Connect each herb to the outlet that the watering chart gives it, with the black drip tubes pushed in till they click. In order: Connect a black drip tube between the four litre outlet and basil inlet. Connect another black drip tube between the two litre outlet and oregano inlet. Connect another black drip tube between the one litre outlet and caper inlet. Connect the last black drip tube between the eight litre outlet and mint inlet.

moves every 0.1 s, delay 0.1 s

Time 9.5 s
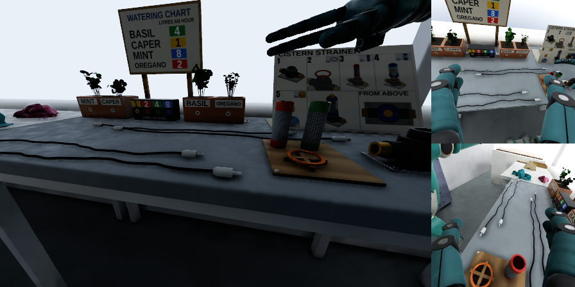C520 R530482314405531498491480597126t500425646i512574647m488574647e601515263 L431434300532551580594491468126t500575645i512426647m488426647e361458256

hold
R500496500e503494499 L500496499
R500487500501500500500e507483497 L499488498501500500500e503492510
R500479499e508472496 L499480497e505486515
R500477499e506469494 L500477499e504481512
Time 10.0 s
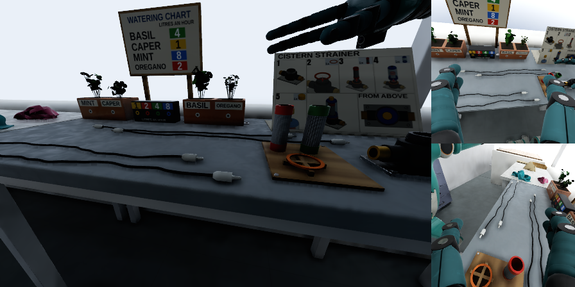C520 R529481313405531498491479597126t500425646i512574647m488574647e603513261 L430433299532550580594491467126t500575645i512426647m488426647e362460258

R501482500e504472493 L500481501e503482507
R500491501499500500500e502481494 L500490502499499500500e503489508
R500500501e501493496 L500499503e503498509
hold
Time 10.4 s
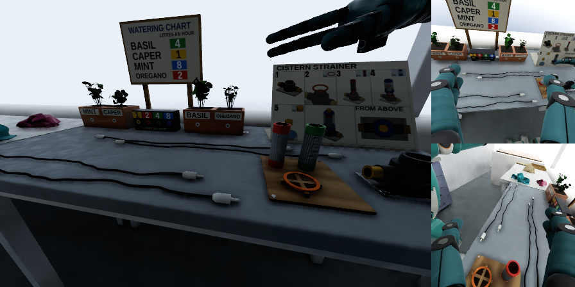C520 R529484313405531498491479597126t500425646i512574647m488574647e604511258 L430436299532551580594491468126t500575645i512426647m488426647e363461261

hold
L500499499500500500500
hold
hold
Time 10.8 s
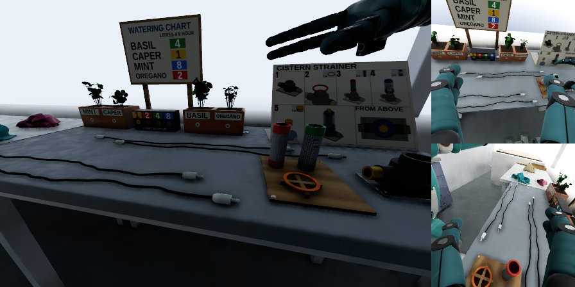C520 R529484313405531498491479597126t500425646i512574647m488574647e604511258 L430436299532551580594491468126t500575645i512426647m488426647e363461261

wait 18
L501500501499501499500
L503502502497501496500
L507504501496503495500
L512505498495505494500
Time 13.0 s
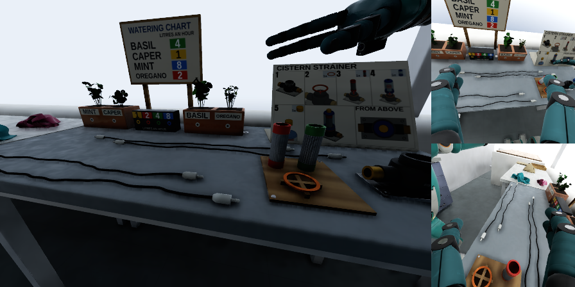C520 R529484313405531498491479597126t500425646i512574647m488574647e604511258 L431436299535552578594487467126t500575645i512426647m488426647e363462261

L517505496494507493500
L521505494493508491500
L524505492491509489500
L526505490489510487500e498506498
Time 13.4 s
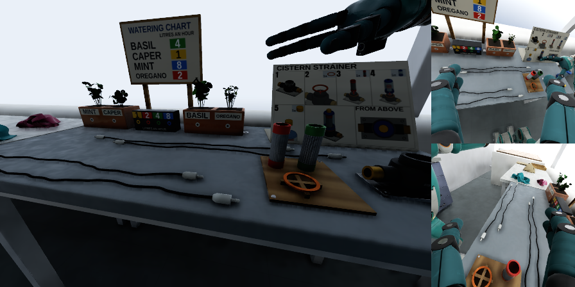C520 R529484313405531498491479597126t500425646i512574647m488574647e604511258 L440438297549555568587473459126t500575645i512426647m488426647e364463262

L528504487487512485500e498507497
L530502483484512483500e499507500
L531498481482512480500e499507499
L530493479479512478500
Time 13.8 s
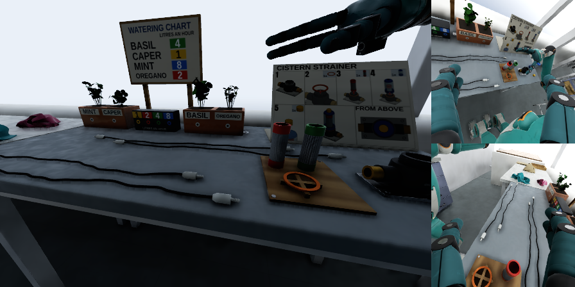C520 R529483313405531498491479597126t500425646i512574647m488574647e604511258 L453440290571553547571445455126t500575645i512426647m488426647e363465261

L528488478476512476500
L526482478473512474500e499510499
L521476480470511473500e499510498
L516469484467510472500e499510498
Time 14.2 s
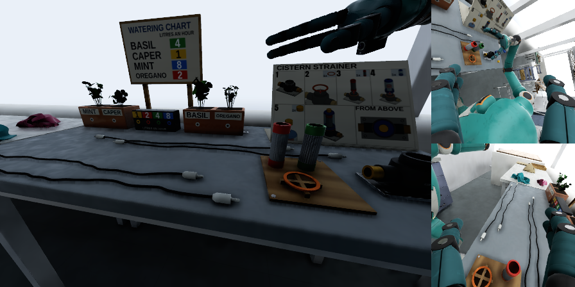C520 R529483313405531498491479597126t500425646i512574647m488574647e604511258 L465433279592535515538411474126t500575645i512426647m488426647e363469261

L510463490464509470500e499511497
L503459499460508469500e499513497
L496457510457507469500e499512497
L489457523455506469500e499512497
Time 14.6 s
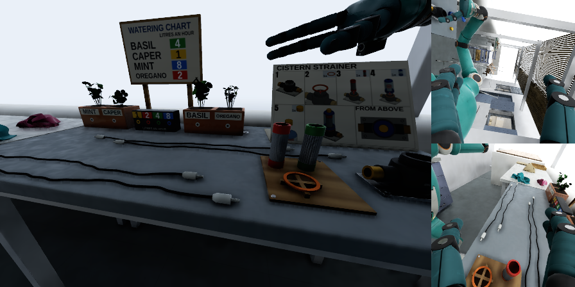C520 R529483313405531498491479597126t500425646i512574647m488574647e604511258 L468415276600494494496404527126t500575645i512426647m488426647e362473260

L482461537453504469500e498514496
L475468550451503468500e499512495
L470481562448502468500
L465496572446501469500
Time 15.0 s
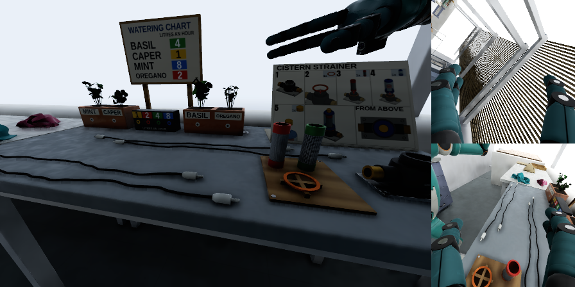C520 R529483313405531498491479597126t500425646i512574647m488574647e604511258 L459399294586450510465455582126t500575645i512426647m488426647e362478258

L463514578446499470500
L462533581445498471500
L468549576445498472500e500510496
L492557560448500476500e504506508
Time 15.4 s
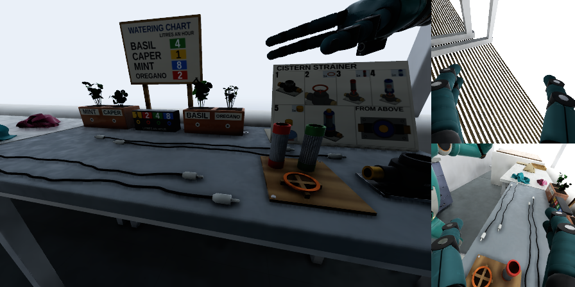C520 R529484313405531498491479597126t500425646i512574647m488574647e604511258 L444407329562445556465545582126t500575645i512426647m488426647e362483255

L518561543451503482500e507500519
L533564528453505487500e508495523
L535569518454504492500e509492523
L531567510458502495500e510488522
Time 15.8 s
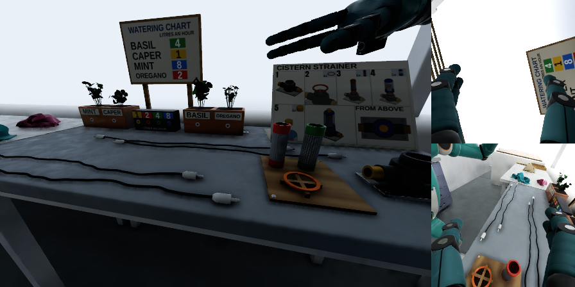C520 R529483313405531498491479597126t500425646i512574647m488574647e604511258 L452435346556483581485594530126t500575645i512426647m488426647e365482264

L527565504461500498500e509487521
L523564498463498501500e508487520
L517561491465497503500e509486518
L511557486467496505500e507485515
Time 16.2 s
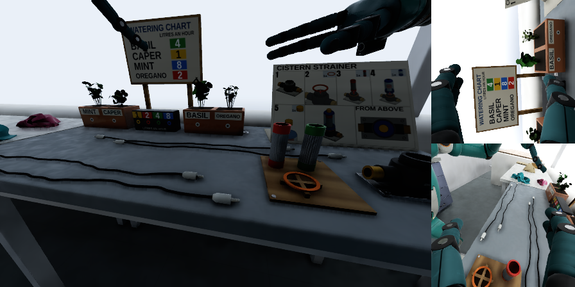C520 R529483313405531498491479597126t500425646i512574647m488574647e604511258 L464468346555534576486594468126t500575645i512426647m488426647e369478273

L505553482469495507500
L500549478471494508500
L496543476474493509500e507487511
L492538475476493510500e507487510
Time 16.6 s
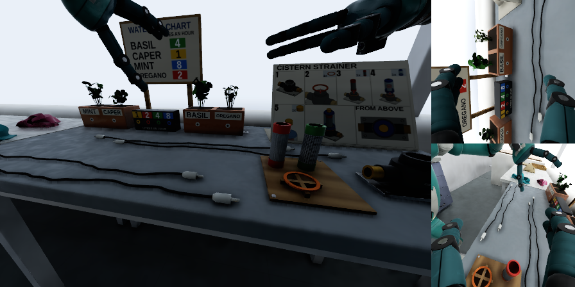C520 R529483313405531498491479597126t500425646i512574647m488574647e604511258 L464490336542569558481570431126t500575645i512426647m488426647e372472278

L489531476479493511500e506487509
L487527476481493511500e506489508
L486522477483493511500e505489507
L485518479485494511500e505493507
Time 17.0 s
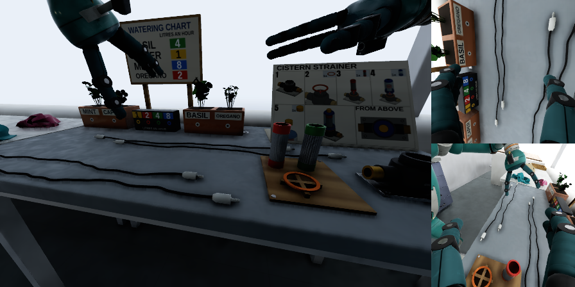C520 R529483313405531498491479597126t500425646i512574647m488574647e604511258 L459502327526587541479547414126t500575645i512426647m488426647e374467281

L486513481488494510500e504495506
L487510483490495508500e503493503
L488508486491496507500e502493502
L490506489493496506500e503496503
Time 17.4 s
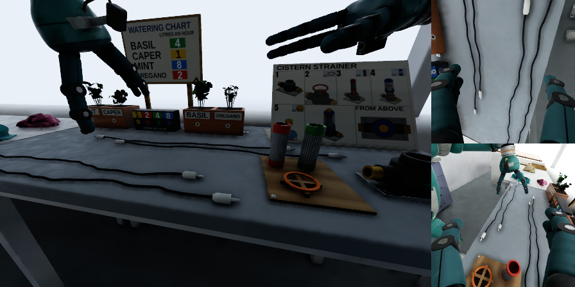C520 R529483313405531498491479597126t500425646i512574647m488574647e604511258 L452507319510596527481529406126t500575645i512426647m488426647e375464282

L493503492495497505500e502498503
L495502494497498503500e503499502
L497502497498499502500e501499501
hold
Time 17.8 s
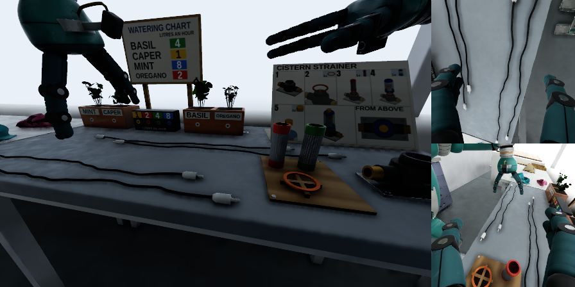C520 R529483313405531498491479597126t500425646i512574647m488574647e604511258 L449509315503598521484522404126t500575645i512426647m488426647e376464283

hold
L500500500
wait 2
R497502497499500497500
R491506492498499489500
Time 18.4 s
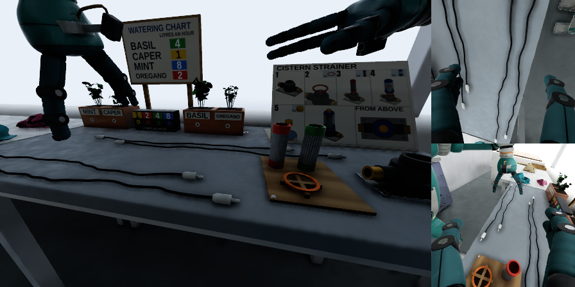C520 R529484313405531498491480597126t500425646i512574647m488574647e604511258 L449509315503598521483521404126t500575645i512426647m488426647e376464283

R487512486496499480500
R486518481496500472500
R491524478496503466500
R499526478498508462500
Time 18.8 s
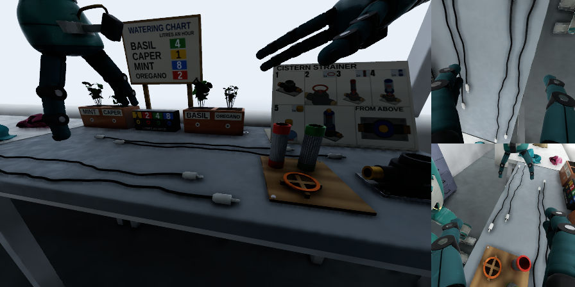C520 R524492305425566495486491599126t500425646i512574647m488574647e607500263 L449509315503598521483521404126t500575645i512426647m488426647e376464283

R510526481501513461500
R519523485504516463500e510458508
R525518489507518467500e510458505
R528512492509518473500e508463502
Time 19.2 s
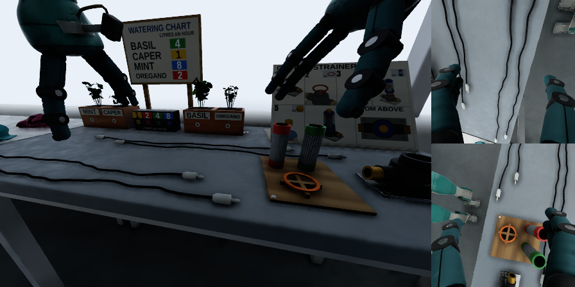C520 R530503299465593509501491600126t500425646i512574647m488574647e611483267 L449509315503598521483521404126t500575645i512426647m488426647e376464283

R526507495509515480500e506472500
R520503497508511486500e504479500
R511501498505507492500e502487500
R504500499502503497500e501495500
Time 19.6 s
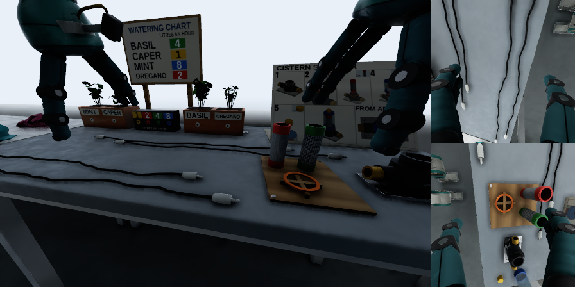C520 R541505297494597525517476596126t500425646i512574647m488574647e613473267 L449509315503598521483521404126t500575645i512426647m488426647e376463283

hold
hold
hold
hold
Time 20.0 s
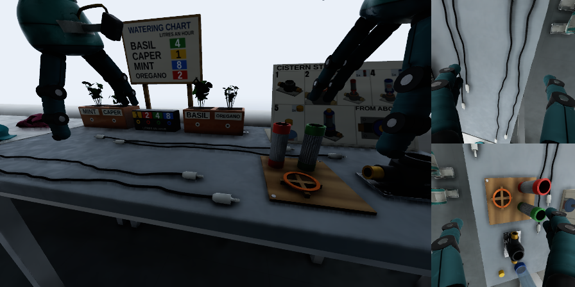C520 R541505297496597526518475595126t500425646i512574647m488574647e613473267 L449509315503598521483521404126t500575645i512426647m488426647e376463283

B504503500
B511509500
B519516500
B525522500
B531527500
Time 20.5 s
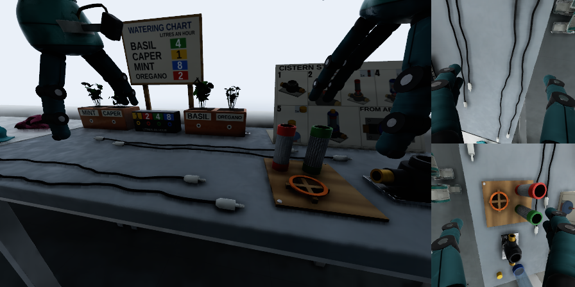C520 R541505297495596526518475595126t500425646i512574647m488574647e612473269 L449509315502598521483521404126t500575645i512426647m488426647e374464285

B536531500
R500500501 B539534500
B540535500
B540534500
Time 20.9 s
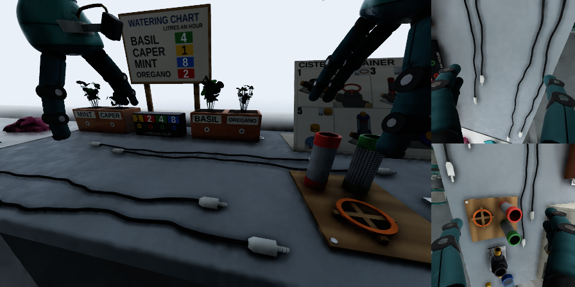C520 R541505297496597526518475595126t500425646i512574647m488574647e611473269 L449509315503598521483521404126t500575645i512426647m488426647e374463285

B539533500
B536531501
R500500500 B532527501
B526522500
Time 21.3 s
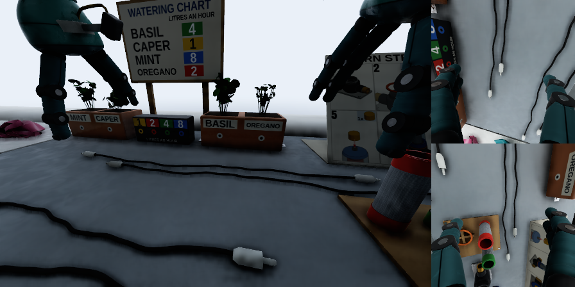C520 R542505297496597526518476595126t500425646i512574647m488574647e612473268 L449509315503598521483521404126t500575645i512426647m488426647e375463284

B519516500
B511510500
hold
hold
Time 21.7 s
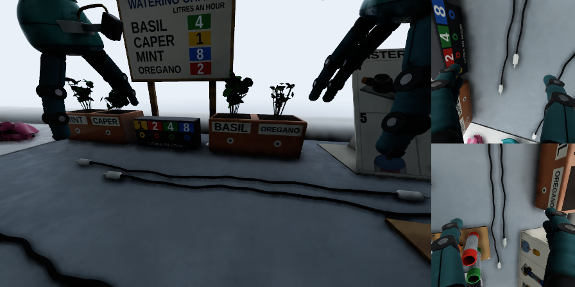C520 R541505297496597525518476595126t500425646i512574647m488574647e613473266 L449509315503598521483521404126t500575645i512426647m488426647e376463283

hold
hold
hold
hold
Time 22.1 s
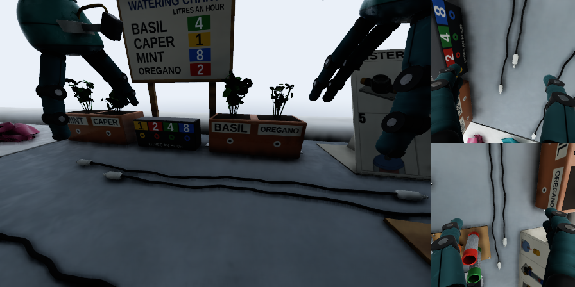C520 R541505297496597526518475595126t500425646i512574647m488574647e613473267 L449509315503598521483521404126t500575645i512426647m488426647e376463283

hold
Rt500501500i500499500m500499500 Lt500499500i500501500m500501500
R500501500t500509500i500491500m500491500 L500502499t500491500i500509500m500509500
R500502500t500512500i500488500m500488500e502494498 L499504499499500500500t500488500i500512500m500512500
R500504500t500511500i500489500m500489500e504491497 L499507498497500501500t500489500i500511500m500511500
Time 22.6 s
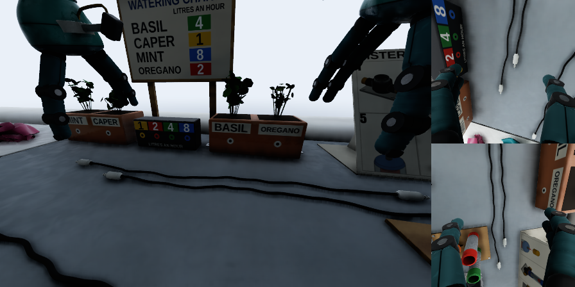C520 R541505297496597526518476595120t500431646i512568647m488568647e613472267 L449509315503598521483521404120t500569646i512432647m488432647e375464283

R501505499t500508499i500490499m500490499e505493496 L499510498496500502500t500492500i500511500m500511500
R501506499t500506500i500489500m500489500 L500513499496500502500t500494500i500511500m500511500
R501506500t500506500i500489500m500489500 L500512500497500501500t500494500i500511500m500511500
R500507500t500506500i500488500m500488500 L500512499497500501500t500494500i500511500m500511500
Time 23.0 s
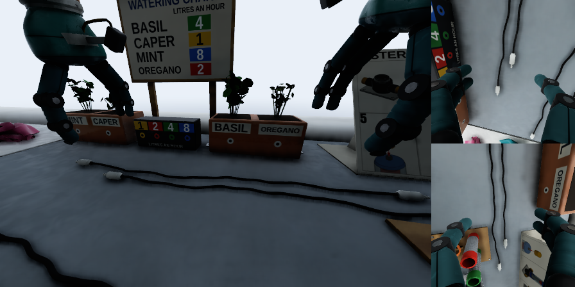C520 R542508297496597526518475595095t500442646i512554647m488554647e614471265 L448514314500599515483515403095t500558646i512446647m488446647e377467284

R500506499t500507500i500489496m500489496 L500512499496500501500t500493500i500511496m500511496
R500506499t500508500i500489491m500489491 L500513500496500501500t500492499i500511491m500511491
R501506500t500509500i500487485m500487485 L500513500496500502500t500492500i500513485m500513485
R501507500t500509496i500489488m500489488 L499513500497500502500t500491497i500511488m500511488
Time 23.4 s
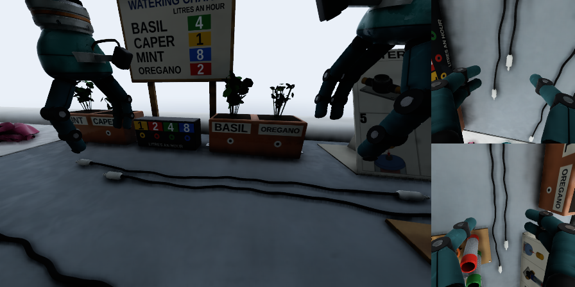C520 R542510297496597526518476595071t500450646i512538641m488538641e615473265 L448519314499599510483510402071t500550646i512461641m488461641e378470286

R501507499t500509492i500490493m500490493 L500512500497500501500t500491493i500511493m500511493
R500506499t500509489i500490498m500490498 L500512500496500501500t500491489i500510497m500510497
R500506500t500512487i500494499m500494499 L500512500496500502500t500488487i500506499m500506499
R500506500t500510491i500494499m500494499 L500511500497500502500t500490490i500506499m500506499
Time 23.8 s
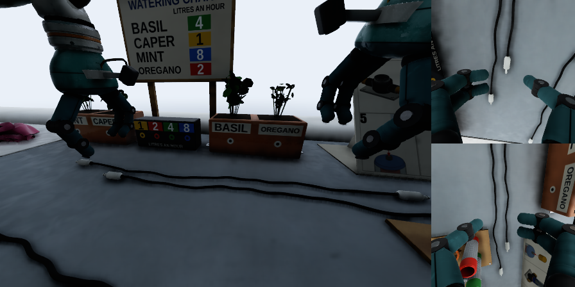C520 R542513296496597526518476595045t500463636i512525631m488525631e615474264 L448524314496600505482504402046t500537637i512475631m488475631e379473288

R501505500499500500500t500508495i500496499m500496499 L500509500498500501500t500492495i500505500m500505500
R500503500t500506499 L500507500498500500500t500494498
R500502500t500505500i500498500m500498500 L500504501t500495500i500502500m500502500
Ri500501500m500501500 L500502501t500495500i500499500m500499500
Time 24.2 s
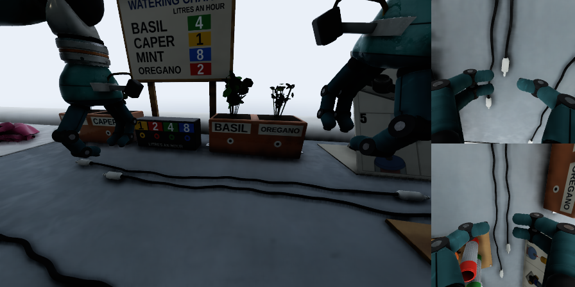C520 R542515296496597525518476596030t500474629i512521630m488521630e615475264 L448528314495600501482500402030t500527629i512480631m488480631e380475288

Rt500505499i500499500m500499500 Lt500496499i500501499m500501499
Rt500503500 Lt500497500i500501500m500501500
Rt500502499i500498499m500498499 Lt500499500i500502500m500502500
Rt500501500i500499500m500499500 L500501500t500498501i500500501m500500501
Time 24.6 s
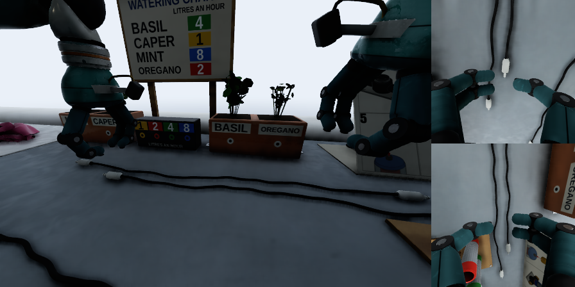C520 R542515296496597525518476596024t500478629i512520630m488520630e615475264 L448528314495600501482500402024t500522629i512481630m488481630e380475288

Rt500502500i500498500m500498500 L501506498
Rt500499501i500501501m500501501 L503514497500500501500i500499500m500499500
Rt500500501i500501501m500501501 L503523497500501501500
L502529498
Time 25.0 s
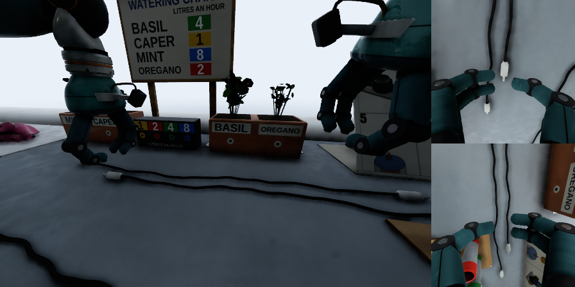C520 R542515296496597525518476596024t500479630i512519631m488519631e615475264 L449534313494600501482500402023t500521630i512480631m488480631e381478288

Rt500501500 L501528499500501500500
L500524499500501500500
L500516500
L500510500
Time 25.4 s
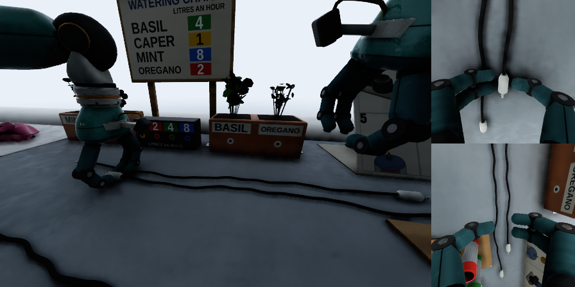C520 R542515296496597525518476595023t500479630i512520631m488520631e615475264 L450543313495600501481500402023t500521630i512481630m488481630e381483288

L499507499
hold
L499506499499501501500i500500502
hold
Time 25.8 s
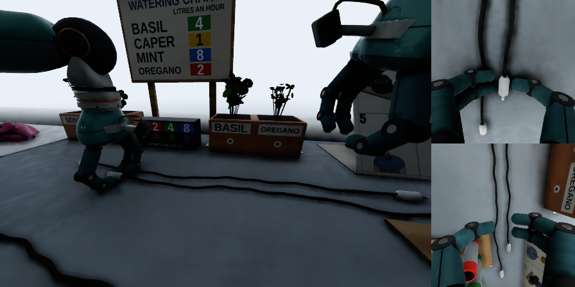C520 R542515296496597525518476595023t500479630i512520631m488520631e615475264 L450544313495600502481501402023t500520629i512481629m488481630e381483288

Lt500497501i500502502m500503501
Lt500496501i500503502m500504501
Lm500505501
Lt500497501i500499502m500505500
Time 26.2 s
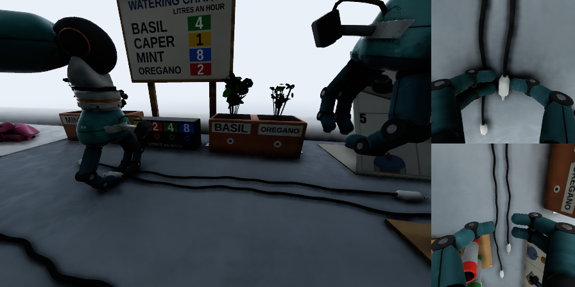C520 R542515296496597525518476596023t500479630i512520631m488520631e615475264 L450543313495600503480502402017t500517629i512482629m488483631e381483288

Lt500497500i500498501m500505499
Lm500506499
Lt500497500
Lt500499500i500501501m500503499
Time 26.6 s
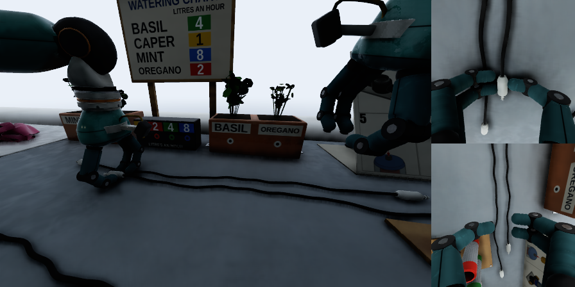C520 R542515296496597525518476596023t500479630i512520631m488520631e615475264 L450544313495600503480502402014t500514629i512482629m488486631e381483288

Lt500493496i500507499m500508496
Lt500488492i500512496m500513493
L499504498t500487491i500512495m500514492
R499498500500500499500 L499498497m500514493
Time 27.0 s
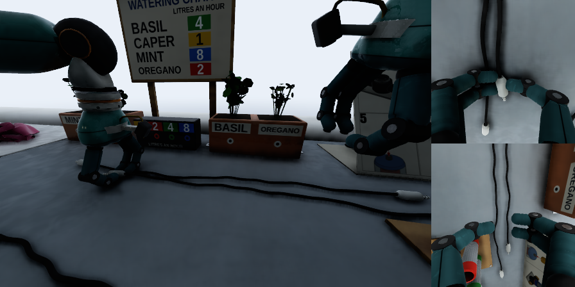C520 R542515296496597525518476596023t500479630i512520631m488520631e615475264 L450544313495600503480501402008t500511626i512485627m488487629e381484288

R498496500499500499500 L496489498i500510497
R494495502497500499500 L485476501499499500500t500488494
R490495503496501498500 L473467504t500488493i500510496m500514493
R488499502495500498500e485495515 L460472506t500487493m500515493
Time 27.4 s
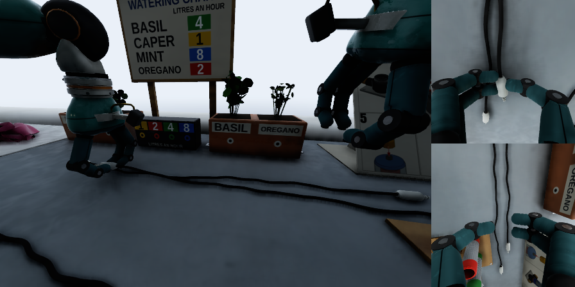C520 R540513297498598521518479596023t500479630i512520631m488520631e612474268 L443535314494600501481500402008t500511627i512486629m488487630e377476284

R489505502495500498500e488494512 L452484508
R491508503495500498500e491495509 L448492508
R492510502495500498500e491497508 L448496508i500511495
R494513502495500499500 L448499509
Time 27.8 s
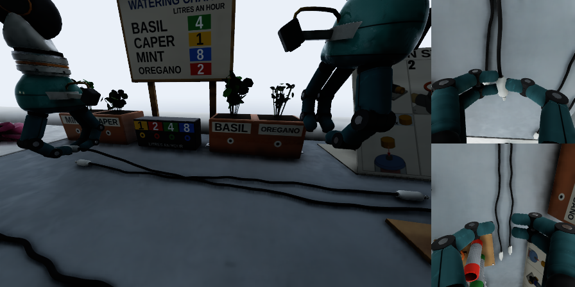C520 R536516298501599514517486598023t500479630i512520631m488520631e607472272 L422531317495600501481500402007t500511627i512486629m488487631e368459270

R496514501496500499500 L448500509501500501500
R497513501496500498500 L448501508501499501500
R498513501495500498500 L447502508
R498514501495500498500 L447502508
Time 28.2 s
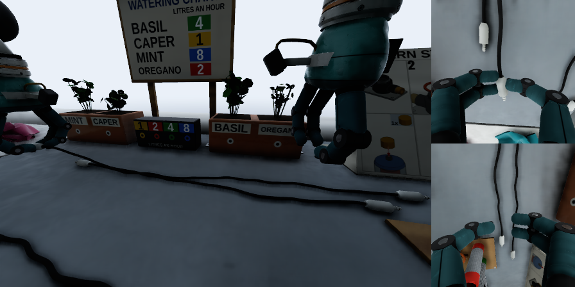C520 R535523298503600506517494598023t500479630i512520631m488520631e604475275 L397532322495600501483500402007t500511627i512486629m488487631e367446261

R499514501496500498500 L448502508
R499512501496500499500 L454501507
R500510500496500499500 L460501506500500501500
R500507500 L471501504
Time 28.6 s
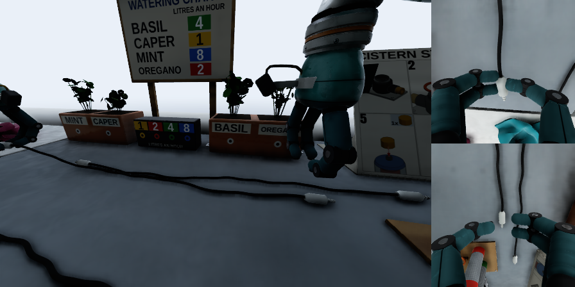C520 R534527298505600500517499599023t500479630i512520631m488520631e602478276 L379533325495600501483500401007t500511627i512486629m488487631e367441258

R500504500499500499500 L483501502
R500502500 L492500501
L498500500
hold
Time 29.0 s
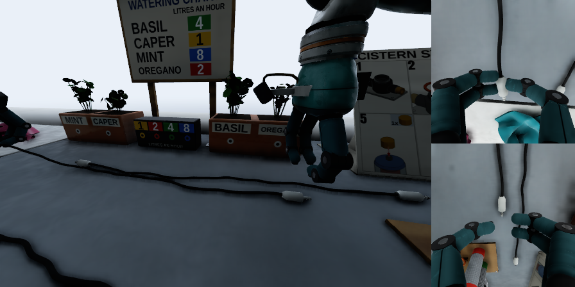C520 R534528298506600499517500599023t500479630i512520631m488520631e601478276 L375533325494600501483500401007t500511627i512486629m488487631e367441258

hold
hold
R495505501500501500500
R490511501500502501500
R489520501499502501500
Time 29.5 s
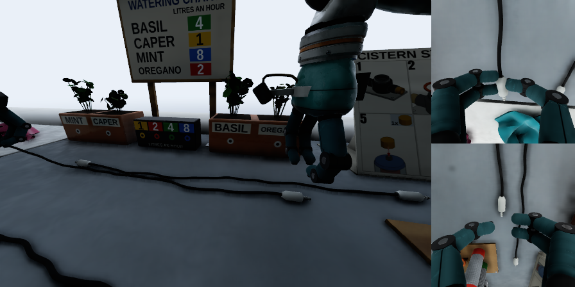C520 R532530299505600499519500598023t500479630i512520631m488520631e600480277 L376533325494600501483500401007t500511627i512486629m488487631e367441258

R490527500500503500500
R493527500500503500500
R497523500500502501500
R499516500
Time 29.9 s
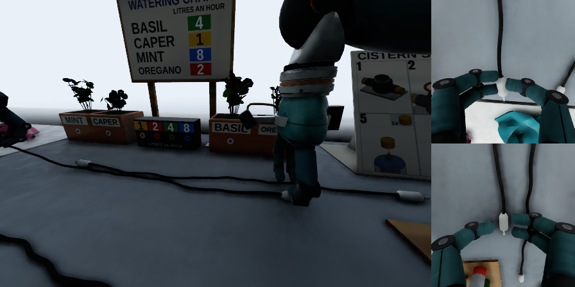C520 R529540299505600498522500598023t500479630i512520631m488520631e597486277 L376533325494600501483500401007t500511627i512486629m488487631e367441258

R500510500500501500500
R500505500
hold
hold
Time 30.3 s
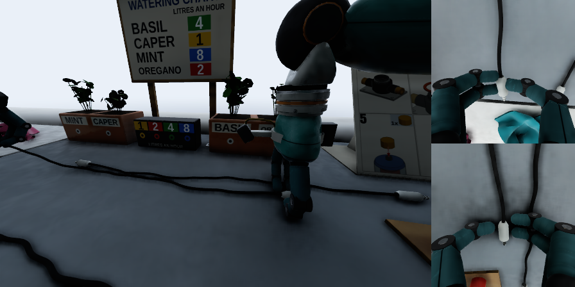C520 R529543299505600499523500597023t500480629i512519630m488520631e597488276 L376533325494600501483500401007t500511627i512486629m488487631e367441258

Rt500504500i500496501m500495500
hold
Rt500504500i500496501m500495500
Rt500503500i500496501m500495500
Ri500496501m500495500
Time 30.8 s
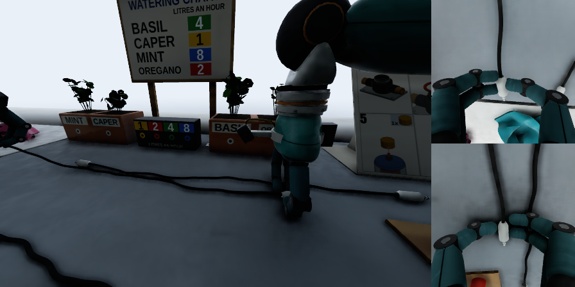C520 R529543299505600499523500597015t500484629i512515630m488515631e597488276 L376533325494600501483500401007t500511627i512486629m488487631e367441258

Rt500503501i500496501m500495500
Rt500498501i500496501m500501500
Ri500496500
Ri500495500
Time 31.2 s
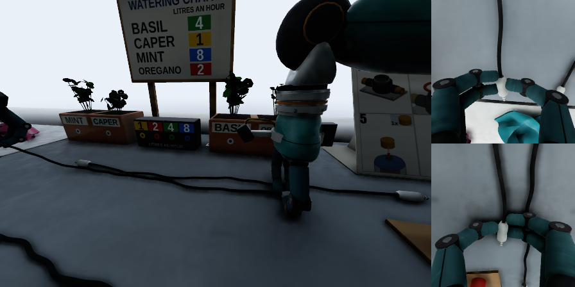C520 R529543299505600499523500597011t500484629i512512630m488513631e597488276 L376533325494600501483500401007t500511627i512486629m488487631e367441258

Rt500498500
Ri500496501
Ri500496501
Ri500496501
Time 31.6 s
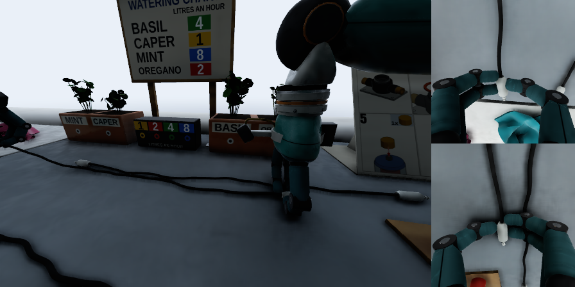C520 R529543299505600499523500597012t500482629i512509630m488514631e597488276 L376533325494600501483500401007t500511627i512486629m488487631e367441258

Ri500495501
Ri500495500
Rt500505499i500498499m500497499
Rt500512495i500494496m500492496
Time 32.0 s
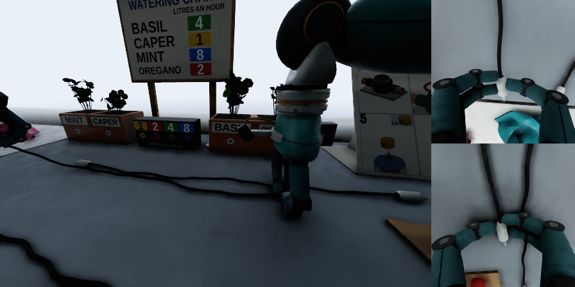C520 R529543299505600499523500597011t500482629i512506630m488514631e597488276 L376533325494600501483500401007t500511627i512486629m488487631e367441258

Rt500517491i500489493m500487493
R500501499500499500500t500517489i500487492m500486492 L501498500501501500500
R500499498502497501500t500515491 L502494500502503500500
R500494498504493501500 L507490499504506501500
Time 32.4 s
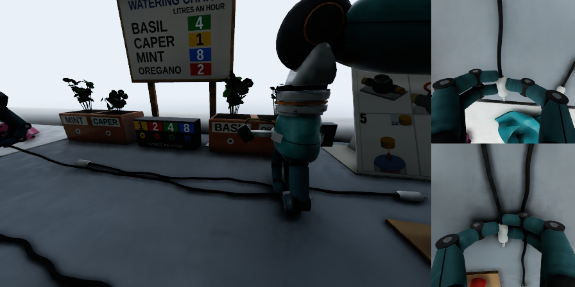C520 R529543299504600500522499597005t500487628i512506629m488512630e598488276 L376532325494600502482501402007t500511627i512486629m488487631e368440257

R500488499508489502500t500513493i500488494m500487494 L516487499507510502500
R499483500510487503500t500510495i500491496m500490496 L523487499508513503500
R499483500511486502500i500490495m500490495 L527489499508515503500e504487491
R497484501511486501500t500511494m500489494e508487498 L528492499508515503500
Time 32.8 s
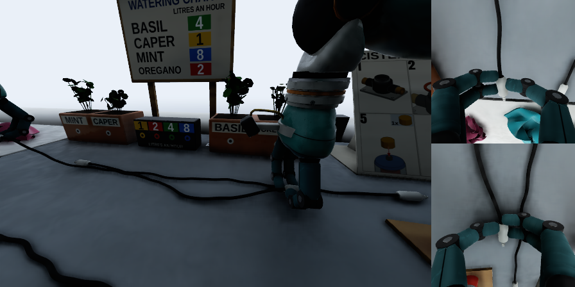C520 R529538299500599512506488599005t500487628i512506631m488512631e601484274 L383527325492599513467509406007t500511627i512486629m488487631e370432254

R495484502511485501500 L529494499507515504500
R495483503510485500500 L530495499507515504500
R494485503510485499500t500512494i500489494m500488494 L532496500506515504500
R492485504510485498500t500511494m500489494 L532497500506515505500
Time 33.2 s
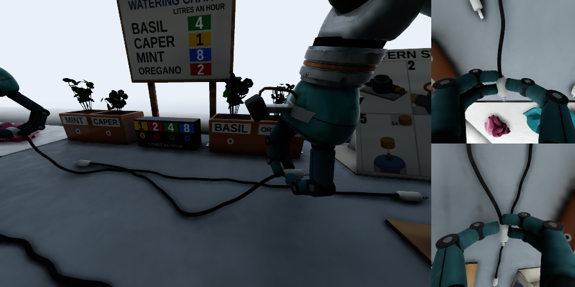C520 R527531300495596528485472595005t500487628i512506631m488512631e603479274 L396524325491596526446517418007t500511627i512486629m488487631e371430252

R490486506509485498500 L533499500505515506500
R488488507508485497500 L534500500504515506500
R486490509507485496500 L535501500503516506500
R484492510506484495500 L535501501501517505500
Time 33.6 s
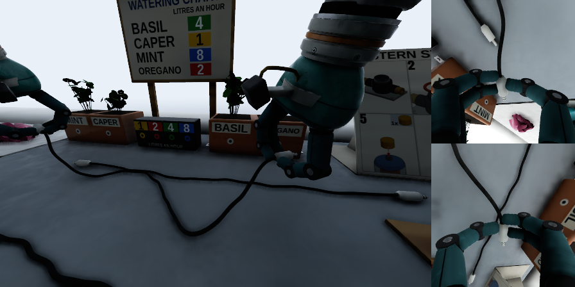C520 R522525303492592539463461584005t500487629i512506631m488512631e601476277 L410523325490593535427517434007t500511627i512486629m488487631e369437257

R484495511505484494500 L535501502500517506500
R484498513503484493500 L536502502499516506500
R485501514501484493500 L536504502498516505500
R486503514500484493500e493498505 L535505503496516505500e509548533
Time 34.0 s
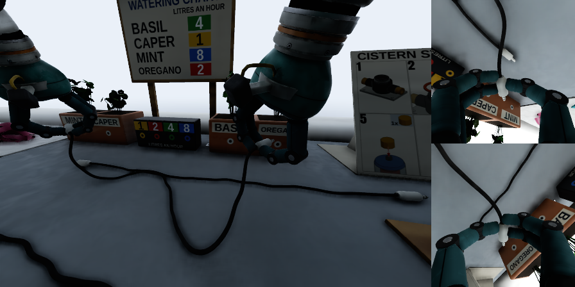C520 R515523308490590542441461570005t500487629i512506631m488512631e594474281 L425524325491592538412510454007t500511627i512486629m488487631e367457268

R487505515499484492500e485493509 L535505503495516505500
R488507515497484492500 L534505504494516504500
R489509514495484492500 L532508504493516504500
R491507515495484493500 L531505506493515503500
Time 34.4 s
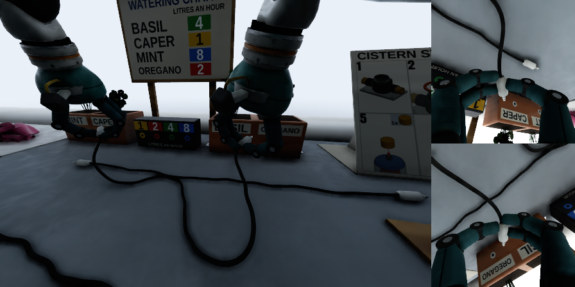C520 R510526314491593536421471555005t500487629i512506631m488512631e588471284 L440525327494594533403502477007t500511627i512486629m488487631e375473282

R493510514494485493500 L530508506492515502500
R495510514492486493500 L529509507492515502500
R496510514491486493500 L527509509491514501500
R497509515491485494500 L525510511491514500500
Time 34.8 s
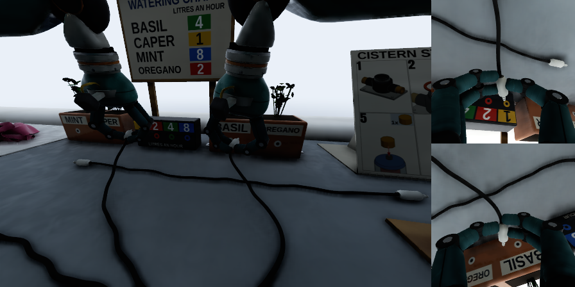C520 R507530321494597525409485538005t500487629i512506631m488512631e581471287 L453528329496597523400496500007t500511627i512486629m488487631e385481292

R499509515491485495500 L523511513491514500500
R500508514492487495500 L519512515492513499500
R501506513492488496500 L513510517493511499500
R501504510493491497500 L508508514494509499500
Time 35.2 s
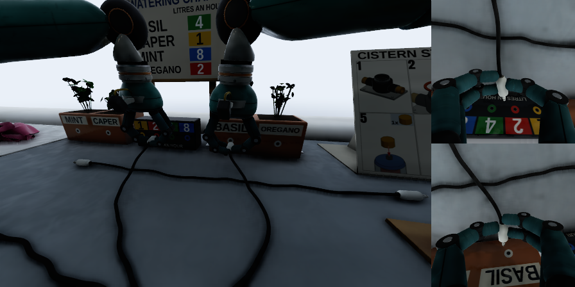C520 R506534326498599511402496519005t500487629i512506631m488512631e574471289 L462533335500599510402498520007t500511627i512486629m488487631e395485299

R501501507496494498500 L504504510496506499500
R501500504498497498500 L501501506499504499500
L500500503
L500500501500500500500
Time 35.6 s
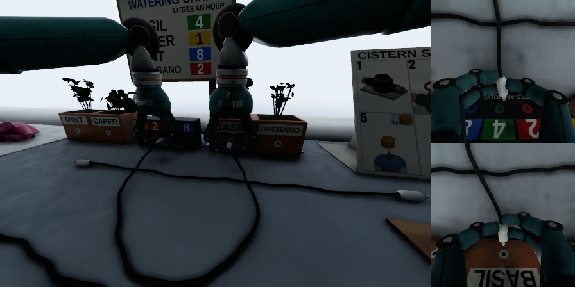C520 R507534329500600505401500512006t500487629i512506631m488512631e571471289 L464535339501600505404500528007t500511627i512486629m488487631e397486300

hold
hold
R500500504 L502500503500501500500
R500500509500501500500 L504501506500503500500
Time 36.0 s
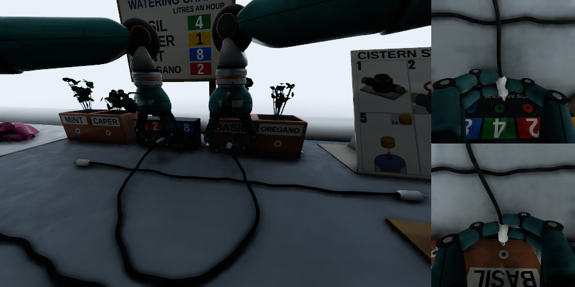C520 R507534329500600505401500512006t500487629i512506631m488512631e571471290 L464535339501600505404500528007t500511627i512486629m488487631e397486300

R501500511500502500500 L506501508500504500500
R501500510500503500500 L505500508500504500500
R501501509 L504500507
R501502508 L502502507
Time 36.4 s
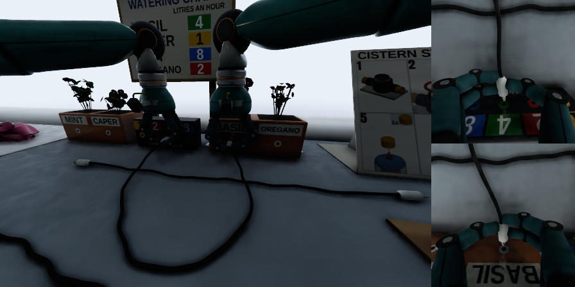C520 R507534333501600505401500515006t500487628i512506631m488512631e569472290 L466535342502600505406500533007t500511627i512486629m488487631e400486302

R501502506 L501503506
R501502505 L501502505
R501501504 L501501504
R501501504 L500501504
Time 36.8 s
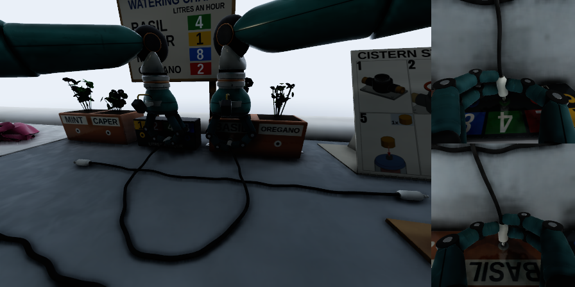C520 R508535336501600505401500515006t500487628i512506632m488512631e568472290 L467536345502600505406500533007t500511627i512486629m488487631e402486303

R501500505t500512493i500488492m500488494 L500500504
R501499505t500514492i500487491m500487493 L501499505
Rt500515491i500486490m500485492
Rt500516490i500485490
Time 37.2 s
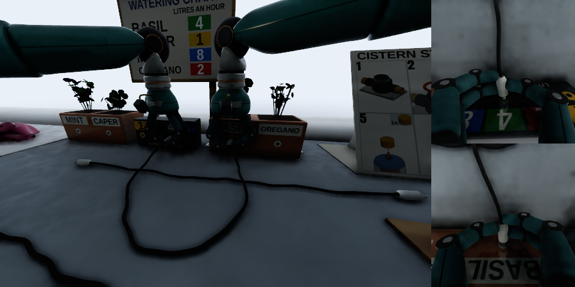C520 R508535337501600505401500515005t500487628i512506631m488512631e567472290 L467536346502600505406500533007t500511627i512486629m488487631e402486303

hold
Rm500485491
hold
R501501502 L500500503
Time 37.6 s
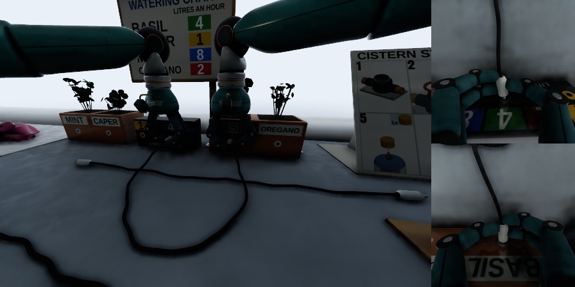C520 R508535338501600505401500515005t500487628i512506631m488512631e567472290 L467536346502600505406500533007t500511627i512486629m488487631e402486303

R501501504 L501500506
R502501507 L502500509
R503500509 L502500510
R503500511 L502500512
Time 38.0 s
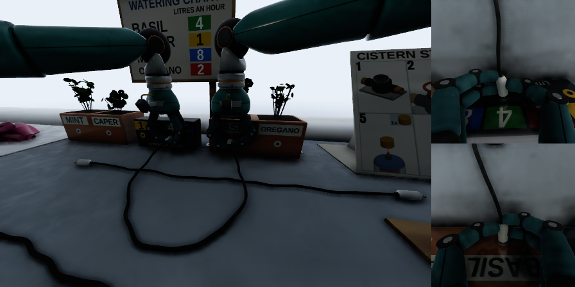C520 R508535339501600505401500515005t500487628i512506631m488512631e567472291 L467535347501600505406500534007t500511627i512486629m488487631e404487304

R503501512 L502500513
R504501512 L502500513
R503501510
L502501509
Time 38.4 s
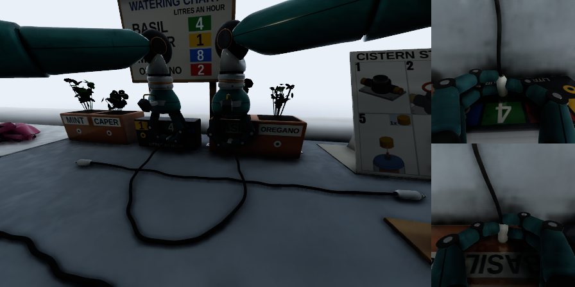C520 R508535340501600505401500515005t500487628i512506631m488512631e566472291 L467535349501600505406500534007t500511627i512486629m488487631e405486305

hold
hold
R502501503 L501501503
R501501499e504496499 L500501498
R501501498 L500501497
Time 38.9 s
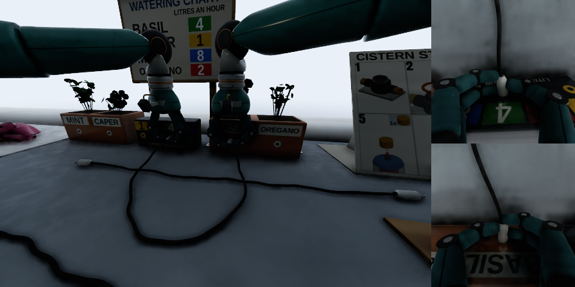C520 R508535339500600506401500515005t500487628i512506631m488512631e567472291 L467535348502600506406500534007t500511627i512487629m488487631e404486304

hold
hold
R501500500t500515491 L500500500m500516491
R501500501t500511494i500491493m500490494 Lt500491495i500508497m500511494
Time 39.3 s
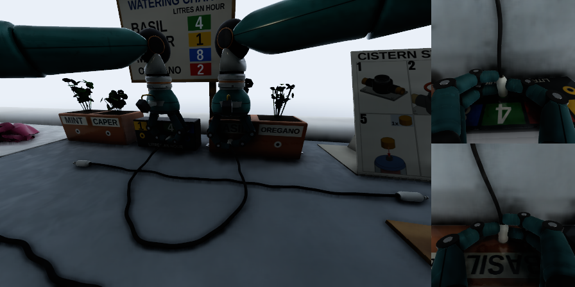C520 R508535339501600505401500515005t500487628i512506631m488512631e567472290 L467536348502600505406500533007t500511627i512487629m488487631e403486303

Rt500502499i500502497m500498498 L500500500t500500499i500501499m500502497
Rt500495501i500510499m500504499 Lt500506501i500497501m500496499
Rt500494502i500510499m500505500 Lt500507502i500496501m500496499
Rt500494502i500508499m500504500 Lt500506502i500496502m500496500
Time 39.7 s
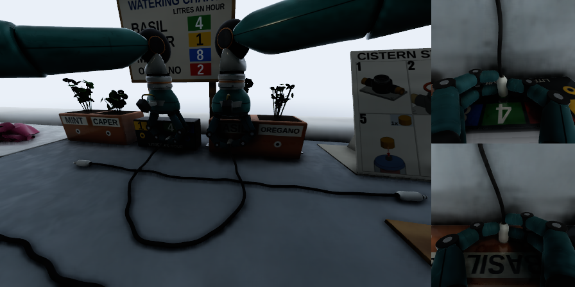C520 R508535339501600505401500515012t500485628i512513631m488515631e567472290 L467536348502600505406500533013t500515628i512485630m488485630e404486303

R499497499501502501500t500497501i500504500 L500497499501498500500i500498501
R499494498502505502500t500499500i500501500 L499493498503495500500t500501500m500499500
R501488497503509504500t500501500i500499500m500499500 L498486496505490499500t500499500
R502484494505513505500t500501500m500499500 L497481494507486498500t500499500
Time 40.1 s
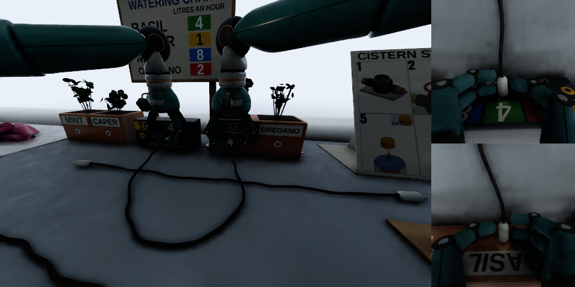C520 R508533339499600507402498520020t500481630i512518630m488518631e569471290 L467534347501600508404499528020t500519629i512483631m488482630e402485303

R503482492506515506500 L495479493508484498500
R504482491505515506500 L492480493507483498500
R506483491505515506500 L490481492507483497500
R507484490505515507500 L488482492507484496500
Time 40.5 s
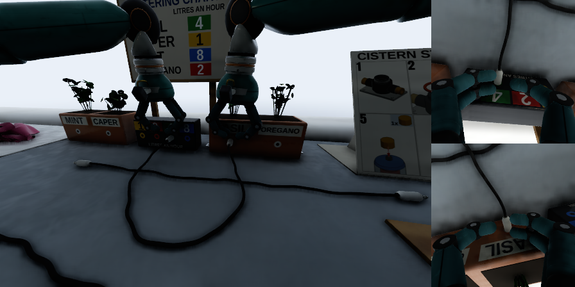C520 R510526336493598516409487540019t500482630i512517630m488517631e579468288 L464525345502598519400501505019t500518629i512483631m488482630e396482300

R509485489504515507500e523493492 L485483491506484496500e482489490
R510485488503515506500 L483484491505483496500e482488489
R511487487503515506500 L482487491504483496500
R512489486503516507500 L480489491503483496500
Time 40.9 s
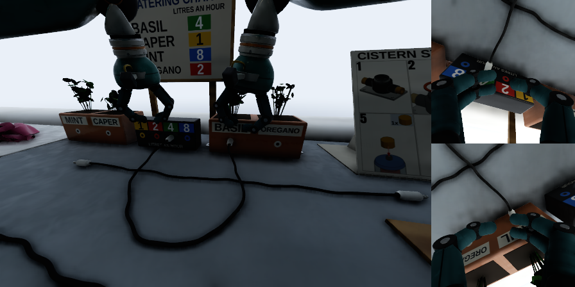C520 R513519331488596524422476558019t500482630i512517630m488517631e589466284 L457518341501596528402507480019t500518629i512483631m488482630e388478295

R514491486502516507500 L479491491502483495500
R515491486501516507500 L478493490502483495500
R515493485501516506500 L477494491501483495500
R515494485501516505500 L477496491499483495500
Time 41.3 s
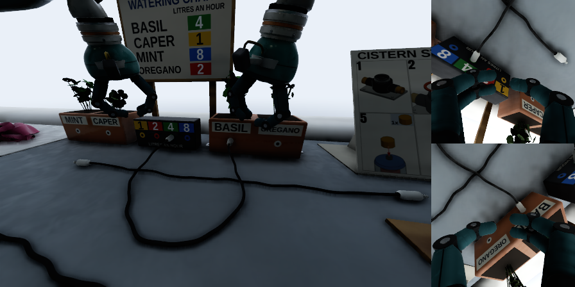C520 R519515325485594531441467574019t500482630i512517630m488517631e598465279 L448514337501595532411515456019t500518629i512483631m488482630e379474287

R515496486500516505500 L477498491498483496500
R516497486499516505500 L477500491497482496500
R516497486498516505500e516496488 L477502492496482496500
R516498486498516505500 L477504493495483496500
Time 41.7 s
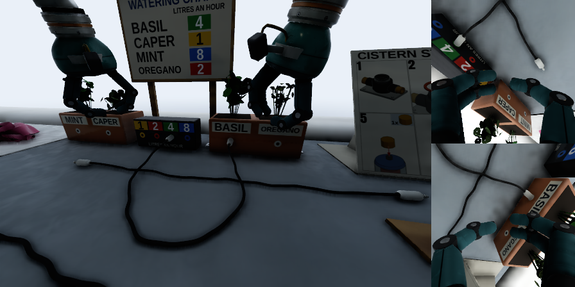C520 R526513318486593534463463585019t500482630i512517630m488517631e606465274 L438514333499596528427519434019t500518629i512483631m488482630e373469280

R516499486498516504500 L478506494495484497500
R516500486497515503500 L479508493494483497500
R515500487497515503500 L480510494493483498500
R515501487497515503500 L481512495493484498500
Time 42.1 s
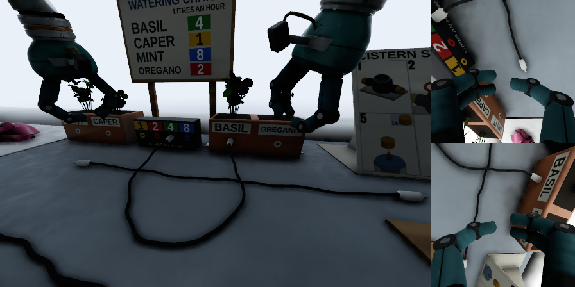C520 R533513312488593534486464592019t500482630i512517630m488517631e611464269 L428517330497598520447515417019t500518630i512483631m488482630e369465274

R515502487497515502500 L484515495492484499500
R515503488497515502500 L487517496492484500500
R513504490497513502500 L491518498493485500500
R511504492498511501500 L494517499494487500500
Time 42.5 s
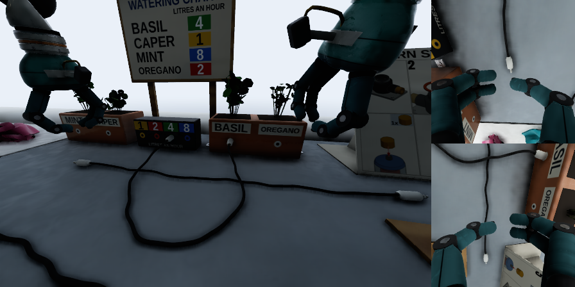C520 R540514307492594532509468594019t500482630i512517630m488517631e615465265 L422523328495600507469505405019t500518629i512483631m488482630e369467274

R507503494498508500500 L497512499496491500500
R504503497499505500500 L499508500497495500500
R502502499
R501501499500501500500
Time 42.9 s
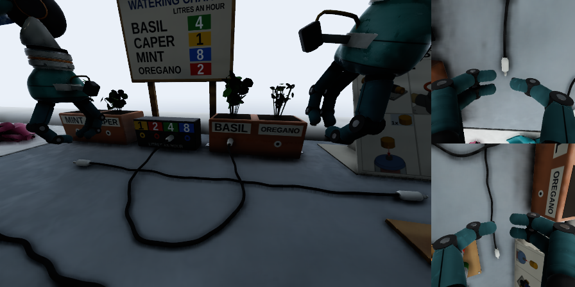C520 R542515305495595531519470594019t500482630i512517630m488517631e616465264 L421528328495600501480500402019t500518630i512483631m488482630e370470275

hold
hold
L501507499500499500500t500502500i500498500m500498500
L503515498500498500500
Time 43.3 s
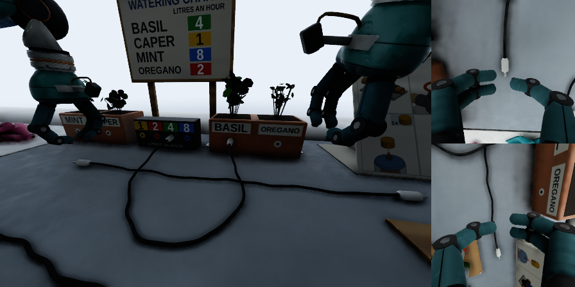C520 R542515305495595531519470593019t500482630i512517630m488517631e616465264 L421528328495600501480500402019t500518629i512483631m488482630e370471275

L503524497500497500500t500502500
L503529498501496500500
L501528499501496500500
L501524499500497500500
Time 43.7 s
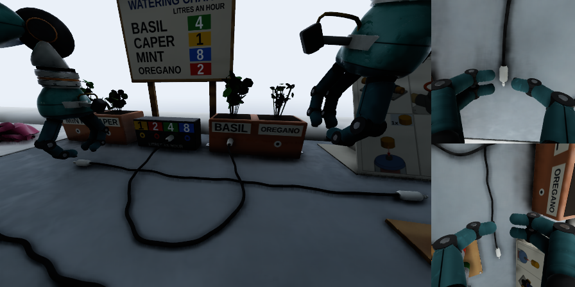C520 R542515305495595531519470594019t500482630i512517630m488517631e616465264 L422539327495600501485500401023t500520630i512481631m488481630e370476275

L500517500500498500500
L500510500
L499506500
hold
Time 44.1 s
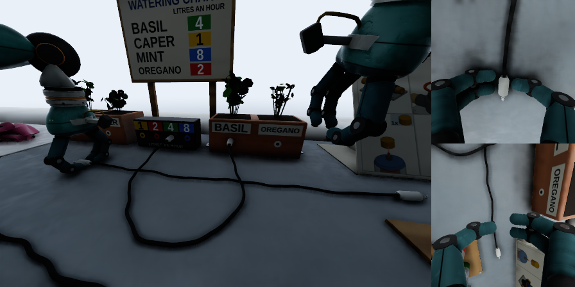C520 R542515305495595531519470593019t500482630i512517630m488517631e616465264 L423544327495600501488501401022t500520629i512481629m488481630e371478275

Li500498502
hold
Rt500498500i500502500m500502500 L499505499500500501500t500496502i500502502m500504501
Lt500496501i500503501
Rt500498500m500502500 Lt500496501m500505500
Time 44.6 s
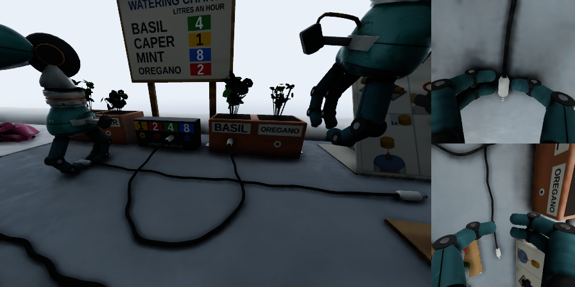C520 R542515305495595531519470594021t500480630i512518630m488518631e616465264 L422544327495600502488501401018t500518629i512483629m488483631e371478275

Lt500497501i500504501m500505500
Lm500505500
Lt500498501i500503501m500505500
Lt500503501i500503501m500499500
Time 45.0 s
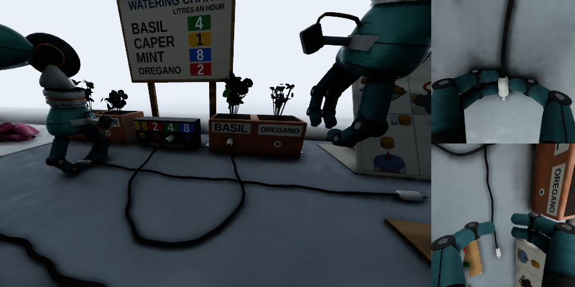C520 R542515305495595531519470594023t500480630i512519630m488519631e616465264 L422544327495600502488501401012t500516629i512486629m488488631e371478275

Li500503501
Li500503501
Li500503501
Lt500500502i500498502
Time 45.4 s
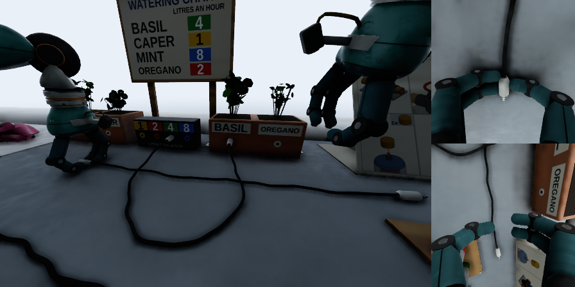C520 R542515305495595531519470594023t500479630i512519630m488519631e616465264 L422544327495600502488501401012t500517628i512489629m488487630e371478275

Lt500494498i500502499m500505498
Lt500488495i500507497m500510495
Lt500485492i500512495m500513493
L499503499t500486492i500512495
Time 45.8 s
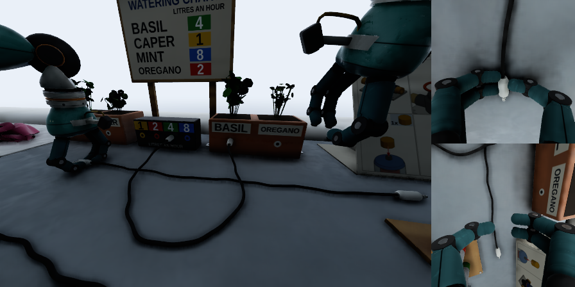C520 R542515305495595531519470594023t500479630i512519630m488519631e616465264 L422544327495600502488501401008t500513627i512489628m488488629e371478275

R499498501499500500500 L499497499m500512493
R497495501497500499500 L497489499
R493495503495500498500 L490475502500501500500t500486492i500512494m500513493
R489498505493500498500 L480467503t500487493i500511495m500512494
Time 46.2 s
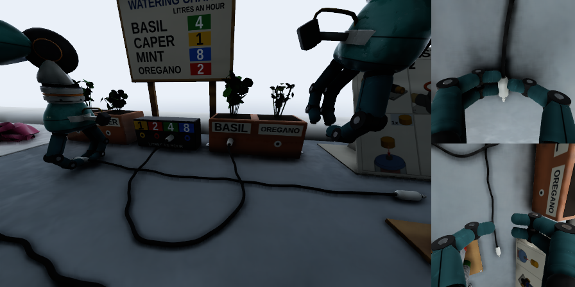C520 R541514305497596528519474595023t500479630i512519630m488519631e614464266 L421539327495600501487501401007t500513627i512490629m488488629e370475274

R489506504492500497500 L468472505500501500500t500490495i500508496m500509496
R491512503491500497500 L460483507500502500500i500509496m500510496
R494516502491500497500 L455492507
R496517502492500498500 L454498507500501500500
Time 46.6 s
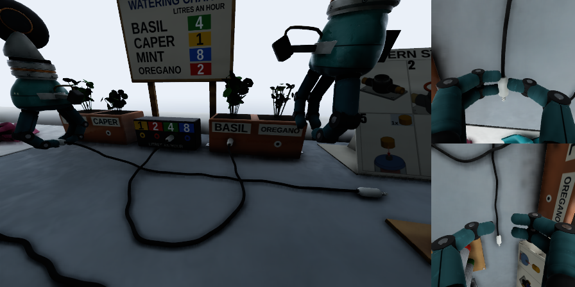C520 R537518306500599515518485597023t500479630i512519630m488519631e607466273 L405531330495600501485501401008t500514628i512489630m488488630e366462267

R498518501492500498500e491505507 L454502507500501501500
R499518501492500497500 L455503507500502501500
R499515501493500497500 L459503507
R499513501494500498500 L464503506
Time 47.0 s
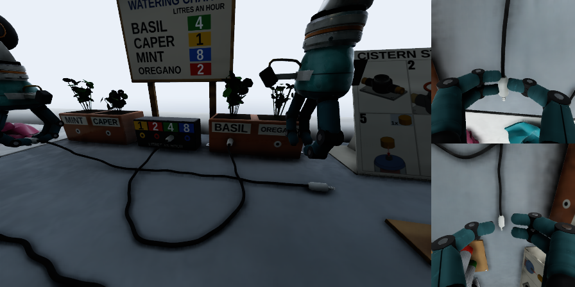C520 R537525307504600503518496598023t500479630i512519630m488519631e603469276 L386533333495600501483500401008t500514628i512489630m488488631e365456264

R500510500496500499500 L475502504
R500506500497500499500 L485501502
L493501500500501500500
hold
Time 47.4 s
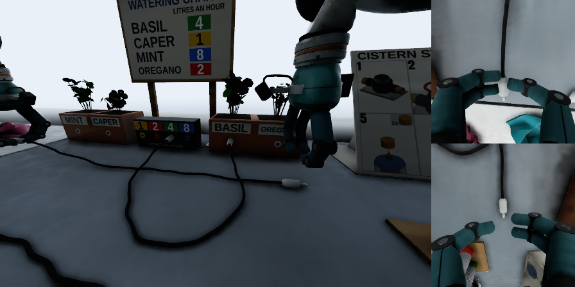C520 R537528307506600498517501598023t500479630i512519630m488519631e601470277 L378533335495600501483500401008t500514628i512489630m488488631e365456263

R500500500 L500500500
hold
hold
R496506501
R492512502
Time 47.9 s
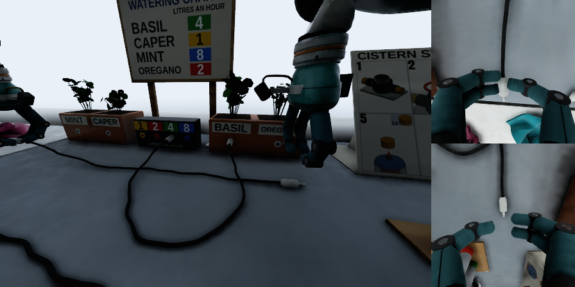C520 R536529307506600499517500598023t500479630i512519630m488519631e601471277 L378533335495600501483500402008t500514628i512489630m488488631e365456263

R490521502
R491528502501500501500
R495529501
R498524500 L500500500
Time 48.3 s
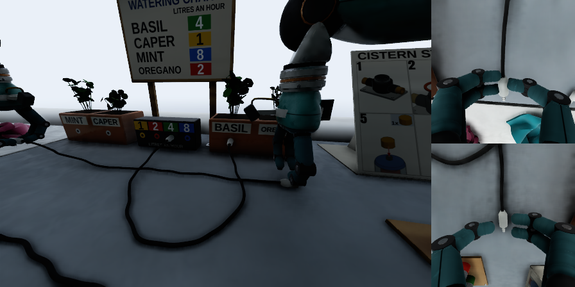C520 R532539308505600499517500598023t500479630i512519630m488519631e598477278 L378533335495600501483500402008t500514628i512489630m488488631e365456263

R500517500
R499510500
hold
Ri500501501
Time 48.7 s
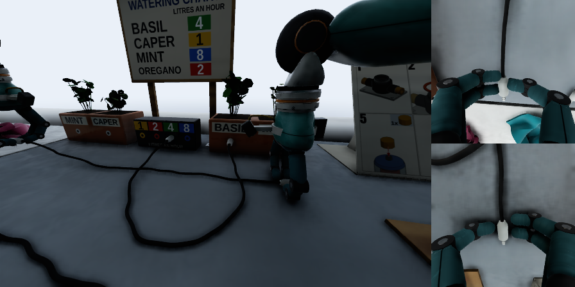C520 R532543308505600500518500598022t500480629i512519629m488519630e597480278 L378533335495600501483500402008t500514628i512489630m488488631e365456263

hold
Rt500499501i500502502
Rt500504501i500497501m500496500
Ri500496501m500495500
Rt500504501
Rt500503501i500496501m500495500
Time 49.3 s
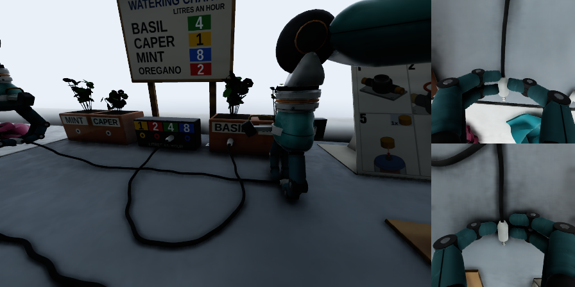C520 R532543308504600500518500598015t500483629i512515629m488515630e598480278 L378533335495600501483500402008t500514628i512489630m488488631e365456263

Ri500496501m500495500
Rt500500501i500496501m500498500
R501504500t500498501i500496501m500501500
Ri500496501
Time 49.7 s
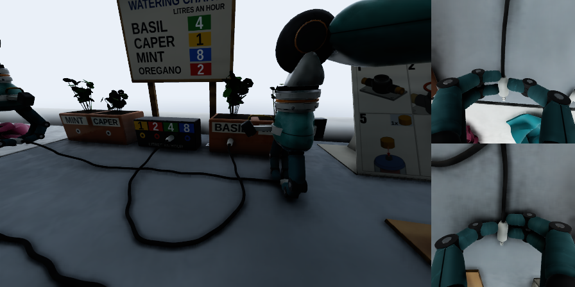C520 R532543308504600500517500598011t500484629i512511630m488513631e598480278 L378533335495600501483500402008t500514628i512489630m488488631e365456263

Ri500496501
Rt500500501i500501501m500499500
Rt500507497i500497498m500494497
Rt500513494i500493496m500490495
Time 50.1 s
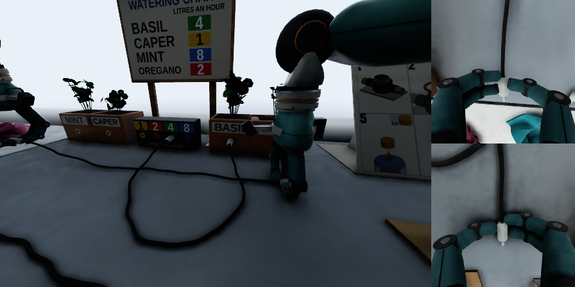C520 R532543308504600500518500598010t500484629i512510629m488513630e598480278 L378533335495600501483500402008t500514628i512489630m488488631e365456263

R501503499t500516490i500488493m500487492
R501501499501499500500t500515491i500488494m500487493 L501496500502502501500
R501498498503496500500 L503492500504505501500
R501493498507491501500 L511487499507510502500
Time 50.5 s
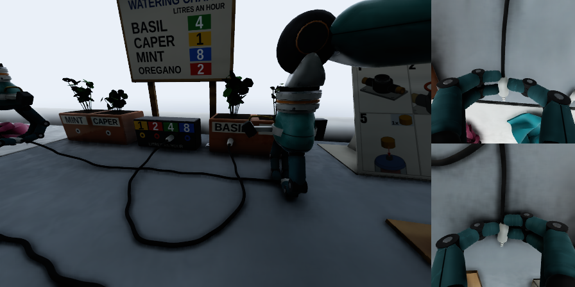C520 R532543308504600502515498599006t500487628i512508629m488512630e598480277 L379532335494600504479503402008t500514628i512489630m488488631e365452262

R500488499510487501500t500511494i500490496m500489495 L519485498509514503500
R500486499512485501500t500510495i500492497m500490496 L524486497510515504500
R500487499512485500500i500491496 L526490496510515505500e511467492
R500487499511485499500t500511494m500489495 L527493496509516505500e509477493
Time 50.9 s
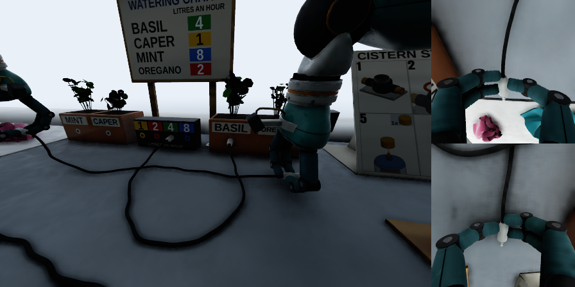C520 R532538308501598519495481598006t500487628i512509630m488512631e603477275 L387527333491598520459514410008t500514628i512489630m488488631e370436259

R500486499510485498500e508488496 L528494497509516505500
R501486498510484498500e508488495 L529496497508516506500
R501485499510484497500e508488495 L531496497507516506500
R501487499508484496500 L532499497505517507500
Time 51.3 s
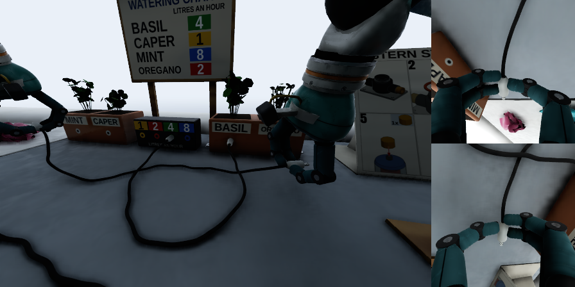C520 R533532307498594534471467590006t500487628i512508630m488511631e606472273 L400524332489593534438520425008t500514628i512489630m488488631e373430257

R500485500507484495500 L532500498504517507500
R501485501506484495500 L532502497503517507500
R501486502505483494500 L532502497501517507500
R503489506503483493500 L532502498500516507500e479580514
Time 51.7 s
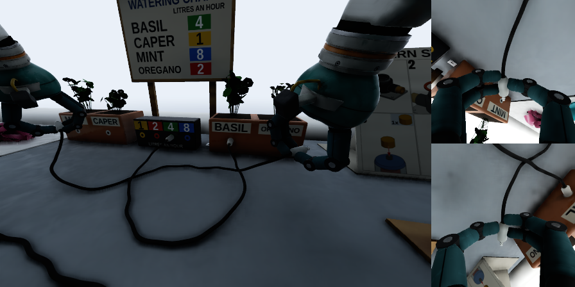C520 R533525308496591542448463577006t500487628i512508630m488511631e608467272 L414524331489590542418516444008t500514628i512489630m488488631e368443261

R504494509501483493500 L531503499498516507500t500488494i500510495m500511494e490580521
R504502512499483493500 L533504501496517507500t500487492i500511494m500512493e503560526
R504509511498484492500 L533506501494517506500t500487493e514545530
R503511511496484492500 L533506501493516505500t500489494i500510495m500511494e517534530
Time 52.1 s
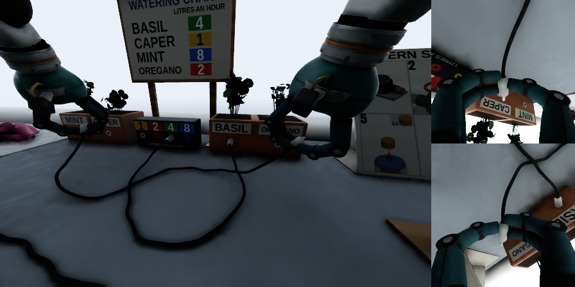C520 R535526313496592540425471559006t500487628i512508630m488511631e609465271 L430525331492592539405504470007t500513628i512489630m488488631e367471271

R502508512495484493500t500512493i500490495m500488494 L531504503493516505500
R502512510493484493500t500511494m500489494 L529509503491516504500
R502509511492484494500 L528508505490516502500
R502510511491484494500 L526510506489516501500
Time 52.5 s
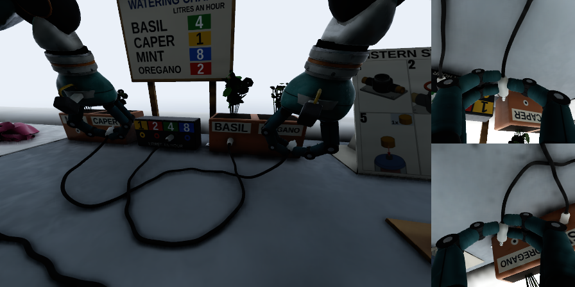C520 R535530317497595530412483544006t500487629i512508630m488511631e606464273 L441527332494595530401497490008t500513628i512489630m488488631e376481283

R502509511491485494500 L525510508489516501500
R502508511490485495500 L523511511489515500500
R503506512490485496500 L519512513489514500500
R502505511490486497500 L514512515490513499500
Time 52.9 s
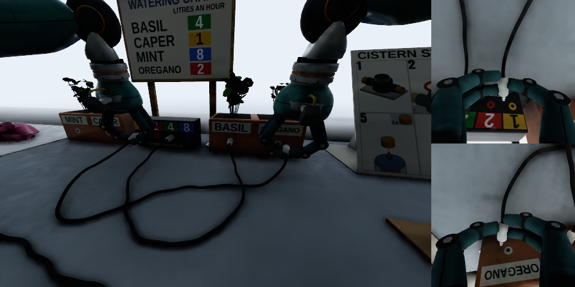C520 R536533321499599516403495524006t500487629i512508630m488511631e602465277 L451532336498599515401496514008t500513628i512489630m488488631e386486292

R501503510491488497500 L509509516492512499500
R501502507494492498500 L505506512494508499500
R501501504497495499500 L502502508497505499500
L501500504
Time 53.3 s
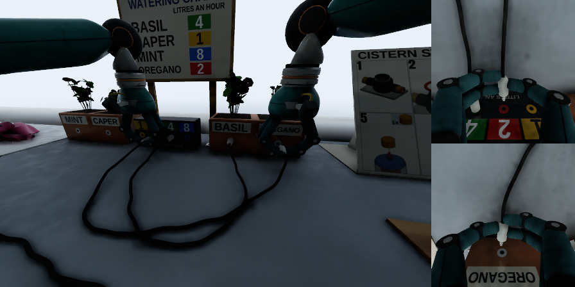C520 R537534324500600506401499512006t500487629i512508630m488511631e598465279 L454535341501600506404499527008t500513628i512489630m488488631e392488295

hold
L500500500500500500500
hold
R500500501 L500500501
R501500507499498500500 L500500506
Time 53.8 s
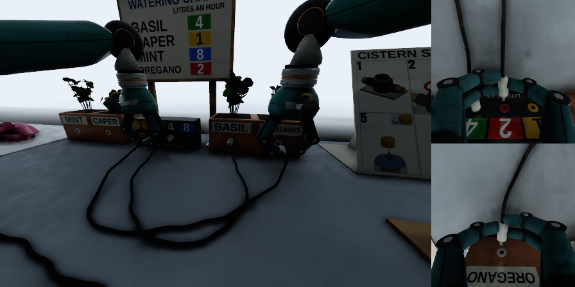C520 R537534324500600506401499511006t500487629i512508630m488511631e598465279 L454535342501600505404500528008t500513628i512489630m488488631e392488296

R502500512499497500500e494497503 L501500511
R502501511 L502501511
R502501508 L502502508
R502503506 L501503506
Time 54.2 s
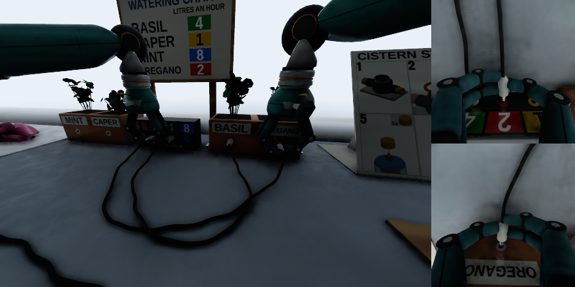C520 R538535329500600505400499509006t500487629i512508630m488511631e596465280 L454536346501600505404500528008t500513628i512489630m488488631e394489297

R501502505 L501502505
R501502504 L501502505
R501501504 L501501504
R501500505 L501500504t500487493i500511494m500512494
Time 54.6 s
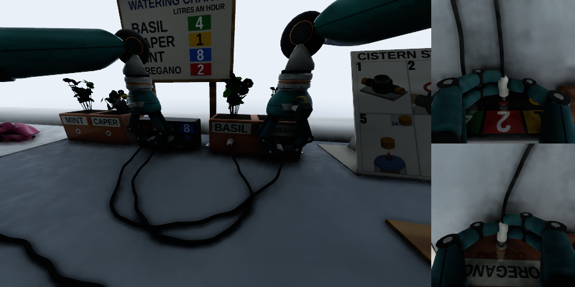C520 R538536331500600505400499508006t500487629i512508630m488511631e595466281 L455536348502600505404500528008t500513628i512489630m488488631e395489298

R501499505t500512493 L501500505t500486492i500512493m500513493
Rt500513492i500489493m500488493 L501500504t500484491i500514493m500514492
Rt500515491i500488493m500486493
Rt500516490i500486492m500485492 Li500514492
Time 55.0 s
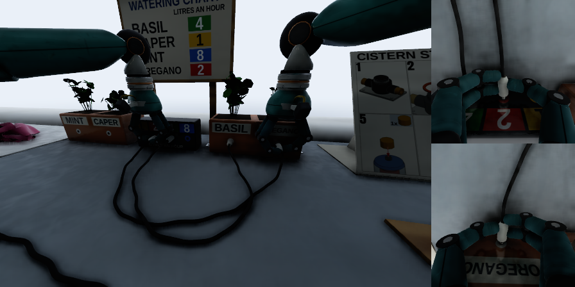C520 R538536331500600505400499508006t500487629i512508630m488511631e595466281 L455536348501600505404500528007t500513628i512489631m488488631e396489299

Lm500515492
Rm500485491
Rt500516490
hold
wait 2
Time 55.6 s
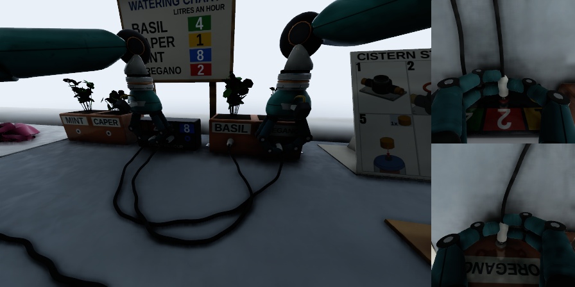C520 R538536331500600505400499508005t500487629i512508630m488511631e595466281 L455536348501600506404500528007t500513629i512489631m488489631e396489299

hold
R502500505 L501500506
R502500508 L502500509
R502500510 L502501510
R503500512501500500500 L502501512
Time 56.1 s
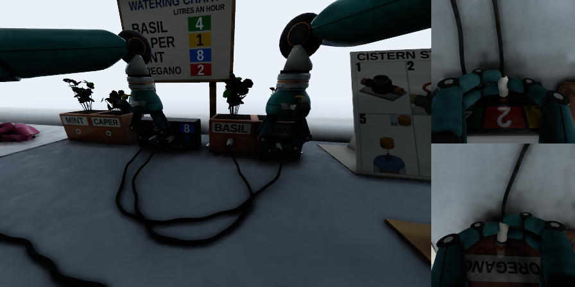C520 R538536332500600505400499508005t500487629i512508630m488511631e594466282 L455536350501600505404500528007t500513629i512489631m488489631e397489300

R504500513 L502501513
R504501514 L502501513
R503501513 L502502511
hold
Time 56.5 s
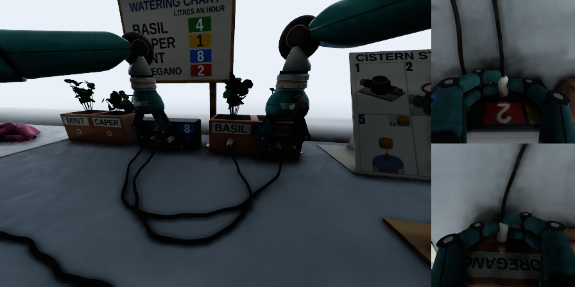C520 R539536334500600505400499508005t500487629i512508630m488511631e594467282 L455536352501600505404500528007t500513628i512489630m488488631e398489301

hold
R501501504 L501501504
R500501499 L500501498
R500501498 L500501498
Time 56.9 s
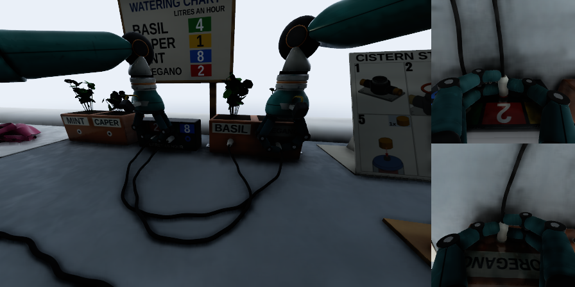C520 R539535333500600506400499508005t500487629i512508630m488511631e594466281 L455536351501600506404500528007t500513628i512490630m488488631e397489299

hold
L500501499
Rt500515491i500488493m500486492
hold
R500500500t500511493i500493495m500490494 L500501500t500489494i500509495m500510494
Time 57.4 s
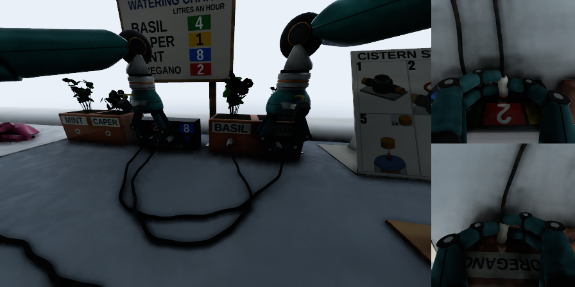C520 R539535333500600506400499508006t500487629i512508630m488512631e594466281 L455536350501600506404500528008t500513629i512489630m488488631e397489299

Rt500502498i500502499m500499498 Lt500498498i500500498m500501497
R500500500t500495501i500509500m500505499 L499501500t500504501i500494500m500495499
Rt500494501i500509500m500506499 Lt500505501i500493500m500494499
R500500500t500495501i500508500m500505500 L499500500t500505501i500494501
R500499500i500503500 L499499500i500497501m500495501
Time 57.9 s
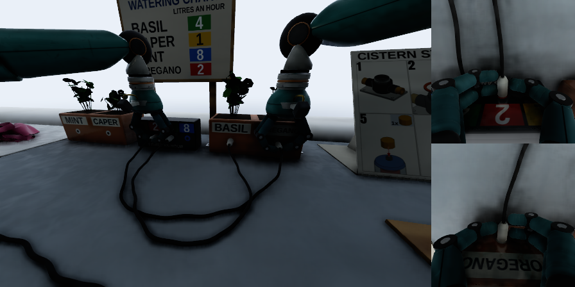C520 R539535333500600506400499508018t500482630i512517630m488517630e594466281 L455536351501600505404500528017t500518629i512483630m488485630e397489299

R500496499501502500500t500499500m500501500 L499494499501498500500t500501500m500495501
R500491498502505501500 L498488496502495501500m500496501
R499483493504510502500t500501500m500499500 L491479490505490502500i500501500m500498501
R497477488506514504500 L483472485507486502500m500501500
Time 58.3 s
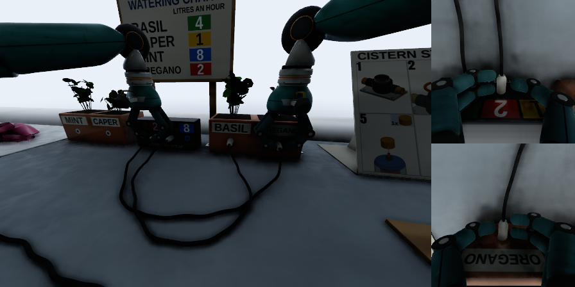C520 R538532332499600509401498516020t500481630i512518630m488518630e596464280 L453531349500600509402498520021t500519629i512482631m488481631e394486298

R495475484507516505500 L476473481507485501500m500502500
R493478480507516505500e514485490 L472477479507484501500
R492481478506516505500 L469482479507484500500
R492483476505517505500 L467485479507484500500
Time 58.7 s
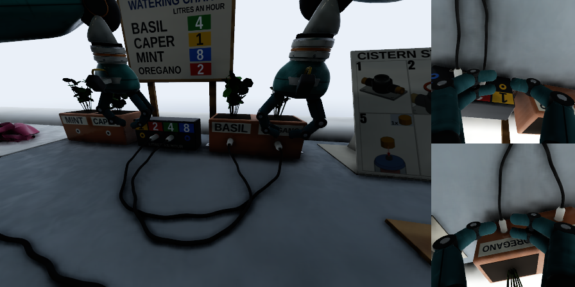C520 R536522324495598520408488538019t500482630i512518630m488517630e603458275 L441521340495598520400496496019t500519629i512483631m488482631e382479289

R492485474504517506500 L465487478506484499500
R492488472503517506500 L464489478506484499500
R491490472502516506500 L463491478505484498500
R490491473502516505500 L464492480505485498500
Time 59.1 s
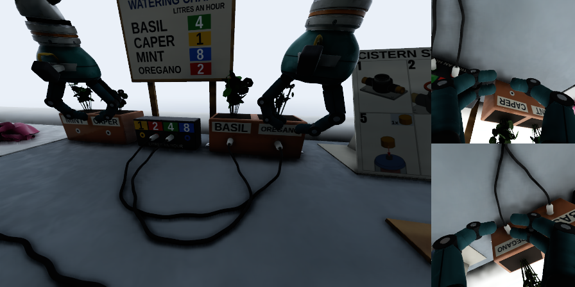C520 R532516312493596527422478558019t500482630i512518630m488517630e607456272 L425516331492596527404500472019t500519629i512483631m488482631e369466273

R492494477501513504500 L471494484504488498500
R494496482500510503500 L479496488502491498500e509420468
R495498485499509503500 L483497490501493499500e520424475
R495498486499508503500 L481496490502492498500e521441477
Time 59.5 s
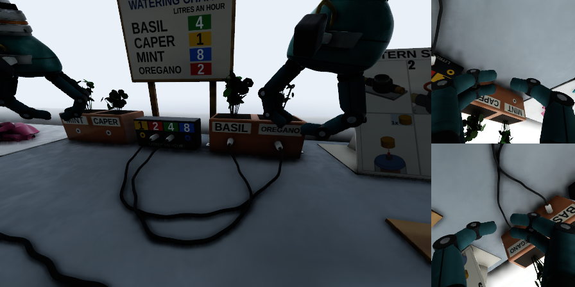C520 R529514304493596529434474570019t500482630i512518630m488517630e606455272 L414514325489595529410503457019t500519629i512483631m488482631e370435258

R493498481499511503500 L474498486501490497500e520451473
R490497474498515503500 L464497481502486496500
R489499469497516504500e489496507 L459498478501484496500
R489499469496517504500e488494508 L458498478500483495500e507483469
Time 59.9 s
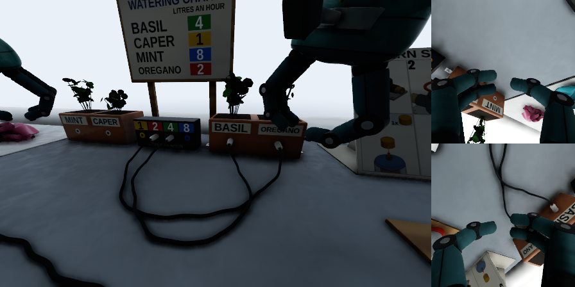C520 R525513293494596528451473583019t500482630i512518630m488517630e604453274 L401514318489595529420508440019t500519629i512483631m488482631e379417245

R489502470495517503500 L459501478498483495500e501493473
R488503471494517502500 L459503478497483495500e497500475
R489505471493517501500 L459505478496483495500e496503480
R490505472493517501500 L460505479496484495500
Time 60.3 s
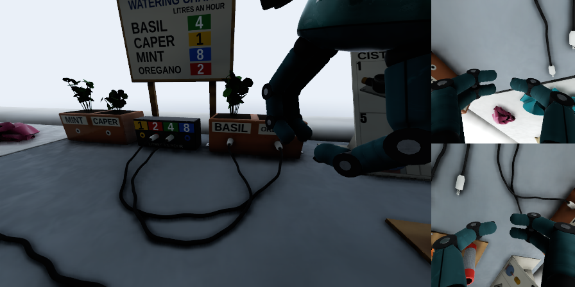C520 R521514280497598521474479594019t500482630i512518630m488517630e596453279 L384515308490597522439512422019t500519629i512483631m488482631e378416234

R490508473493517501500 L462507480495484496500
R490511474492516500500 L463509480494484496500
R490513476492516499500 L464511481494484496500
R491516478492516498500 L465514482494484497500
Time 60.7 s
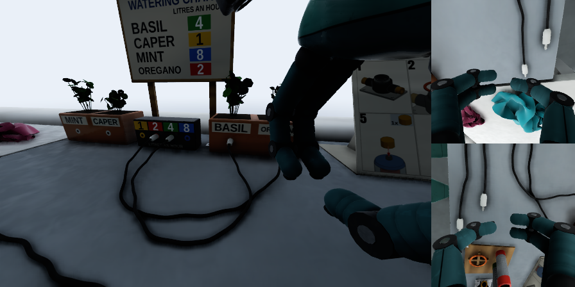C520 R517519269501599511498489599019t500482630i512518630m488517630e587456284 L368519300492599512460508409019t500519629i512483631m488482631e377417232

R493518482492515498500 L470517485494486497500
R495519487493513498500 L476519488494487498500
R498516493495510498500 L485518493495490499500
R499511498497506499500 L493514497497494499500
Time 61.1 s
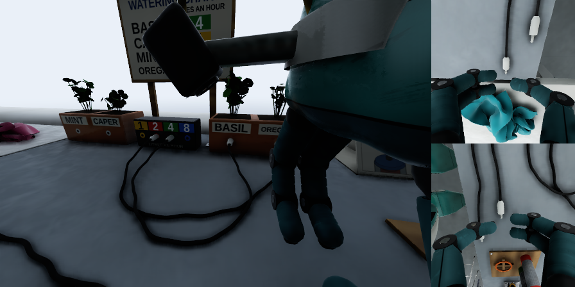C520 R515526263505600500517499599019t500482630i512518630m488517630e582462287 L358527295495600502478501403019t500519629i512483631m488482631e374420236

R500506499498503500500 L498507499499497500500
L500502499499499500500
hold
hold
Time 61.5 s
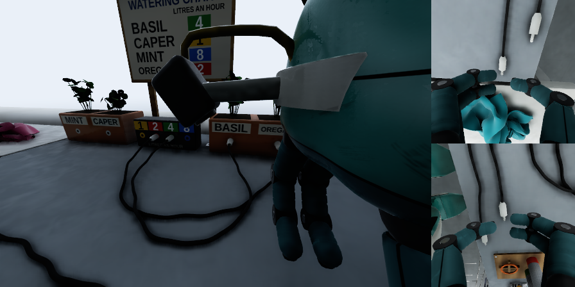C520 R514528263505600498520501598019t500482630i512518630m488517630e582463287 L357528294495600500480499402019t500519629i512483631m488482631e373421238

R499506500t500498500i500501500m500502500 L503507501t500502500i500498500m500498500
R498514500500499500500i500502500m500503500 L505515501i500497500
R498522501500498500500t500498500 L505524501501501500500
R499527500501497500500e497516501 L504529500
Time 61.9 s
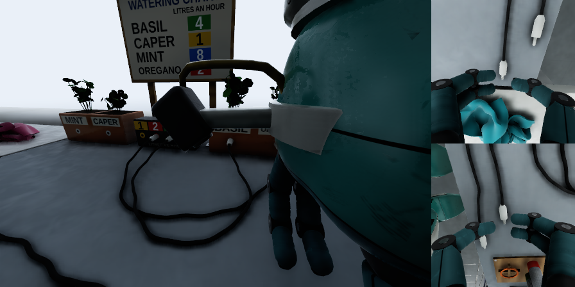C520 R514533263505600498518501598022t500480630i512519630m488519630e581467287 L359534295495600501480500402023t500521629i512481631m488481631e372424240

R499527499501497500500e497514501 L502529500
R500523500500497500500e499514499 L501525500500501501500
R500516500 L500517500
R500509500 L500510500
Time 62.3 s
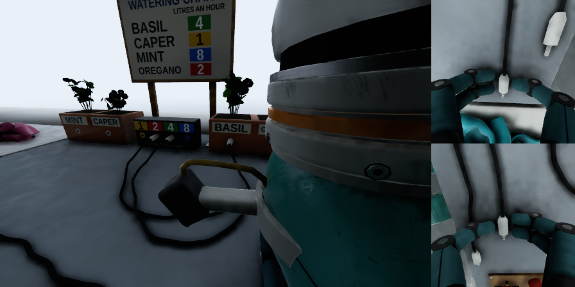C520 R514543263506600499515500599023t500480630i512520630m488520630e580473287 L359545294495600501479500402023t500521629i512480631m488481631e370429245

R500504500
Ri500500501
R500502500500500500500
Ri500500502 Lt500500501
Rt500504501i500497502m500496501 Lt500495501i500503502m500504500
Ri500496501m500495500 Li500504501m500505500
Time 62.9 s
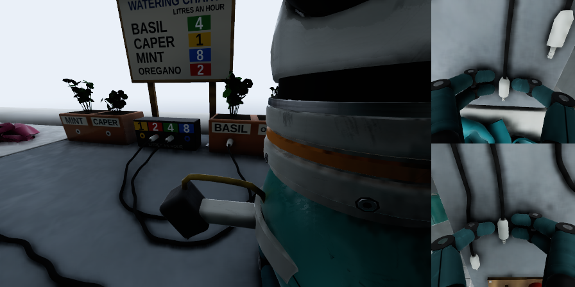C520 R514544263505600499514500599023t500480629i512519630m488520630e580474287 L359545295494600502479500402023t500520629i512481629m488481631e370429246

Rt500504501i500496501m500495500 L500503500m500505500
Rt500503500i500496501m500495500 Lt500497500i500504501m500505500
Ri500496501m500495500 Li500504501m500505500
Rt500502500i500496501m500495500 Lt500502500i500504501m500501500
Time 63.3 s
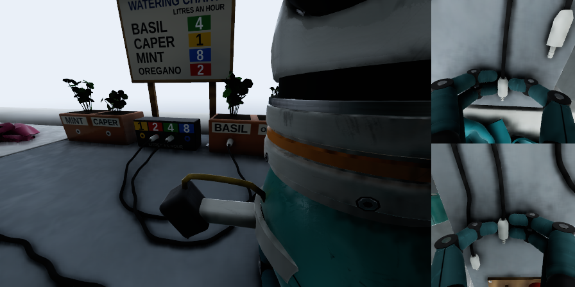C520 R514544263505600499515500599013t500484629i512515630m488514631e580474287 L359545295494600502479500402013t500515629i512485629m488486631e370429246

Rt500498501i500496501m500501500 Li500504501
Rt500499501i500501501m500499500 Li500504501
Rt500505497i500497498m500495497 Lm500499500
Rt500512493i500493496m500489494 Li500503501
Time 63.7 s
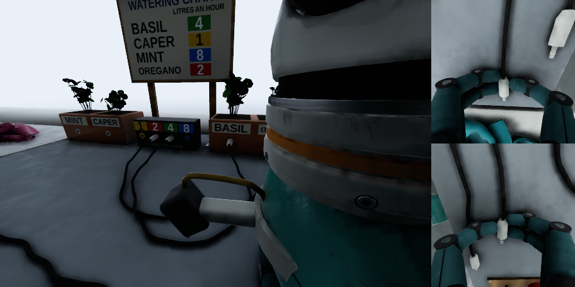C520 R514544263505600499515500599012t500484629i512512630m488513631e580474287 L359545295494600502479501402012t500517628i512490629m488487631e370429246

Rt500516490i500488494m500486492 Lt500497500i500500501m500503499
Lt500490496i500505498m500508496
Rt500514492i500488495 Lt500485492i500509495m500513493
Lt500484490i500512493m500514492
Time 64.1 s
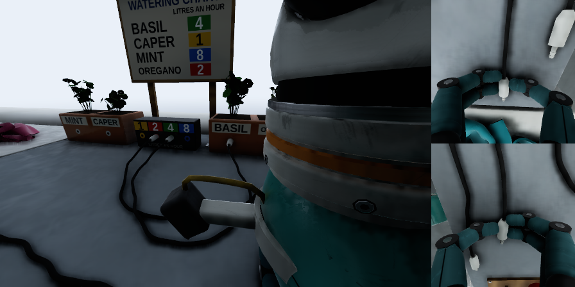C520 R514544263505600499515500599008t500487627i512511628m488511630e580474287 L359545295494600502479501402008t500514628i512490629m488488630e370429246

Rm500486493 L500501498t500485491i500512494
R500498499500498500500 L500494498
R500494500500496500500 L501484499
R502487501501493500500 L502465501t500489494i500510496m500511495
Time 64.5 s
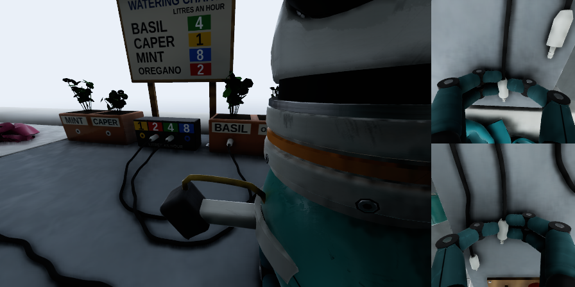C520 R514543263505600500512500599008t500487628i512511629m488511630e581473287 L359543294494600502479500402007t500513628i512491629m488488630e371427244

R504481502501489500500t500515491i500487493m500486492 L505451500t500490495i500509496m500510495
R506479504501488500500 L512447500t500489494i500510495m500511494
R508480507502488500500 L521450501500500499500t500487492i500511494m500513493
R510482509502488500500 L533458503t500485491i500513493m500514492
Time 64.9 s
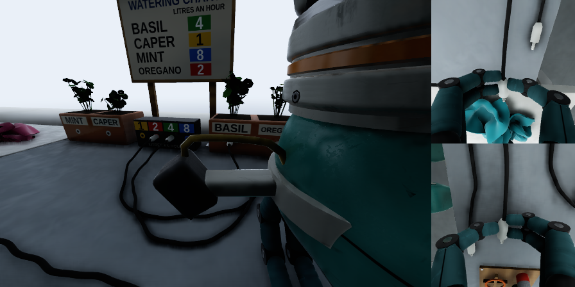C520 R516535264505600502497498600007t500487628i512511629m488511630e583466286 L363524295494600502478500402007t500513628i512491630m488488630e376417234

R511483510501487500500 L542467504m500515492
R513486511501487499500 L549478504e502499490
R514488513501488499500 L553485505500500499500e491511493
R515490513501488499500 L554490506500506499500e489513502
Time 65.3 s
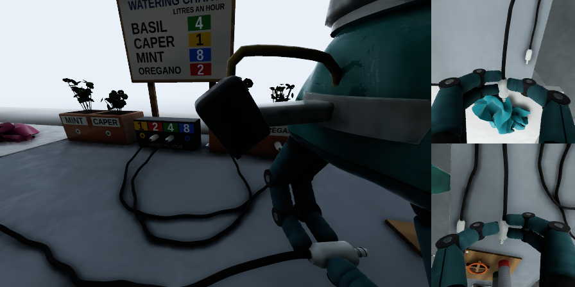C520 R521529269504600505478496598007t500487628i512511629m488511630e591459283 L381511296494600502478500402006t500513628i512491630m488489631e378416230

R515491514501488500500 L555493506499513499500e491510512
R516493514501488500500 L556496506499516499500t500488493i500511494m500512493e491511520
R516494515501488499500 L557498506500517499500t500489494i500510495m500511494e489516528
R516495515501488499500 L556500506500517499500
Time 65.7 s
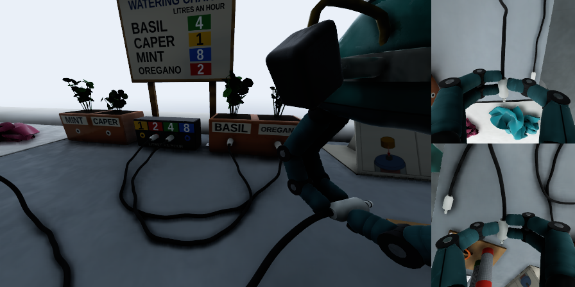C520 R527525275504600508461494592007t500487628i512511629m488511630e600456277 L405507298494600502460500408007t500513628i512491630m488489631e374421238

R515496515501488499500 L555502506499517499500
R514497514500489499500 L552503505499515499500
R513498513500490499500 L546503505499513499500
R514499513500490499500 L545504505499513499500e499571564
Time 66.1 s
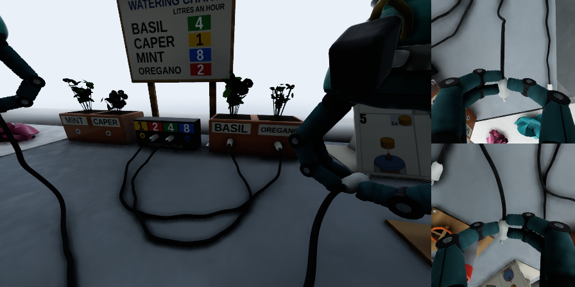C520 R534523281503600509446494584007t500487628i512511629m488511630e606455272 L427508300495600503440500420007t500513629i512491630m488489631e368441260

R514499514501489499500 L549505505499514500500
R515500515501489499500 L553505505500516500500
R516500516500488499500 L555506506500517500500e542541561
R516501515499488499500 L556507506500517500500e547518552
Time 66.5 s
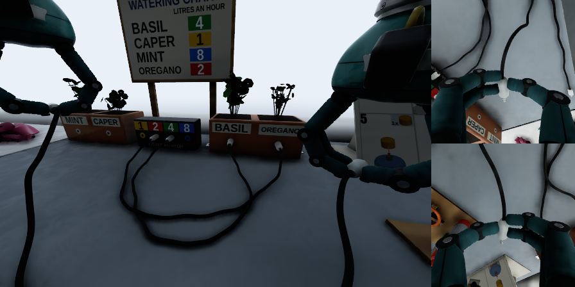C520 R541523288503599510431495572007t500487628i512511629m488511630e611455267 L451510303497600505421500438007t500513629i512491630m488489631e380466288

R516502516500488500500 L556507507500517500500e548504544
R516502516500488500500 L555508507500517499500t500487492i500511493m500512493e548499536
R515503516500487499500 L554509507499516499500t500486491i500513492m500514492e549502531
R514503517499487499500 L554509508500517500500t500484490i500514492m500515491e551507527
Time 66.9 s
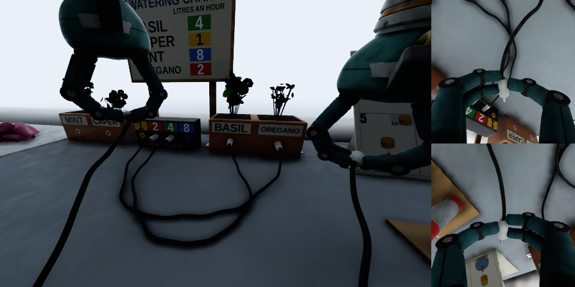C520 R547524295502599510419496558007t500487628i512511629m488511630e615455263 L474513306497600505409500459007t500513628i512491630m488489631e401467305

R514504517499488499500 L554510508500517500500e551501523
R515504517499488499500 L554511509500517499500e549498517
R514506516499488499500 L553512510500517499500e548504513
R513505518500488499500 L552512511500517499500e548508509
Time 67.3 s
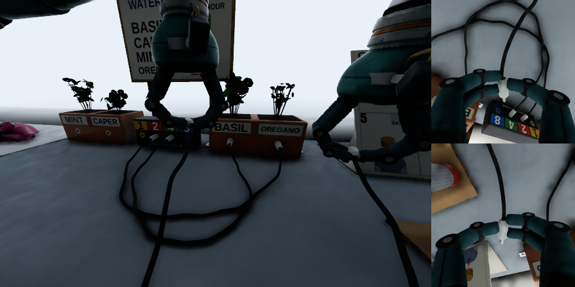C520 R553525301501600508411497545007t500487628i512511629m488511630e617456262 L495517309498600505402499481006t500513628i512491630m488489631e424468313

R512507518499488499500 L551516511500517499500e547510506
R511506518499487499500 L551516513501517499500
R510508518499487499500 L550518514501516499500
R509507518499488499500 L545520516500516499500
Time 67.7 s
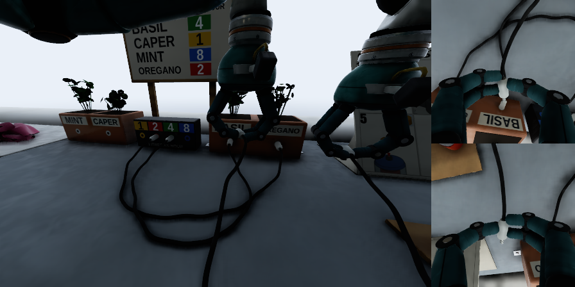C520 R558528309501600507404499527007t500487628i512511629m488511630e617458262 L517523313499600505400499506006t500513628i512491630m488489631e445472314

R507506517499490499500 L537521519500515499500
R504504514499492500500 L527518520501512499500
R502502510499494500500 L515512516501508499500
R502500506500496500500 L505506512500504499500
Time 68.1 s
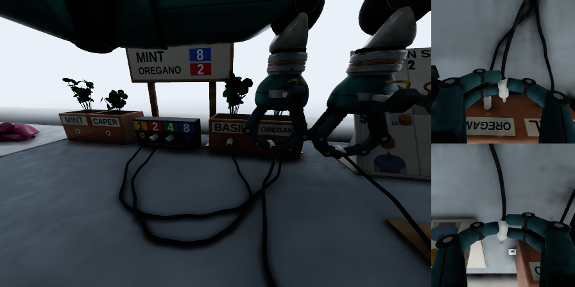C520 R560531316501600505401500514007t500487628i512511629m488511630e615460264 L532531321500600505403499526006t500513628i512491630m488489631e457475312

R500500503 L501503506500502499500t500485491i500513492m500514492
R500500501 Lt500488494i500510494m500512494
Lt500489494m500511494
hold
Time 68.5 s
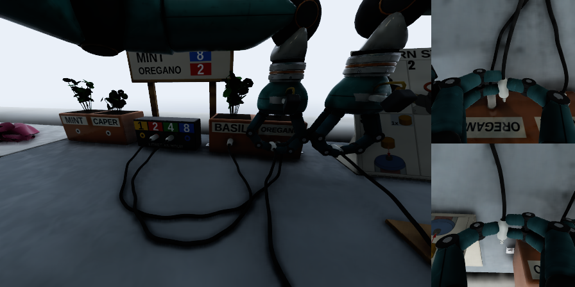C520 R561531317500600505401500511007t500487628i512511629m488511630e615460265 L533532323501600505404500528006t500513629i512491630m488488631e457476312

hold
hold
hold
B500503500
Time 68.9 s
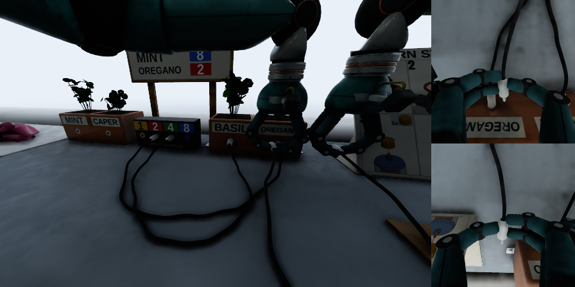C520 R561531317500600506401500511007t500487628i512511629m488511630e615460264 L533532323501600506404500528007t500513629i512491631m488488631e457476312

B499506500
B499510500
B499514500
B498518500
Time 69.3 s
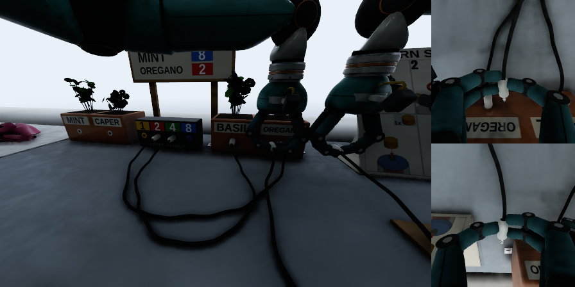C520 R561531317500600506401500511007t500487628i512511629m488511630e615460265 L533532323501600506404500528007t500513629i512491630m488488631e456476313

B498521500
B498524500
B498527500
B497530500
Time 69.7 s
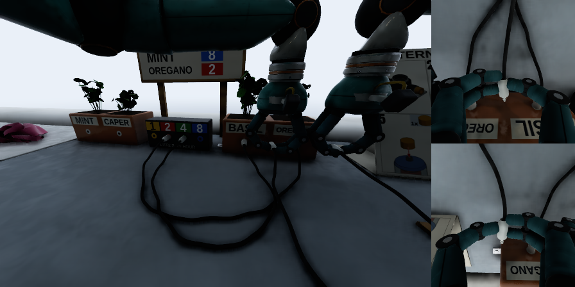C520 R561531317500600506401500511007t500487628i512511629m488511630e613460265 L533532323501600506404500528007t500513629i512491630m488488631e455476313

B497532500
B497534500
B497536500
B497537500
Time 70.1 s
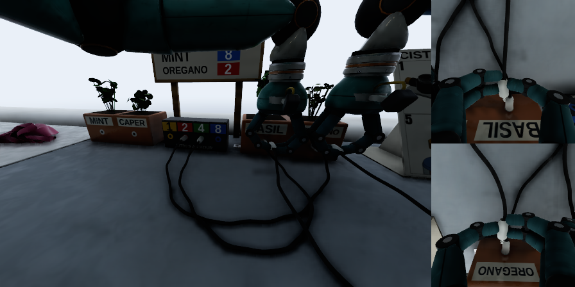C520 R561531317500600506401500511007t500487628i512511629m488511630e613460265 L533532323501600506404500528007t500513629i512491630m488488631e455476313

B496538500
B496539500
B496539499
B497539499
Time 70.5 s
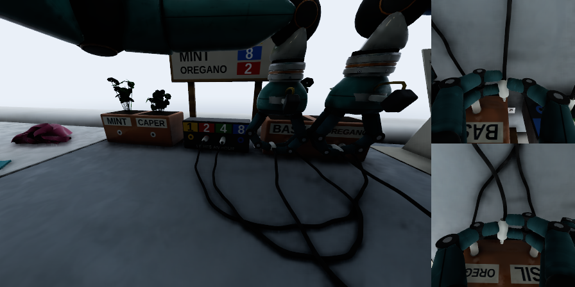C520 R561531317500600506401500511007t500487628i512511629m488511630e613460265 L533532323501600506404500528007t500513629i512491630m488488631e455476313

B497539500
B497538500
B497536500
B497534500
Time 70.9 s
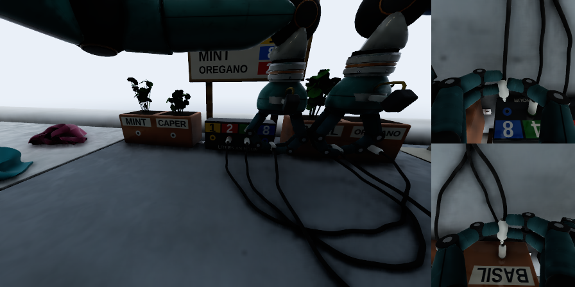C520 R561531317501600506401500511007t500487628i512511629m488511630e615460264 L533532323501600506404500528007t500513629i512491631m488488631e457476312

B497532500
B497531500
B497528500
B498525500
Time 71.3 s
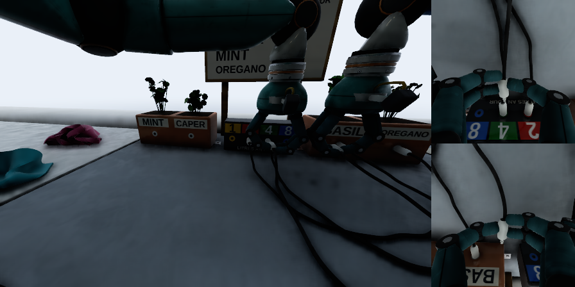C520 R561531317500600506401500511007t500487628i512511629m488511630e614460265 L533532323501600506404500528007t500513629i512491631m488488631e455476313

B498522500
B498519500
B499515500
B499511500
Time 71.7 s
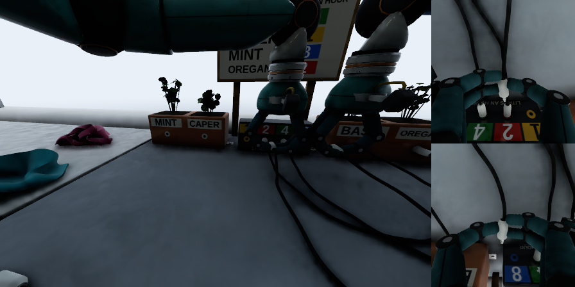C520 R561531317501600506401500511007t500487628i512511629m488511630e615460265 L533532323501600506404500528007t500513629i512491631m488488631e456476313

B499508500
hold
hold
B500501500
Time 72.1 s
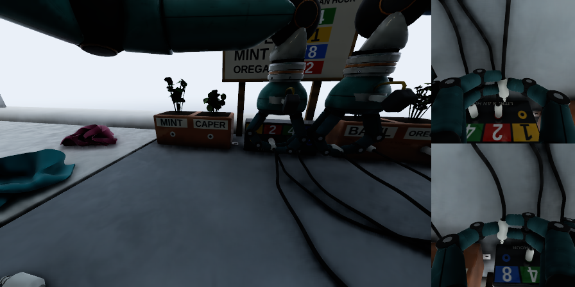C520 R561531317501600506401500511007t500487628i512511629m488511630e615460265 L533532323501600506404500528007t500513629i512491631m488488631e457476312

B500502500
B500503500
B500504500
B499505500
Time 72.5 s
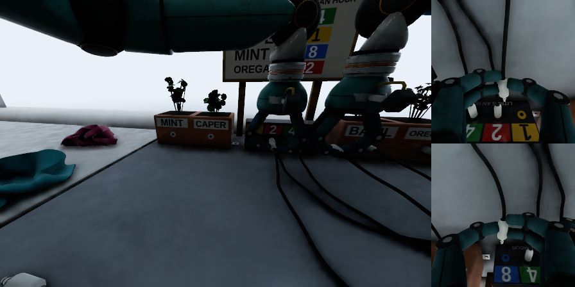C520 R561531317500600506401500511007t500487628i512511629m488511630e615460265 L533532323501600506404500528007t500513629i512491631m488488631e457476312

B499506500
B500506500
B500507500
B499508500
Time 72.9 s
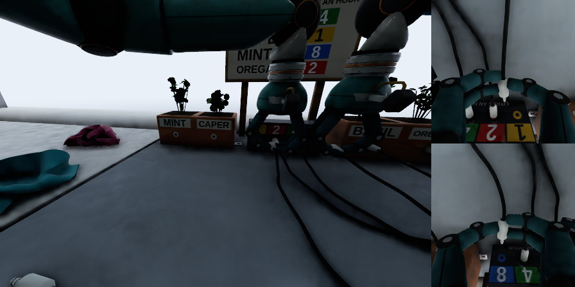C520 R561531317500600506401500511007t500487628i512511629m488511630e615460265 L533532323501600506404500528007t500513629i512491631m488488631e456476313

B499509500
B499509500
B499509500
B499510500
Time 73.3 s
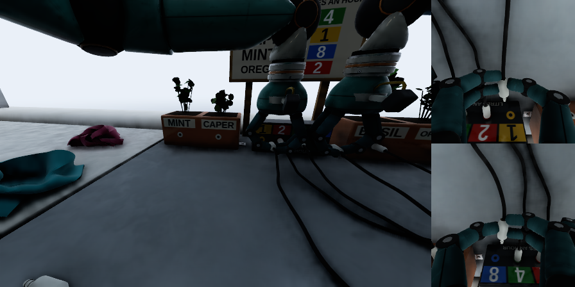C520 R561531317500600506401500511007t500487628i512511629m488511630e615460265 L533532323501600506404500528007t500513629i512491631m488488631e456476313

B499510500
B499511500
B499511500
Lt500488493i500511494m500512493 B499511500
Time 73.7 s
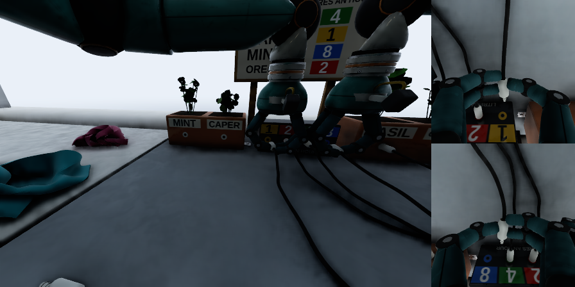C520 R561531317500600506401500511007t500487628i512511629m488511630e614460265 L533532323501600506404500528007t500513629i512491631m488488631e456476313

Li500510495m500512494 B499510500
Lt500489494 B499511500
Li500510494 B499511500
B499510500
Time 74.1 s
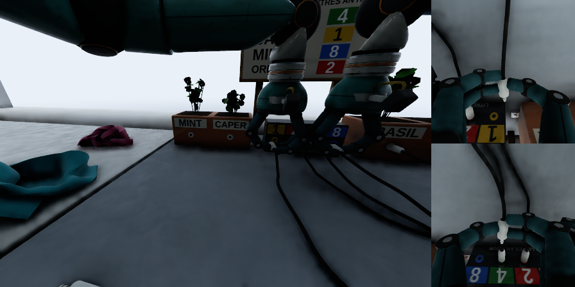C520 R561531317500600506401500511007t500487628i512511629m488511630e614460265 L533532323501600506404500528007t500513629i512491631m488488631e456476313

B499510500
B499510500
B500509500
B500509500
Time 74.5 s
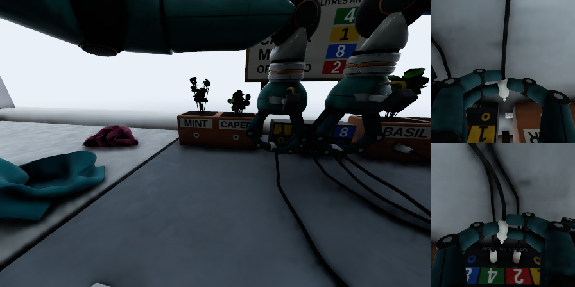C520 R561531317500600506401500511007t500487628i512511629m488511630e615460265 L533532323501600506404500528007t500513629i512491631m488489631e456476313

B499508500
B499507500
B499507500
B500506500
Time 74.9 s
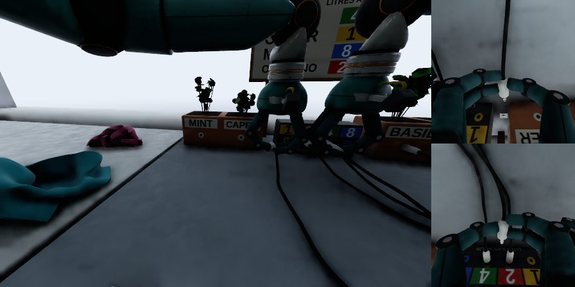C520 R561531317500600506401500511007t500487628i512511629m488511630e615460265 L533532323501600506404500528007t500513629i512491631m488489631e456476313

B500505500
B500504500
B499504500
hold
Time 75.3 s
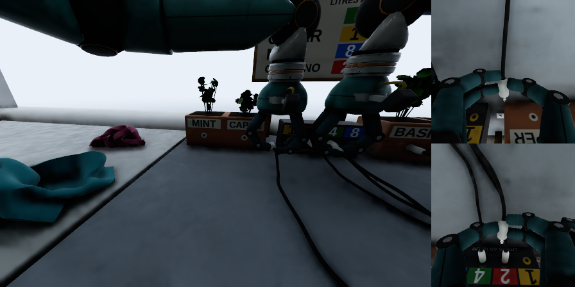C520 R561531317500600506401500511007t500487628i512511629m488511630e615460264 L533532323501600506404500528007t500513629i512491631m488489632e457476312

B500502500
hold
hold
hold
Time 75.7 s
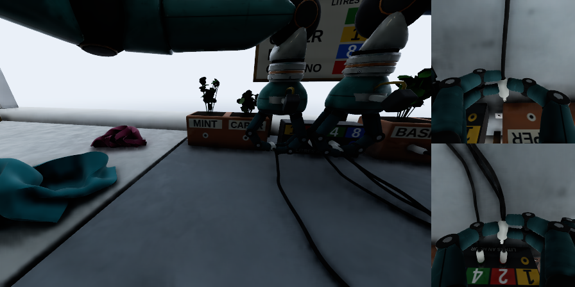C520 R561531317500600506401500511007t500487628i512511629m488511630e615460264 L533532323501600506404500528007t500513629i512491631m488489632e457476312

hold
hold
hold
hold
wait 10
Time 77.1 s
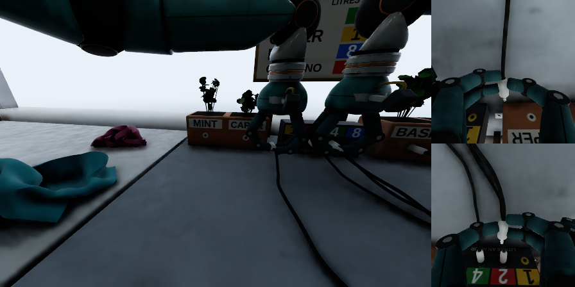C520 R561531317500600506401500511007t500487628i512511629m488511630e615460265 L533532323501600506404500528007t500513629i512491631m488488632e457476312

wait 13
Lt500488493i500511494m500512493
hold
Li500510494
hold
hold
hold
hold
hold
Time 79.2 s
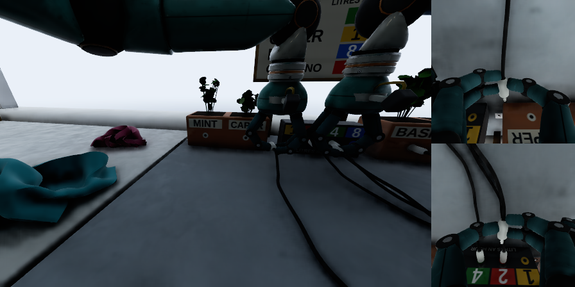C520 R561531317500600506401500511007t500487628i512511629m488511630e615460265 L533532323501600506404500528006t500513629i512491631m488488632e457476312

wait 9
R496500502 L496500501
R492501504 L492501504
R484503508 L484502509
R479504513 L479503513
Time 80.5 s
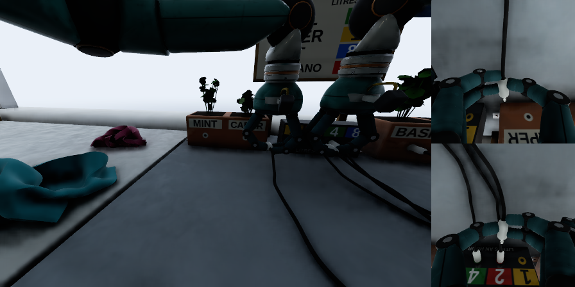C520 R557531319500600505401500511007t500487628i512511629m488511630e612461267 L529533325501600506404500528006t500513629i512491631m488488632e453476313

R479505519 L479504518
R483505522 L483505521
R490506522 L489505521
R495505520 L495504520
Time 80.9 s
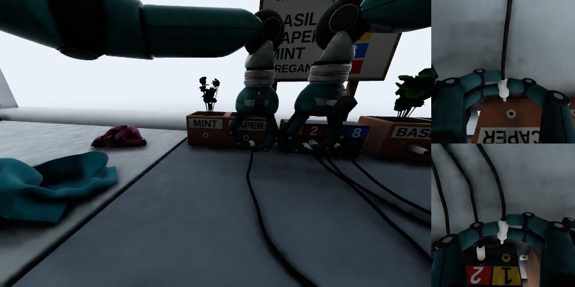C520 R550534327501600505401500511007t500487628i512511629m488511630e604464275 L522535333501600505404500528006t500513628i512491631m488488632e448477314

R499504514 L499503515
R501502509 L500502509500500500500
R501501504
L500500501
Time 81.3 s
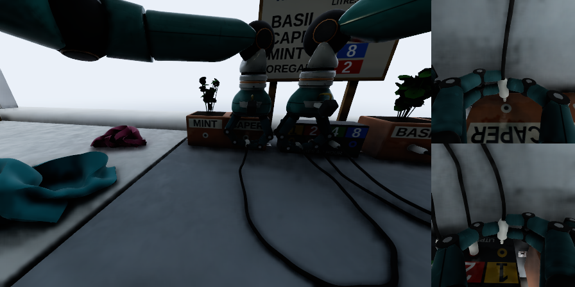C520 R550535332500600505401500511007t500487628i512511629m488511630e602465277 L522536338501600505404500528006t500513628i512491631m488488632e448477314

hold
hold
R500500500
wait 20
R501499507500499500500 L499499504500502500500
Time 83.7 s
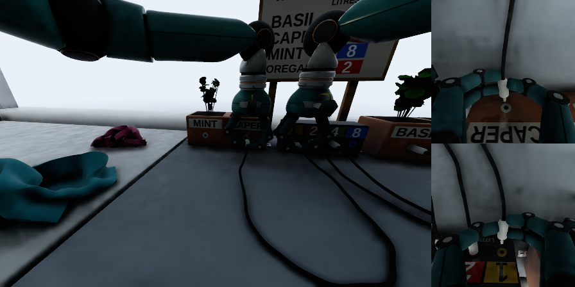C520 R550535332500600506401500511007t500487628i512511629m488511630e602465277 L522536338501600505404500528006t500513628i512491631m488488632e448477314

R503499514500498500500 L499498508500503500500
R502500514 L500498509
R501502509 L501501507
R501502506 L501502506
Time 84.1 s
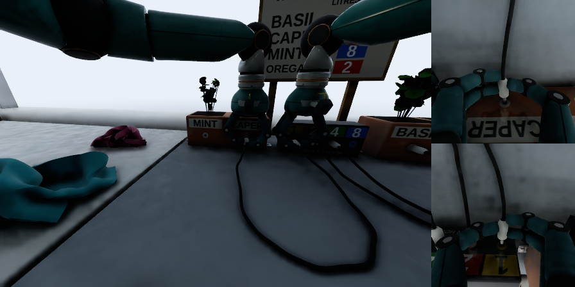C520 R551535337500600505400500509007t500487628i512511629m488511630e599466278 L522536341502600505405500531006t500513628i512491631m488488632e449477313

R502502505 L501502505
R501501504 L501501504
R501501504 L501501505t500487493i500512493m500513493
R501500504 L501501505t500486492i500513492m500514492
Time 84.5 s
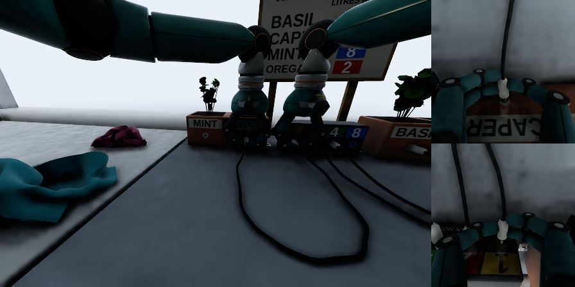C520 R551535339500600506400500509007t500487628i512511629m488511630e598467279 L522536343502600505405500531006t500513628i512490631m488489631e451477313

R501499504 L501500506t500484490i500515490m500515491
R501499504
hold
L500500503
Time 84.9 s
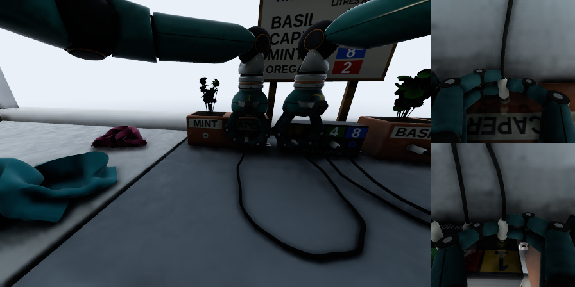C520 R551535340500600505400500509007t500487628i512511629m488511630e598467279 L523536343502600505405500531006t500513628i512491631m488489631e451477313

hold
hold
R501500506 L501500506
R502500509e495497503 L501500509
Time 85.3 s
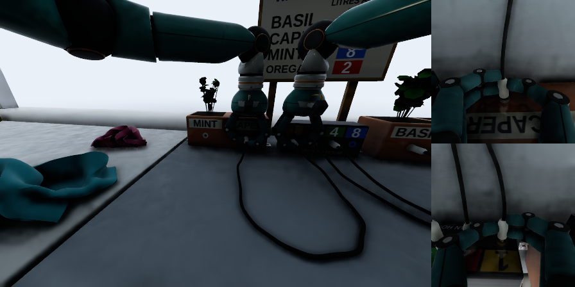C520 R551535340500600506400500509007t500487628i512511629m488511630e598467280 L523536344501600505405500531006t500513628i512491631m488489631e451477314

R502500510 L502500512
R502499511 L502501514
R503500512500500500500 L502501515
R503500513 L502501516
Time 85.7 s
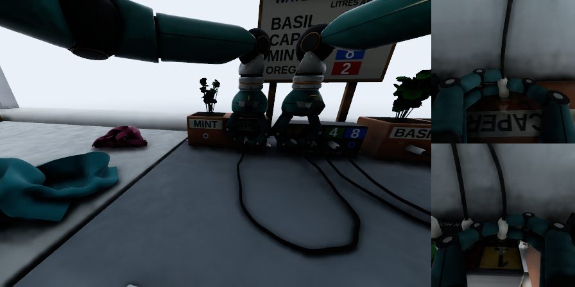C520 R552535343500600505400500509008t500487628i512511629m488511630e596467281 L523536346501600505405500531006t500513628i512491631m488489631e453477314

hold
hold
hold
R501500503 L501501505
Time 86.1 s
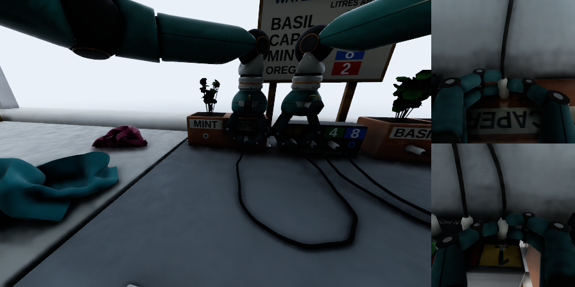C520 R552535343500600505400500509008t500487628i512511629m488511630e596467281 L523536346501600505405500531006t500513628i512491631m488489631e453477314

R500500498 L500501499
R500500498 L500502498
L500501499499500500500
Rt500513493i500490495m500488494
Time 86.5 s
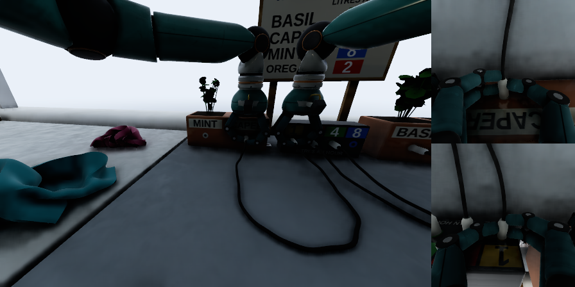C520 R552535341500600506400500509007t500487628i512511629m488511630e597466280 L523536345502600505405500531006t500513628i512491631m488489631e451477313

R500500499t500512493
Lt500485491i500514492
R500500500t500509495i500494497m500492495 Lt500489494i500509494m500510494
Rt500501498i500501499m500500498 L500500500t500498499i500499498m500501498
R500500500t500496501i500505501m500505500 Lt500505501i500493499m500495499
R499500500t500495501i500506501m500506500 Lt500506502i500492500m500495500
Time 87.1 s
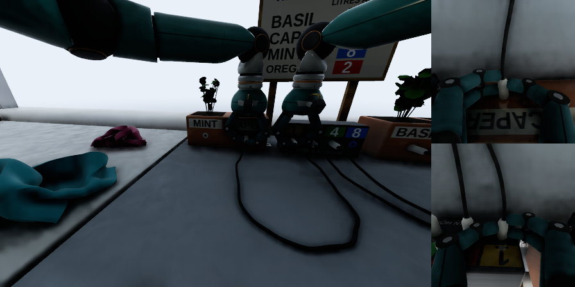C520 R552535342500600505400500509010t500485629i512512630m488512631e596466280 L523536345502600505405500531008t500513628i512489631m488487631e452477313

Ri500506501m500505500 Lt500506502i500493500m500495500
Rt500496501i500503500m500505500 L501499500t500503501i500497501m500495500
R499495499501502500500t500496501m500506500 L502496499501498499500t500501500
R501488495502505499500i500499500m500506501 L502492497502496498500t500499500i500501500m500496500
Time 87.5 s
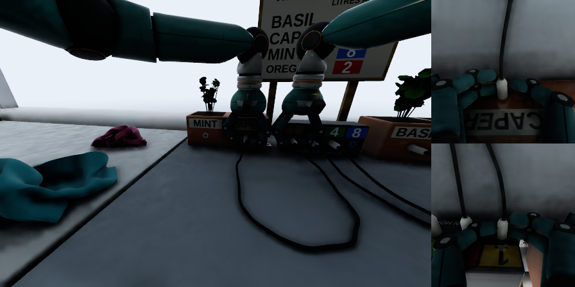C520 R552535342500600505400500510016t500483629i512518631m488515630e597466280 L522535345502600505405501530019t500519630i512482631m488484630e451477313

R506478487505510498500t500496501m500506501 L500484493504491496500m500496500e486491503
R512472479507514498500t500500501m500505501 L497478489506487494500
R521472473508517498500t500501500m500501500 L493477486507485493500m500499500
R525477471507517499500t500502500m500498500e531480472 L492480483506485493500m500502500
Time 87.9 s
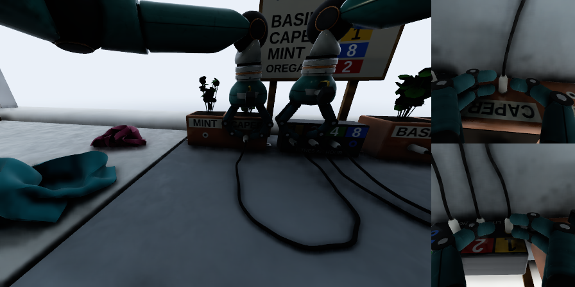C520 R557524334505599514404500529022t500480630i512517631m488520631e607459273 L521527341510599514401508514020t500518630i512483631m488480630e442473315

R528483469507517499500m500497500 L491482481504485492500
R529486468507517500500 L490484480503485492500
R530489468506517501500 L489486478503485492500
R531490468506518501500 L489488476502485492500
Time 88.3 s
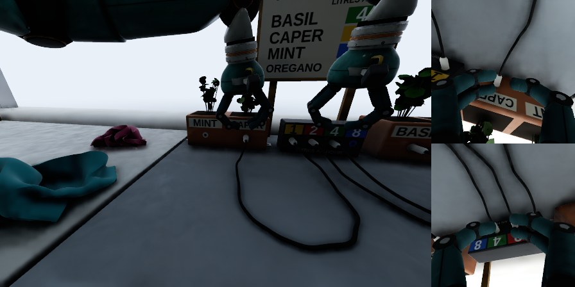C520 R568518322509597522413497550019t500481630i512517631m488518631e620453258 L517521333516596522402518495019t500518630i512483631m488482630e431472314

R532492467506518502500 L488490476501485493500
R533493467505517502500 L487491476500485493500
R534495467504517503500 L487493475500485493500
R534496467504518503500 L487495474499485494500
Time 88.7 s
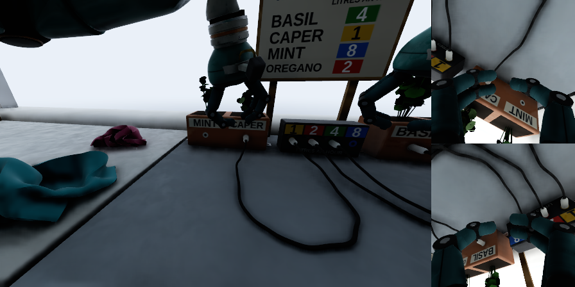C520 R582514308513595528429489570019t500481630i512517631m488518631e629450239 L512516323522594528408529474019t500518630i512483631m488482630e424473313

R534497466503518504500 L487496474497485495500e491498497
R535497467502518505500 L487497474496484496500
R535498467501518505500 L487498474495484496500
R535501467500517505500 L487500474494485497500
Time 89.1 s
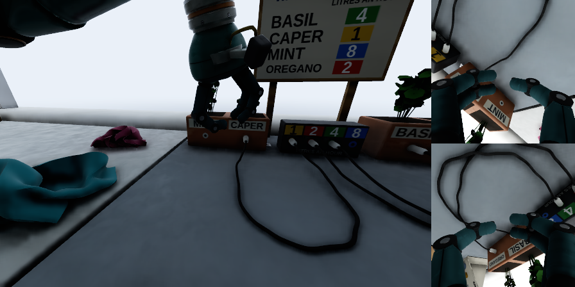C520 R597514293515595528451482585019t500481630i512517631m488518631e633446216 L506515312522593529419534453019t500518630i512483631m488482630e420474312

R535500467500517505500 L486500474494485498500
R535501467499518505500 L487501474493485499500
R534503468498518505500e493495459 L487502475493485500500
R534504469497517505500e492496464 L488504476492485501500
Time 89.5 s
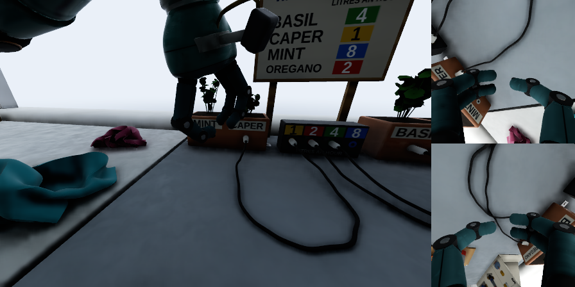C520 R612514279515596524477480595019t500481630i512517631m488518631e631442196 L500515301519595526433531433019t500518630i512483631m488482630e419475312

R534504470496517506500 L488506476492485502500e504495501
R534506469495517506500 L488507476492485503500e503488502
R533508469494517505500 L488509477491485504500e504494502
R532509471494517504500 L489511479491485504500e504503501
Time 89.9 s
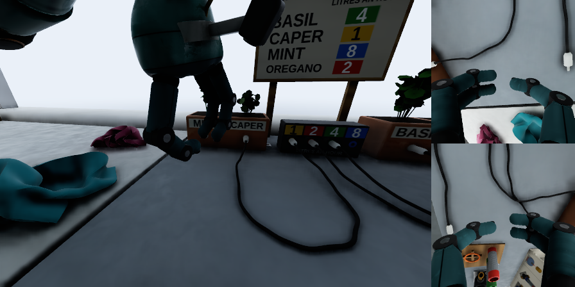C520 R626516266511598515503484599019t500481630i512517631m488518631e627440184 L494518291510598518449521416019t500518630i512483631m488482630e421473312

R532511472494517504500 L490514480491485505500
R531514473493517504500 L491516482491486505500
R526517477493515503500 L494518487492487505500
R519519482494513502500 L496518492494489505500
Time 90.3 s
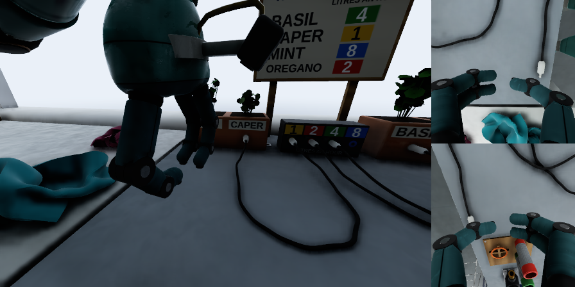C520 R639521253507600504529495596019t500481630i512517631m488518631e626439182 L489524282501600507468507406019t500518630i512483631m488482630e422477312

R511516490496509501500 L498514496496492504500e503506500
R505512496498506501500 L499509499497495502500e502499499
R502506499 L500504500e500497500
L500501500
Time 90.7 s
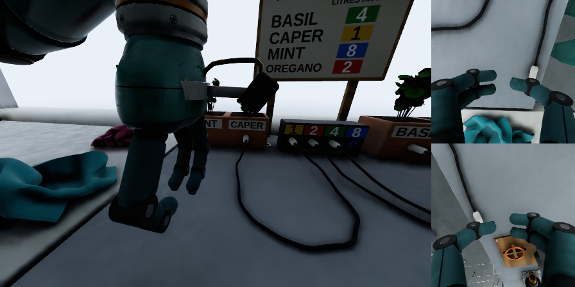C520 R643528249505600498540500592019t500481630i512517631m488518631e627439184 L488529281495600501478500402019t500518630i512483631m488482630e423478312

R500500500 L500500500500500500500
hold
B499500500
B490499500
B477499500
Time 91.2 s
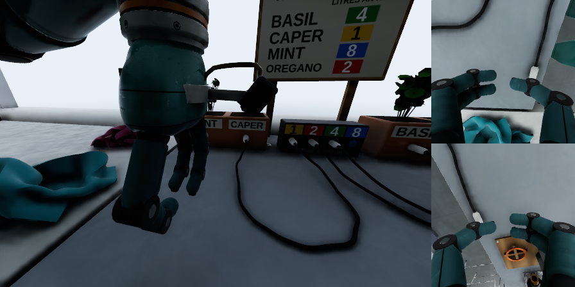C520 R643528249505600498540500592019t500481630i512517631m488518631e627439183 L488529281495600501478499402019t500518630i512483631m488482630e423478311

B466498500
B465498500
B476499500
hold
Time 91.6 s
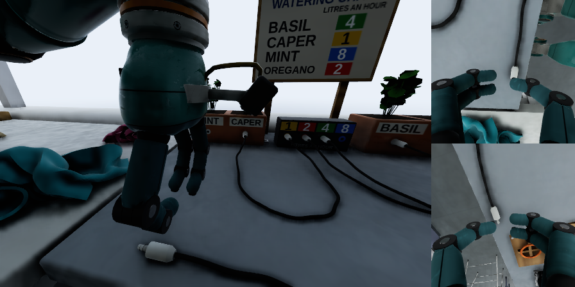C520 R643527250505600498540499592019t500481630i512517631m488518631e627439184 L488529281495600501478500402019t500518630i512483631m488482630e423478312

hold
R500501504499500500500
R500500499
hold
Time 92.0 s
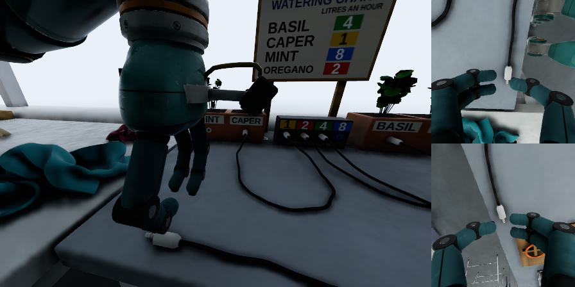C520 R643528250505600498540500592019t500481630i512517631m488518631e627439184 L488529281495600500478499402019t500518630i512483631m488482630e423478312

hold
hold
R500507499500498500500t500498500i500502500m500502500 L497506499t500502500i500498500m500498500
R500514498500495500500 L494513496
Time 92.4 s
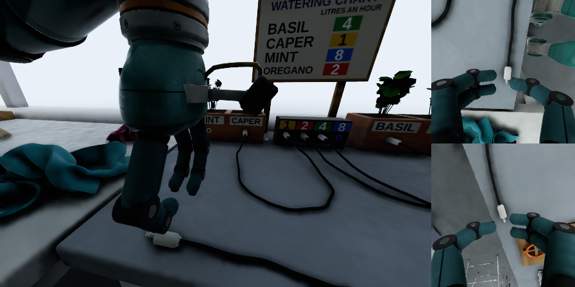C520 R643528249505600498540500592019t500481630i512517631m488518631e627439184 L488529281495600501478500402019t500518630i512483631m488482630e423479312

R499522498500492500500i500502500 L493522495
R499527499500490500500 L494528497
R500527499500490500500 L496528499501501501500
R500523500500492500500 L498523499
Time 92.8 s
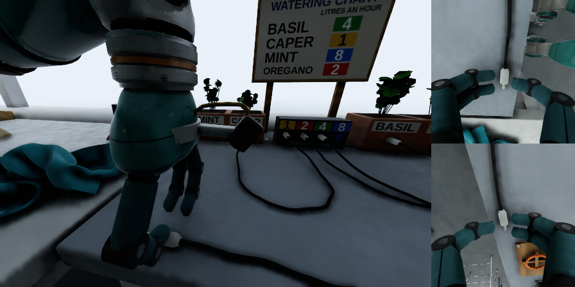C520 R643538249505600498528500596023t500480630i512519631m488519631e629440188 L486539279495600500478499402022t500520630i512481631m488481630e420485310

R500516499500494500500 L499516499
R500509500 L499510500
R500504500500499500500 L499508500t500501501
Li500499502m500500501
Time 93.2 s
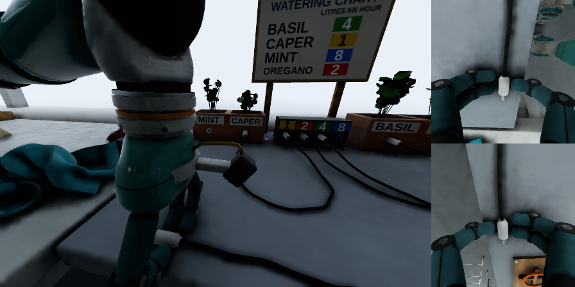C520 R643543249505600499521500598023t500480629i512519630m488519631e630441190 L486543279495600502477501403022t500520628i512481629m488480630e420488310

hold
Ri500501502 Li500498503
Rt500504500i500497501m500496500 Lt500497502i500502502m500503501
Rt500505500i500496501m500495500 Lt500496502i500503502m500504501
Rm500495500 Lm500504501
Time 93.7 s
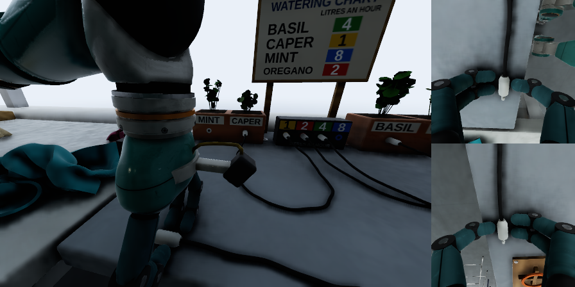C520 R643543249505600499521500598017t500483629i512517629m488517630e630441190 L486543279496600502477501403019t500518628i512482629m488483630e420488310

Ri500497501m500495500 Li500503502m500504501
Rt500502501i500497502m500495501 L499507500t500498502i500503502m500504501
Rt500498501i500497502m500500501 Li500503502m500504501
Ri500496501m500502500 Lt500503502i500503502m500504501
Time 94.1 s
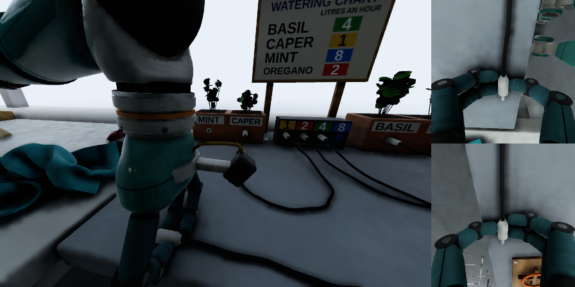C520 R643543249505600499521500598012t500484629i512514630m488513631e630441190 L486543279496600502477501403013t500516628i512485629m488487630e420488310

Ri500496501 Li500503502m500499501
Ri500496501 Li500503502
Rt500500501i500501501m500499500 Li500503502
Rt500507498i500497499m500494498 Lt500502502
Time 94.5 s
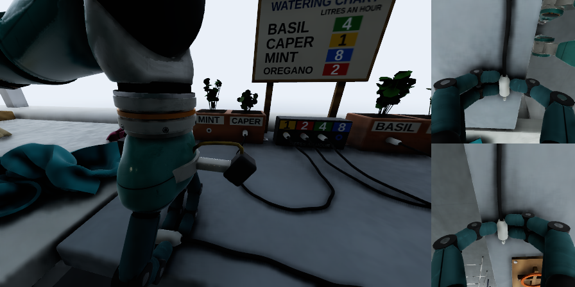C520 R643543249505600499521500598013t500483629i512511630m488515631e630441190 L486543279496600502477501403012t500517628i512488628m488488629e420488309

Rt500513493i500493496m500489495 Li500503502
Rt500516490i500488494m500487493 Lt500495499i500502500m500503499
Rt500514491 Lt500489496i500506498m500508497
R500501499500499500500t500514491m500487493 L499506499t500484492i500510495m500512494
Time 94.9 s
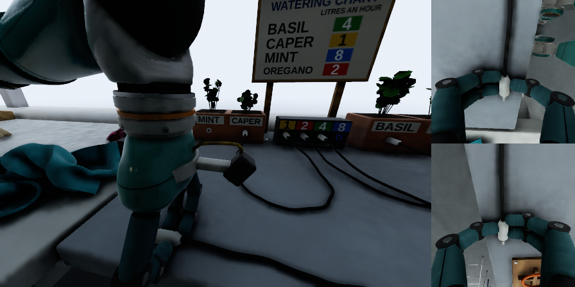C520 R643543249505600499521500598008t500487628i512510628m488512630e630441190 L486544279496600502477501403010t500515627i512489628m488488629e420488309

R499497499501498499500 L499502499499502501500t500487493
R498490500502495498500i500488494 L499496499500505500500t500487494i500511496m500512495
R495480506505491496500t500515491i500487494m500487493 L500486502501509499500
R489473512507487494500 L501476507502513499500t500487493i500512495m500513494
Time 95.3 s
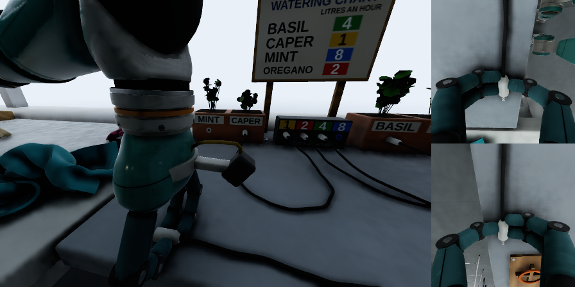C520 R642539250508600503513495599007t500487628i512510629m488512630e628439187 L485541280496600503470501404008t500514627i512490629m488489630e419486310

R484473518507485493500t500512494i500490496m500489495e494498485 L501473513503515499500t500488493i500511494m500512493
R481477523507484493500t500510495i500491496m500490496 L501476517503515499500t500490495i500509496m500510495
R479482527507484493500t500511494i500490495m500490495 L501479522502516500500
R478486528506484492500 L501482525502516500500t500489495
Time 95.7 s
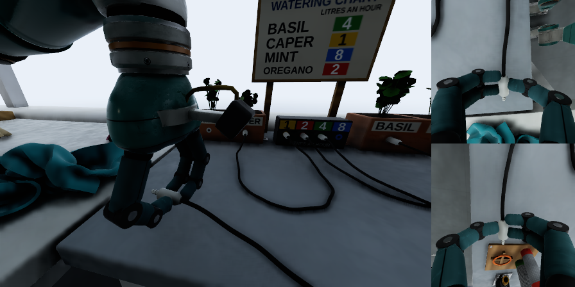C520 R634528261518597519486484598008t500487629i512510630m488512631e626439183 L486530288498600508447506416008t500514628i512490630m488489630e417477311

R476489530505484492500 L501485528503516500500
R476491531504484492500 L501488529503516500500
R475493533503484492500 L502491532502516500500
R474495534502484493500 L502493533502517500500
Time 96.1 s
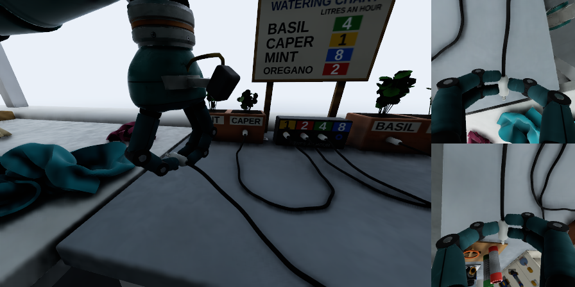C520 R625524273523593527464482592008t500487629i512510630m488512631e630440191 L487525299500599511431508429008t500514628i512489630m488489630e413472310

R474496535500483493500 L501495534502518501500
R474497536499482493500 L501497534502518501500e496492498
R474499537498483494500 L502499535502518501500
R474501537496483495500 L502501536502518501500
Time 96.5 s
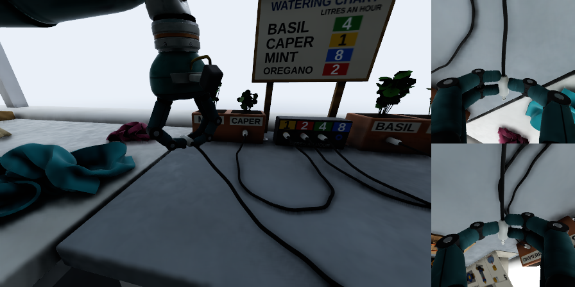C520 R613523288525591533440488579008t500487629i512510630m488512631e634445208 L488524314502599513414509449008t500514628i512489630m488489630e411469309

R475503537495483496500 L502504535501518502500
R476503537494483497500 L502504534501518502500
R477503537493483498500e493510547 L502504533500518502500
R477505536492483499500e490508546 L502506533500517502500
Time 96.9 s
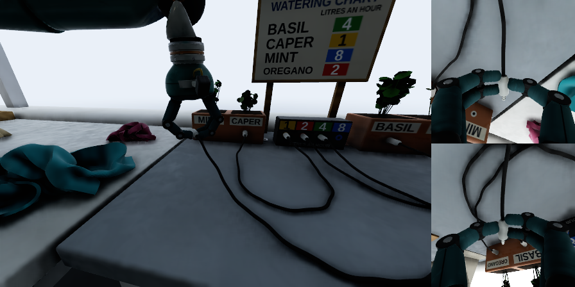C520 R603525304521593530422498562008t500487629i512510630m488512631e633451228 L489526329503599512404506474008t500514628i512489630m488489630e413470310

R478506535492484500500e488508543 L502508532499516502500
R480508534491484500500 L502509531499516502500
R482509534491484501500 L502510529499516502500
R484509534491484503500 L503510528499516502500
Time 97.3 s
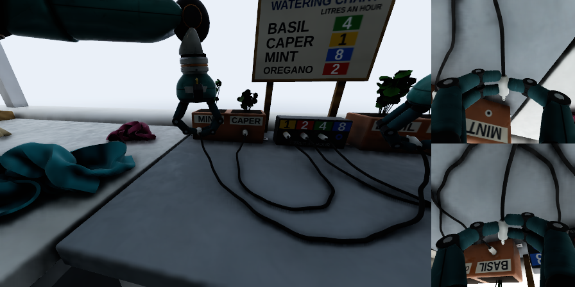C520 R594527319514597521409504542008t500487629i512510630m488512631e627454247 L491529342503600509400503497008t500514628i512489630m488489630e418471312

R486511534491484504500 L503511528499516502500
R488513534491485504500 L503511527499515502500t500488493i500510495m500511494
R493513531492486504500 L503511524499514502500
R497511526493488504500 L503509520499512501500t500489494i500509495m500510495
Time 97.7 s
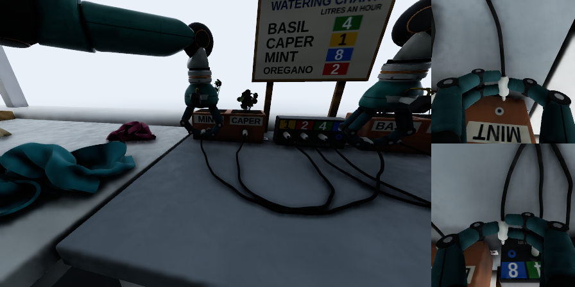C520 R589532333504599510402502520008t500487629i512510630m488512631e618460261 L492533354502600506402500520008t500514628i512489630m488489630e425473313

R500507518495492503500 L502506514499508501500
R501503511498495502500 L501503509499505501500
R501501505
hold
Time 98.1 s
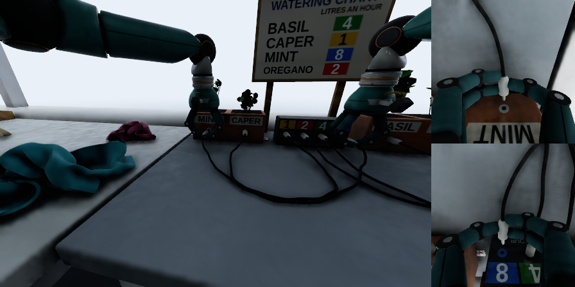C520 R589534339500600505401499511008t500487629i512510630m488512631e614463266 L493535358501600504404500528008t500514628i512489630m488489630e429474314

hold
hold
hold
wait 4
R500500500499500500500
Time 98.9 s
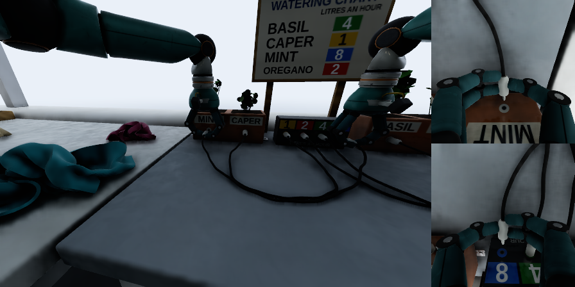C520 R589534339500600506401500511008t500487629i512510630m488512631e614463266 L493535358501600505404500528008t500514628i512489630m488489630e429474314

hold
hold
hold
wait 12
R502499508500501500500 L501499506500499500500
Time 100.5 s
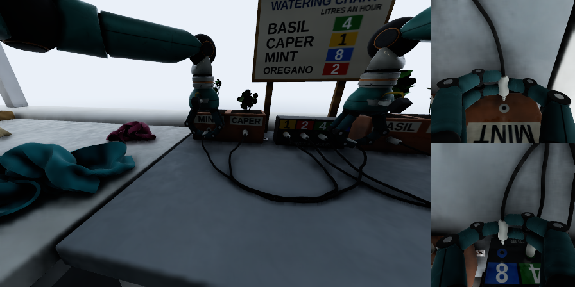C520 R589534339500600505401500511008t500487629i512510630m488512631e614463267 L493535358501600505404500528008t500514628i512489630m488489630e429474314

R503499514500502500500 L503498512
R503500514 L503500512500499500500
R502502509 L502501508
R502502506e495498504 L501502506
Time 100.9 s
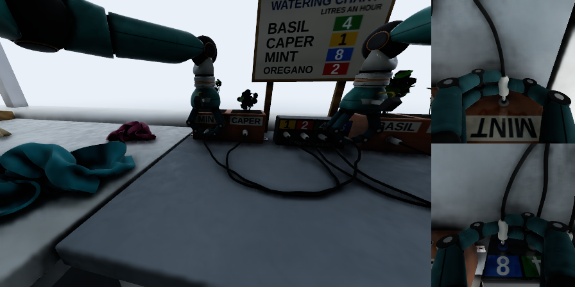C520 R590534344500600505401499513008t500487629i512510630m488512631e610465270 L494535362501600505404500526008t500514628i512489630m488489631e433474314

R501502505 L501502505
R501501505 L500502504
R500501504 L500501504
R501500504t500512493m500489494 L501499504
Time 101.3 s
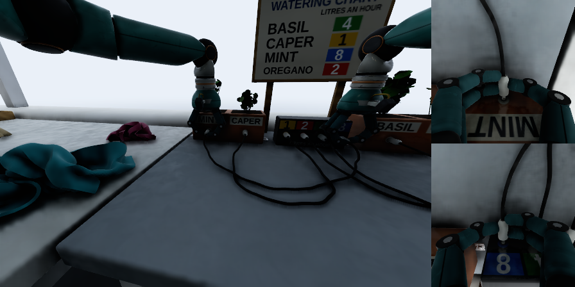C520 R590535346500600505401499513008t500487629i512510630m488512631e608465272 L495536364501600505404500527008t500514628i512489630m488489630e435474314

R501499504t500514492i500488494m500487494 L501499505t500488493i500510494m500512493
R501499504t500515491i500487493m500486493 Lt500486492i500512494m500513493
Rt500516490i500486492m500485492 Lt500485491i500513493m500514492
hold
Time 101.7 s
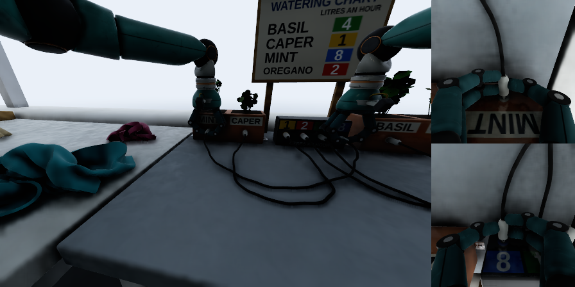C520 R591535346500600505401500513007t500487629i512510630m488512631e608465272 L495535365501600505404500527008t500514628i512489630m488489630e436474315

Lt500485491
hold
R501500504 L501500504
R502500508 L501500508
R502500510 L501500510
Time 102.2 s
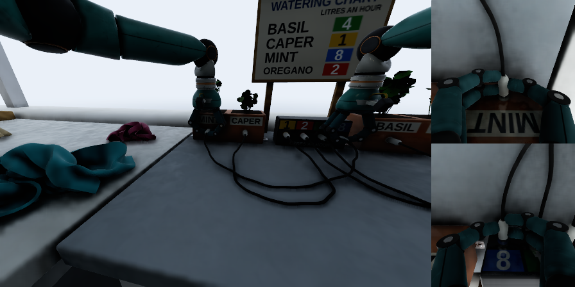C520 R591535347500600505401500513007t500487629i512510630m488512631e607465273 L495536366501600505404500527008t500514628i512489630m488489630e437474315

R502500511 L502500511
R503500512 L502500512
R503500512 L502500512
hold
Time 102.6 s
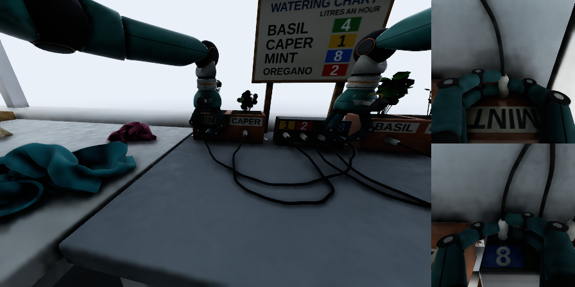C520 R591535349500600504401500513007t500487629i512511630m488512631e605466275 L495535368501600504404500527008t500514628i512489630m488489630e440475315

hold
R501501503 L500501504e496495500
R500501498 L499501499
R500501498 L499501498
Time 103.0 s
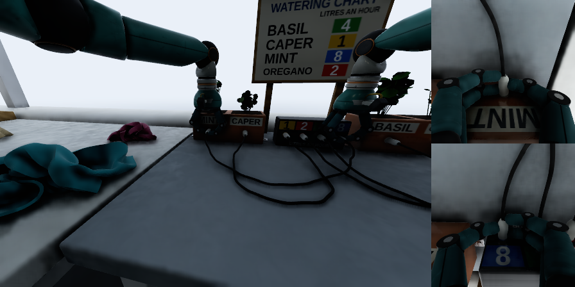C520 R591535349500600505401500513007t500487629i512510630m488512631e607465274 L495535367501600505404500527008t500514628i512489630m488489631e437473315

hold
L500500499
Rt500513492i500488494m500488493
Rt500511494i500490495m500489494
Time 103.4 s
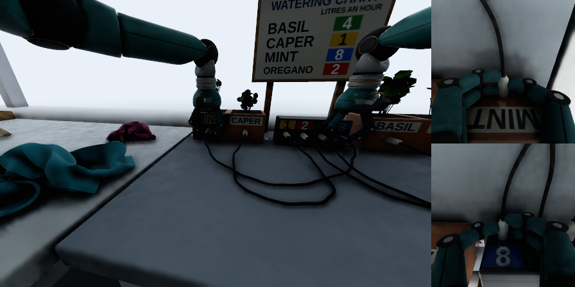C520 R591535348500600505401500513007t500487629i512510630m488512631e607465273 L495535366501600505404500527008t500514628i512490630m488489631e437473315

Rt500507496i500494497m500493496 L500500500t500492495i500506496m500507495
R501500500t500499499i500502499m500501498 Lt500504500i500493500m500494499
Rt500494501i500507500m500506499 Lt500514501i500487500m500485500
R501500500t500493501i500508500m500506499 L500500500t500516502i500485501m500485500
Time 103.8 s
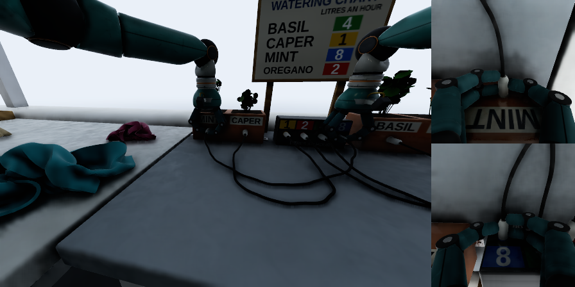C520 R591535348500600505401500513012t500485629i512513630m488514630e606465273 L495535366501600505404500527018t500518628i512484630m488483630e437473315

R501500500i500507500m500506500 Li500487501m500487501
R500499500t500498500i500503500 Lt500505500i500493500m500494500
R499494499502500499500m500504501 L500494499502500499500t500501500i500497500m500498500
R499486497504500498500 L499486497504500498500
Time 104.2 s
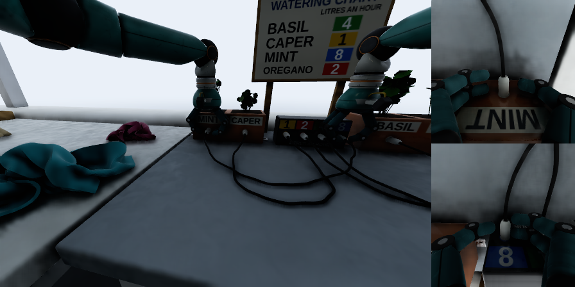C520 R591534348501600506401500513022t500480629i512519630m488519630e607465272 L495534366501600506404500527041t500530629i512472630m488472631e436473315

R499474492507500498500 L497474492507500497500t500499500
R499465486510500497500m500499500 L496465486510500496500
R499460481512500497500e525473470 L494460482511500496500
R500462477512500497500 L491462478511500496500
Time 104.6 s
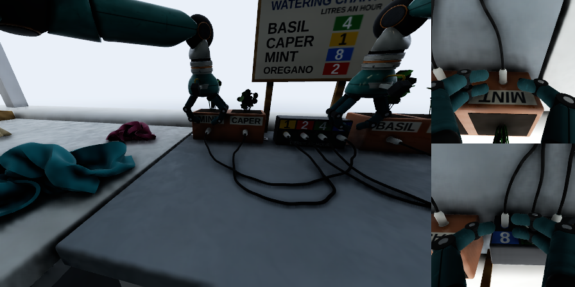C520 R591520343505598520401503513022t500480629i512519630m488520630e616456263 L493521361507598519404501527040t500529629i512472630m488472631e423467313

R501467472511500497500m500499500 L488467474511500495500
R501473468511500497500 L487473471510500495500
R501479467510500497500 L486479471509500496500
R502486469508500497500 L487486473508500497500
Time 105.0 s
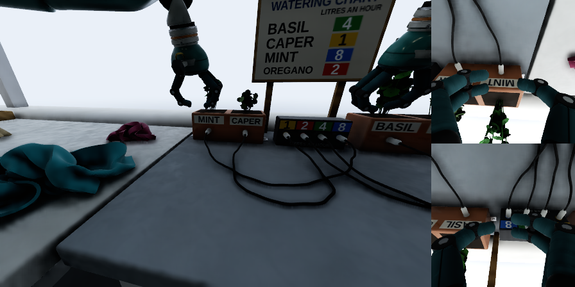C520 R591508330510593536401505514022t500480629i512519630m488519630e626449247 L487509350513593535404504527040t500529629i512472630m488472631e408462308

R502493478505499498500 L490493479506500498500
R501497486503499499500 L494497487503500499500
R501500494501500500500 L497500495
hold
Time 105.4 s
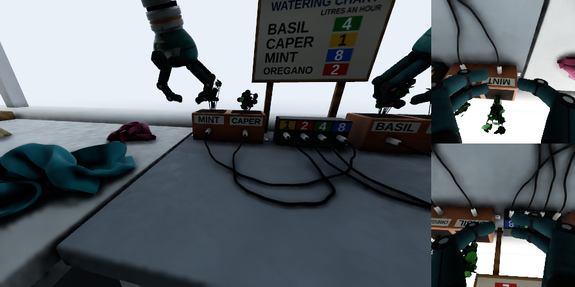C520 R592506323512590541401507514022t500480629i512519630m488519630e629448239 L484507344515590540404505527040t500529629i512472630m488472631e401460305

L500500500
R500500500
hold
hold
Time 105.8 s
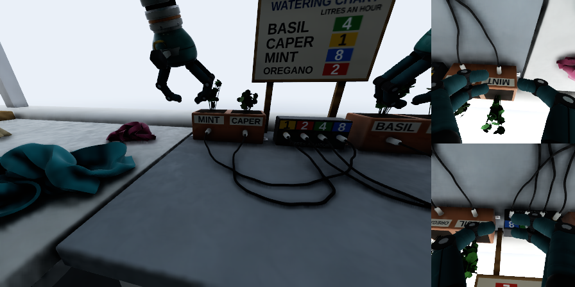C520 R592506323512590541401506514022t500480629i512519630m488519630e629448239 L484507344515590540404504527040t500529629i512472630m488472631e401460305

hold
hold
hold
hold
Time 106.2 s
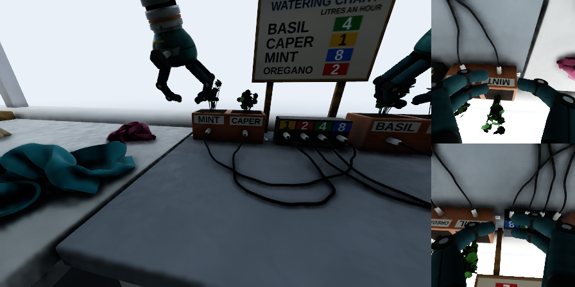C520 R592506323512590541401506514022t500480629i512519630m488519630e629448239 L484507344515590540404504527040t500529629i512472630m488472631e401460305

hold
hold
hold
hold
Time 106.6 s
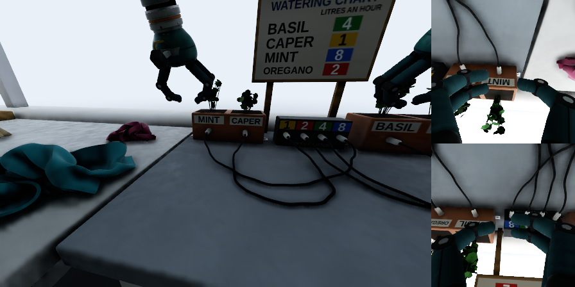C520 R592506323512590541401506514022t500480629i512519630m488519630e629448239 L484507344515590540404504527040t500529629i512472630m488472631e401460305

done
